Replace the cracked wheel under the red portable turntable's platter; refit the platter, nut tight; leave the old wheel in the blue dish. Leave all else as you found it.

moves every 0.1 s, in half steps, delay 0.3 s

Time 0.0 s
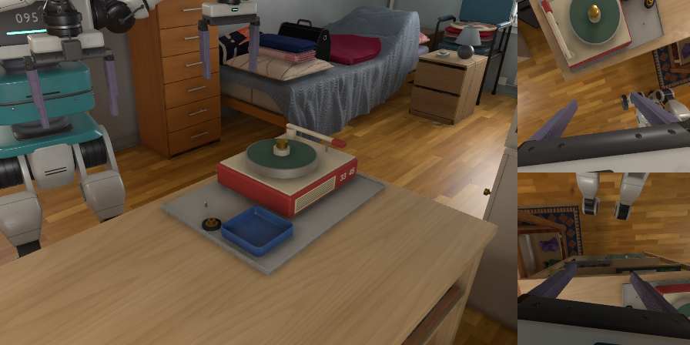C528 R409583463500600500583500556128e339532440 L483575529500600500417500444128e464512601

hold
B500500504
B500500514
B500500528
R502500502 L500500502 B500500542
L501500504 B500500553
B500500562
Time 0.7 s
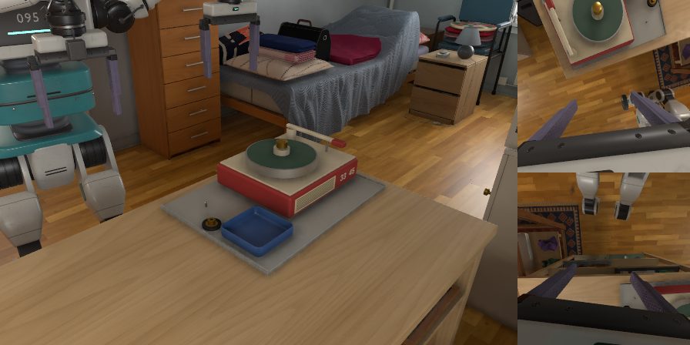C528 R412583465500600500580500560128e344532440 L484575535500600500420500440128e461512606

R500500502 B500500569
B500500573
L500500502 B500500573
B500500571
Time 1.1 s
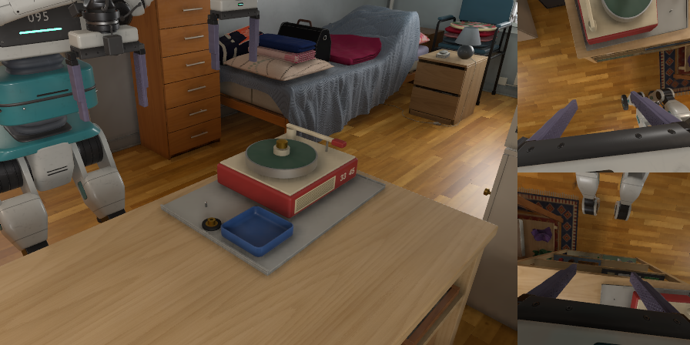C528 R425583478500600500570500571128e358532442 L485575557500600500430500429128e453512622

B500500567
B500500560
L501500498 B500500549
B500500537
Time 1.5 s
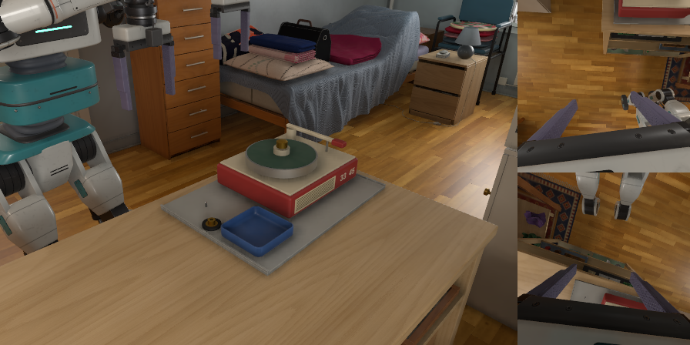C528 R440583500500600500551500586128e387532450 L479575592500600500449500414128e430513649

R501500498 B500500524
R499500497 L501500498 B500500511
R500500496 L501500496 B506500502
B518500500
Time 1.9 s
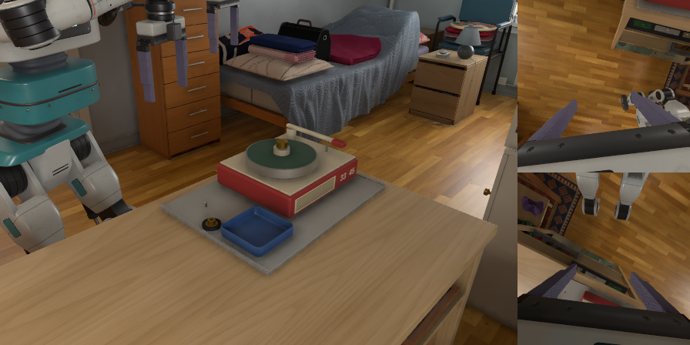C528 R445583512500600500540500591128e397532455 L473576607500600500460500409128e419513658

B531500501
B543500502
B553500503
B559500503
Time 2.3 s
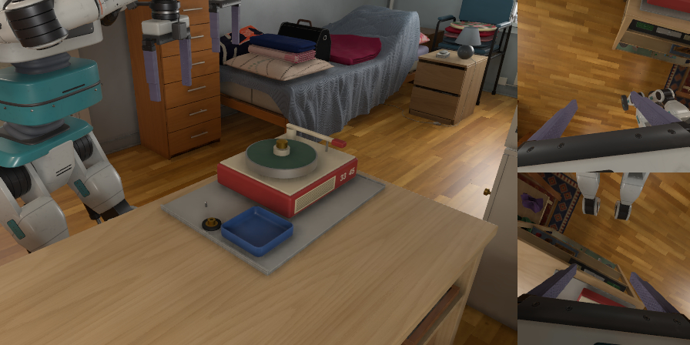C528 R451583510500600500539500592128e405532453 L479575605500600500461500408128e423512656

B561500503
B561500503
B558500503
B551500502
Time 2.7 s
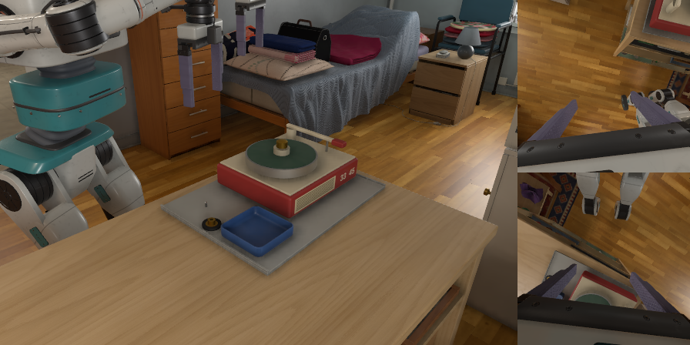C528 R472583502500600500539500592128e422532447 L498576598500600500461500408128e439512650

B542500502
B531501502
B518500501
hold
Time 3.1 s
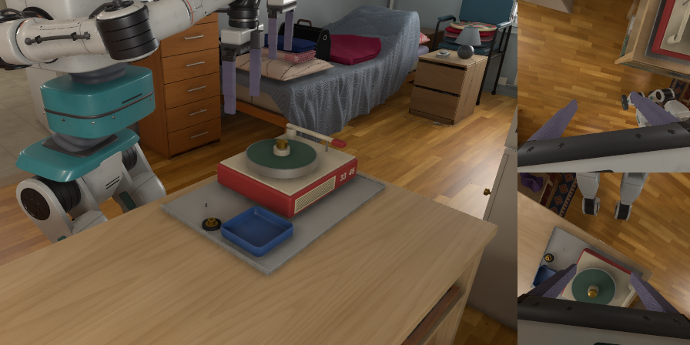C528 R496583493500600500538500593128e450532436 L522576589500600500462500407128e466512639

hold
R497498501
hold
hold
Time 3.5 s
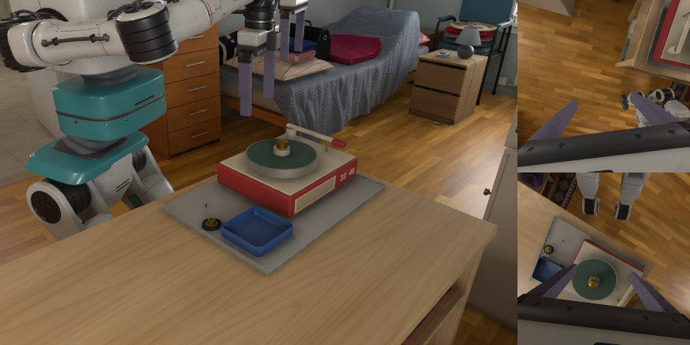C528 R501583491500600500538500593128e455533434 L526576587500600500462500407128e470512637

hold
hold
E496500
E478500
E450499
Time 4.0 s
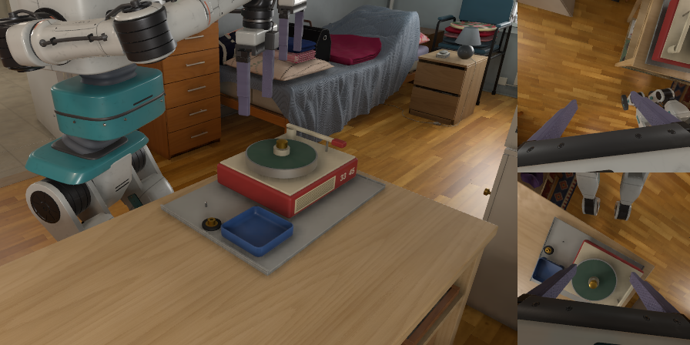C528 R500583491500600500538500593128e455532434 L526575588500600500462500407128e470512637

E417499
E387499
E364499
E351498
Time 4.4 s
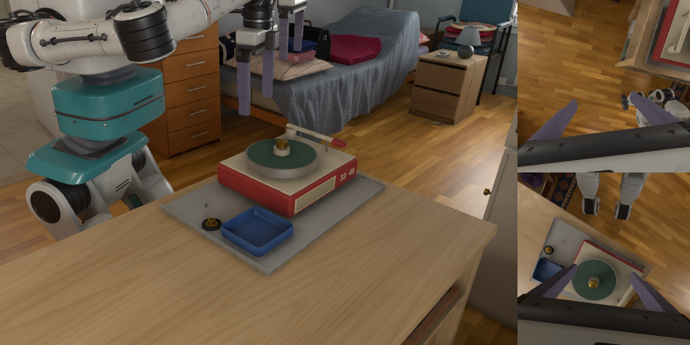C528 R500583491500600500538500593128e455532434 L526575588500600500462500407128e470512637

E349498
E358498
E378499
E407499
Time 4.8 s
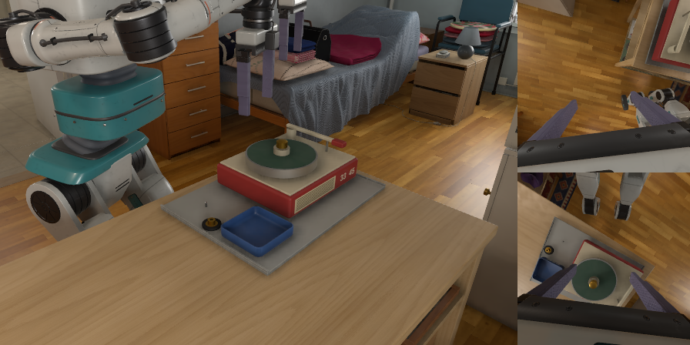C528 R500583491500600500538500593128e455532434 L526575588500600500462500407128e470512637

E442500
hold
hold
hold
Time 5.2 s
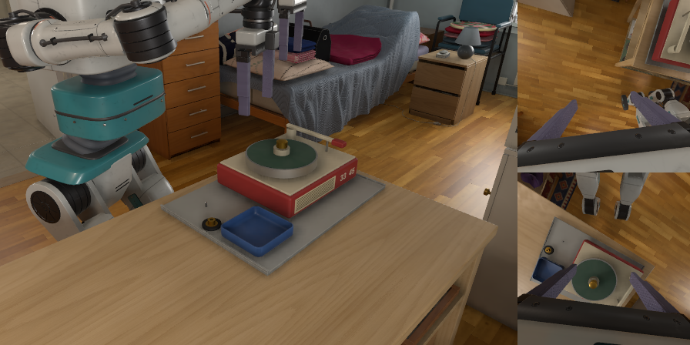C528 R500583491500600500538500593128e455532434 L526575588500600500462500407128e470512637

hold
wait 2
R525502479500516500460
R550508458500532500460
R564528444500538500460
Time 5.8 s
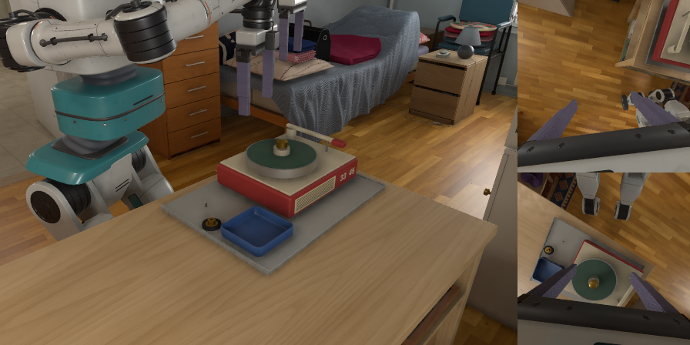C528 R500583491500600500538500593128e455532434 L526576588500600500462500407128e470512637

R567546444500538500500
R547556461498538499500
R521554484498536499500
R504534495500522497500
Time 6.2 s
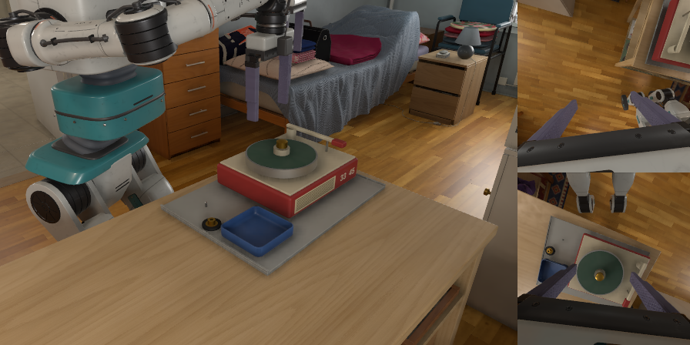C528 R509586484499600500555500584128e455534434 L526575588500600500462500407128e470512637

R500510500500508497460
R500500500500502500460
R500500500500500500460
R500500500500498500460
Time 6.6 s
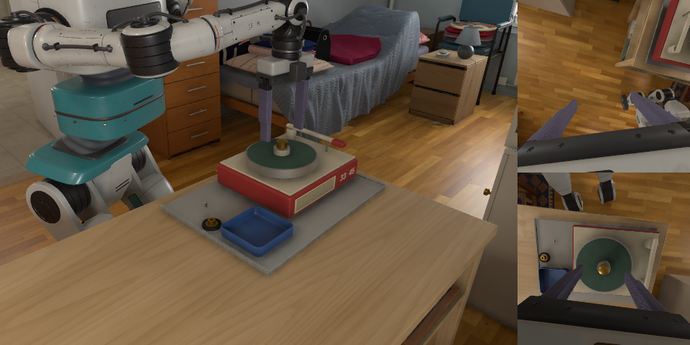C528 R516596478500600500573500568088e456539435 L526576588500600500462500407128e470512637

R500500500500500500469
hold
hold
hold
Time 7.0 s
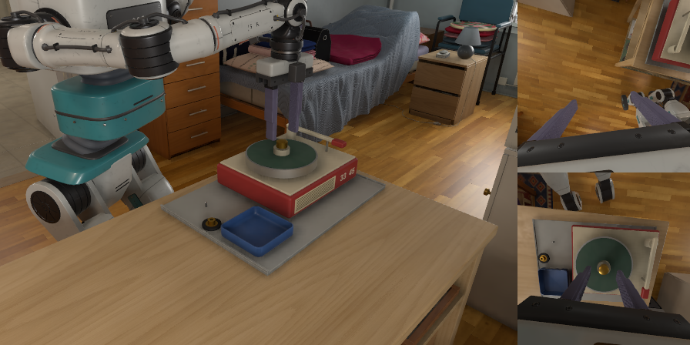C528 R516596478500600500573500568050e456539434 L526576588500600500462500407128e470512637

hold
hold
R500516500500516500500
R500532500500532500500e500510497
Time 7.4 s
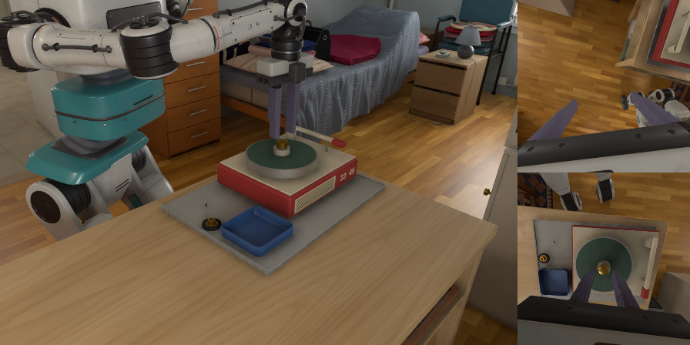C528 R516596478500600500574500568040e456539434 L526576588500600500462500407128e470512637

R500534500500538500500e498508496
R499526502500536500500
R499514502500522500500
R500504500
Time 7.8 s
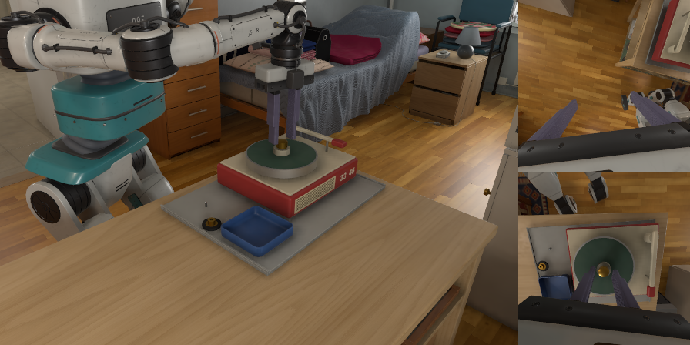C528 R516600478500600500583500555040e456541434 L526575588500600500462500407128e470512637

hold
R500500500500500500460
hold
hold
hold
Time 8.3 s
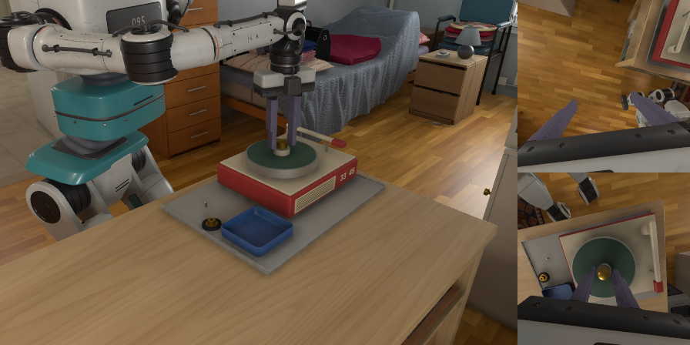C528 R515603479500600500590500544040e456542434 L526575588500600500462500407128e470512637

hold
hold
R500500500500456500500
R500500500500412500500
R500500500500396500500
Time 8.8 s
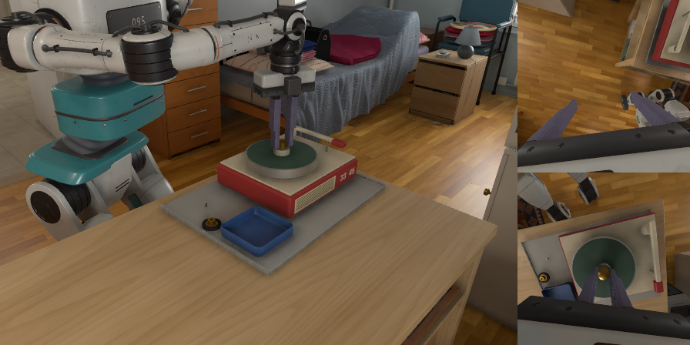C528 R516603479500600500590500544025e456542434 L526575588500600500462500407128e470512637

R500500500500396500500
R500500500500396500500e502494501
R500500500500394500500
R502500501500394500500
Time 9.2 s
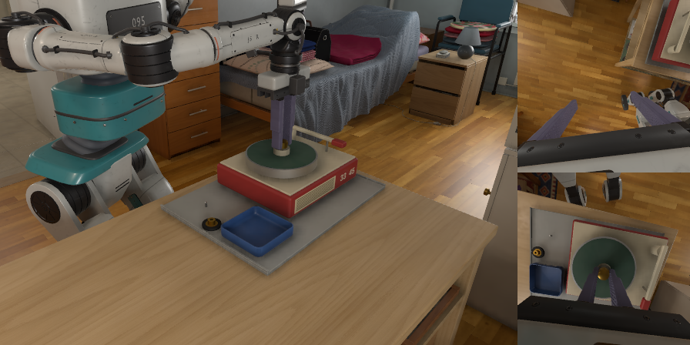C528 R515603479500600500549500587025e455543434 L526575588500600500462500407128e470512637

R502500501500396500500
R502500501500396500500e498498499
R502500501500396500500
R502500501500396500500
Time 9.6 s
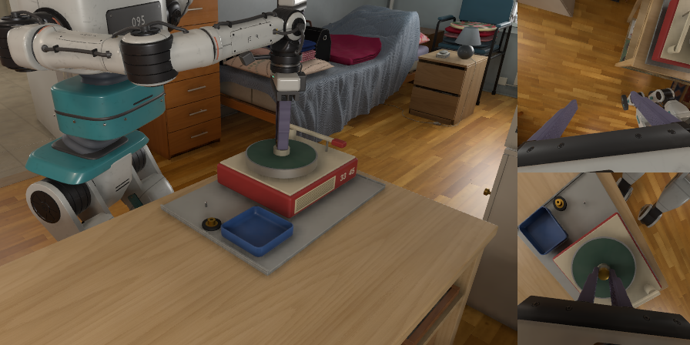C528 R515603478500600500482500598025e455542434 L526575588500600500462500407128e470512637

R502500501500396500500
R500500503500396500500
R500500503500394500500e499494502
R500500503500394500500
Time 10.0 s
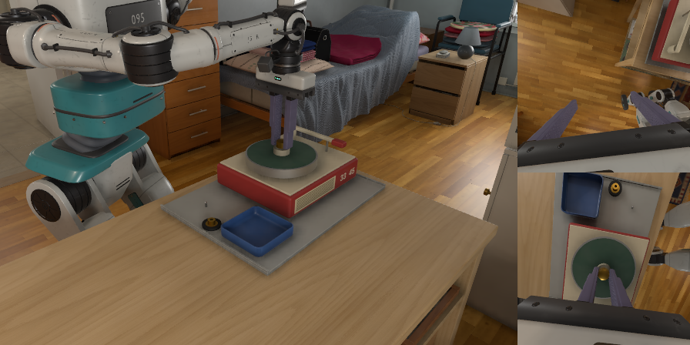C528 R515603478500600500418500557025e456542434 L526576587500600500462500407128e470511637

R500500503500396500500
R499500502500396500500
R499500502500396500500e500496497
R499500502502396501500
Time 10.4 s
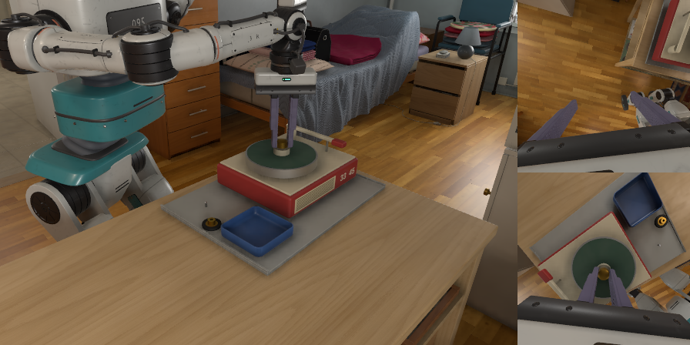C528 R516603478500600500402500482025e456542434 L526576588500600500462500407128e469513637

R499500502502394501500
R499500502500394500500
R499500502500396500500
R499500502500396500500e499494502
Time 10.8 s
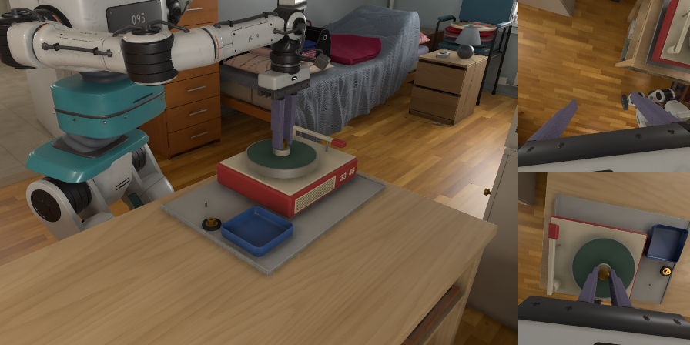C528 R516603478500600500451500413025e456542434 L526575587500600500462500407128e470511637

R499500502500402500510
R497500500500440500509
R497500500500478500500
hold
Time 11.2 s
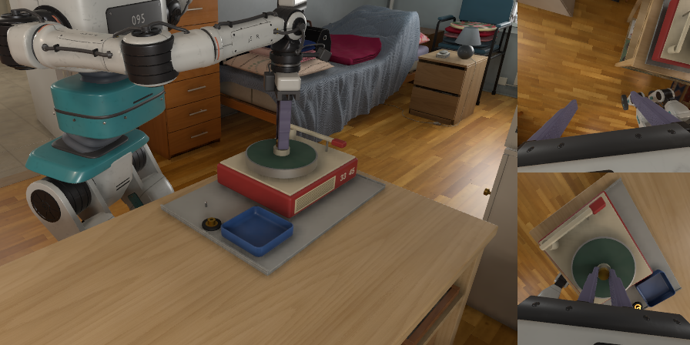C528 R516603479500600500527500404025e455542434 L526576588500600500462500407128e469513637

R501500498500508500500
R501500498500548500500
R500500500500588500500
R500500500500606500500e500498500
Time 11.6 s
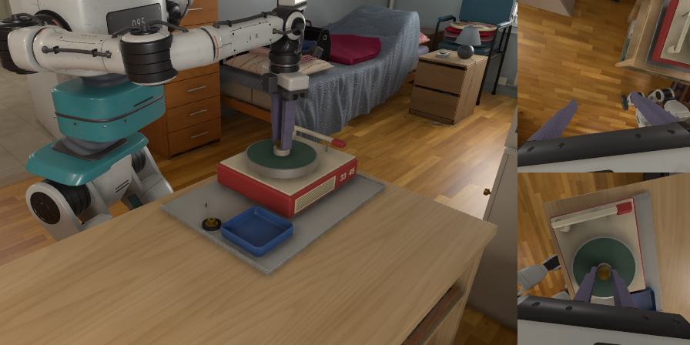C528 R515603479500600500544500410034e455542434 L526575588500600500462500407128e469513637

R500500500500610500500
R500500500500612500500
R500500500500612500500e500500500
R501498498500610500500
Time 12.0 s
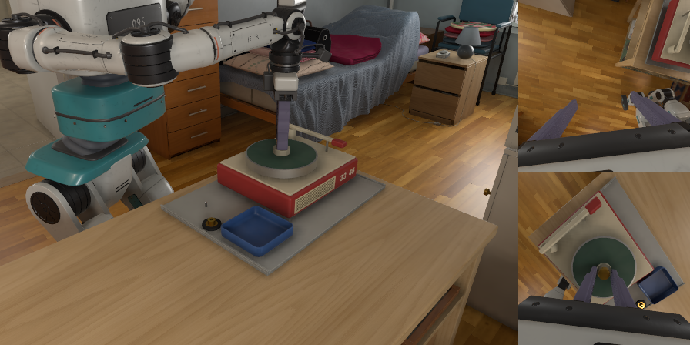C528 R515603479500600500491500400034e455542434 L526575588500600500462500407128e470512637

R500500500500610500500e499496502
R500502500500612500500
R500498500500612500500
R500496500500610500500
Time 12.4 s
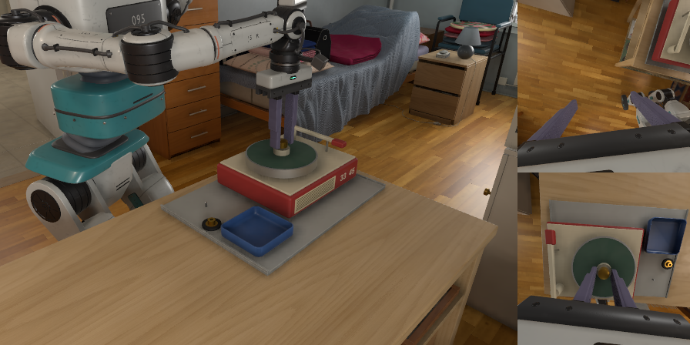C528 R516602479500600500420500440034e456542434 L526575588500600500462500407128e470511637

R500502500500610500500e500496500
R500502500500610500500
R500502500500610500500
R500502500502610501500
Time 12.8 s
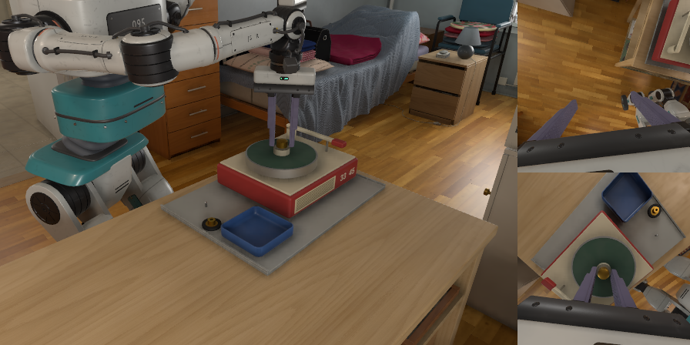C528 R516602478500600500404500529034e456542434 L526575588500600500462500407128e469512637

R500500500500610500500e498498499
R500498500500610500500
R500498500500612500500
R500502500500612500500e498498499
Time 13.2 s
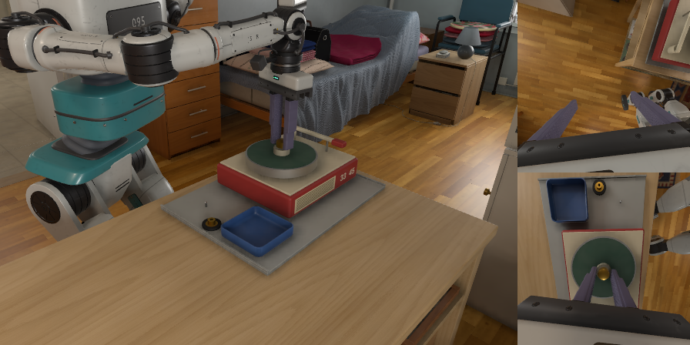C528 R516603479500600500457500590034e456542434 L526576588500600500462500407128e470512637

R500500500500610500500
R500498500500610500500
R500500500500604500500
R500500500500564500500
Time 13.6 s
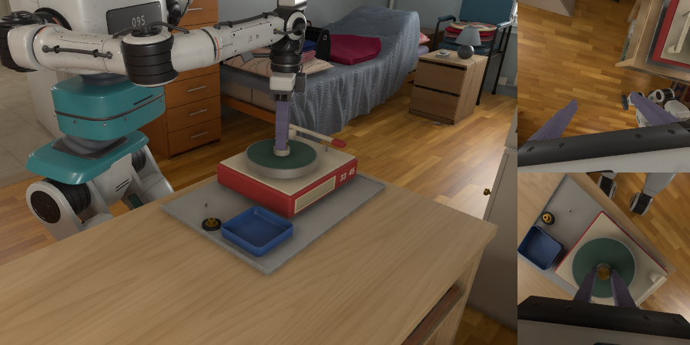C528 R516603479500600500528500596034e456542434 L526576588500600500462500407128e470512637

R500500500500522500500
hold
R500500500500500500466
Re500492500
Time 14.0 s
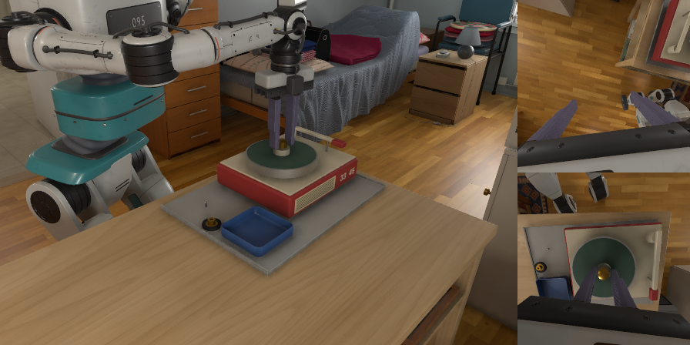C528 R516602479500600500583500556034e456543434 L526576588500600500462500407128e470512637

hold
hold
hold
hold
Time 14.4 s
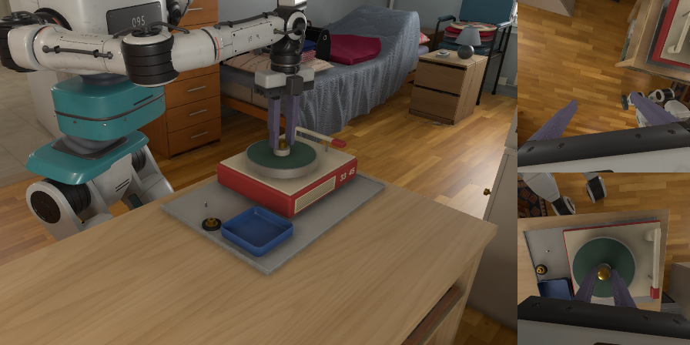C528 R515603479500600500583500555026e456542434 L526575588500600500462500407128e470512637

R500500500500454500500
R500500500500408500500
R500500500500390500500
R500500500500390500500e500494500
R500500500500390500500
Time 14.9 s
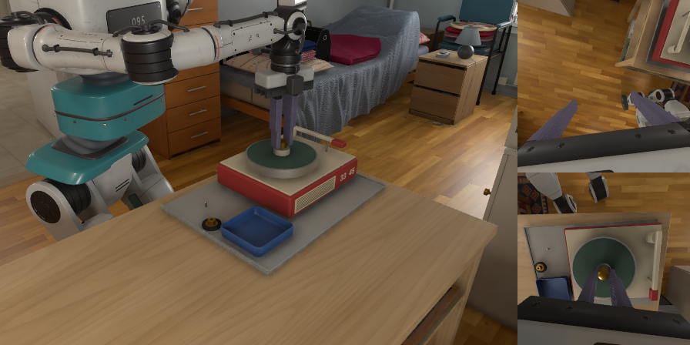C528 R515603479500600500575500566025e456542434 L526575588500600500462500407128e470512637

R500500500500388500500
R502500501500388500500
R502500501500390500500e498500499
R502500501500390500500
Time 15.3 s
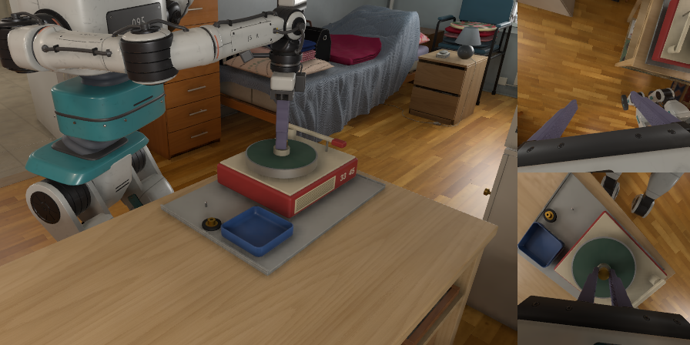C528 R515602478500600500492500600025e455542434 L526576588500600500462500407128e470512637

R502500501500390500500
R502500501500390500500e498496499
R500500503500388500500
R500500503500388500500
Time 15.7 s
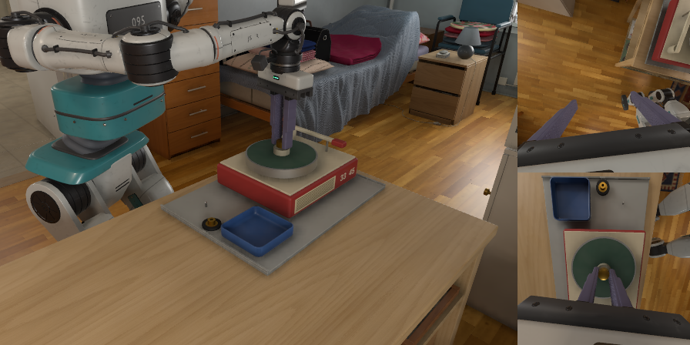C528 R515602478500600500421500562025e455542434 L526575587500600500462500407128e470512637

R500500503500390500500
R499500502500390500500
R499500502500388500500e500494500
R499500502500388500500
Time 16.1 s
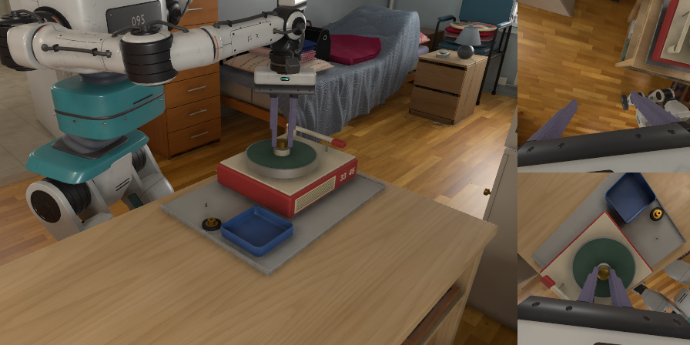C528 R516602478500600500401500483025e455542434 L526576587500600500462500407128e470512637

R499500502500390500500
R499500502499390502500
R499500502499388502500
R499500502500388500500e500494500
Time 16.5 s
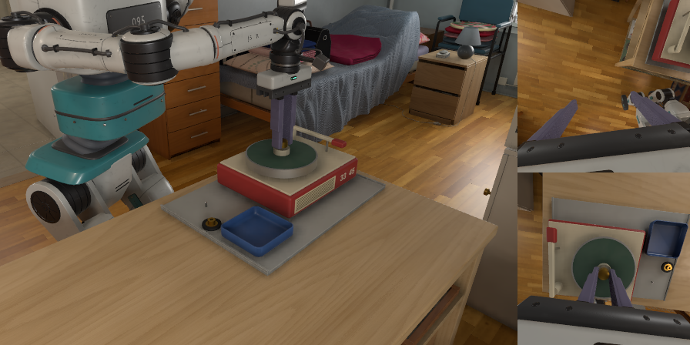C528 R516602478500600500438500422025e455542434 L526576588500600500462500407128e470512637

R499500502500396500510
R497500500500436500509
R497500500500478500500
hold
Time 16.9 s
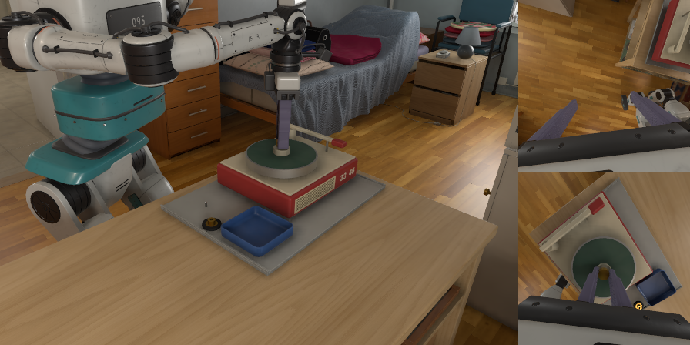C528 R516602479500600500516500401025e456542434 L526575588500600500462500407128e470512637

R501498498500508500500
R501500498500546500500
R500500500500588500500
R500500500500608500500e500494500
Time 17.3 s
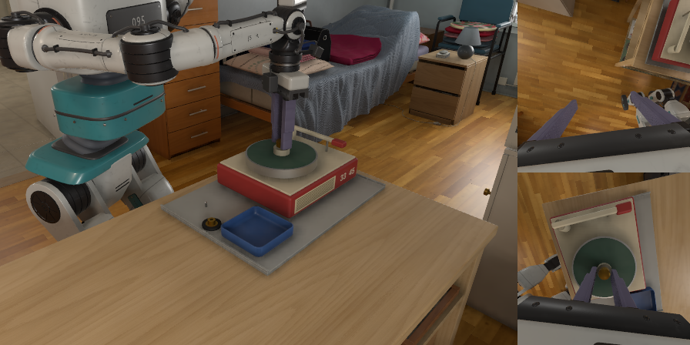C528 R515602479500600500544500410034e455542434 L526575588500600500462500407128e470512637

R501500498500610500500
R501500498500610500500
R500500500500610500500
R500500500500610500500
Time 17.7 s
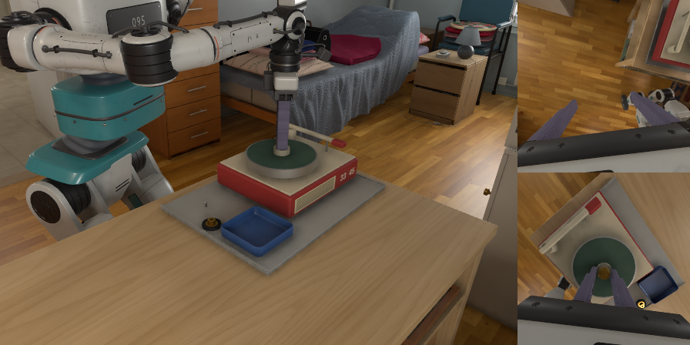C528 R516602479500600500480500402034e455541434 L526575588500600500462500407128e470512637

R499500502500612500500e500494500
R500500500500612500500
R500498500500610500500
R500500500500610500500
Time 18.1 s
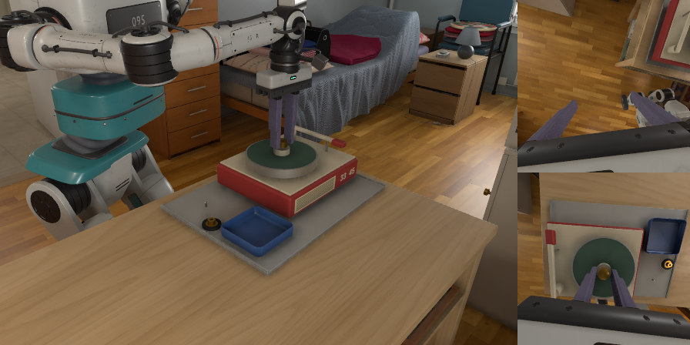C528 R516602478500600500420500440034e455543434 L526576588500600500462500407128e470512637

R500500500500610500500e500498500
R500500500502610501500
R500500500500612500500
R500502500500612500500e500498503
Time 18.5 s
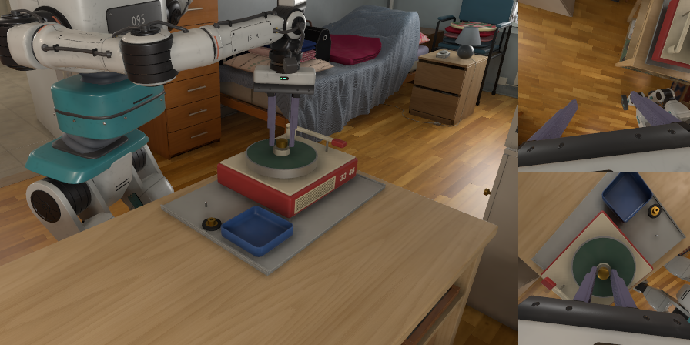C528 R516602478500600500404500529034e455542434 L526576588500600500462500407128e470511637

R499500502500610500500
R501498498500610500500
R500498500500610500500
R500502500502610501500e502496501
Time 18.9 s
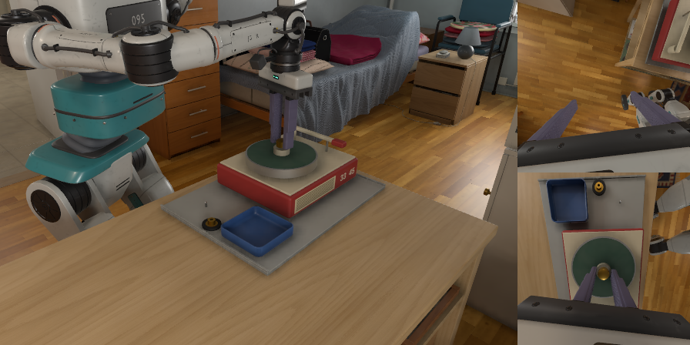C528 R515602479500600500448500585034e455542434 L526576588500600500462500407128e470512637

R500500500502610501500
R500500500500610500500
R500502500500610500500
R500500500500612500500e500496500
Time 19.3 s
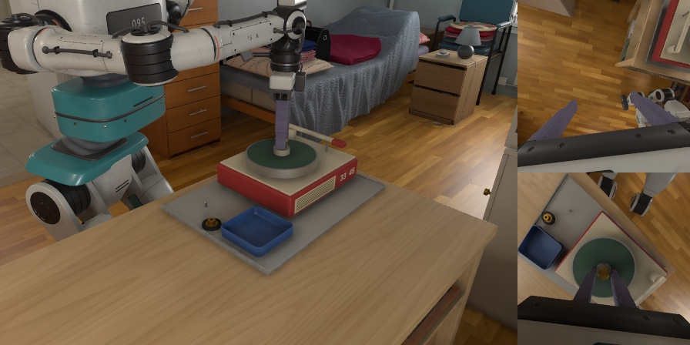C528 R516602479500600500527500596034e456542434 L526575588500600500462500407128e470512637

R500500500500604500500
R500500500500564500500
R500500500500522500500
hold
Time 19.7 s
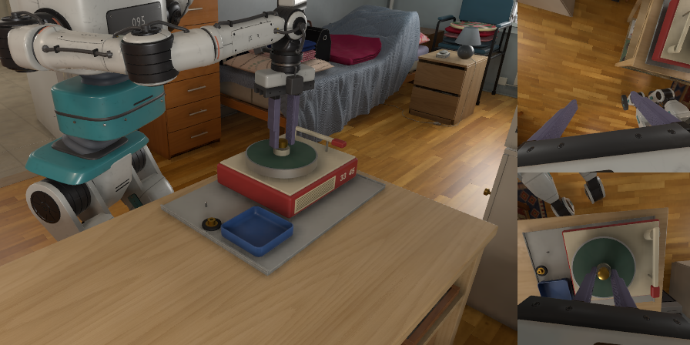C528 R516602479500600500594500535034e456541434 L526576588500600500462500407128e470512637

R500500500500500500466
hold
hold
hold
hold
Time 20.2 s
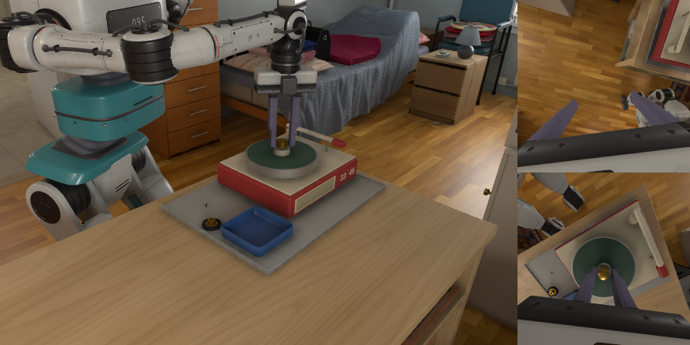C528 R516602479500600500599500517034e456542434 L526575588500600500462500407128e470512637

hold
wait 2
R500500500500454500500
R500500500500408500500
R500500500500390500500
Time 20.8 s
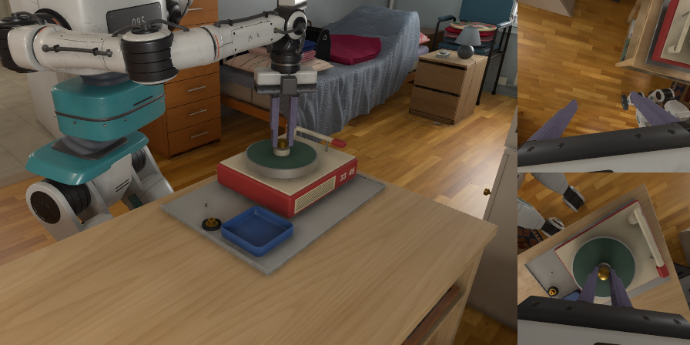C528 R516602478500600500599500517025e456542434 L526575588500600500462500407128e470512637

R500500500500390500500e500494500
R500500500500390500500
R500500500500390500500
R500500500500388500500
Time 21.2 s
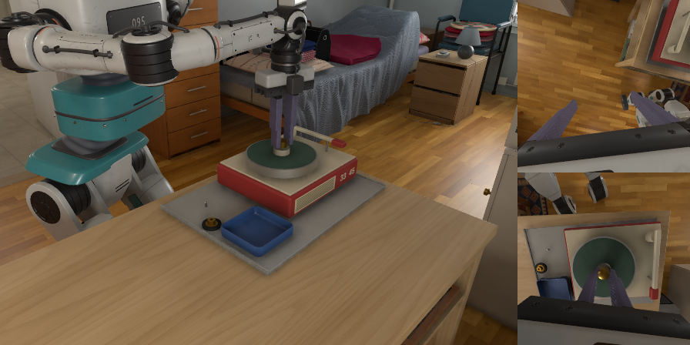C528 R516602478500600500576500565025e456542434 L526575588500600500462500407128e470512637

R500500500500388500500e500496500
R500500500500390500500
R500500500500390500500
R500500500500390500500
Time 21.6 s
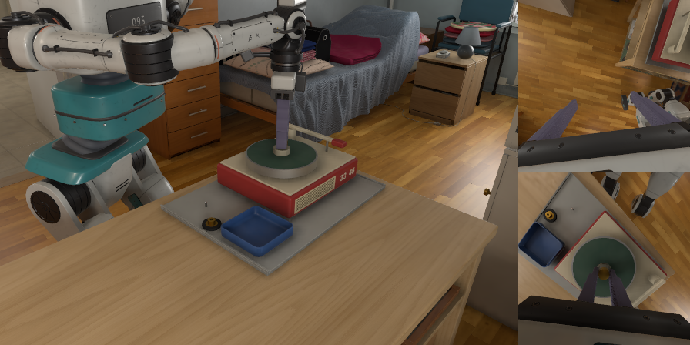C528 R516602478500600500502500600025e456542434 L526576588500600500462500407128e470512637

R500500500500390500500e502496501
R500500500500388500500
R500500500500388500500
R500500500500390500500
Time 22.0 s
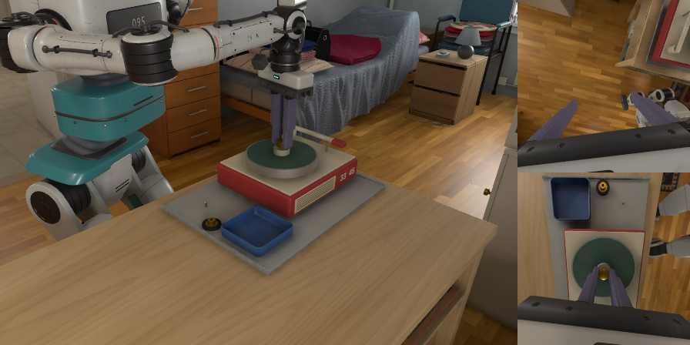C528 R516602478500600500428500569025e456542434 L526575588500600500462500407128e470512637

R500500500500390500500e502496501
R500500500500390500500
R500500500500390500500
R500500500500388500500
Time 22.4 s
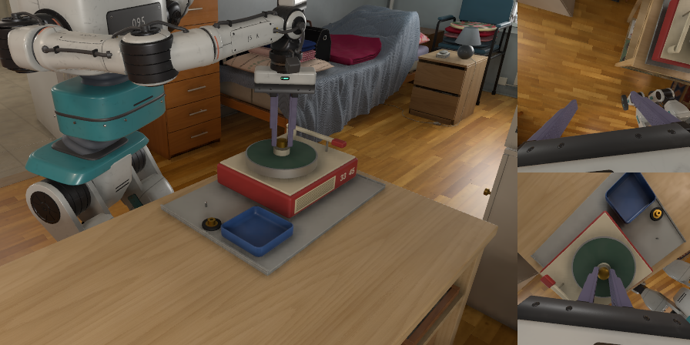C528 R516602478500600500401500483025e455542434 L526575588500600500462500407128e470512637

R500500500500388500500e500494500
R500500500500390500500
R500500500500390500500
R500500500500388500500
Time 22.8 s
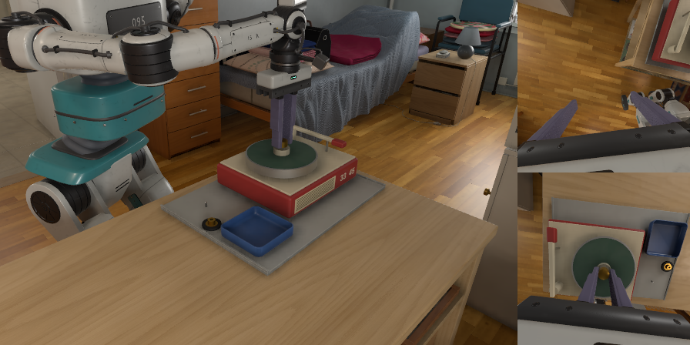C528 R516602478500600500438500422025e455542434 L526576588500600500462500407128e470512637

R500500500500396500510
R500500500500436500509
R500500500500478500500
hold
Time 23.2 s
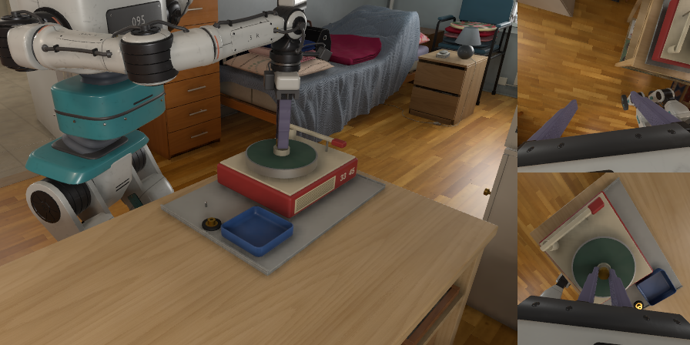C528 R516602478500600500526500403025e456542434 L526576588500600500462500407128e470512637

R500500500500508500500
R500500500500546500500e500492500
R500498500500588500500
R500498500500606500500
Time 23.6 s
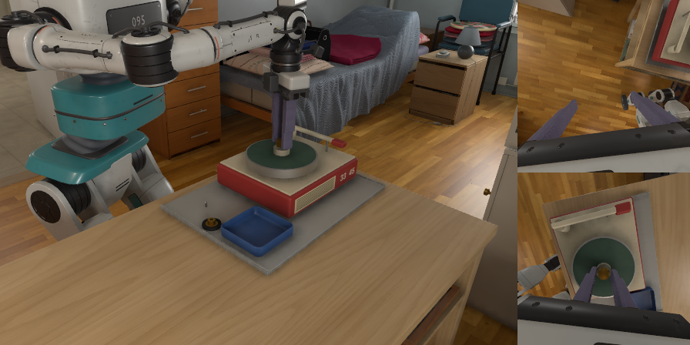C528 R516602479500600500543500410034e456542434 L526576588500600500462500407128e470512637

R500500500500610500500
R500502500500612500500e502498501
R500500500500610500500
R500500500500610500500
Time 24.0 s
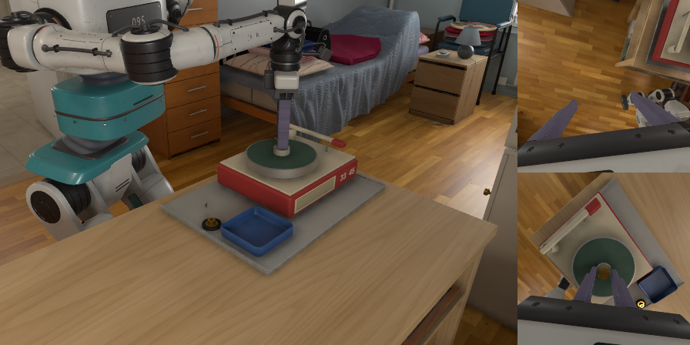C528 R516602479500600500491500400034e455542434 L526575588500600500462500407128e470512637

R500500500500610500500
R500500500499610502500e500496503
R500500500500612500500
R500500500500612500500
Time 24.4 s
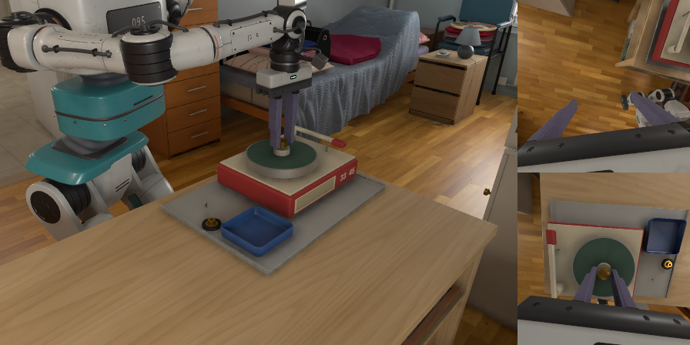C528 R516602478500600500414500448034e455542434 L526575588500600500462500407128e470512637

R500500500500610500500e498498499
R500500500500610500500
R500500500500610500500
R500502500500610500500e500500500
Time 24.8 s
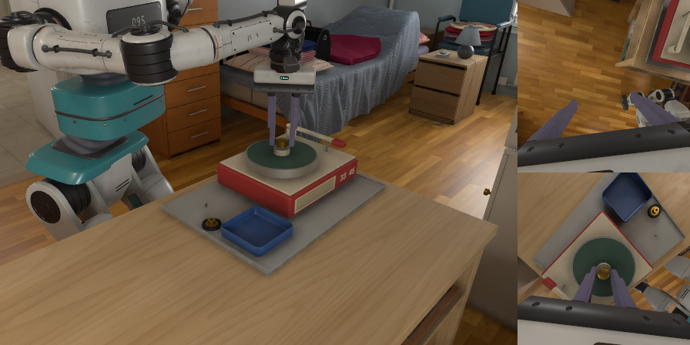C528 R515602478500600500404500529034e455542434 L526575588500600500462500407128e470512637

R500500500500610500500 Le500504500
R499500502502612501500e498496499
R500500500502612501500
R501496498500610500500
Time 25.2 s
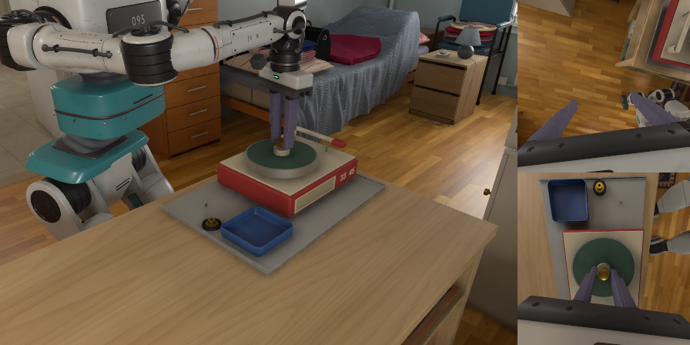C528 R516602478500600500447500585034e456542434 L526575587500600500462500407128e470511637

R500502500500610500500
R500500500500610500500e498494499
R499500502500610500500
R500498500500610500500
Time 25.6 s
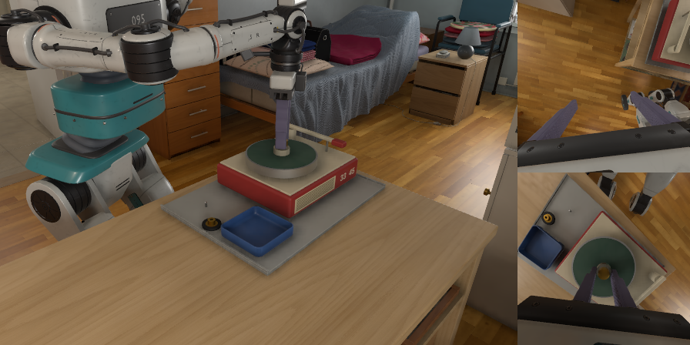C528 R516602478500600500537500593034e456542434 L526575588500600500462500407128e470512637

R500500500500604500500
R500502500500566500500
hold
hold
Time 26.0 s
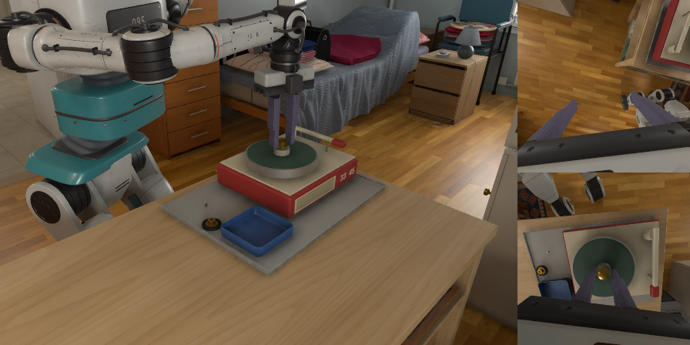C528 R516602479500600500590500545034e456541434 L526575588500600500462500407128e470512637

R500500500500500500466
hold
hold
hold
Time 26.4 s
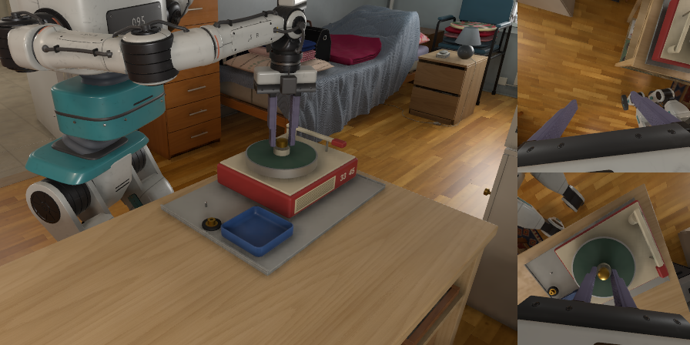C528 R516602479500600500599500517034e456542434 L526575588500600500462500407128e470512637

hold
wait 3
R500500500500454500500
R500500500500406500500e500494500
R500500500500390500500
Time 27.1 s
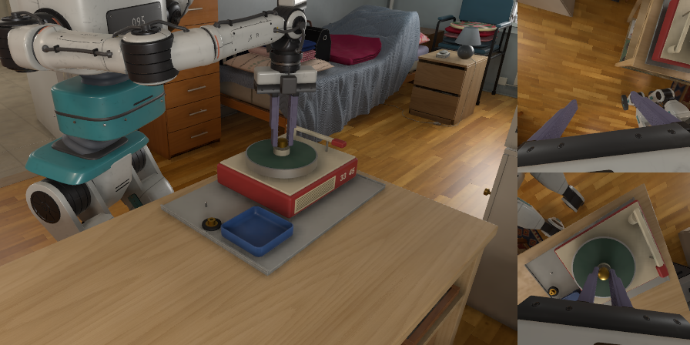C528 R516602479500600500599500517025e456542434 L526576588500600500462500407128e470512637

R500500500500390500500
R500500500500390500500
R500500500500390500500
R500500500500390500500e502494501
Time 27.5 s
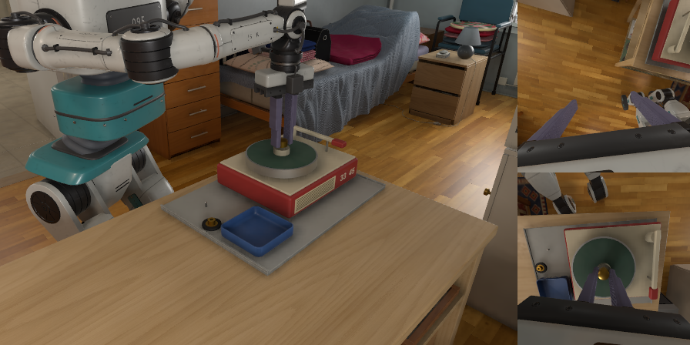C528 R515602479500600500568500573025e456542434 L526576588500600500462500407128e470512637

R500500500500388500500
R500500500500388500500
R500500500500390500500
R502500501500390500500e502496504
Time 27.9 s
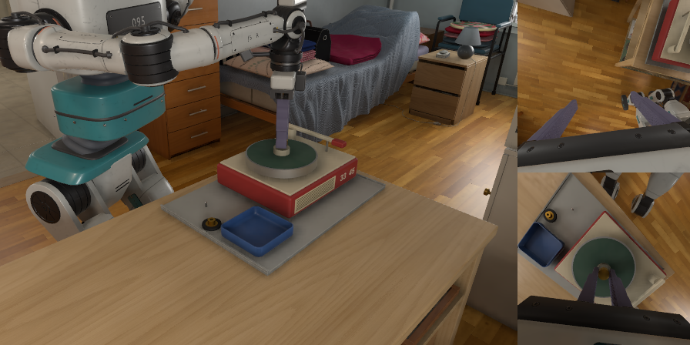C528 R515602478500600500503500600025e455542434 L526575588500600500462500407128e470512637

R502500501500390500500 Le500498500
R502500501500390500500
R500500500500388500500
R499498502500388500500
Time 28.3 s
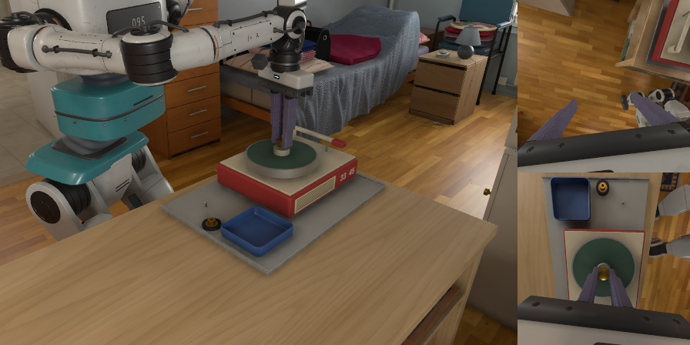C528 R516602478500600500421500562025e455541434 L526576588500600500462500407128e470513637

R499498502500390500500
R499498502500390500500
R499498502500388500500
R499498502500388500500e498494499
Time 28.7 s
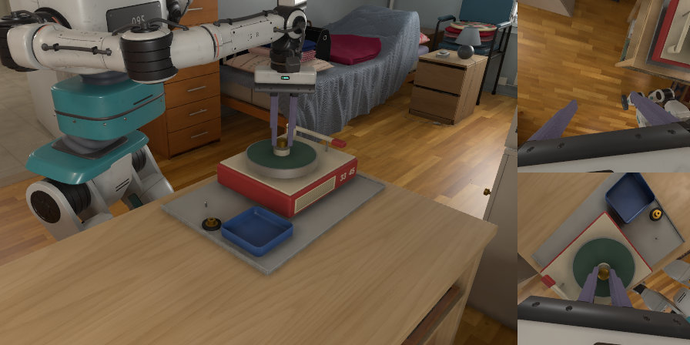C528 R516602478500600500401500483025e455542434 L526576588500600500462500407128e470512637

R499498502500390500500
R499498502500390500500
R499498502500388500500
R499498502500388500500
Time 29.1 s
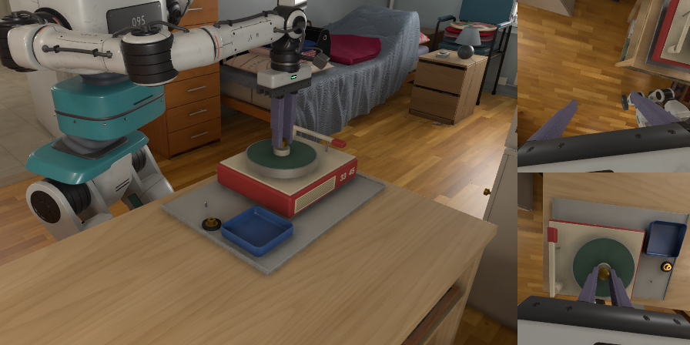C528 R516602478500600500438500422025e455542434 L526576588500600500462500407128e470512637

R499498502500398500500e500494500
R500494500500436500500
R500490500
R500494500500496500500
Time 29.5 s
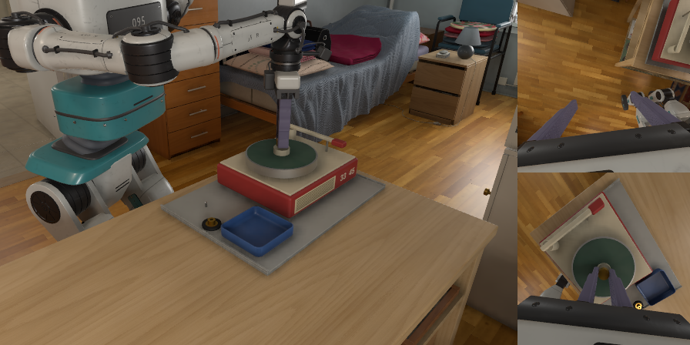C528 R516602479500600500516500401025e456542434 L526575588500600500462500407128e470512637

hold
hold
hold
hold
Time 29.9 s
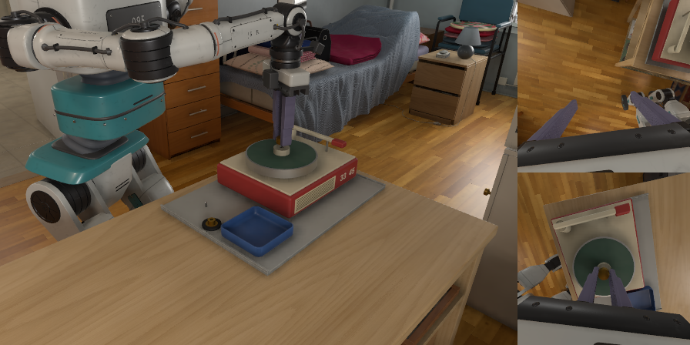C528 R516600479500600500544500410025e455541434 L526576588500600500462500407128e470512637

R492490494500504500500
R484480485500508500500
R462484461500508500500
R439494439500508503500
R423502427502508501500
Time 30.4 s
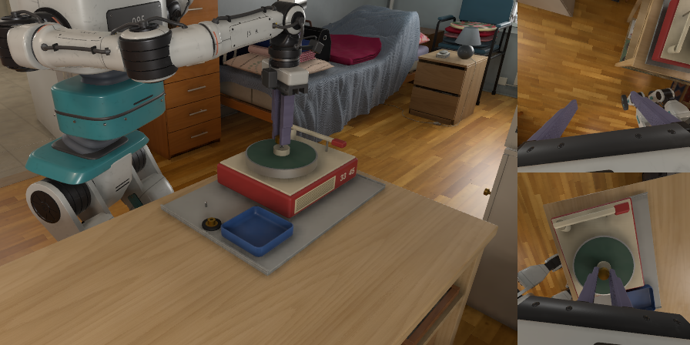C528 R515599478500600500542500409025e455541433 L526576588500600500462500407128e470512637

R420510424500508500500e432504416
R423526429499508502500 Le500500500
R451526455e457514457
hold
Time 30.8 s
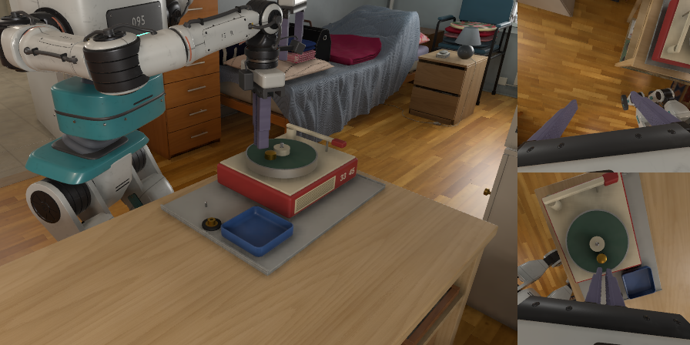C528 R501598465501600500536500407000e446541419 L526576588500600500462500407128e470512637

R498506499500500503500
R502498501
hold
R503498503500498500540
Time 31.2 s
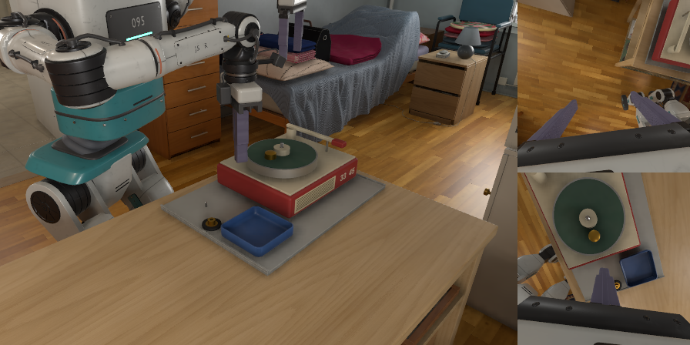C528 R493602457501600500534500406000e436543408 L526576588500600500462500407128e470512637

R520486516500496500500
R539474535500492500500
R560480557500490500500
R570496566500488500500
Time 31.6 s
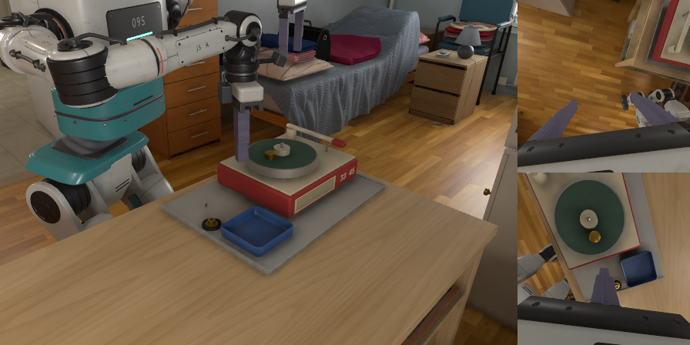C528 R494601457500600500535500406000e436543408 L526575587500600500462500407128e470512637

R555510550500488500500
R530514527498490499500
R511510509
R504504501
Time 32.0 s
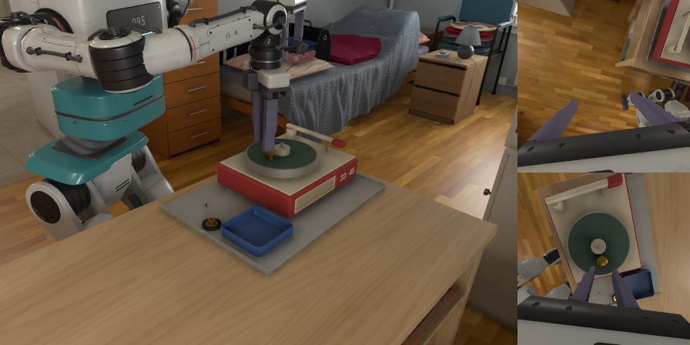C528 R507599470499600500543500410040e450541423 L526576588500600500462500407128e470512637

R503502500501500498500
hold
hold
hold
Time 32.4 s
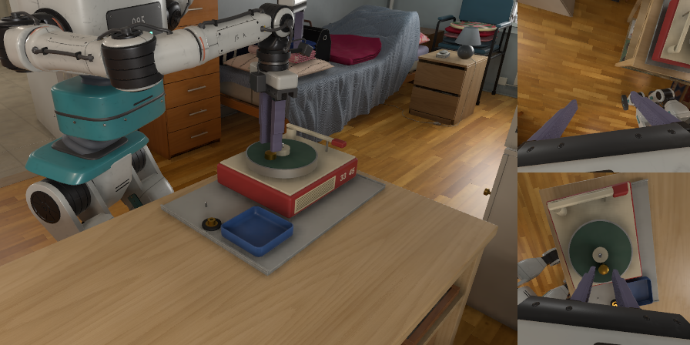C528 R509600471500600499545499411040e451542425 L526575588500600500462500407128e470512637

hold
R499516502
R499532502
R500534500
R502526501
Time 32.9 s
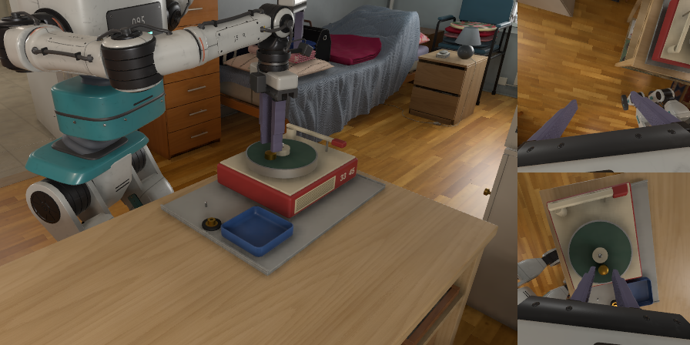C528 R509600471500600500545500411040e450542425 L526575588500600500462500407128e470512637

hold
R500504500
R500500500500500500460
hold
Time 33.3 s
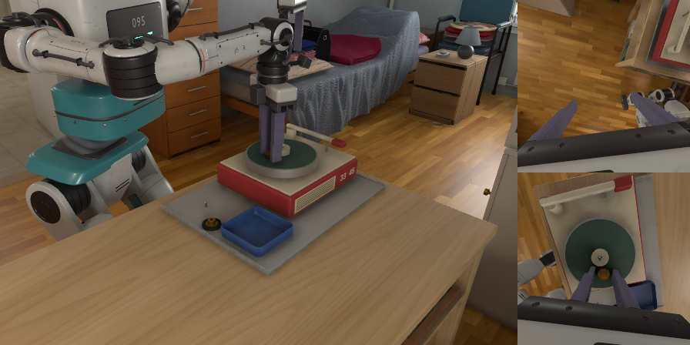C528 R509607472500600500545500411040e450545425 L526575588500600500462500407128e470512637

hold
hold
hold
hold
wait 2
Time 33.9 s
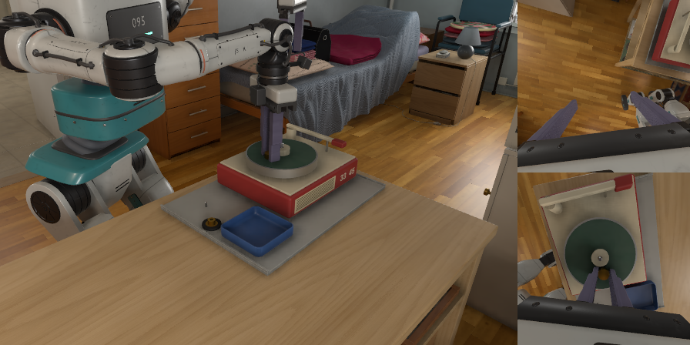C528 R509607472500600500545500411025e450546425 L526576588500600500462500407128e470512637

R497480497500504500500e498482496 Le500500500
R489460491500508500500
R469456469500508500500
R447466448500508500500
R433484437502508501500
R430506434500508503500
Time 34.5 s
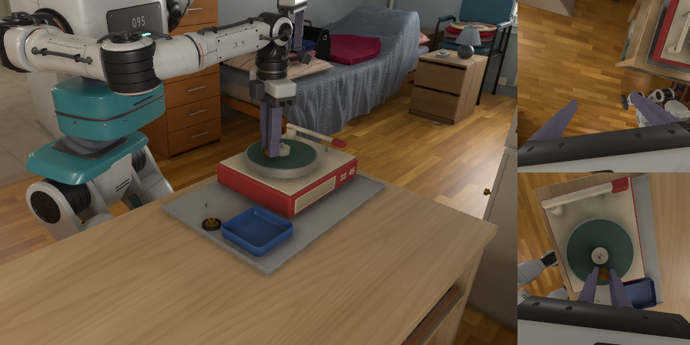C528 R508603471500600500542500409025e450543424 L526576588500600500462500407128e470512637

R436536442500508503500
R448562453499510502500e444526454
R464584465499510502500e460530470
R477592478500508500500
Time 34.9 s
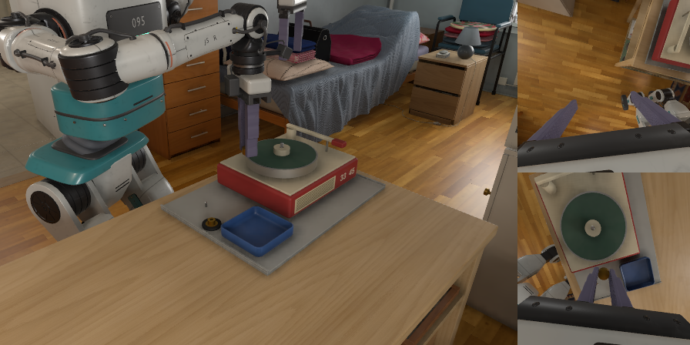C528 R493600457501600500536500407025e434544407 L526575588500600500462500407128e470512637

R487590487500508500500
R494578495500508500500
R498556499500508500500
R500532500500508500515
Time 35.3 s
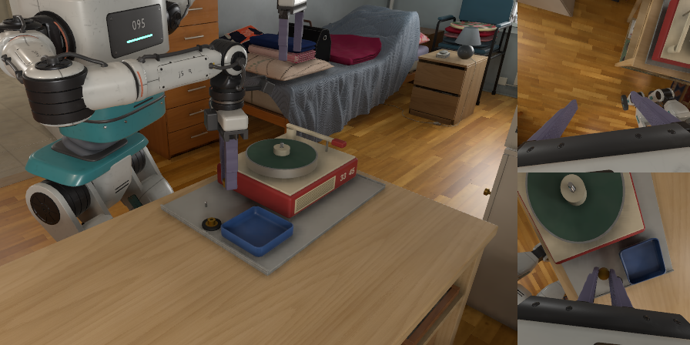C528 R486618450500600500530500404025e428552402 L526576588500600500462500407128e469513637

R500514500
hold
hold
hold
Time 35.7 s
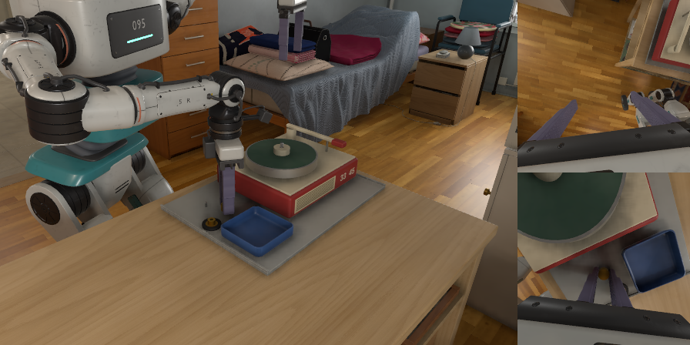C528 R485629449500600500524500403025e427556402 L526575588500600500462500407128e469513637

hold
R500472500501506498500
R502442501501512498500e500468497
R505414504500514500500
R509402508499514502516
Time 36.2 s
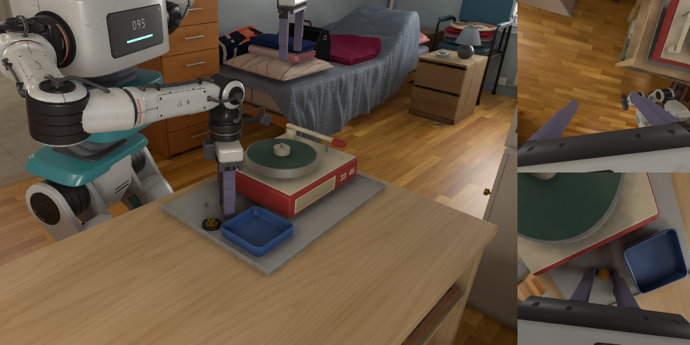C528 R485629450500600500524500403040e427556402 L526576588500600500462500407128e470513637

R520400519499512502500
R535408534500512500500
R552432550500514500500
R566458565500514500500
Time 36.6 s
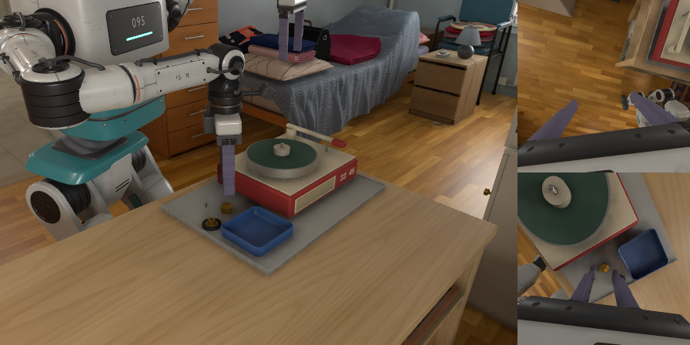C528 R486613450500600500514500401040e428548402 L526576588500600500462500407128e470512637

R575482572500512500500e573478578
R577496573500512500500
R574500571500514500500
R567502563500514497500
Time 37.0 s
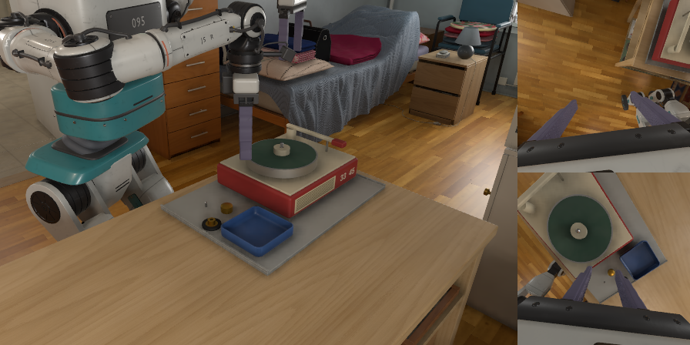C528 R497597461500600500504500400056e441541412 L526575588500600500462500407128e470512637

R545512542500512497500
R523520519500512497500
R509518505
R503508500501502498500
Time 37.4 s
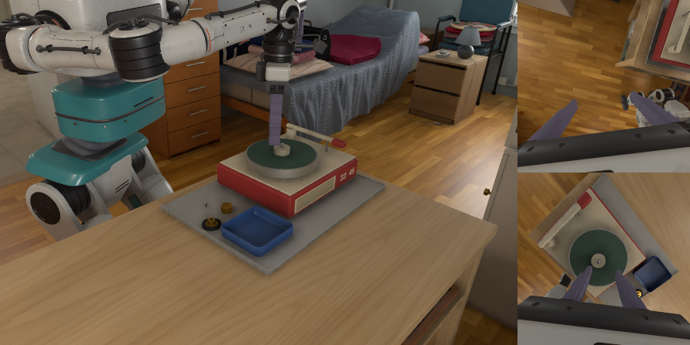C528 R513597476499600500494500400056e454539431 L526575588500600500462500407128e470513637

hold
hold
hold
R500518500
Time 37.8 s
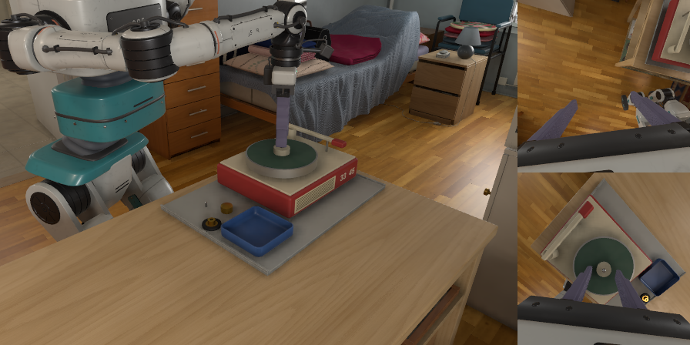C528 R516600479500600500489500401056e455541434 L526575588500600500462500407128e470513637

R502534501
R503536500
R502526501
R500514500
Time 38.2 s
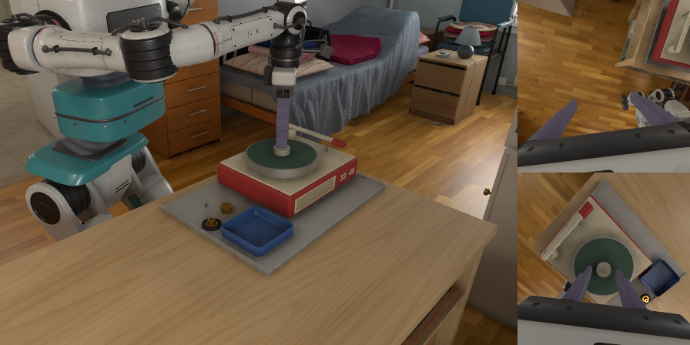C528 R516602479500600500489500401056e456543434 L526575588500600500462500407128e470513637

hold
hold
R500500500500500500460
R500500500500500500460
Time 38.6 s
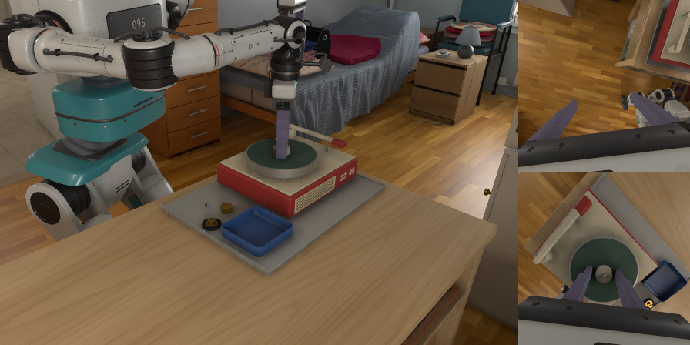C528 R516607479500600500489500401056e456545434 L526576588500600500462500407128e470513637

R500500500500500500460
hold
hold
R500500500500500500461
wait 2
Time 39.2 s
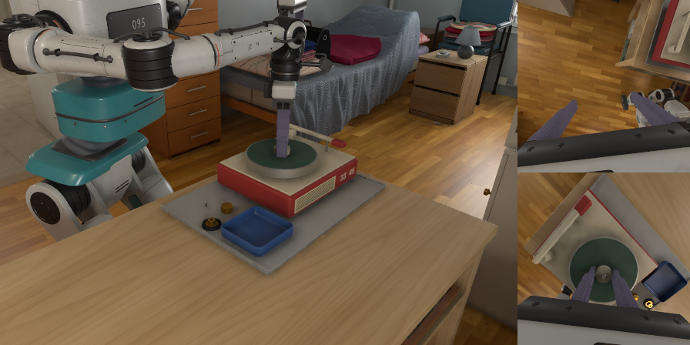C528 R516607479500600500489500401037e456545434 L526576588500600500462500407128e470513637

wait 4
R500478500
R500454500
R500438500
R497436500
R488450490
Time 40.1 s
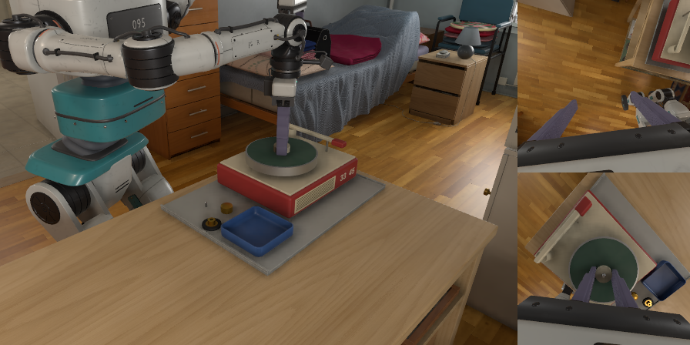C528 R516604478500600500489500401037e456544434 L526576587500600500462500407128e470513637

R475472474e481484466
R451488452e465490438
R431496436
R423500427
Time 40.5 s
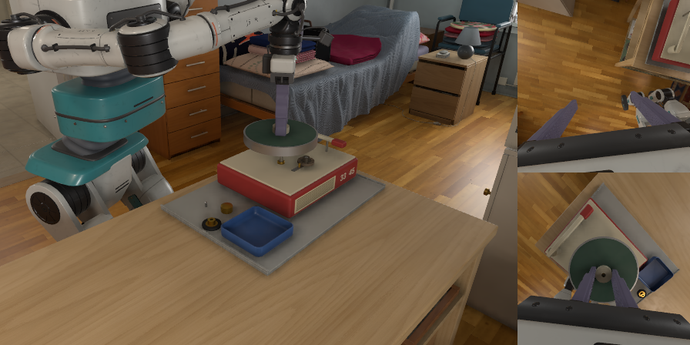C528 R513592476500600500489500401037e454538431 L526575588500600500462500407128e470513637

R422498425
R420498427
R420500427
R420500427e417504437
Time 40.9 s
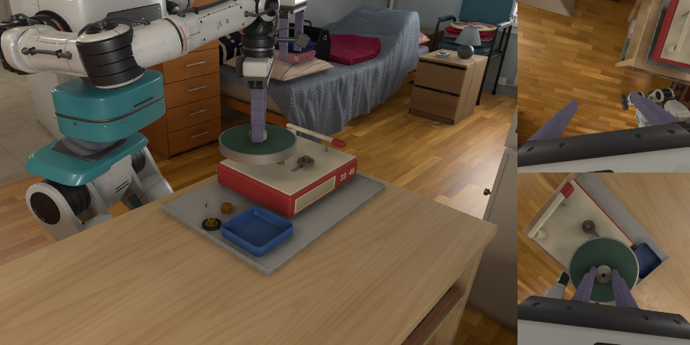C528 R500592463501600500489500401037e445538417 L526576587500600500462500407128e470513637

R419502426e410502442
R422504425e405506448
R423510427
R422520428
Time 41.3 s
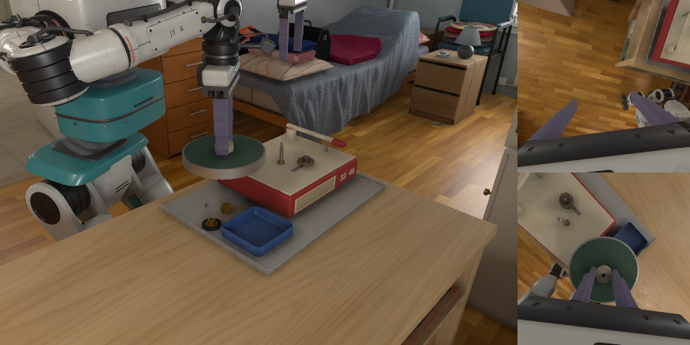C528 R482592447501600500489500401037e428540402 L526576588500600500462500407128e470513637

R425530431
R432542434
R439558439
R448574453
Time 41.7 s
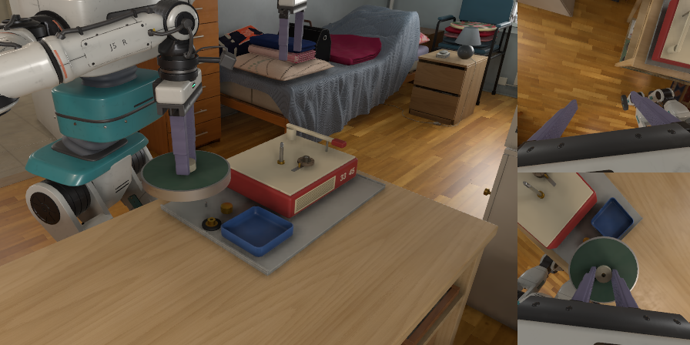C528 R465595431501600500489500401037e406543392 L526576588500600500462500407128e470513637

R460586464
R475588477
R487580487
R497556495
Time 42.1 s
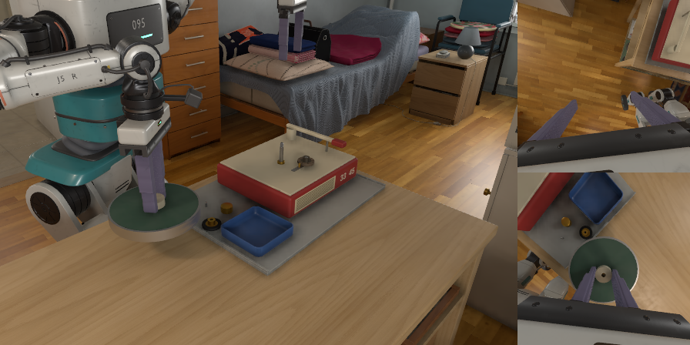C528 R452612419500600500489500401037e383548389 L526575588500600500462500407128e469513637

R498532499500500500519
R502512501
hold
R500502500
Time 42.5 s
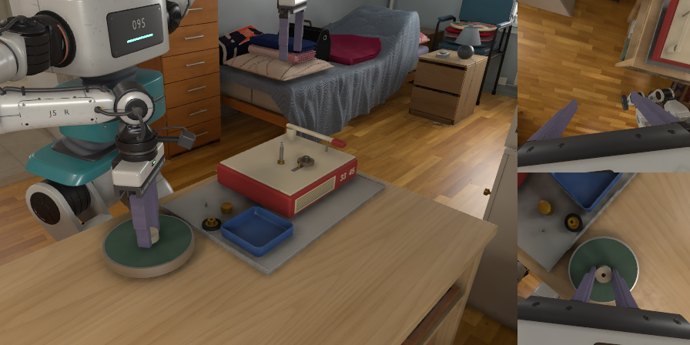C528 R450625417500600500489500401037e381551389 L526575587500600500462500407128e470513637

hold
hold
hold
hold
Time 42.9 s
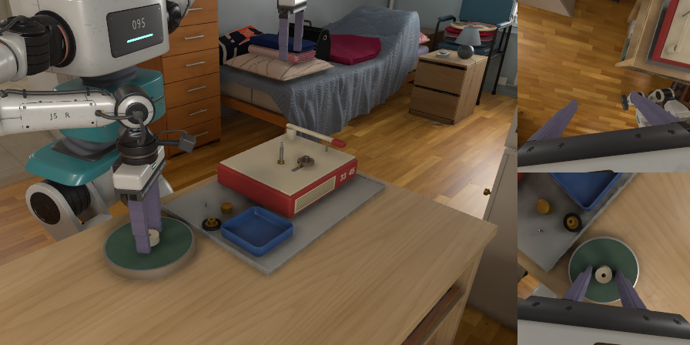C528 R451626417500600500489500401056e381552389 L526576588500600500462500407128e470513637

R502476501500516500500e498490499
R503452503500532500500e501482498
R509438508500536500500
R519434515500536500490
R531432523500536500500
R540438530499536502500
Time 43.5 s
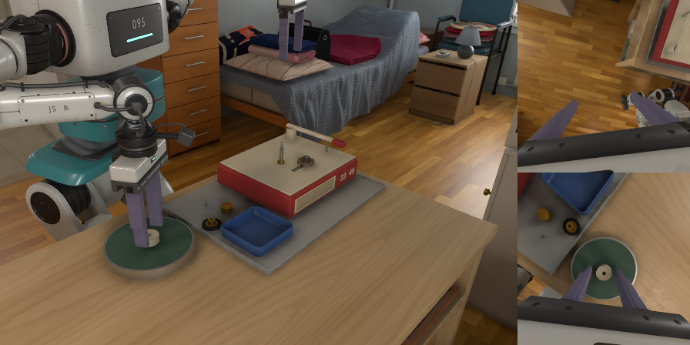C528 R451621417500600500478500403056e381550389 L526575588500600500462500407128e470513637

R551448539499536502500
R560456544500538500500
R564468548501538498500e583484516 Le500502500
R567478550501536498500e582486520
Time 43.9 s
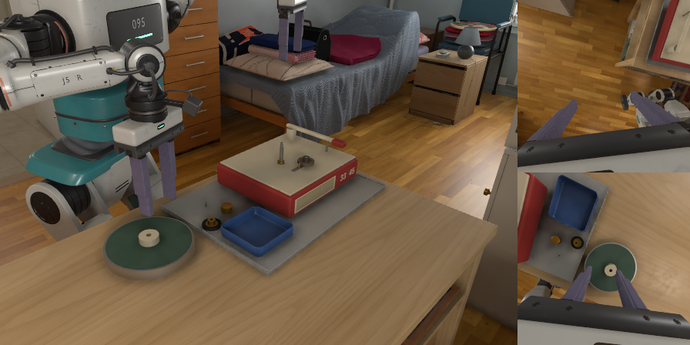C528 R457607422500600500452500412056e390547389 L526575588500600500462500407128e470513637

R569486551500536500500e582486526
R571490553500536500500e584490533
R571494553500536500500
R571498553501536498500
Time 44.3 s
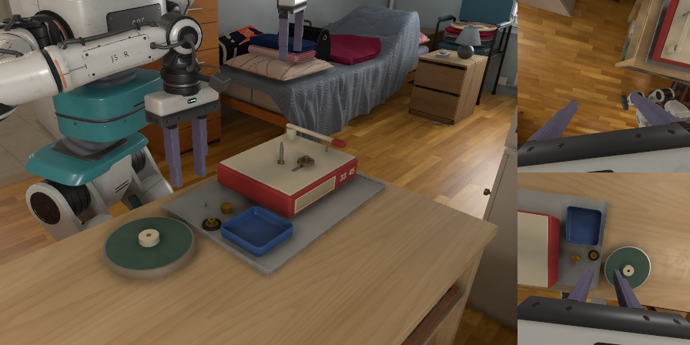C528 R472599433500600500427500431046e413543394 L526576588500600500462500407128e470513637

R571500553500536497500
R569500554500536497500
R569500554500536500500
R571500553500536500500
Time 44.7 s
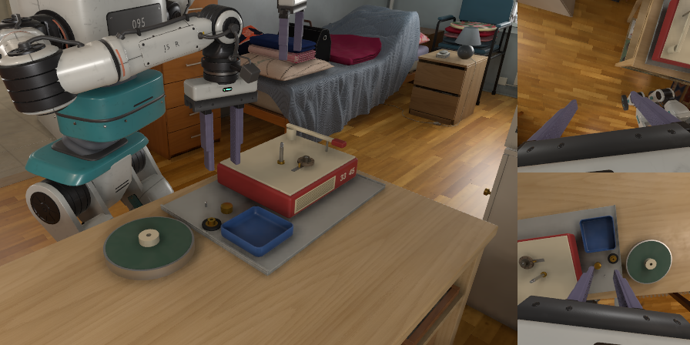C528 R486598443499600500413500451046e426543401 L526575588500600500462500407128e470513637

R571500553500536497500e557490560
R569500551500536497500e552488563
R572500551500536497500
R571500553501536498500
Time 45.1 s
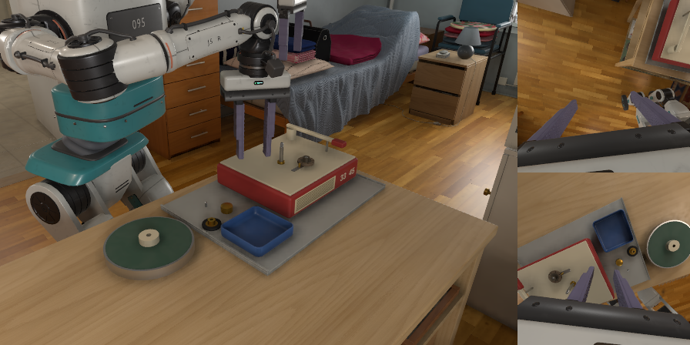C528 R501598455499600500403499477046e441542413 L526576588500600500462500407128e470513637

R567502550501536498500
R564510548500536497500
R558518543498536499500
R549524535498536499500
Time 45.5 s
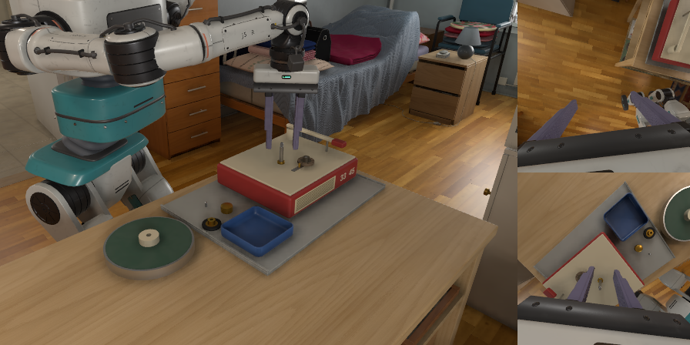C528 R517598467499600500400499504046e453540429 L526576588500600500462500407128e470513637

R530532520500536497500
R514534509500534497500
R506522502501520498500
R502508501500506500500
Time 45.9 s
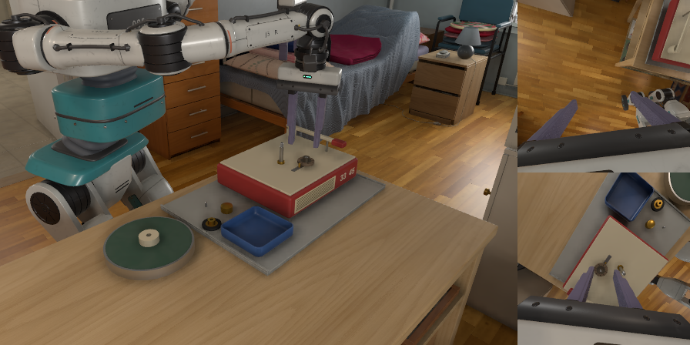C528 R529601476499600500405499532046e460541448 L526576588500600500462500407128e470513637

hold
hold
hold
hold
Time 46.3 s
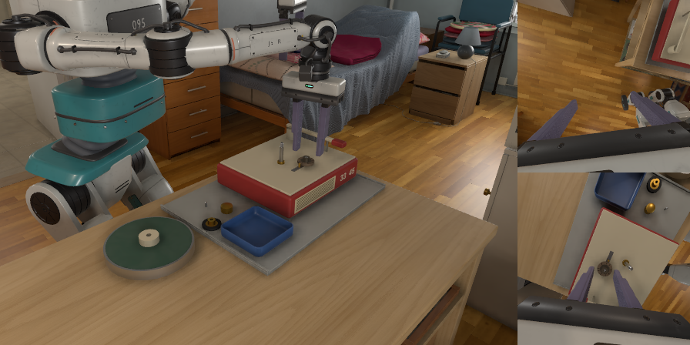C528 R531606477500600500411500547046e461544450 L526576588500600500462500407128e470513637

hold
R498512499
R497524497
R496526499
R497520500
R499512502
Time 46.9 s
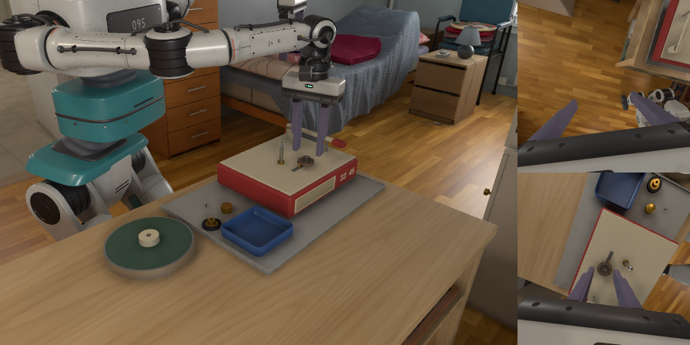C528 R531607477500600500411500546046e461545449 L526576588500600500462500407128e470513637

hold
hold
R500498500500500500460
R500498500500500500460
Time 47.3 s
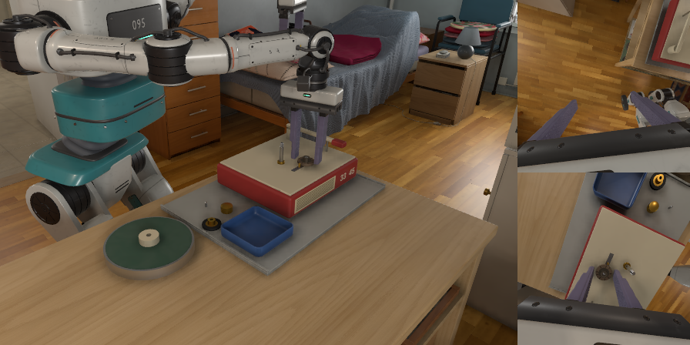C528 R530611477500600500411500546046e461547449 L526576588500600500462500407128e470513637

R500500500500500500460
hold
R500500500500500500470
hold
hold
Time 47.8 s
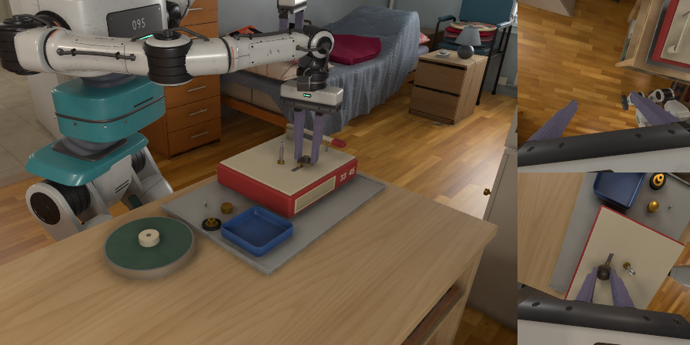C528 R530611477500600500411500546019e461547449 L526576588500600500462500407128e470513637

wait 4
R500478500500486500500e500482497 Le499500502
R498456499500470500500e498470499
R493438489500464500500e495464488
R486434473500466500500 L500500500
R470452445500466500500
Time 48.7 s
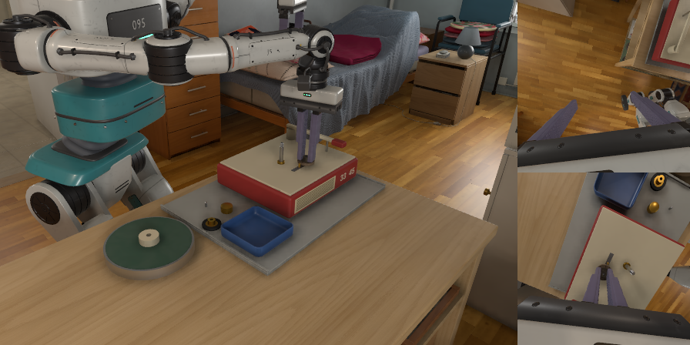C528 R530608477500600500408500540015e461543449 L526576588500600500462500407128e470513637

R455480422500464500500
R448494406502464501500
R445500403502466501500
R445502403499466502500e442500413
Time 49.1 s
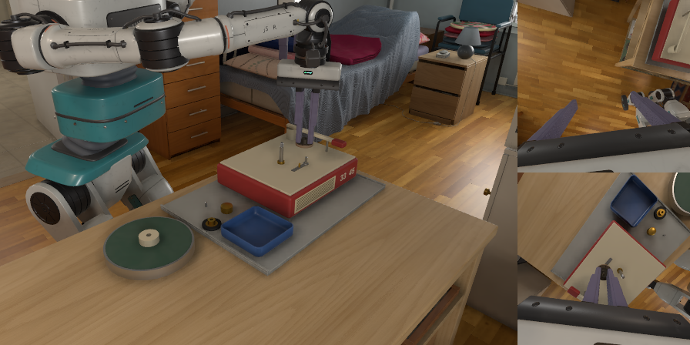C528 R527597471500600500402501517015e458539441 L526576588500600500462500407128e470513637

R445504403499464502500
R446514404500464503500
R450530410500466503500
R460558426500466500500
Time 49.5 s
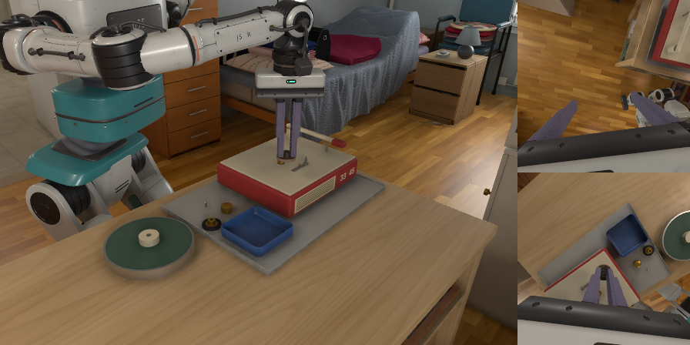C528 R514596447501600500401501487015e443540415 L526576588500600500462500407128e470513637

R469578446500464500500
R481580469499464502500
R495566488500468500500
R500538497498480499500e498508499
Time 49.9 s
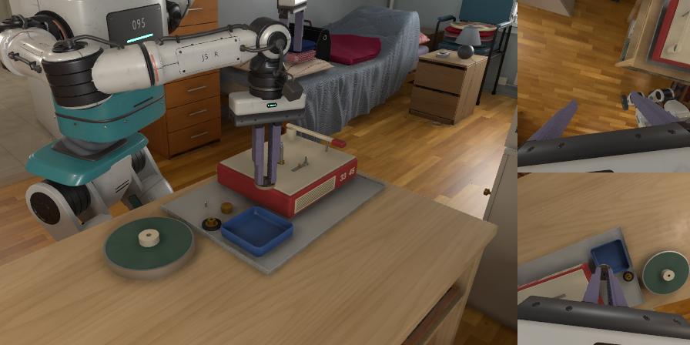C528 R505603431501600500407501465015e434544406 L526576588500600500462500407128e470513637

R500514500
hold
hold
hold
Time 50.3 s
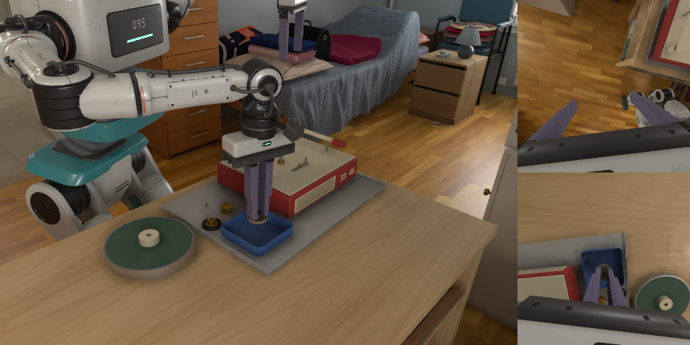C528 R502617427500600500417500445015e430550404 L526576588500600500462500407128e470513637

R520500482
R537506468
R533520473
R519532487
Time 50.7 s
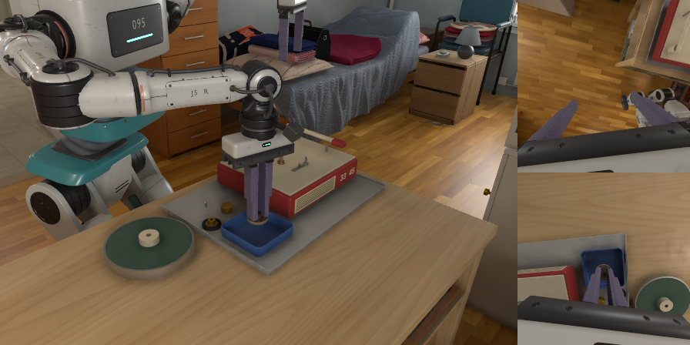C528 R502617426500600500417500444015e430550404 L526576588500600500462500407128e470513637

R507536495
R501536498500500500513
R498534499
hold
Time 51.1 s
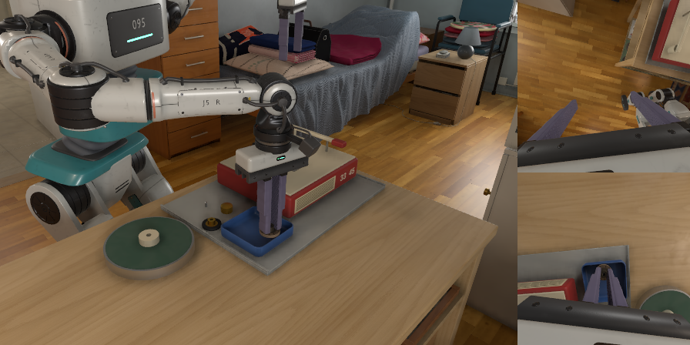C528 R508622422501600500417500444015e435552407 L526575588500600500462500407128e470513637

hold
hold
hold
hold
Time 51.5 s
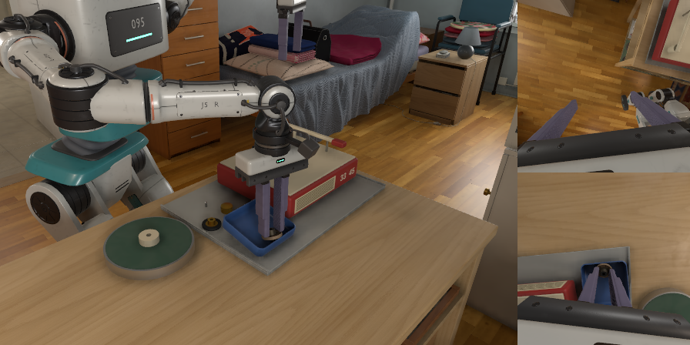C528 R508623422501600500417501444025e434553407 L525576588500600500462500407128e470513637

hold
R501504493
R495484496
R470476509
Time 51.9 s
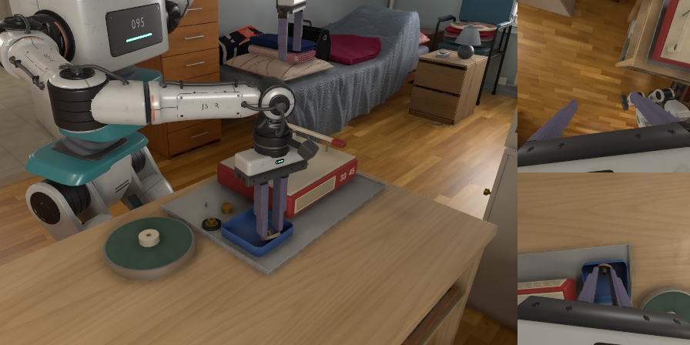C528 R508623423500600500417501444025e435553407 L525576588500600500462500407128e470513637

R436472528498500499518
R413484537e439490458
R407496540e438494462
R407502540502502501500e443496469
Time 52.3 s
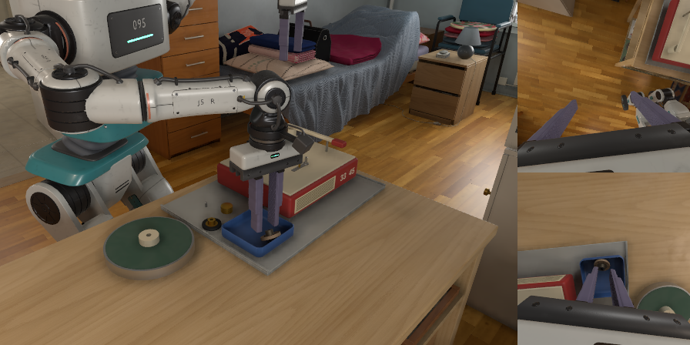C528 R503620424500600500417500444028e432552405 L526576588500600500462500407128e470513637

R414504538
R443514526
R471520513
R491516505
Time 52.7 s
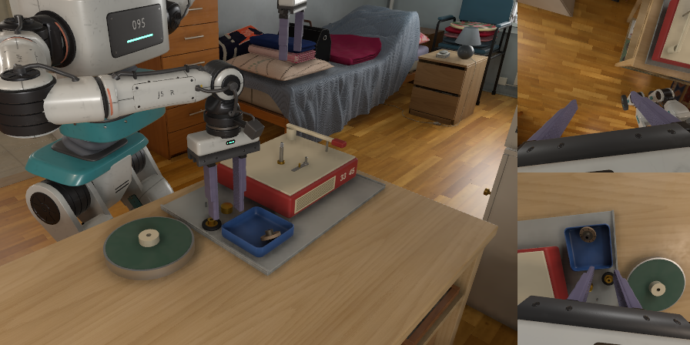C528 R482619433501600499416501445046e416551396 L526576588500600500462500407128e470513637

R499506502
hold
hold
hold
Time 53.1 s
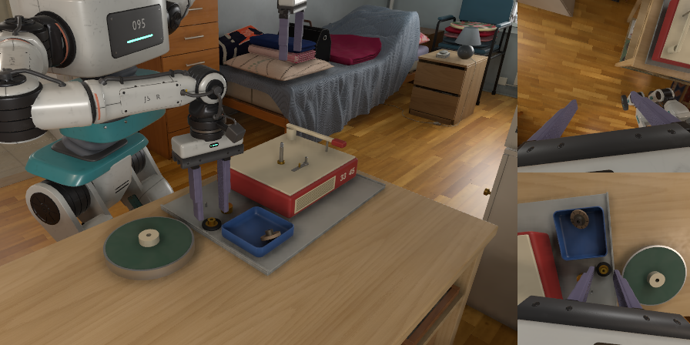C528 R478622435500600500416500445046e415552395 L526576588500600500462500407128e470513637

R500514500
R499526502e503500503
R499526502e503500503
R500520500e497508500
R500512500
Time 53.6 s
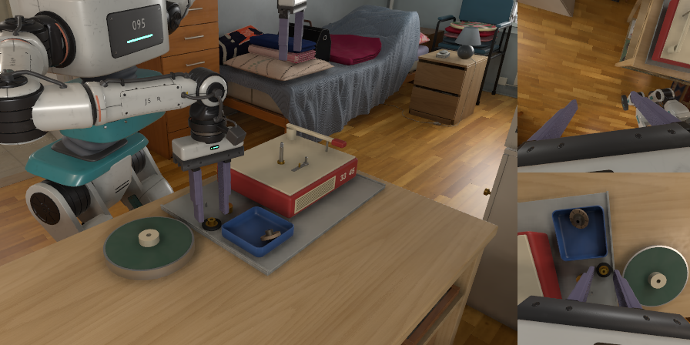C528 R478625435500600500416500445046e415552395 L526575588500600500462500407128e470513637

hold
hold
R500500500500500500460
R500500500500500500460
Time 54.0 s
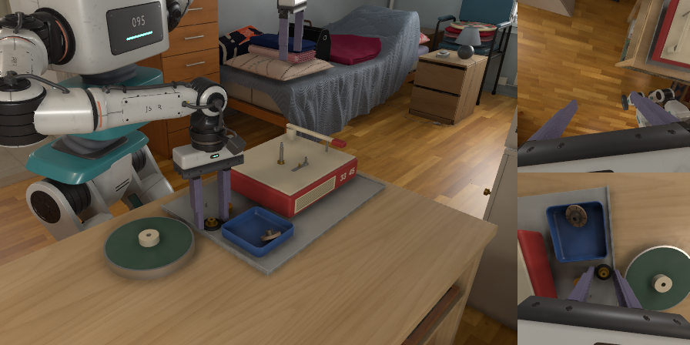C528 R478627435500600500416500445046e415553395 L526576588500600500462500407128e470512637

R500500500500500500460
hold
R500500500500500500471
hold
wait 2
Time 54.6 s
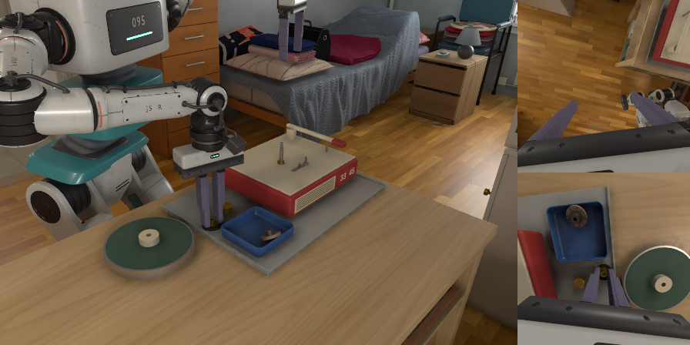C528 R478627435500600500416500445015e415553396 L526576588500600500462500407128e470512637

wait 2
R500478500500510500500
R500450500500520500500
R503422503500524500500
R509406508500524500500
R523402519502524501500
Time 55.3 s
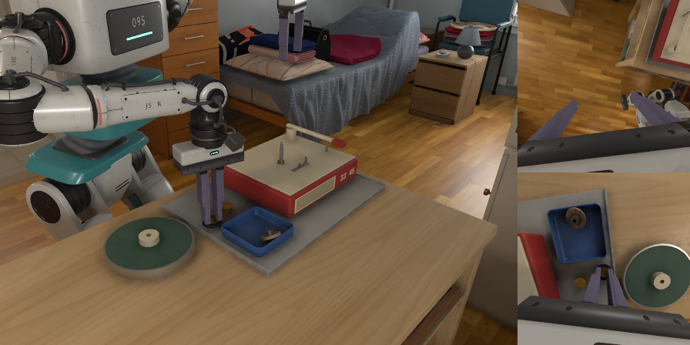C528 R478622435500600500413500451015e415552395 L526576588500600500462500407128e470512637

R539408532502524501500e552456525 Le501500498
R559432548499524502500e575462541
R576460562499524502500e585474554 Le500500500
R585484570500524500500
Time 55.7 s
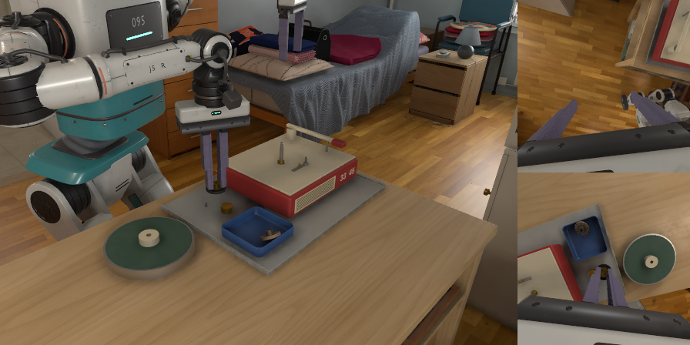C528 R482604438500600501406501466015e418546396 L526576588500600500462500407128e470512637

R588496569500524497500
R587498571500524497500
R587502571500524497500
R589502571500524497500
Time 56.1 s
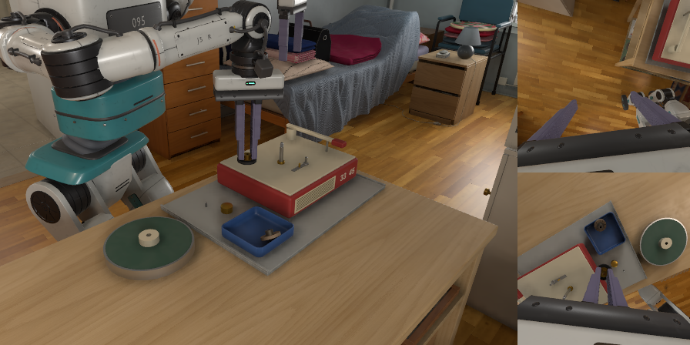C528 R498596451499600500401499484015e435540408 L526576588500600500462500407128e470512637

R588504569500524497500
R582516564500522497500
R572532557500522497500
R547546534500524497500e521512566
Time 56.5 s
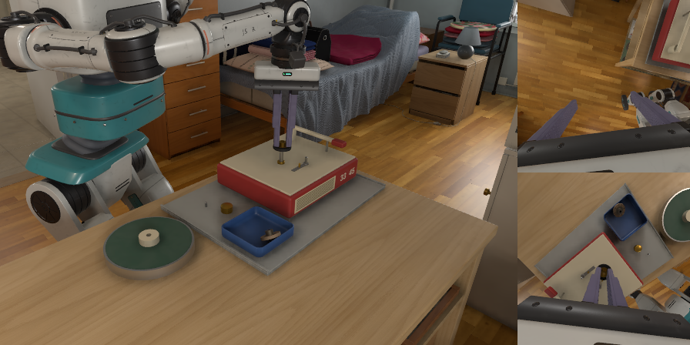C528 R517596467499600500400499502015e452539427 L526576588500600500462500407128e470512637

R521548512500522497500
R507532501500514497500
hold
hold
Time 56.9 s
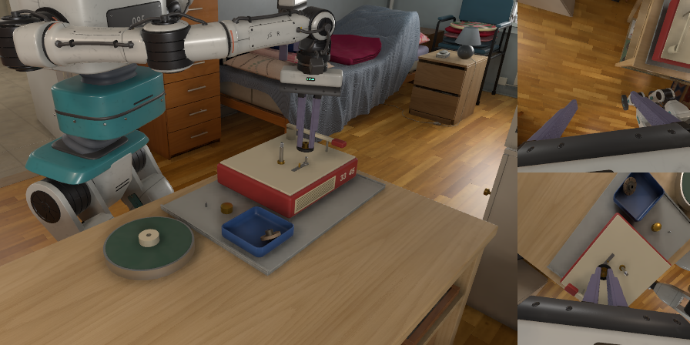C528 R530604477500600500402500522015e461541449 L526576588500600500462500407128e470512637

hold
R500504497
R501508496500502500500
R501510498500516500500
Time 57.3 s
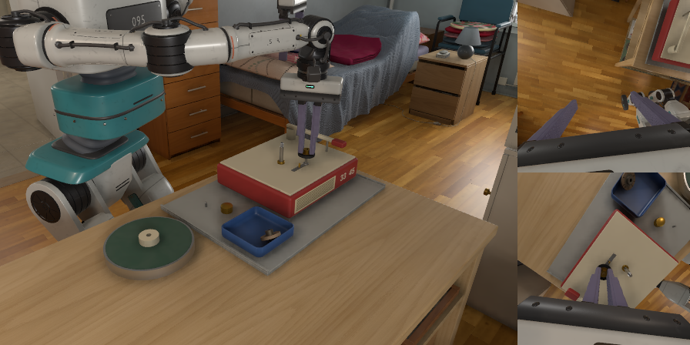C528 R530606477500600500403500524015e461542449 L526576588500600500462500407128e470512637

R500512500500532500500
R500514500500538500500
R500518500500538500500
R500522497500538500500
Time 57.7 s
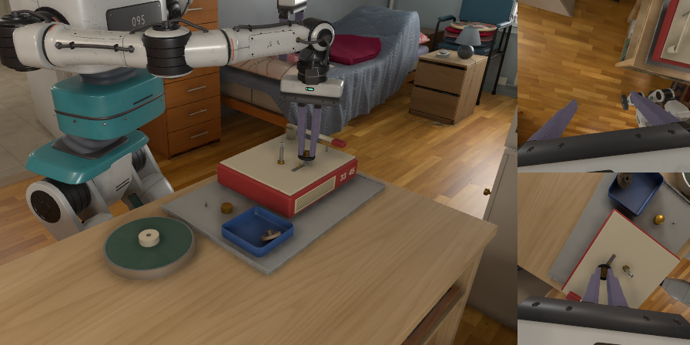C528 R530607477500600500405500532015e461543449 L526576588500600500462500407128e470512637

R500520497500536500500
R500506497500524500500
hold
hold
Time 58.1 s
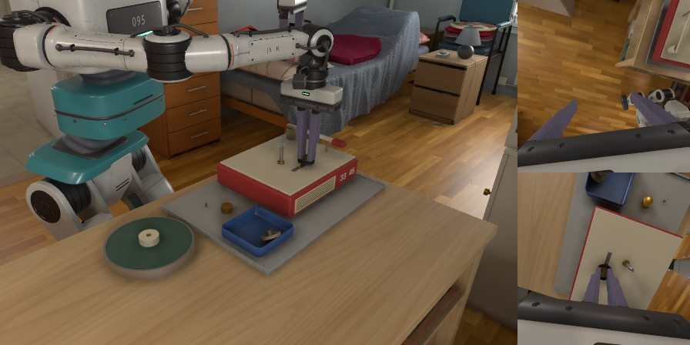C528 R530611477500600500418500557015e461545448 L526576588500600500462500407128e470512637

R500502497500500500511
hold
hold
hold
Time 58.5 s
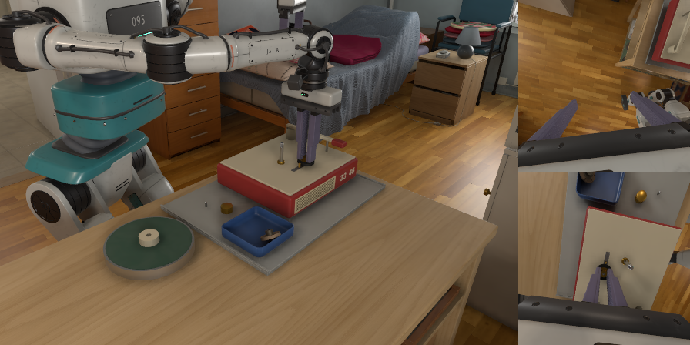C528 R530611477500600500422500563015e460546448 L526576588500600500462500407128e470512637

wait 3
R500472500500482500500
R494444495500466500500
R472434480500462500500e486462455
R449444461499462502500
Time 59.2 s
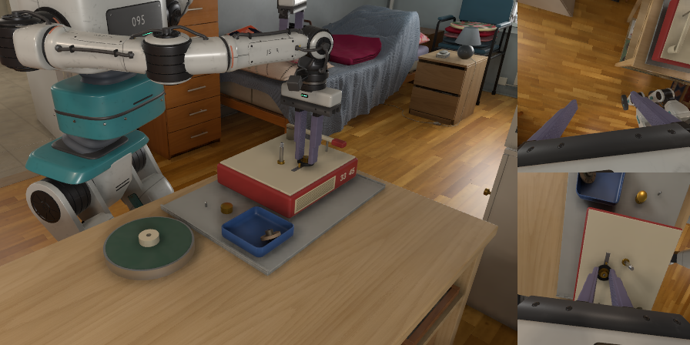C528 R530611477500600500422500563026e460546448 L526576588500600500462500407128e470512637

R429468444499462502500
R417490437500462500530
R411500432502462501500
R411502432500460503500e431506407
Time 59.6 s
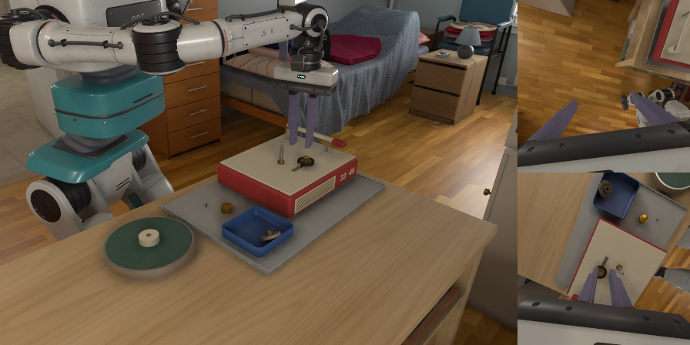C528 R524599473500600500408500540026e457539439 L526575588500600500462500407128e470511637

R410502434500460503500e426504416
R410500434500462503500e423506424
R411500432500462503500e416504432
R411502432500462503500e410502436
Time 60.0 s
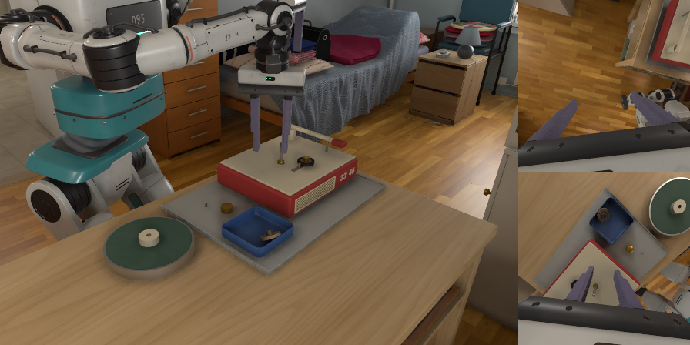C528 R506597458501600500401501512056e444540416 L526576588500600500462500407128e470512637

R411504432500462503500
R410504434499462502500
R410512434499462502500
R412514433500462503500
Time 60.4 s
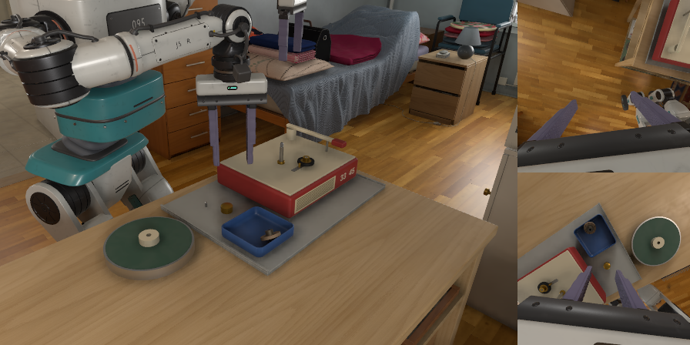C528 R485597442501600500402501479056e420541398 L526576588500600500462500407128e470513637

R414524435500462503500
R419538438499462502500
R431556446500460500500e404510494
R446570458502460501500e423508499
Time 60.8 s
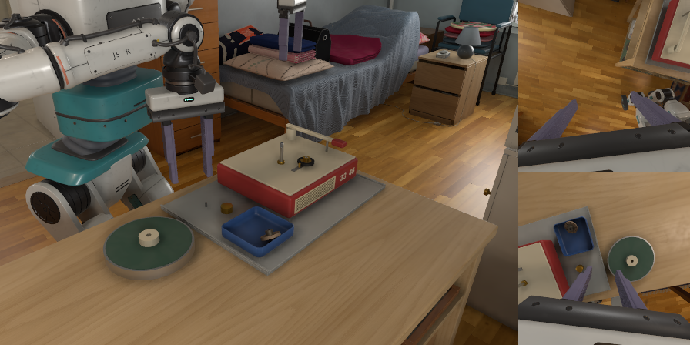C528 R467599429501600500411501455056e403544391 L526576588500600500462500407128e470513637

R468568476499462502500
R488556490499464502500
R498530499500478500500
hold
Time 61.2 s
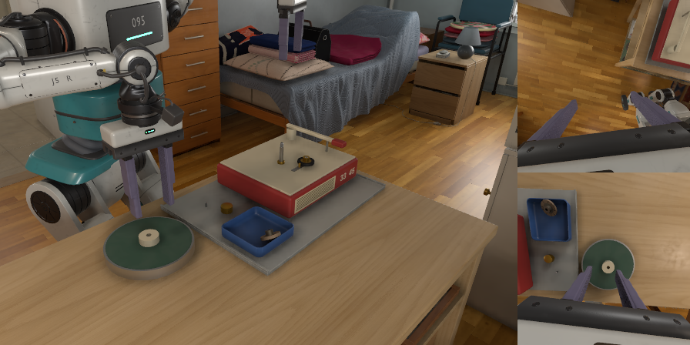C528 R452611418501600501428501431056e382546389 L526575588500600500462500407128e470512637

hold
hold
hold
R500518500
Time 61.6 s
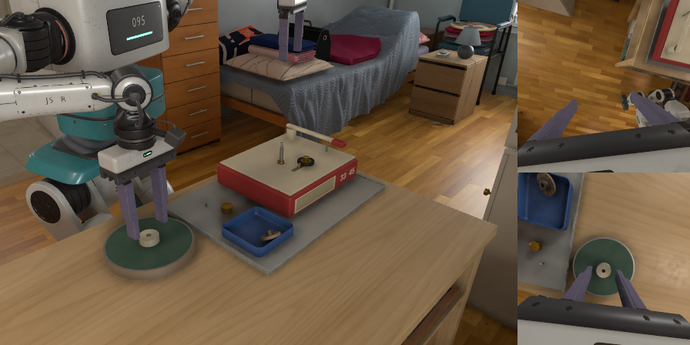C528 R450618417500600500440500420056e380548389 L526576588500600500462500407128e470512637

R499534502
R500536503
R500526503
R500514500
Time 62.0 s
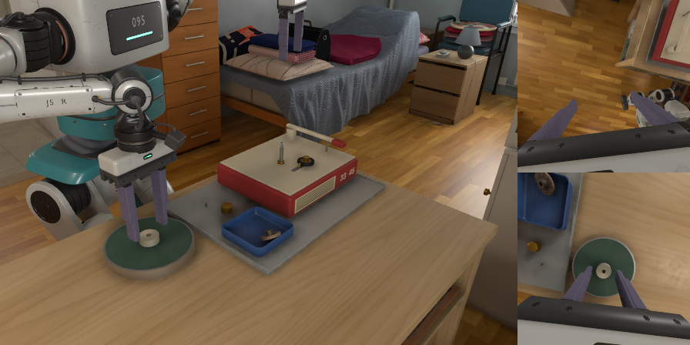C528 R450621417500600500440500420056e380548389 L526576588500600500462500407128e470512637

R500504500
hold
R500500500500500500460
R500500500500500500460
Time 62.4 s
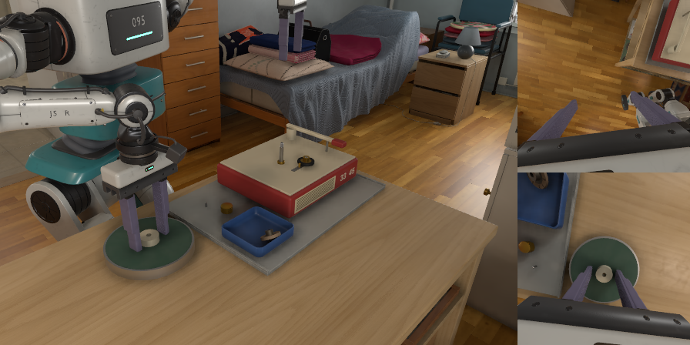C528 R450626417500600500440500420056e381550389 L526576588500600500462500407128e470512637

R500500500500500500460
R500500500500500500460
hold
hold
hold
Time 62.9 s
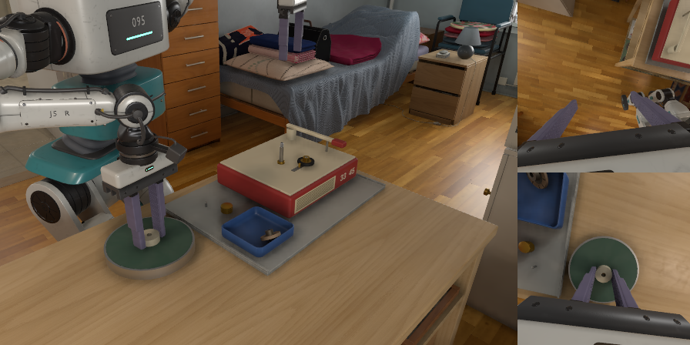C528 R450626417500600500440500420037e381550389 L526576588500600500462500407128e470512637

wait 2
R502470501
R503438503
R514412511
R525400523
R541404539
R553418552e584472504 Le501500498
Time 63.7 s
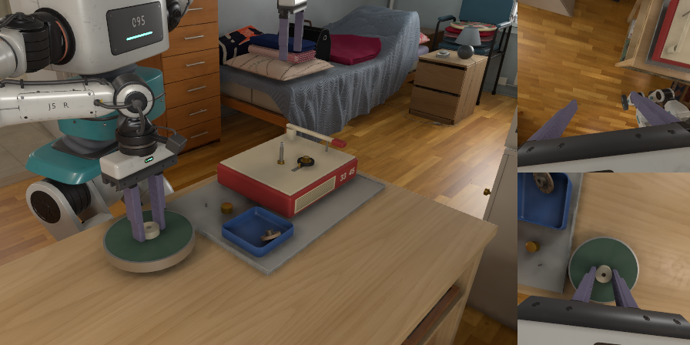C528 R451619417500600500440500420037e381548389 L526576587500600500462500407128e470512637

R566436562
R574452568
R578468575
R580480576
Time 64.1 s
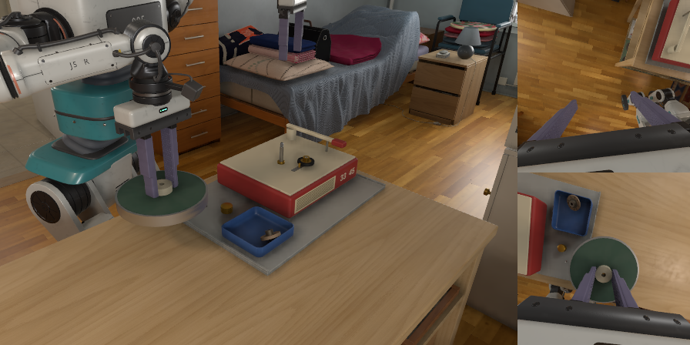C528 R461598427500600500440500420037e399542390 L526576587500600500462500407128e470512637

R582490577e598486547
R582496577e596488556
R583498578e589488562
R583498578
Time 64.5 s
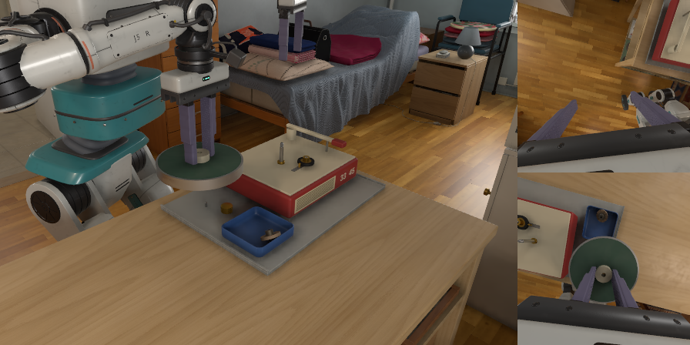C528 R476592441499600500440500420037e418540396 L526576588500600500462500407128e470512637

R583500576
R583498576
R583500576
R578500572
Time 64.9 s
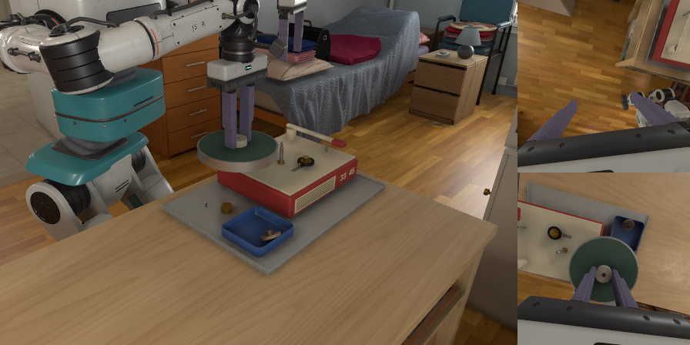C528 R496591460499600500440500420037e442537414 L526576588500600500462500407128e470513637

R558506553
R536512529
R515512510
R504504501e502496501
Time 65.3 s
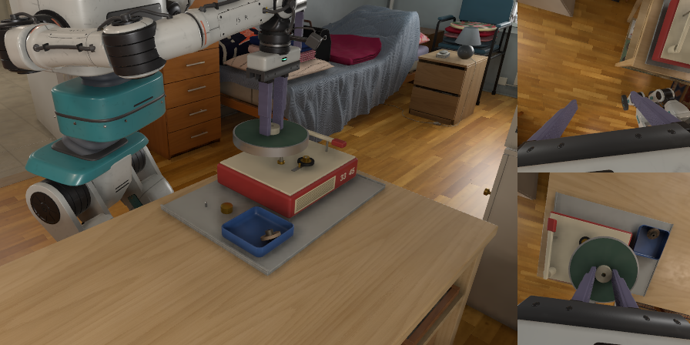C528 R511591474499600500440500420037e453537429 L526576588500600500462500407128e470513637

Re498492496
hold
hold
R501504498
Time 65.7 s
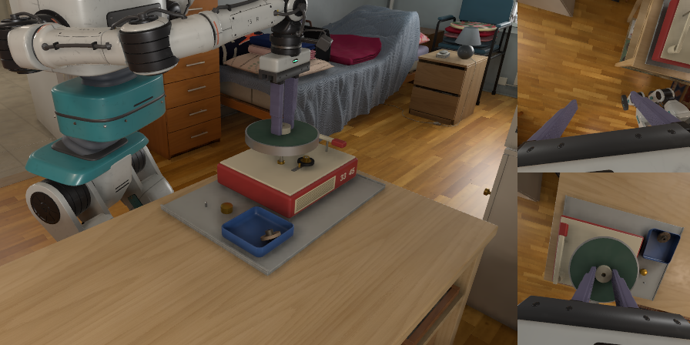C528 R516593479500600500440500420037e455537435 L526575588500600500462500407128e470512637

R503506500500496500500
R503510500500484500500
R500512500500470500500
R499514502500464500500
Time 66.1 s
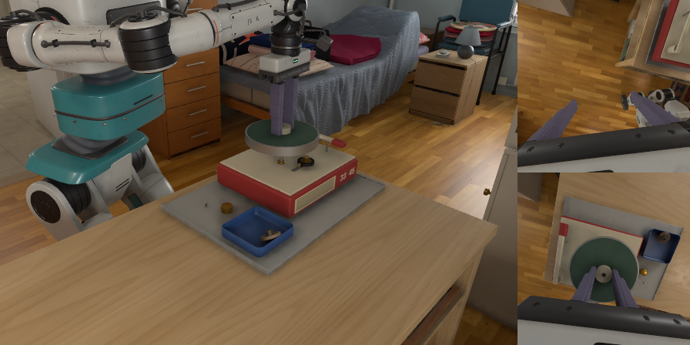C528 R516594478500600500440500420037e455537434 L526576588500600500462500407128e470512637

R500512500500466500500
R500506500500480500500
hold
R500498500
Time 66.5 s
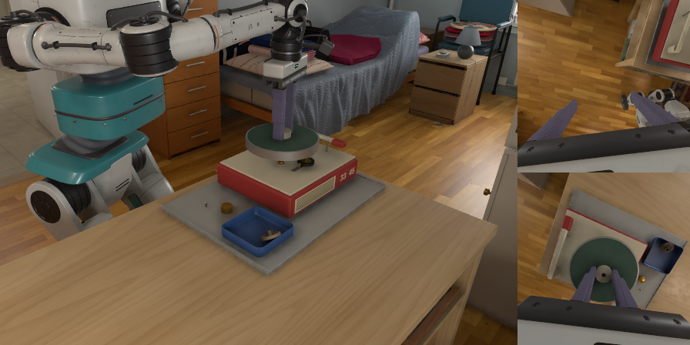C528 R516597478500600500459500409037e456539434 L526576588500600500462500407128e470512637

hold
R500502500500498500500
R500512500500494500500
R500524500500490500500
R500532500500488500500
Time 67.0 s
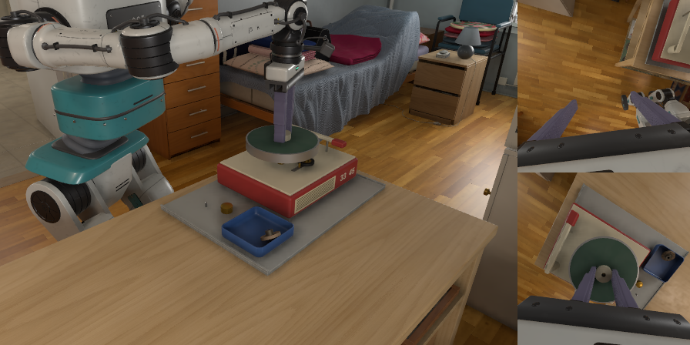C528 R516598478500600500465500406037e456540434 L526576588500600500462500407128e470512637

R500534500500488500500
R500528500500488500500
R500520500500488500519
R500510500
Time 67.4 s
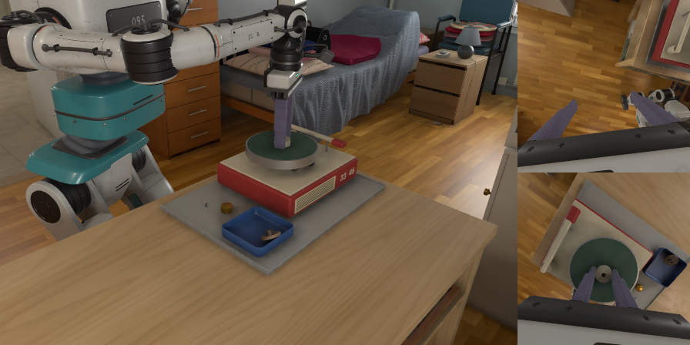C528 R516602478500600500471500404037e456542434 L526576588500600500462500407128e470512637

hold
hold
R500502500
hold
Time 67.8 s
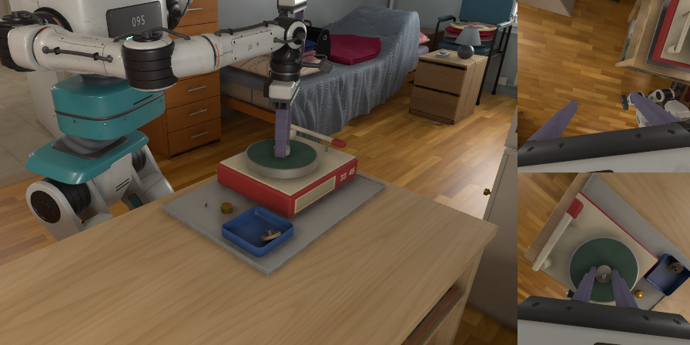C528 R516607478500600500478500402037e456545434 L526576588500600500462500407128e470512637

hold
hold
R500476500500492500500
R497456497500484500500e500468500
R485458487500482500500e488474480
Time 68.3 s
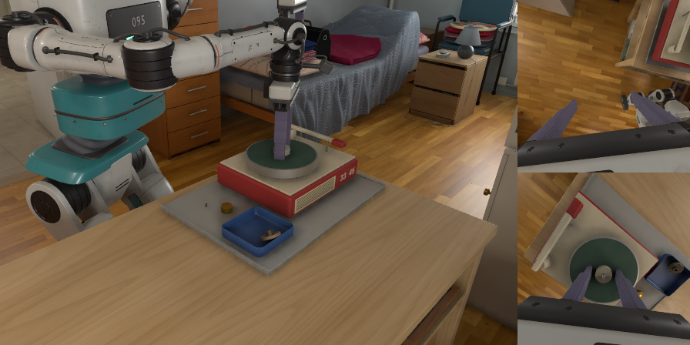C528 R516607478500600500478500402056e456545434 L526576588500600500462500407128e470512637

R469472469500484500500e477490458
R448486447500484500500e462494436
R431496433500482500484
R422504428500482500500
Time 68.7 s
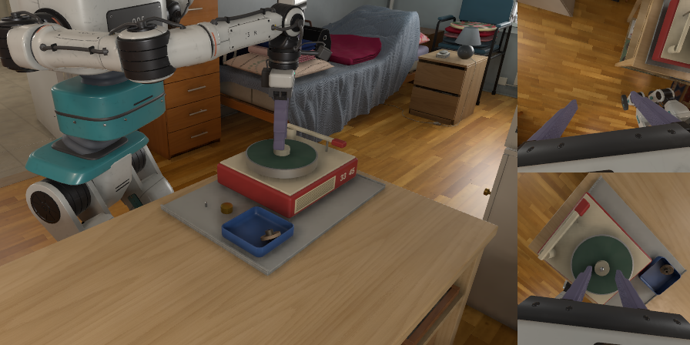C528 R514600477500600500489500401056e455541432 L526576588500600500462500407128e470512637

R422512428499482502500
R428532430500482503500
R437554438500482503500
R452576455500484503500
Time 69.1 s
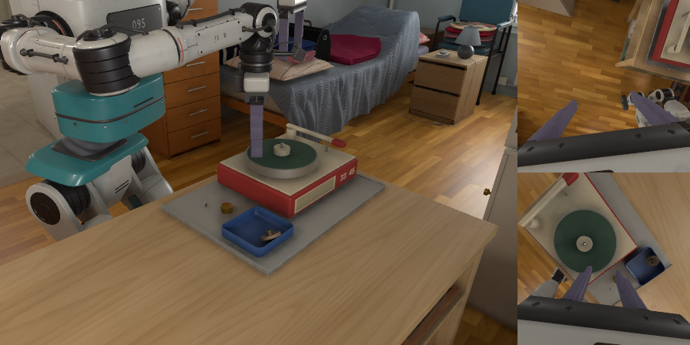C528 R497600460501600500504500400056e440542411 L526575587500600500462500407128e470513637

R469588472499484502500e465534476
R485578487499482502500
R495556496500482500500
R500530500500490500500
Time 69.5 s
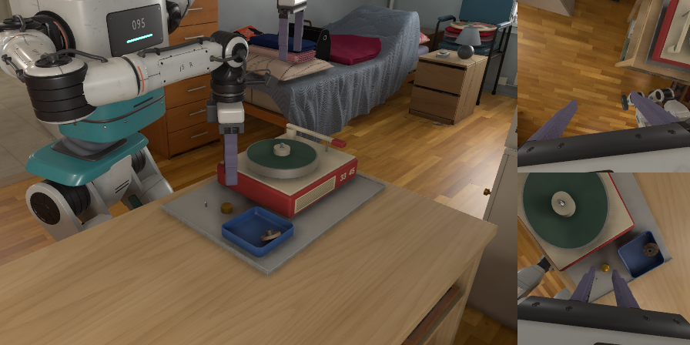C528 R487612451500600500515500401040e430547403 L526575587500600500462500407128e470513637

R501508498
hold
hold
hold
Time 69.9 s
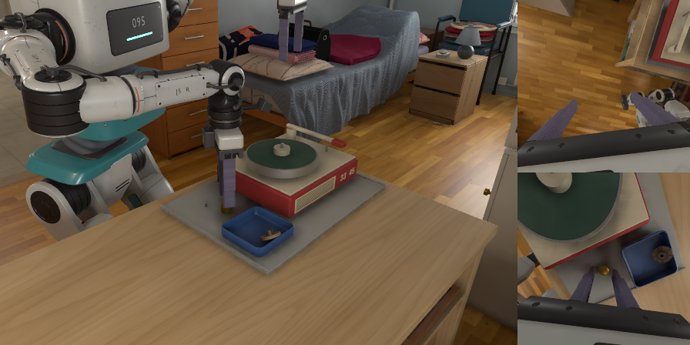C528 R485623449500600500525500403040e427552402 L526576588500600500462500407128e470512637

R500516500
R500530500
R500532500
R500524500
R500514500
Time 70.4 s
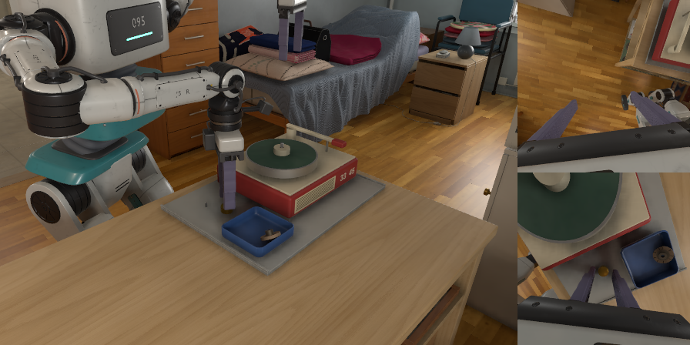C528 R485625449500600500524500403040e427553402 L526576588500600500462500407128e470512637

hold
hold
R500500500500500500460
hold
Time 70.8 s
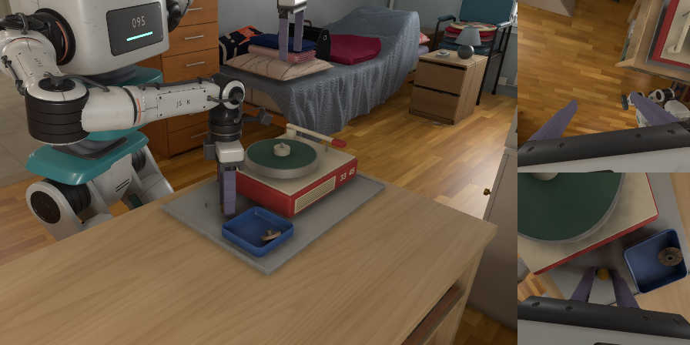C528 R485629449500600500524500403040e427555402 L526576588500600500462500407128e470512637

hold
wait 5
R500474500500498500500
R502444501
R506418505500496500500
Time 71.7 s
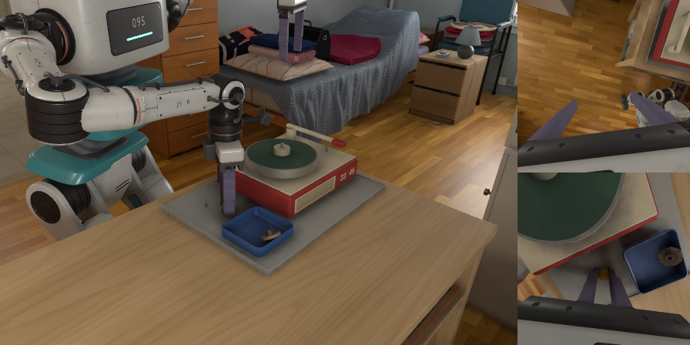C528 R485629449500600500524500403025e427555402 L526576588500600500462500407128e470512637

R510406510
R519404521500496500500e527450514
R531410531
R547430546500498500500
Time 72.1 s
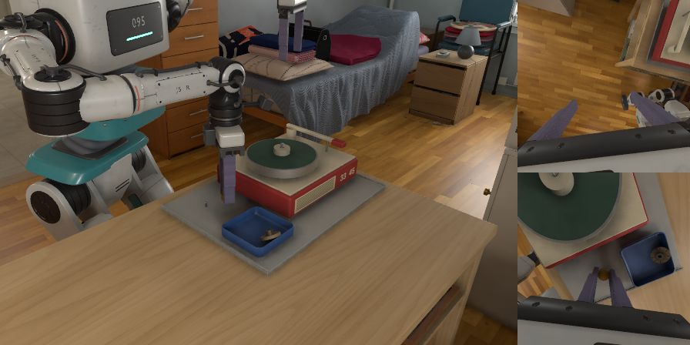C528 R486619450500600500526500403025e428551402 L526576588500600500462500407128e470512637

R560454559500496500500
R569476567
R574492571500496500500
R574500571
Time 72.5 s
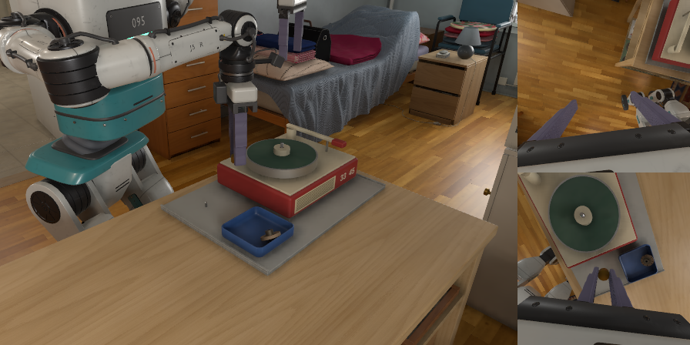C528 R493600456500600500528500404025e436542408 L526576588500600500462500407128e470512637

R569504564500498497500e552490582
R550510546500496497500
R530514527
R512512510
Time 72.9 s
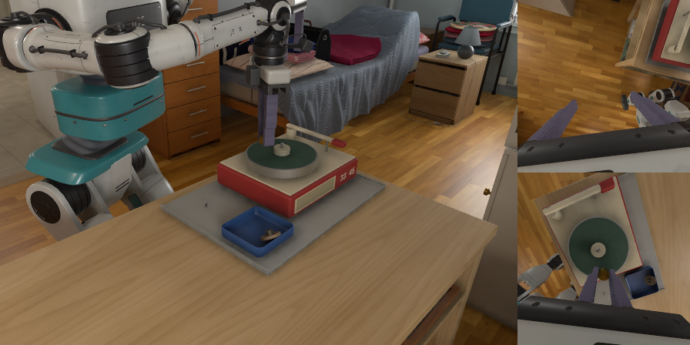C528 R508597472499600500531501405025e451540425 L526576588500600500462500407128e470512637

hold
hold
hold
hold
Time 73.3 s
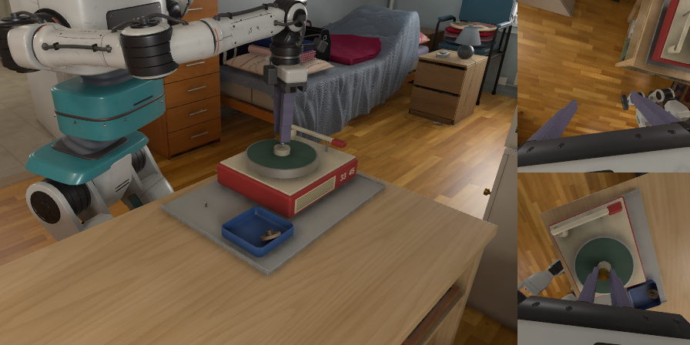C528 R515599479500600500533500405025e456540434 L526576588500600500462500407128e470512637

R503504500
R503508500
R501510498500510500500
R501508498500520500500
R500508500500524500500
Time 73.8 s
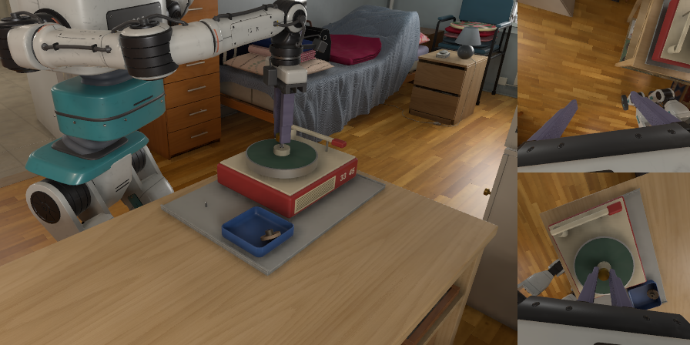C528 R516599479500600500533500405025e456540434 L526576588500600500462500407128e470512637

R500508500500524500500
R500508500500524500500
R500508500500524500500
hold
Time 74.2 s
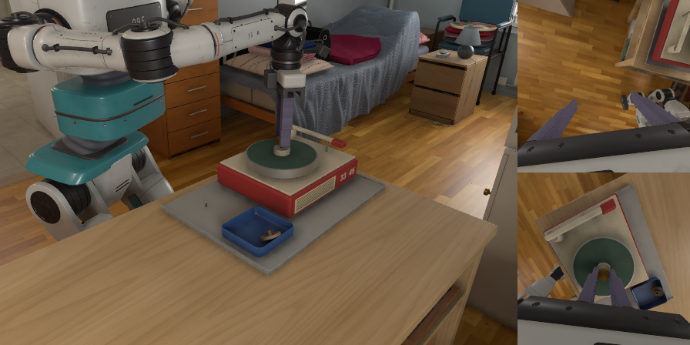C528 R516601479500600500519500402025e456541434 L526576588500600500462500407128e470512637

R500504500500504500500
hold
hold
R500504500500546500500
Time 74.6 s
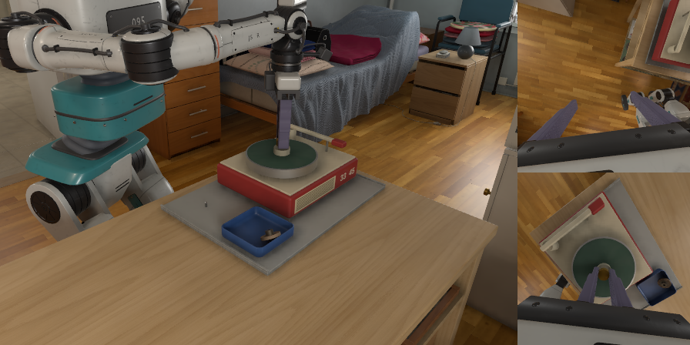C528 R516602479500600500506500400025e456542434 L526576588500600500462500407128e470512637

R500504500500592500500e500496500
R500504500500608500500
R500504500500610500500
R500504500500610500500
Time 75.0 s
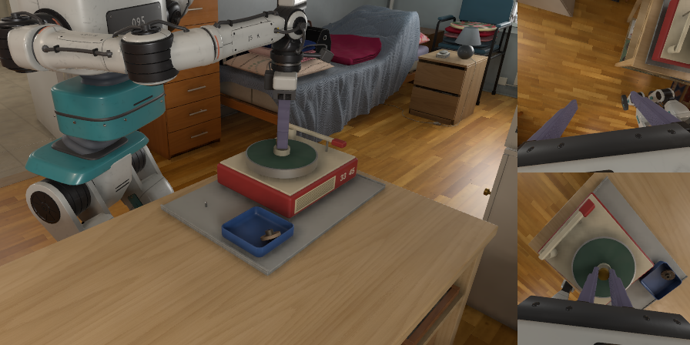C528 R516602478500600500482500402025e456542434 L526576588500600500462500407128e470512637

R502504501500610500500
R502504501500610500500e500494500
R502504501500612500500
R502504501500612500500
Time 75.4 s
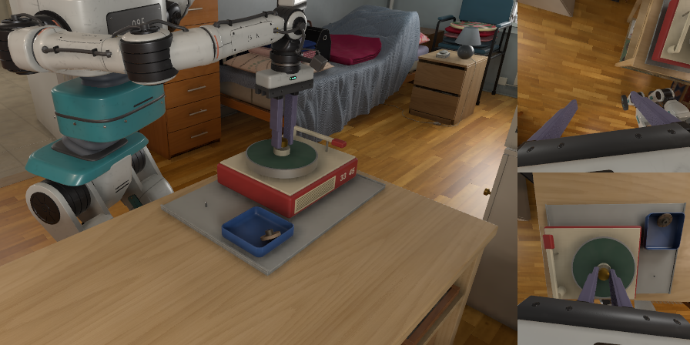C528 R516602478500600500416500446025e455542434 L526575588500600500462500407128e470513637

R502504501500610500500
R502504501500610500500
R503504503500610500500e502498504
R503504503500610500500
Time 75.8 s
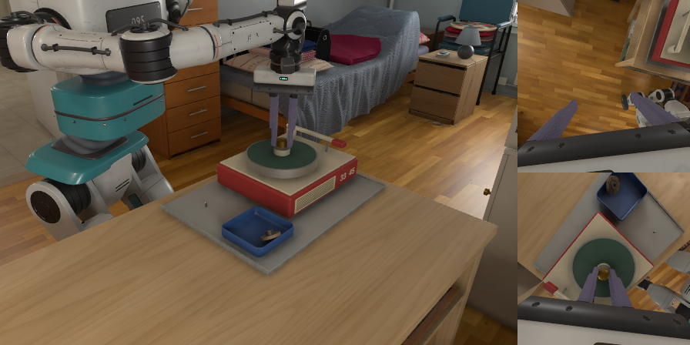C528 R515602478500600500406500535025e455542434 L526576588500600500462500407128e470512637

R504504501500612500500
R504504501501612498500e502498501
R504504501501610498500
R504504501501610498500
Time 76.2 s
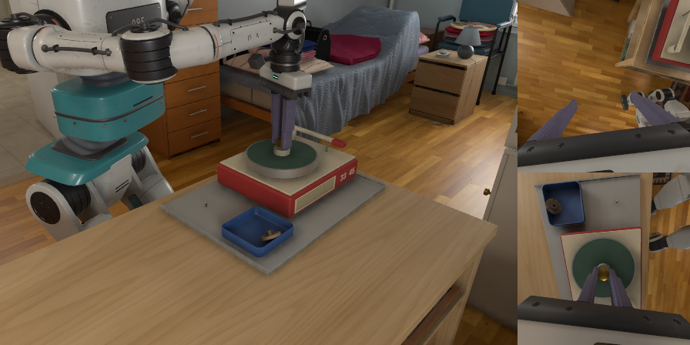C528 R515602478500600500453500588025e455541434 L526576588500600500462500407128e470513637

R504504501501612498500
R503504500501612498500e501496498
R504504498500610500500
R504504498500610500500
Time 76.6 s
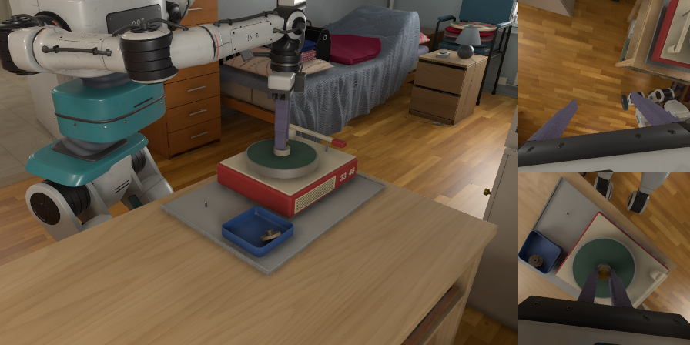C528 R515602479500600500533500594025e455541434 L526575588500600500462500407128e469513637

R504504498501610498500
R504504498500612497500
R503504497498612499500e502496501
R501504498500610500500
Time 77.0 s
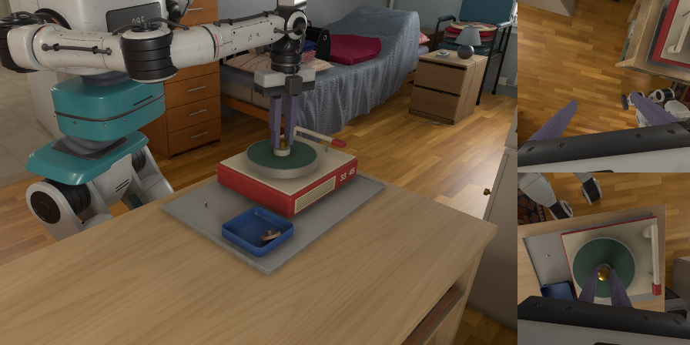C528 R515602479500600500592500539025e456541434 L526576588500600500462500407128e470512637

R501504498500602500510
R501504498500566500509
hold
hold
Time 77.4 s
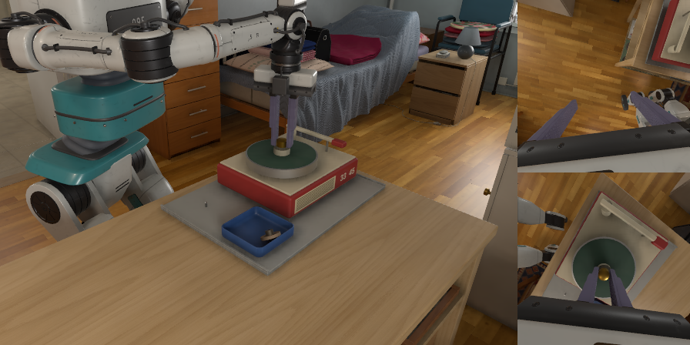C528 R516602479500600500591500460025e456541434 L526576588500600500462500407128e470513637

R500500500500492500500
R500500500500454500500
R500500500500412500500e498492499
R500500500500394500500
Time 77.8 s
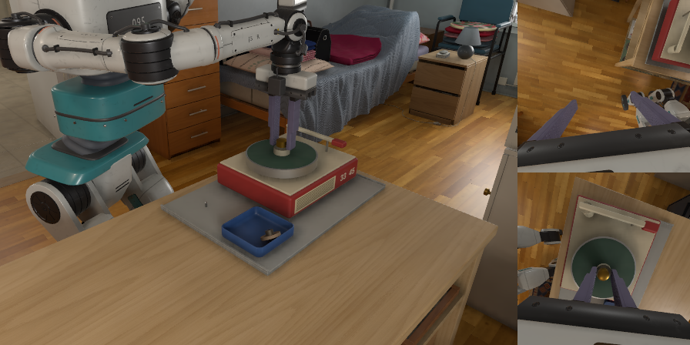C528 R516603478500600500582500443034e456542434 L526576588500600500462500407128e470513637

R500498500498390499500
R500500500500390500500
R500500500500390500500
R500500500500390500500e500498500
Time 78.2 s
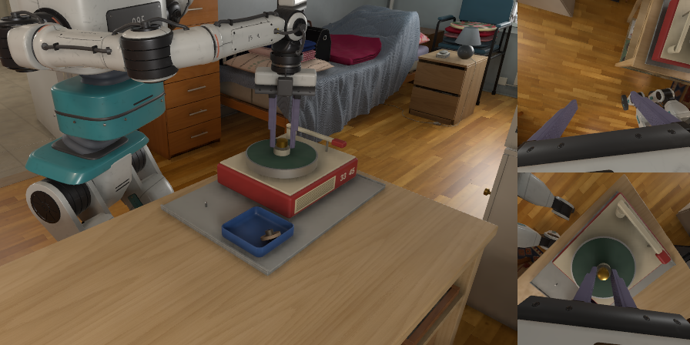C528 R516603478500600500600500503034e456541434 L526576588500600500462500407128e470512637

R500500500500390500500
R500500500500390500500
R500500500500390500500e498496499
R500500500500390500500
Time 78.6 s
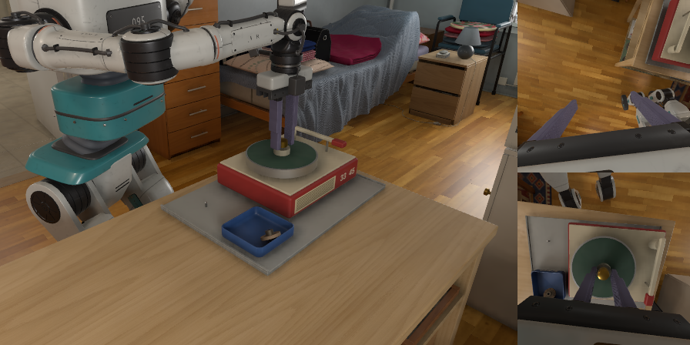C528 R516603479500600500557500582034e455541434 L526576588500600500462500407128e470512637

R500498500498390499500
R500500500498390499500
R500500500500390500500
R500500500499390502500e500494503
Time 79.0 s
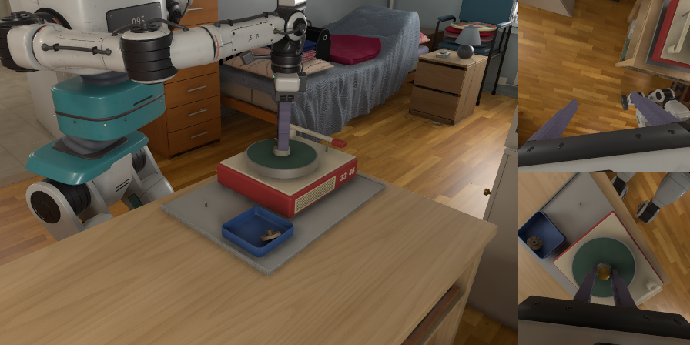C528 R516603478500600500488500599034e455541434 L526576588500600500462500407128e470512637

R500500500500388500500
R500498500500388500500
R500500500498390499500
R500500500498390499500e502498501
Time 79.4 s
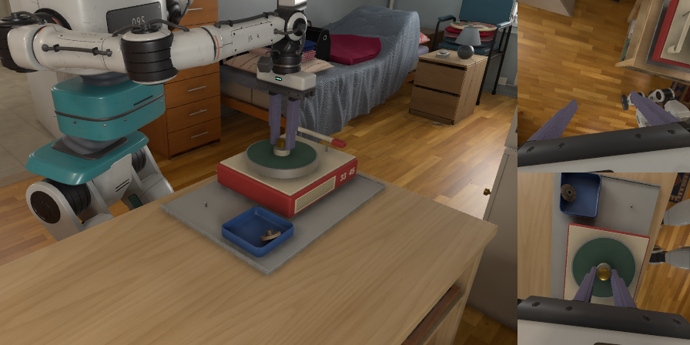C528 R516603479500600500413500549034e456541434 L526576588500600500462500407128e470512637

R500500500500390500500
R500498500500390500500
R500500500500398500500e500498500
R500500500500436500500
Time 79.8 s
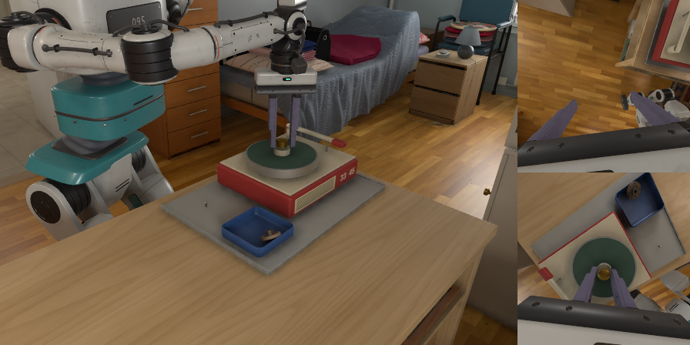C528 R516603478500600500402500479034e456542434 L526575588500600500462500407128e470512637

hold
R500500500500496500500
R500500500500500500466
hold
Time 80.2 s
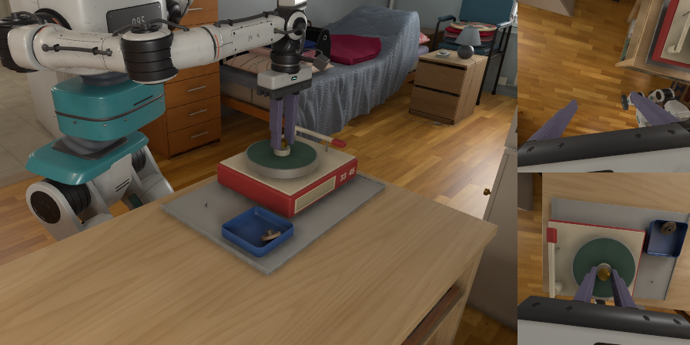C528 R516602479500600500431500428034e456541434 L526576588500600500462500407128e470512637

hold
hold
hold
hold
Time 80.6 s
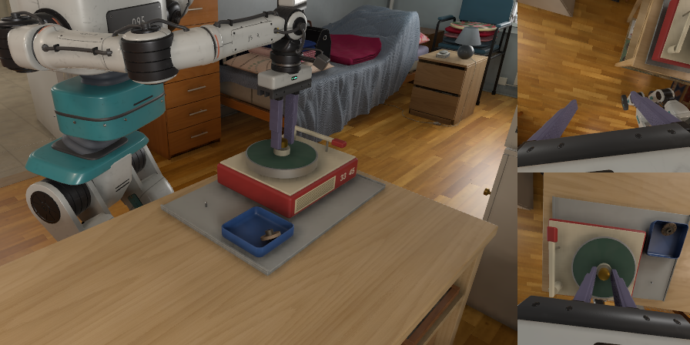C528 R516602478500600500431500428027e456541434 L526576588500600500462500407128e470512637

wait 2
R502500501500546500500
R502500501500592500500
R502500501501608498500e498498496
R502500501500610500500
R502500501500612500500
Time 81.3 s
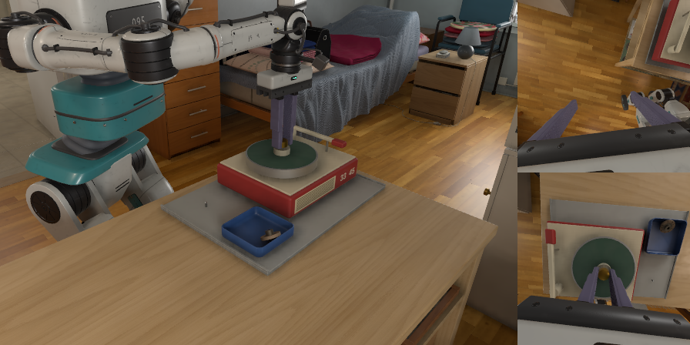C528 R516602478500600500422500438025e456542434 L526576588500600500462500407128e470512637

R502500501501612498500e498498499
R502500501501612498500
R502500501500612500500
R502500501500610500500
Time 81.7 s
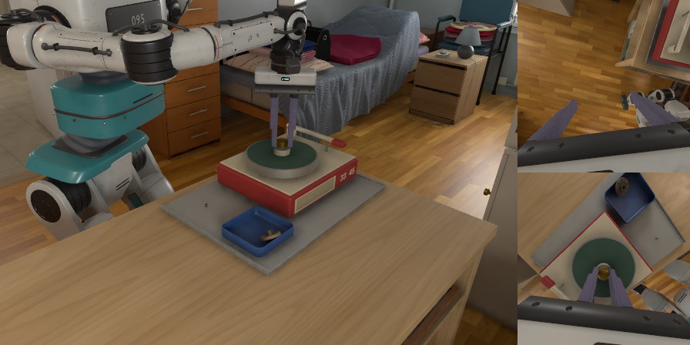C528 R516602478500600500401500514025e456542434 L526576587500600500462500407128e470512637

R503500500500610500500e500496500
R503500500500612500500
R503500500500612500500
R503500500500610500500
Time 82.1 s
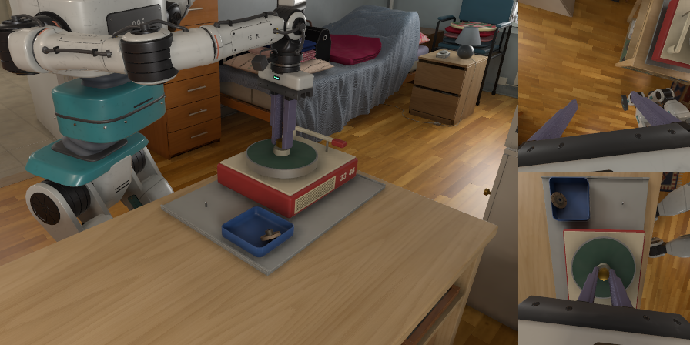C528 R515603478500600500452500588025e455542434 L526575588500600500462500407128e470513637

R503500500498610499500e497498497
R503500500498612499500
R503500500500612500500e498496499
R503500500500612500500
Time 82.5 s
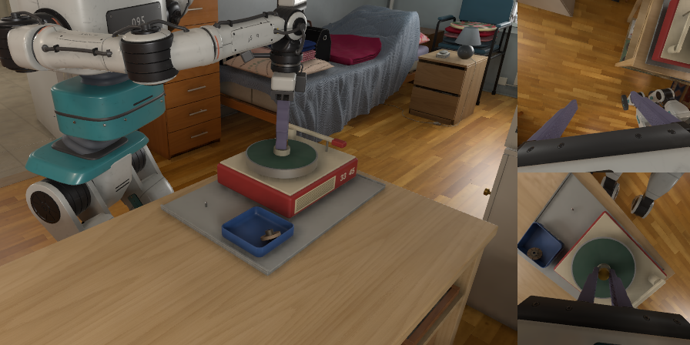C528 R515603479499600500523500597025e456542434 L526576588500600500462500407128e470512637

R503500500500612500500
R503500500500612500500e497498497
R501500498500610500500
R501500498500610500500
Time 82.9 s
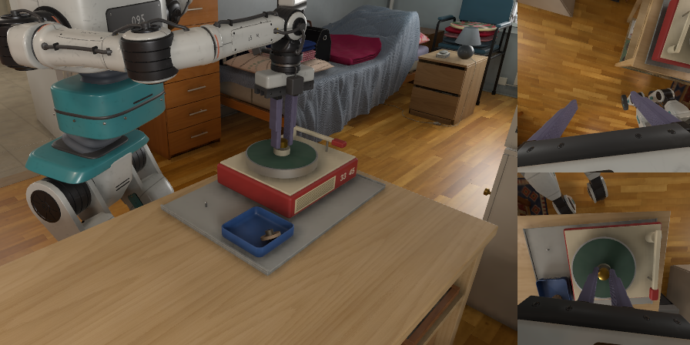C528 R516603479500600500592500539025e456542434 L526576588500600500462500407128e470512637

R501500498500604500510e498496499
R501500498500566500509
hold
hold
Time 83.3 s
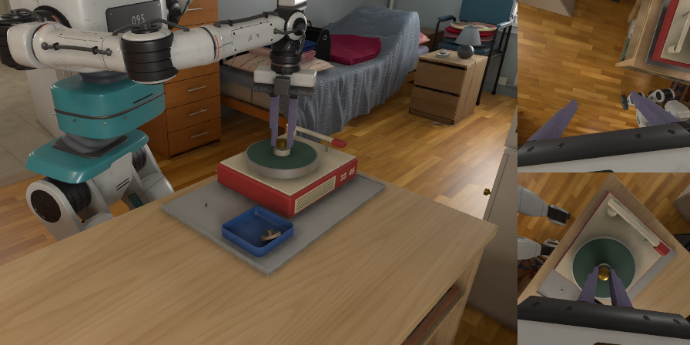C528 R516603479500600500591500459025e456541434 L526576588500600500462500407128e470512637

R500502500500492500500
R500502500500454500500
R500500500500412500500
R500500500500394500500
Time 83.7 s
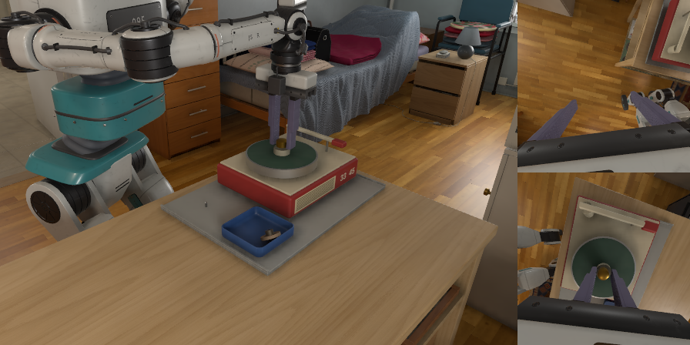C528 R516603478500600500582500442034e455541434 L526576588500600500462500407128e470512637

R500500500500390500500e498498499
R500500500500390500500
R500500500500390500500
R499502502500390500500
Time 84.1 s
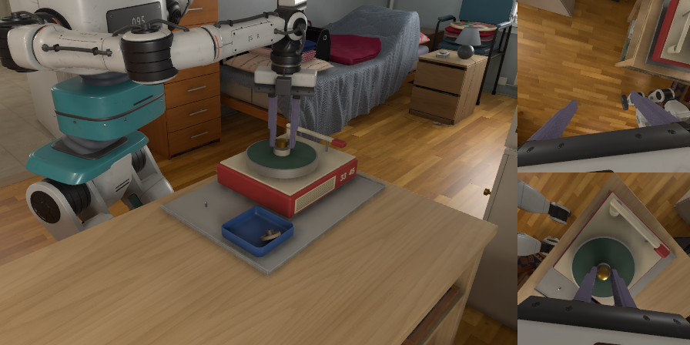C528 R516603478500600500600500493034e456542434 L526576588500600500462500407128e470512637

R500500500500390500500e498498499
R500498500498390499500
R500498500498390499500
R500500500500388500500e500498500
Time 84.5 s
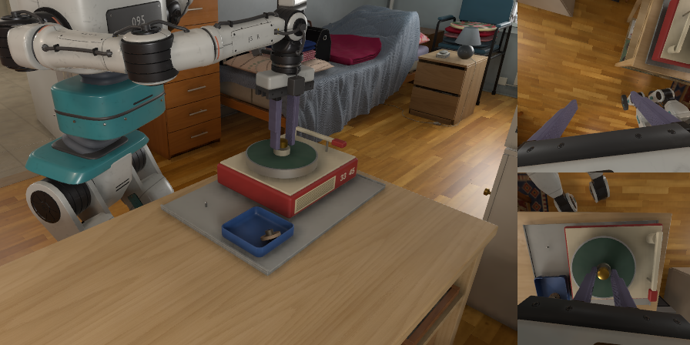C528 R516603479500600500573500569034e456542434 L526576588500600500462500407128e470512637

R501502498500388500500
R500500500500390500500
R499500502500390500500
R500500500500390500500e500498500
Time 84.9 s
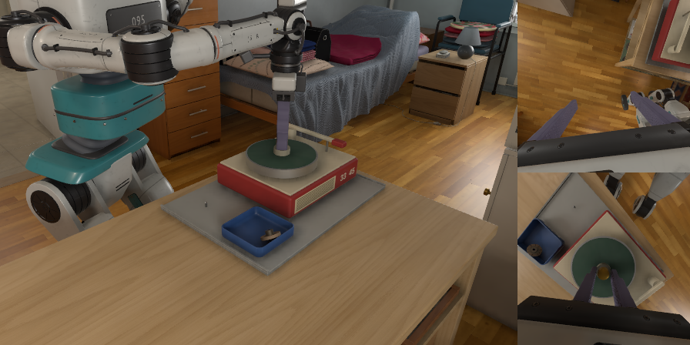C528 R516603478500600500488500599034e455542434 L526576588500600500462500407128e470512637

R500500500498390499500
R500500500498390499500
R500500500500390500500
R501500498500390500500e500496500
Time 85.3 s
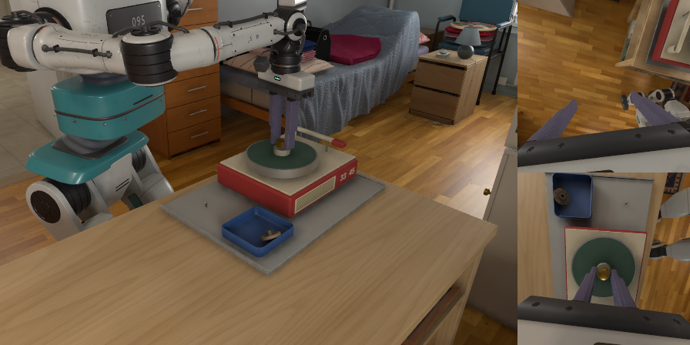C528 R516603479500600501425500566034e455542434 L526575588500600500462500407128e470512637

R500500500498390499500
R500500500498390499500
R500500500500398500500
R500500500500436500500
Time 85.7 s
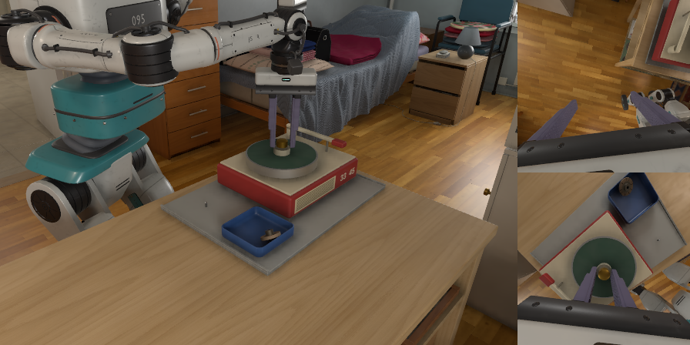C528 R516603478500600501401500489034e456542434 L526576588500600500462500407128e470511637

R500500500500476500500
hold
R500500500500500500466
hold
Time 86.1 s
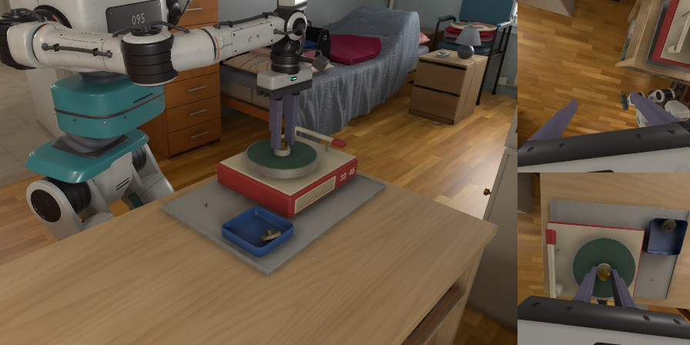C528 R516603478500600500431500428034e456542434 L526576588500600500462500407128e470511637

hold
hold
hold
hold
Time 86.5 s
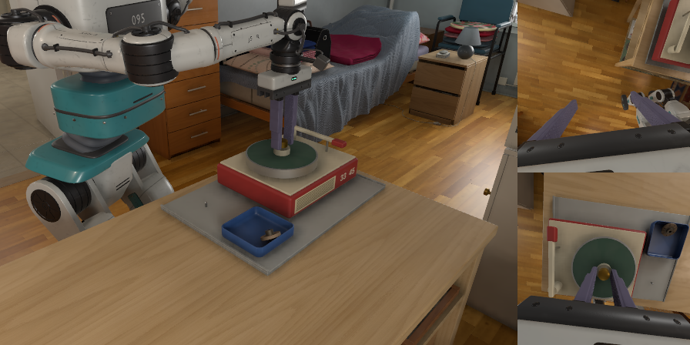C528 R516603478500600500431500427025e456542434 L526576588500600500462500407128e470511637

R502500501500548500500
R502500501500594500500
R502500501500608500500
R502500501500610500500e500500500
R502500501500612500500
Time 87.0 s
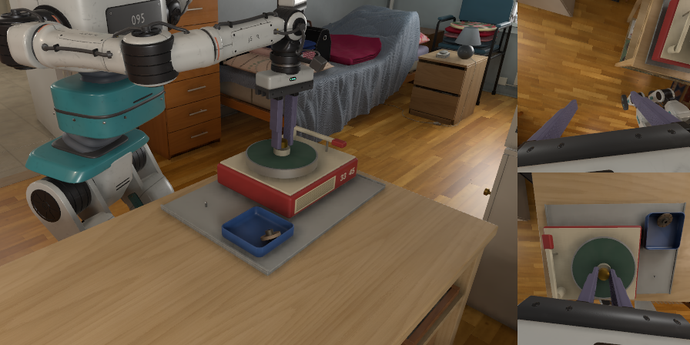C528 R516603478500600500416500446025e456542434 L526576588500600500462500407128e470511637

R502500501500612500500
R502500501501610498500e501500498
R502500501501610498500
R502500501500612500500
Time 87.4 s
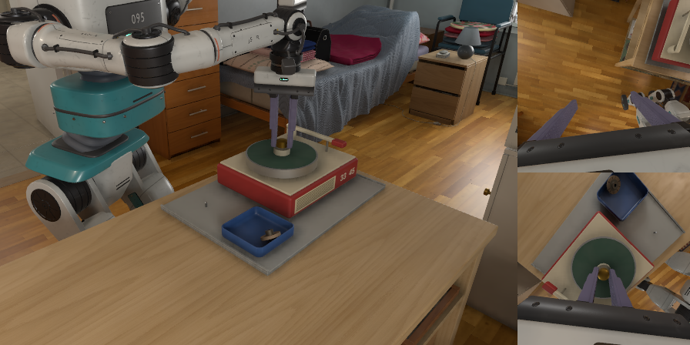C528 R516603478500600500406500535025e456543434 L526576588500600500462500407128e470511637

R503500500500612500500e502500501
R503500500501610498500
R503500500501610498500
R503500500500612500500e500498500
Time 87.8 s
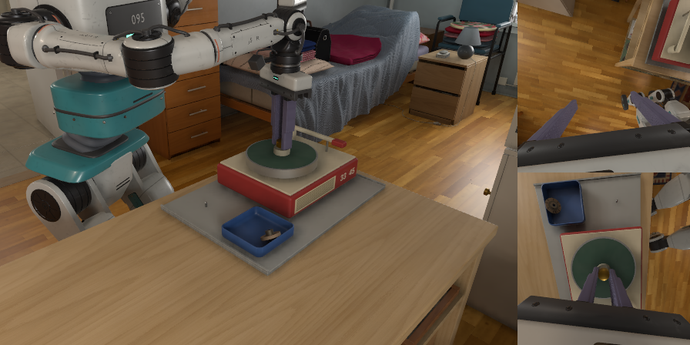C528 R515603478500600500453500588025e456544434 L526576588500600500462500407128e470511637

R503500500500612500500
R503500500501612498500
R503500500500612500500
R503500500500612500500e500498500
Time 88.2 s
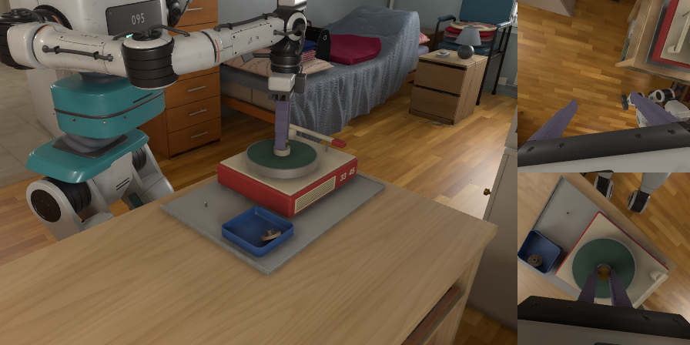C528 R515603479500600500542500591025e456544434 L526575588500600500462500407128e470511637

R503500500500610497500
R503500500498610499500
R501500498500610500500
R501500498501610498500e500502497
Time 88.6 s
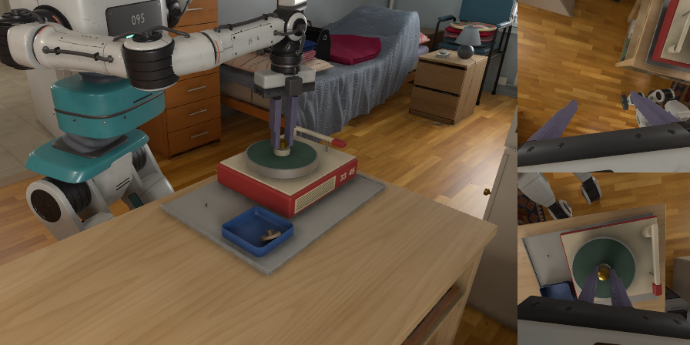C528 R516603479500600500596500529025e456544434 L526576588500600500462500407128e470512637

R501500498500604500510
R501500498500566500509
hold
hold
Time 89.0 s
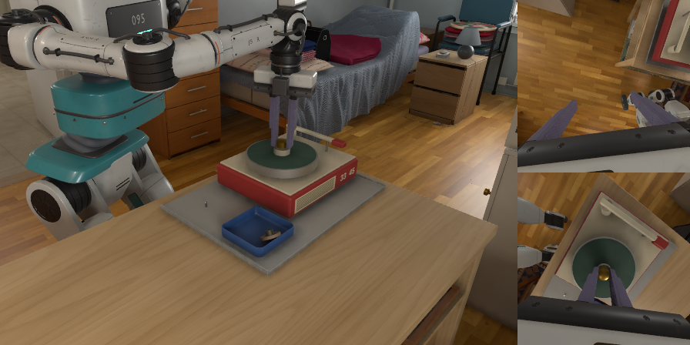C528 R516603479500600500591500459025e456545434 L526575588500600500462500407128e470511637

hold
hold
R500500500500492500500
R500500500500454500500
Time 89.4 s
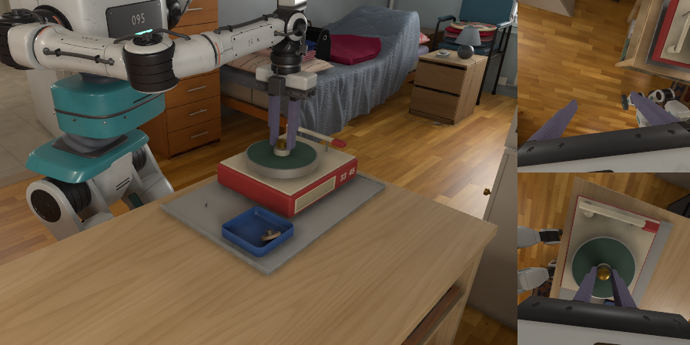C528 R516603478500600500582500442034e456545435 L526576588500600500462500407128e470511637

R500500500500412500500e498492496
R499500502500394500500
R500500500500390500500
R500500500500390500500
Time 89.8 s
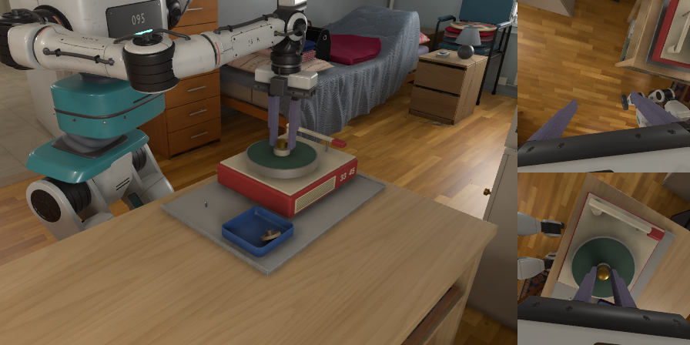C528 R516603478500600500596500473034e456545434 L526576588500600500462500407128e470512637

R500502500500390500500e500496500
R500500500500390500500
R500500500500390500500
R500502500500390500500
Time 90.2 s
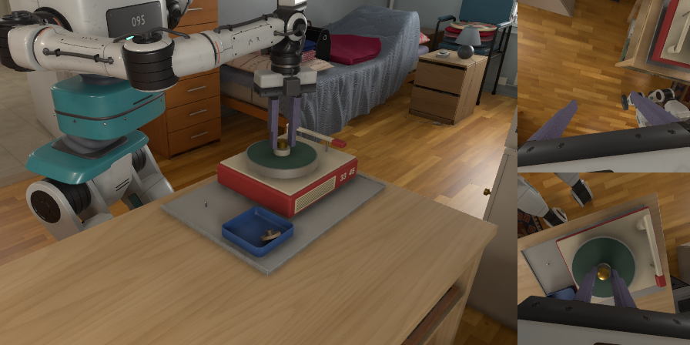C528 R516603478500600500590500543034e456545434 L526575588500600500462500407128e470512637

R500500500500390500500e501492498
R500500500500390500500
R500498500498390499500
R500500500498390499500
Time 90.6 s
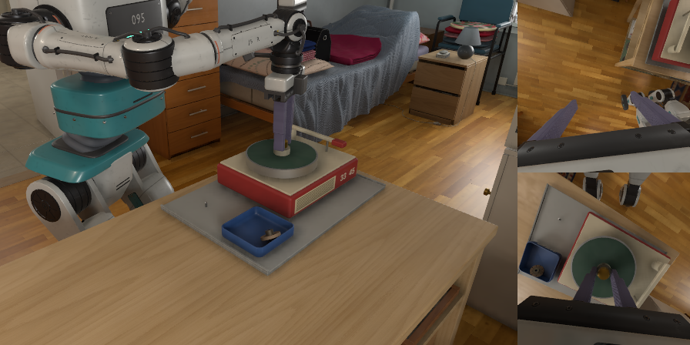C528 R516603479500600500529500596034e456544434 L526576588500600500462500407128e470511637

R500500500500390500500
R500500500500390500500e500494500 Le501500498
R500500500500390500500
R500500500500390500500
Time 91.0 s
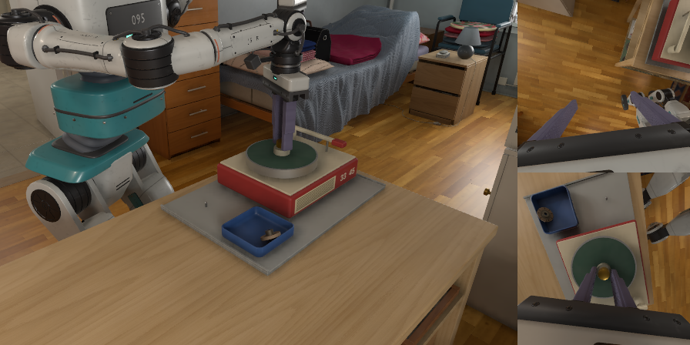C528 R516603478500600500449500586034e456544434 L526576588500600500462500407128e470511637

R500500500500388500500
R500500500498388499500e501496498
R500500500498390499500
R500500500500390500500
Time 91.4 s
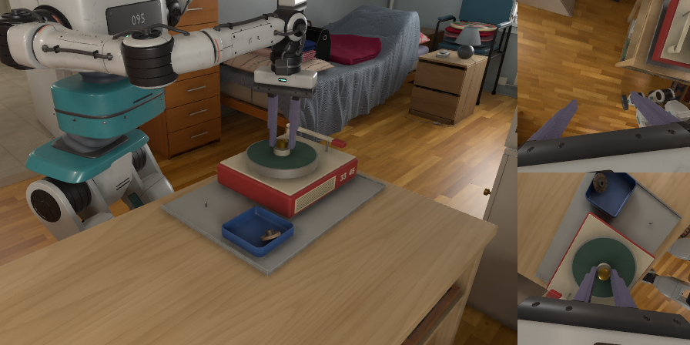C528 R516603478500600501401500510034e456543434 L526576588500600500462500407128e470511637

R500500500500390500500
R500500500500390500500e498494499 Le498500499
R500500500500398500500
R501500498500436500500
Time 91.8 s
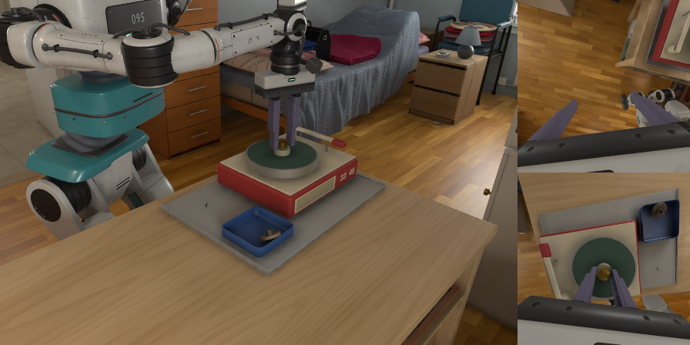C528 R516603478500600500419500441034e456543434 L526576588500600500462500407128e470511638

R500500500
R500500500500496500500
R499500502500500500466
hold
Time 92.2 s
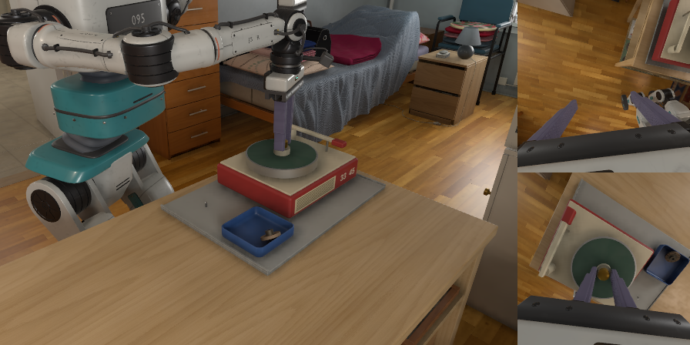C528 R516603478500600500466500406034e456542434 L526576588500600500462500407128e470511637

R500500500
hold
hold
hold
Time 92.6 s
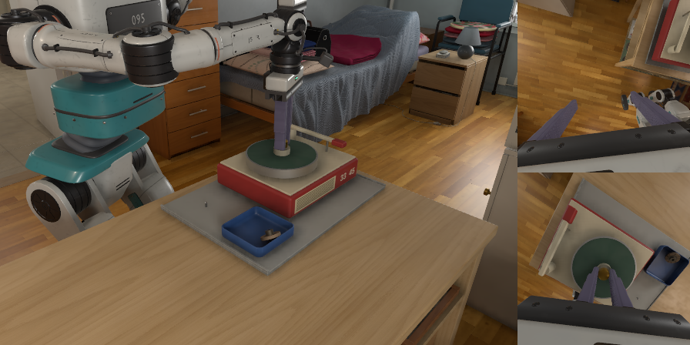C528 R516603478500600500466500406025e456543434 L526576588500600500462500407128e470511637

R502500501500546500500
R502500501500592500500
R502500501501608498500e497500500
R502500501500610500500
R502500501500610500500
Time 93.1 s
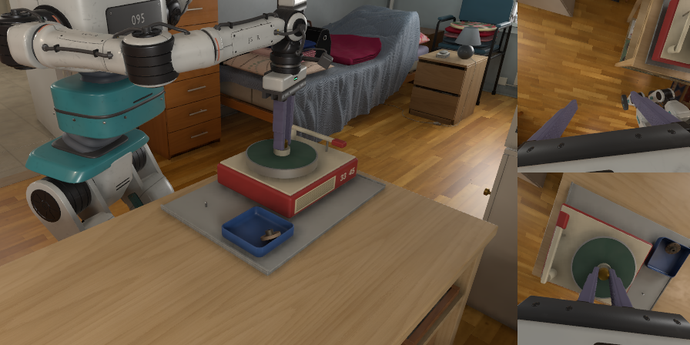C528 R516603478500600500445500416025e456543434 L526576588500600500462500407128e470511637

R502500501501610498500e500500497
R502500501500610500500
R502500501500612500500
R502500501500612500500e501500498
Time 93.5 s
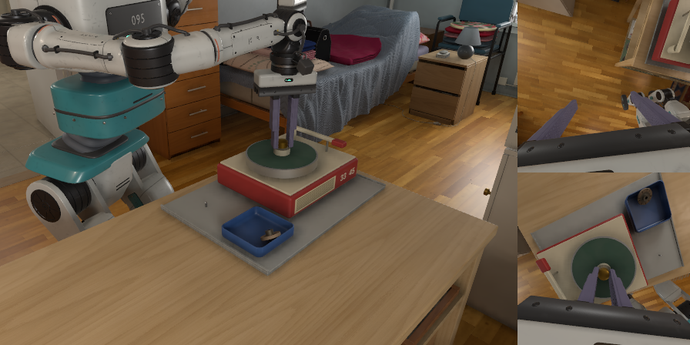C528 R516603478500600500401500484025e456543434 L526576587500600500462500407128e470511637

R503500500500610500500
R503500500500610500500
R503500500500610500500e500500497
R503500500500610500500
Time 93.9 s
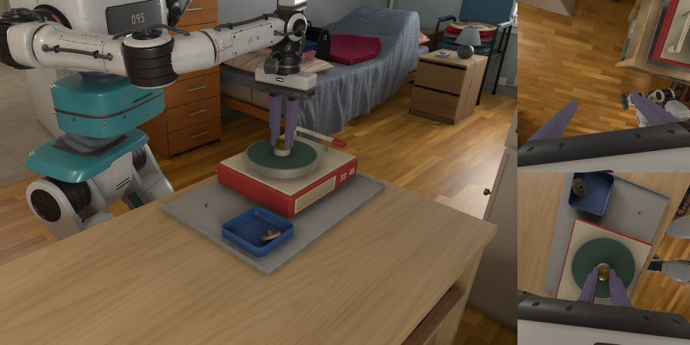C528 R516603478500600500422500562025e456543434 L526576588500600500462500407128e470511637

R503500500500610500500
R503500500500610500500e500500500
R503500500500610500500
R503500500500610500500
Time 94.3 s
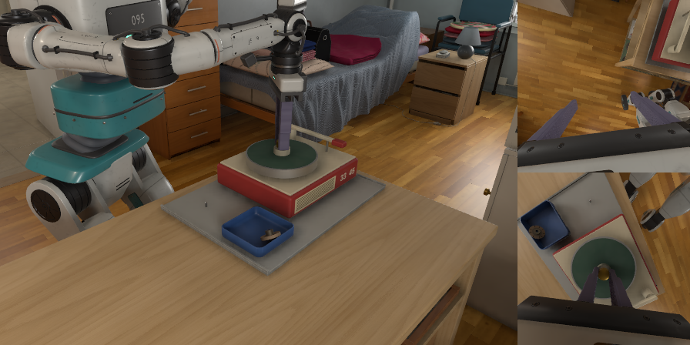C528 R516603479500600500503500600025e456544434 L526576588500600500462500407128e470511637

R503500500498612499500
R503500500498612499500e500498500
R503500500500610500500
R503500500500610500500
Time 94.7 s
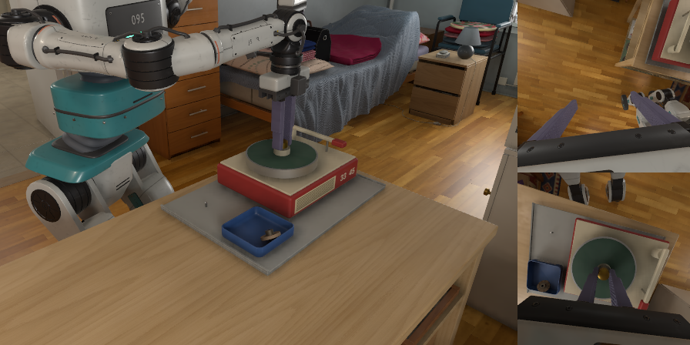C528 R516603479500600500568500573025e456544434 L526576588500600500462500407128e470511637

R501500498500610500500
R501500498500612500500e500502500
R503500500500606500500
R503500500500566500500
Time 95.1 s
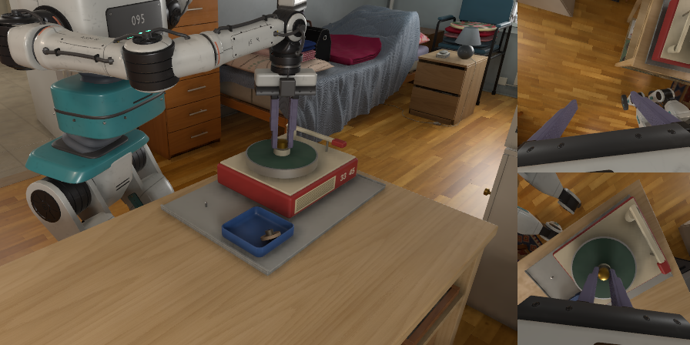C528 R516603479500600500600500499025e456545434 L526576588500600500462500407128e470511637

hold
R501500498498506499500
hold
hold
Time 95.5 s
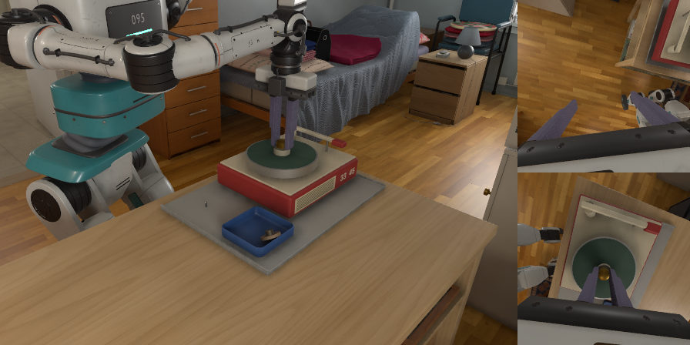C528 R516603479500600500583500444025e456546435 L526576588500600500462500407128e470511637

R501500498500502500519
hold
hold
hold
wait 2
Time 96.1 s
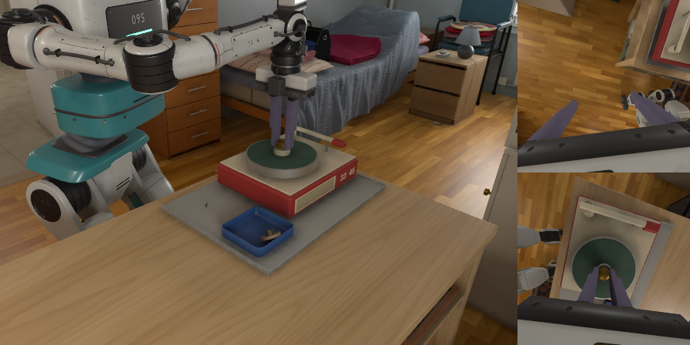C528 R516603479500600500582500443025e456546435 L526576588500600500462500407128e470511637

R499496502500496500500
R499480502500482500500
R497458500500470500500
R486438499500464500500e495460491
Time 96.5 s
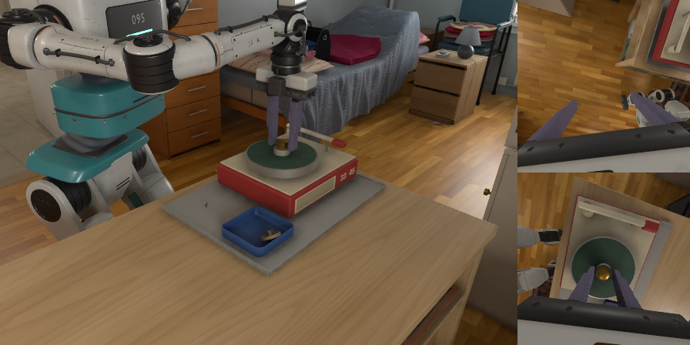C528 R516603478500600500582500442044e456546435 L526576588500600500462500407128e470511637

R471428497500462500540e488458480
R448436494500460500540e479460465
R427456494500460500540e470460452
R415474493500462500540e460460444
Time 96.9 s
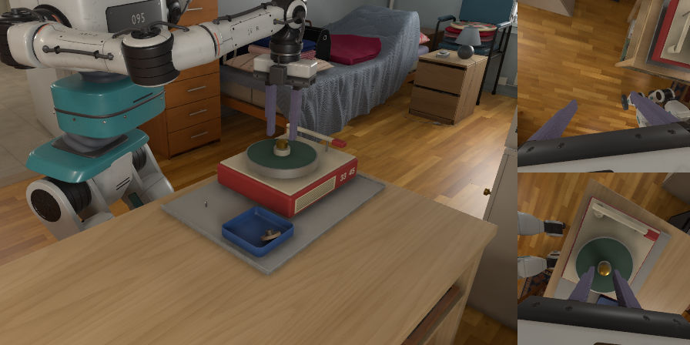C528 R514593478500600500593500462044e455538433 L526576588500600500462500407128e470511637

R413488493500462503527e459476446
R425496493500462503500e469494459
R445500494500466503500e479502472
R471502497500478503500
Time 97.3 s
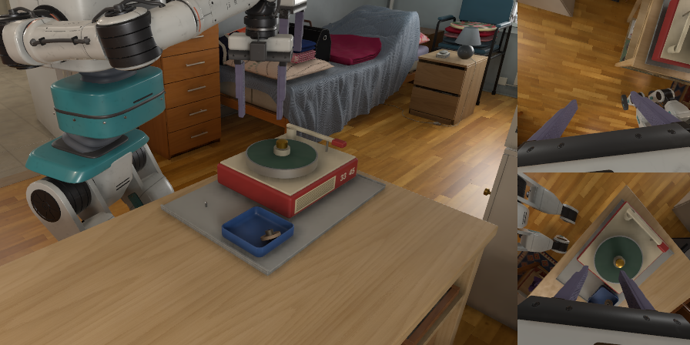C528 R498584477502600500600498491084e447531421 L526576588500600500462500407128e470511637

R490500500
hold
hold
hold
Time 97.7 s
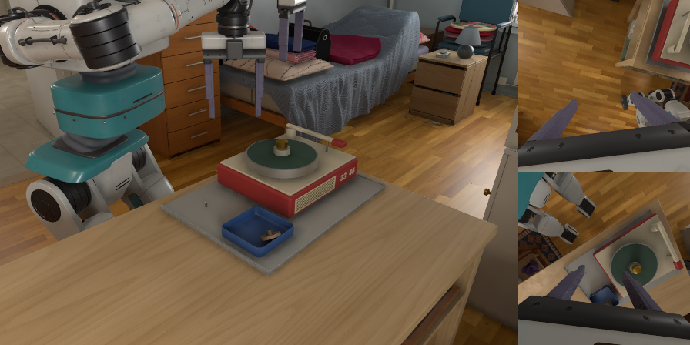C528 R488584476501600500599499512090e444531417 L526576588500600500462500407128e470511637

hold
hold
hold
hold
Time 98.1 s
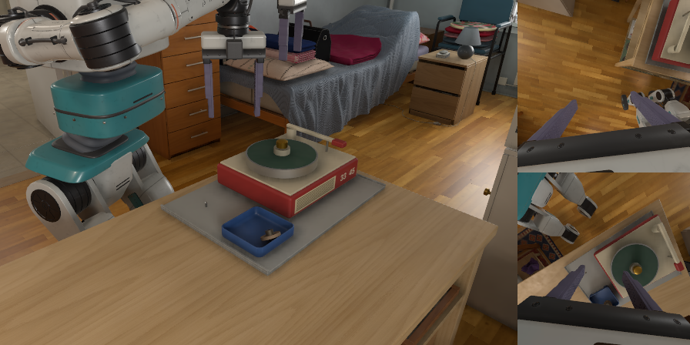C528 R488584476500600500599500512090e444531417 L526576588500600500462500407128e470511637

hold
hold
hold
hold
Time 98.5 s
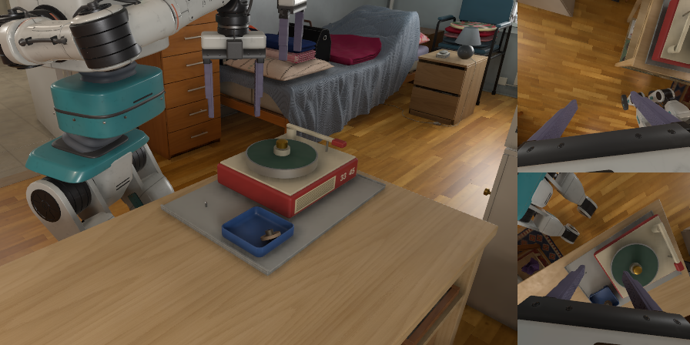C528 R488584476500600500599500512090e444531417 L526576588500600500462500407128e470511637

done
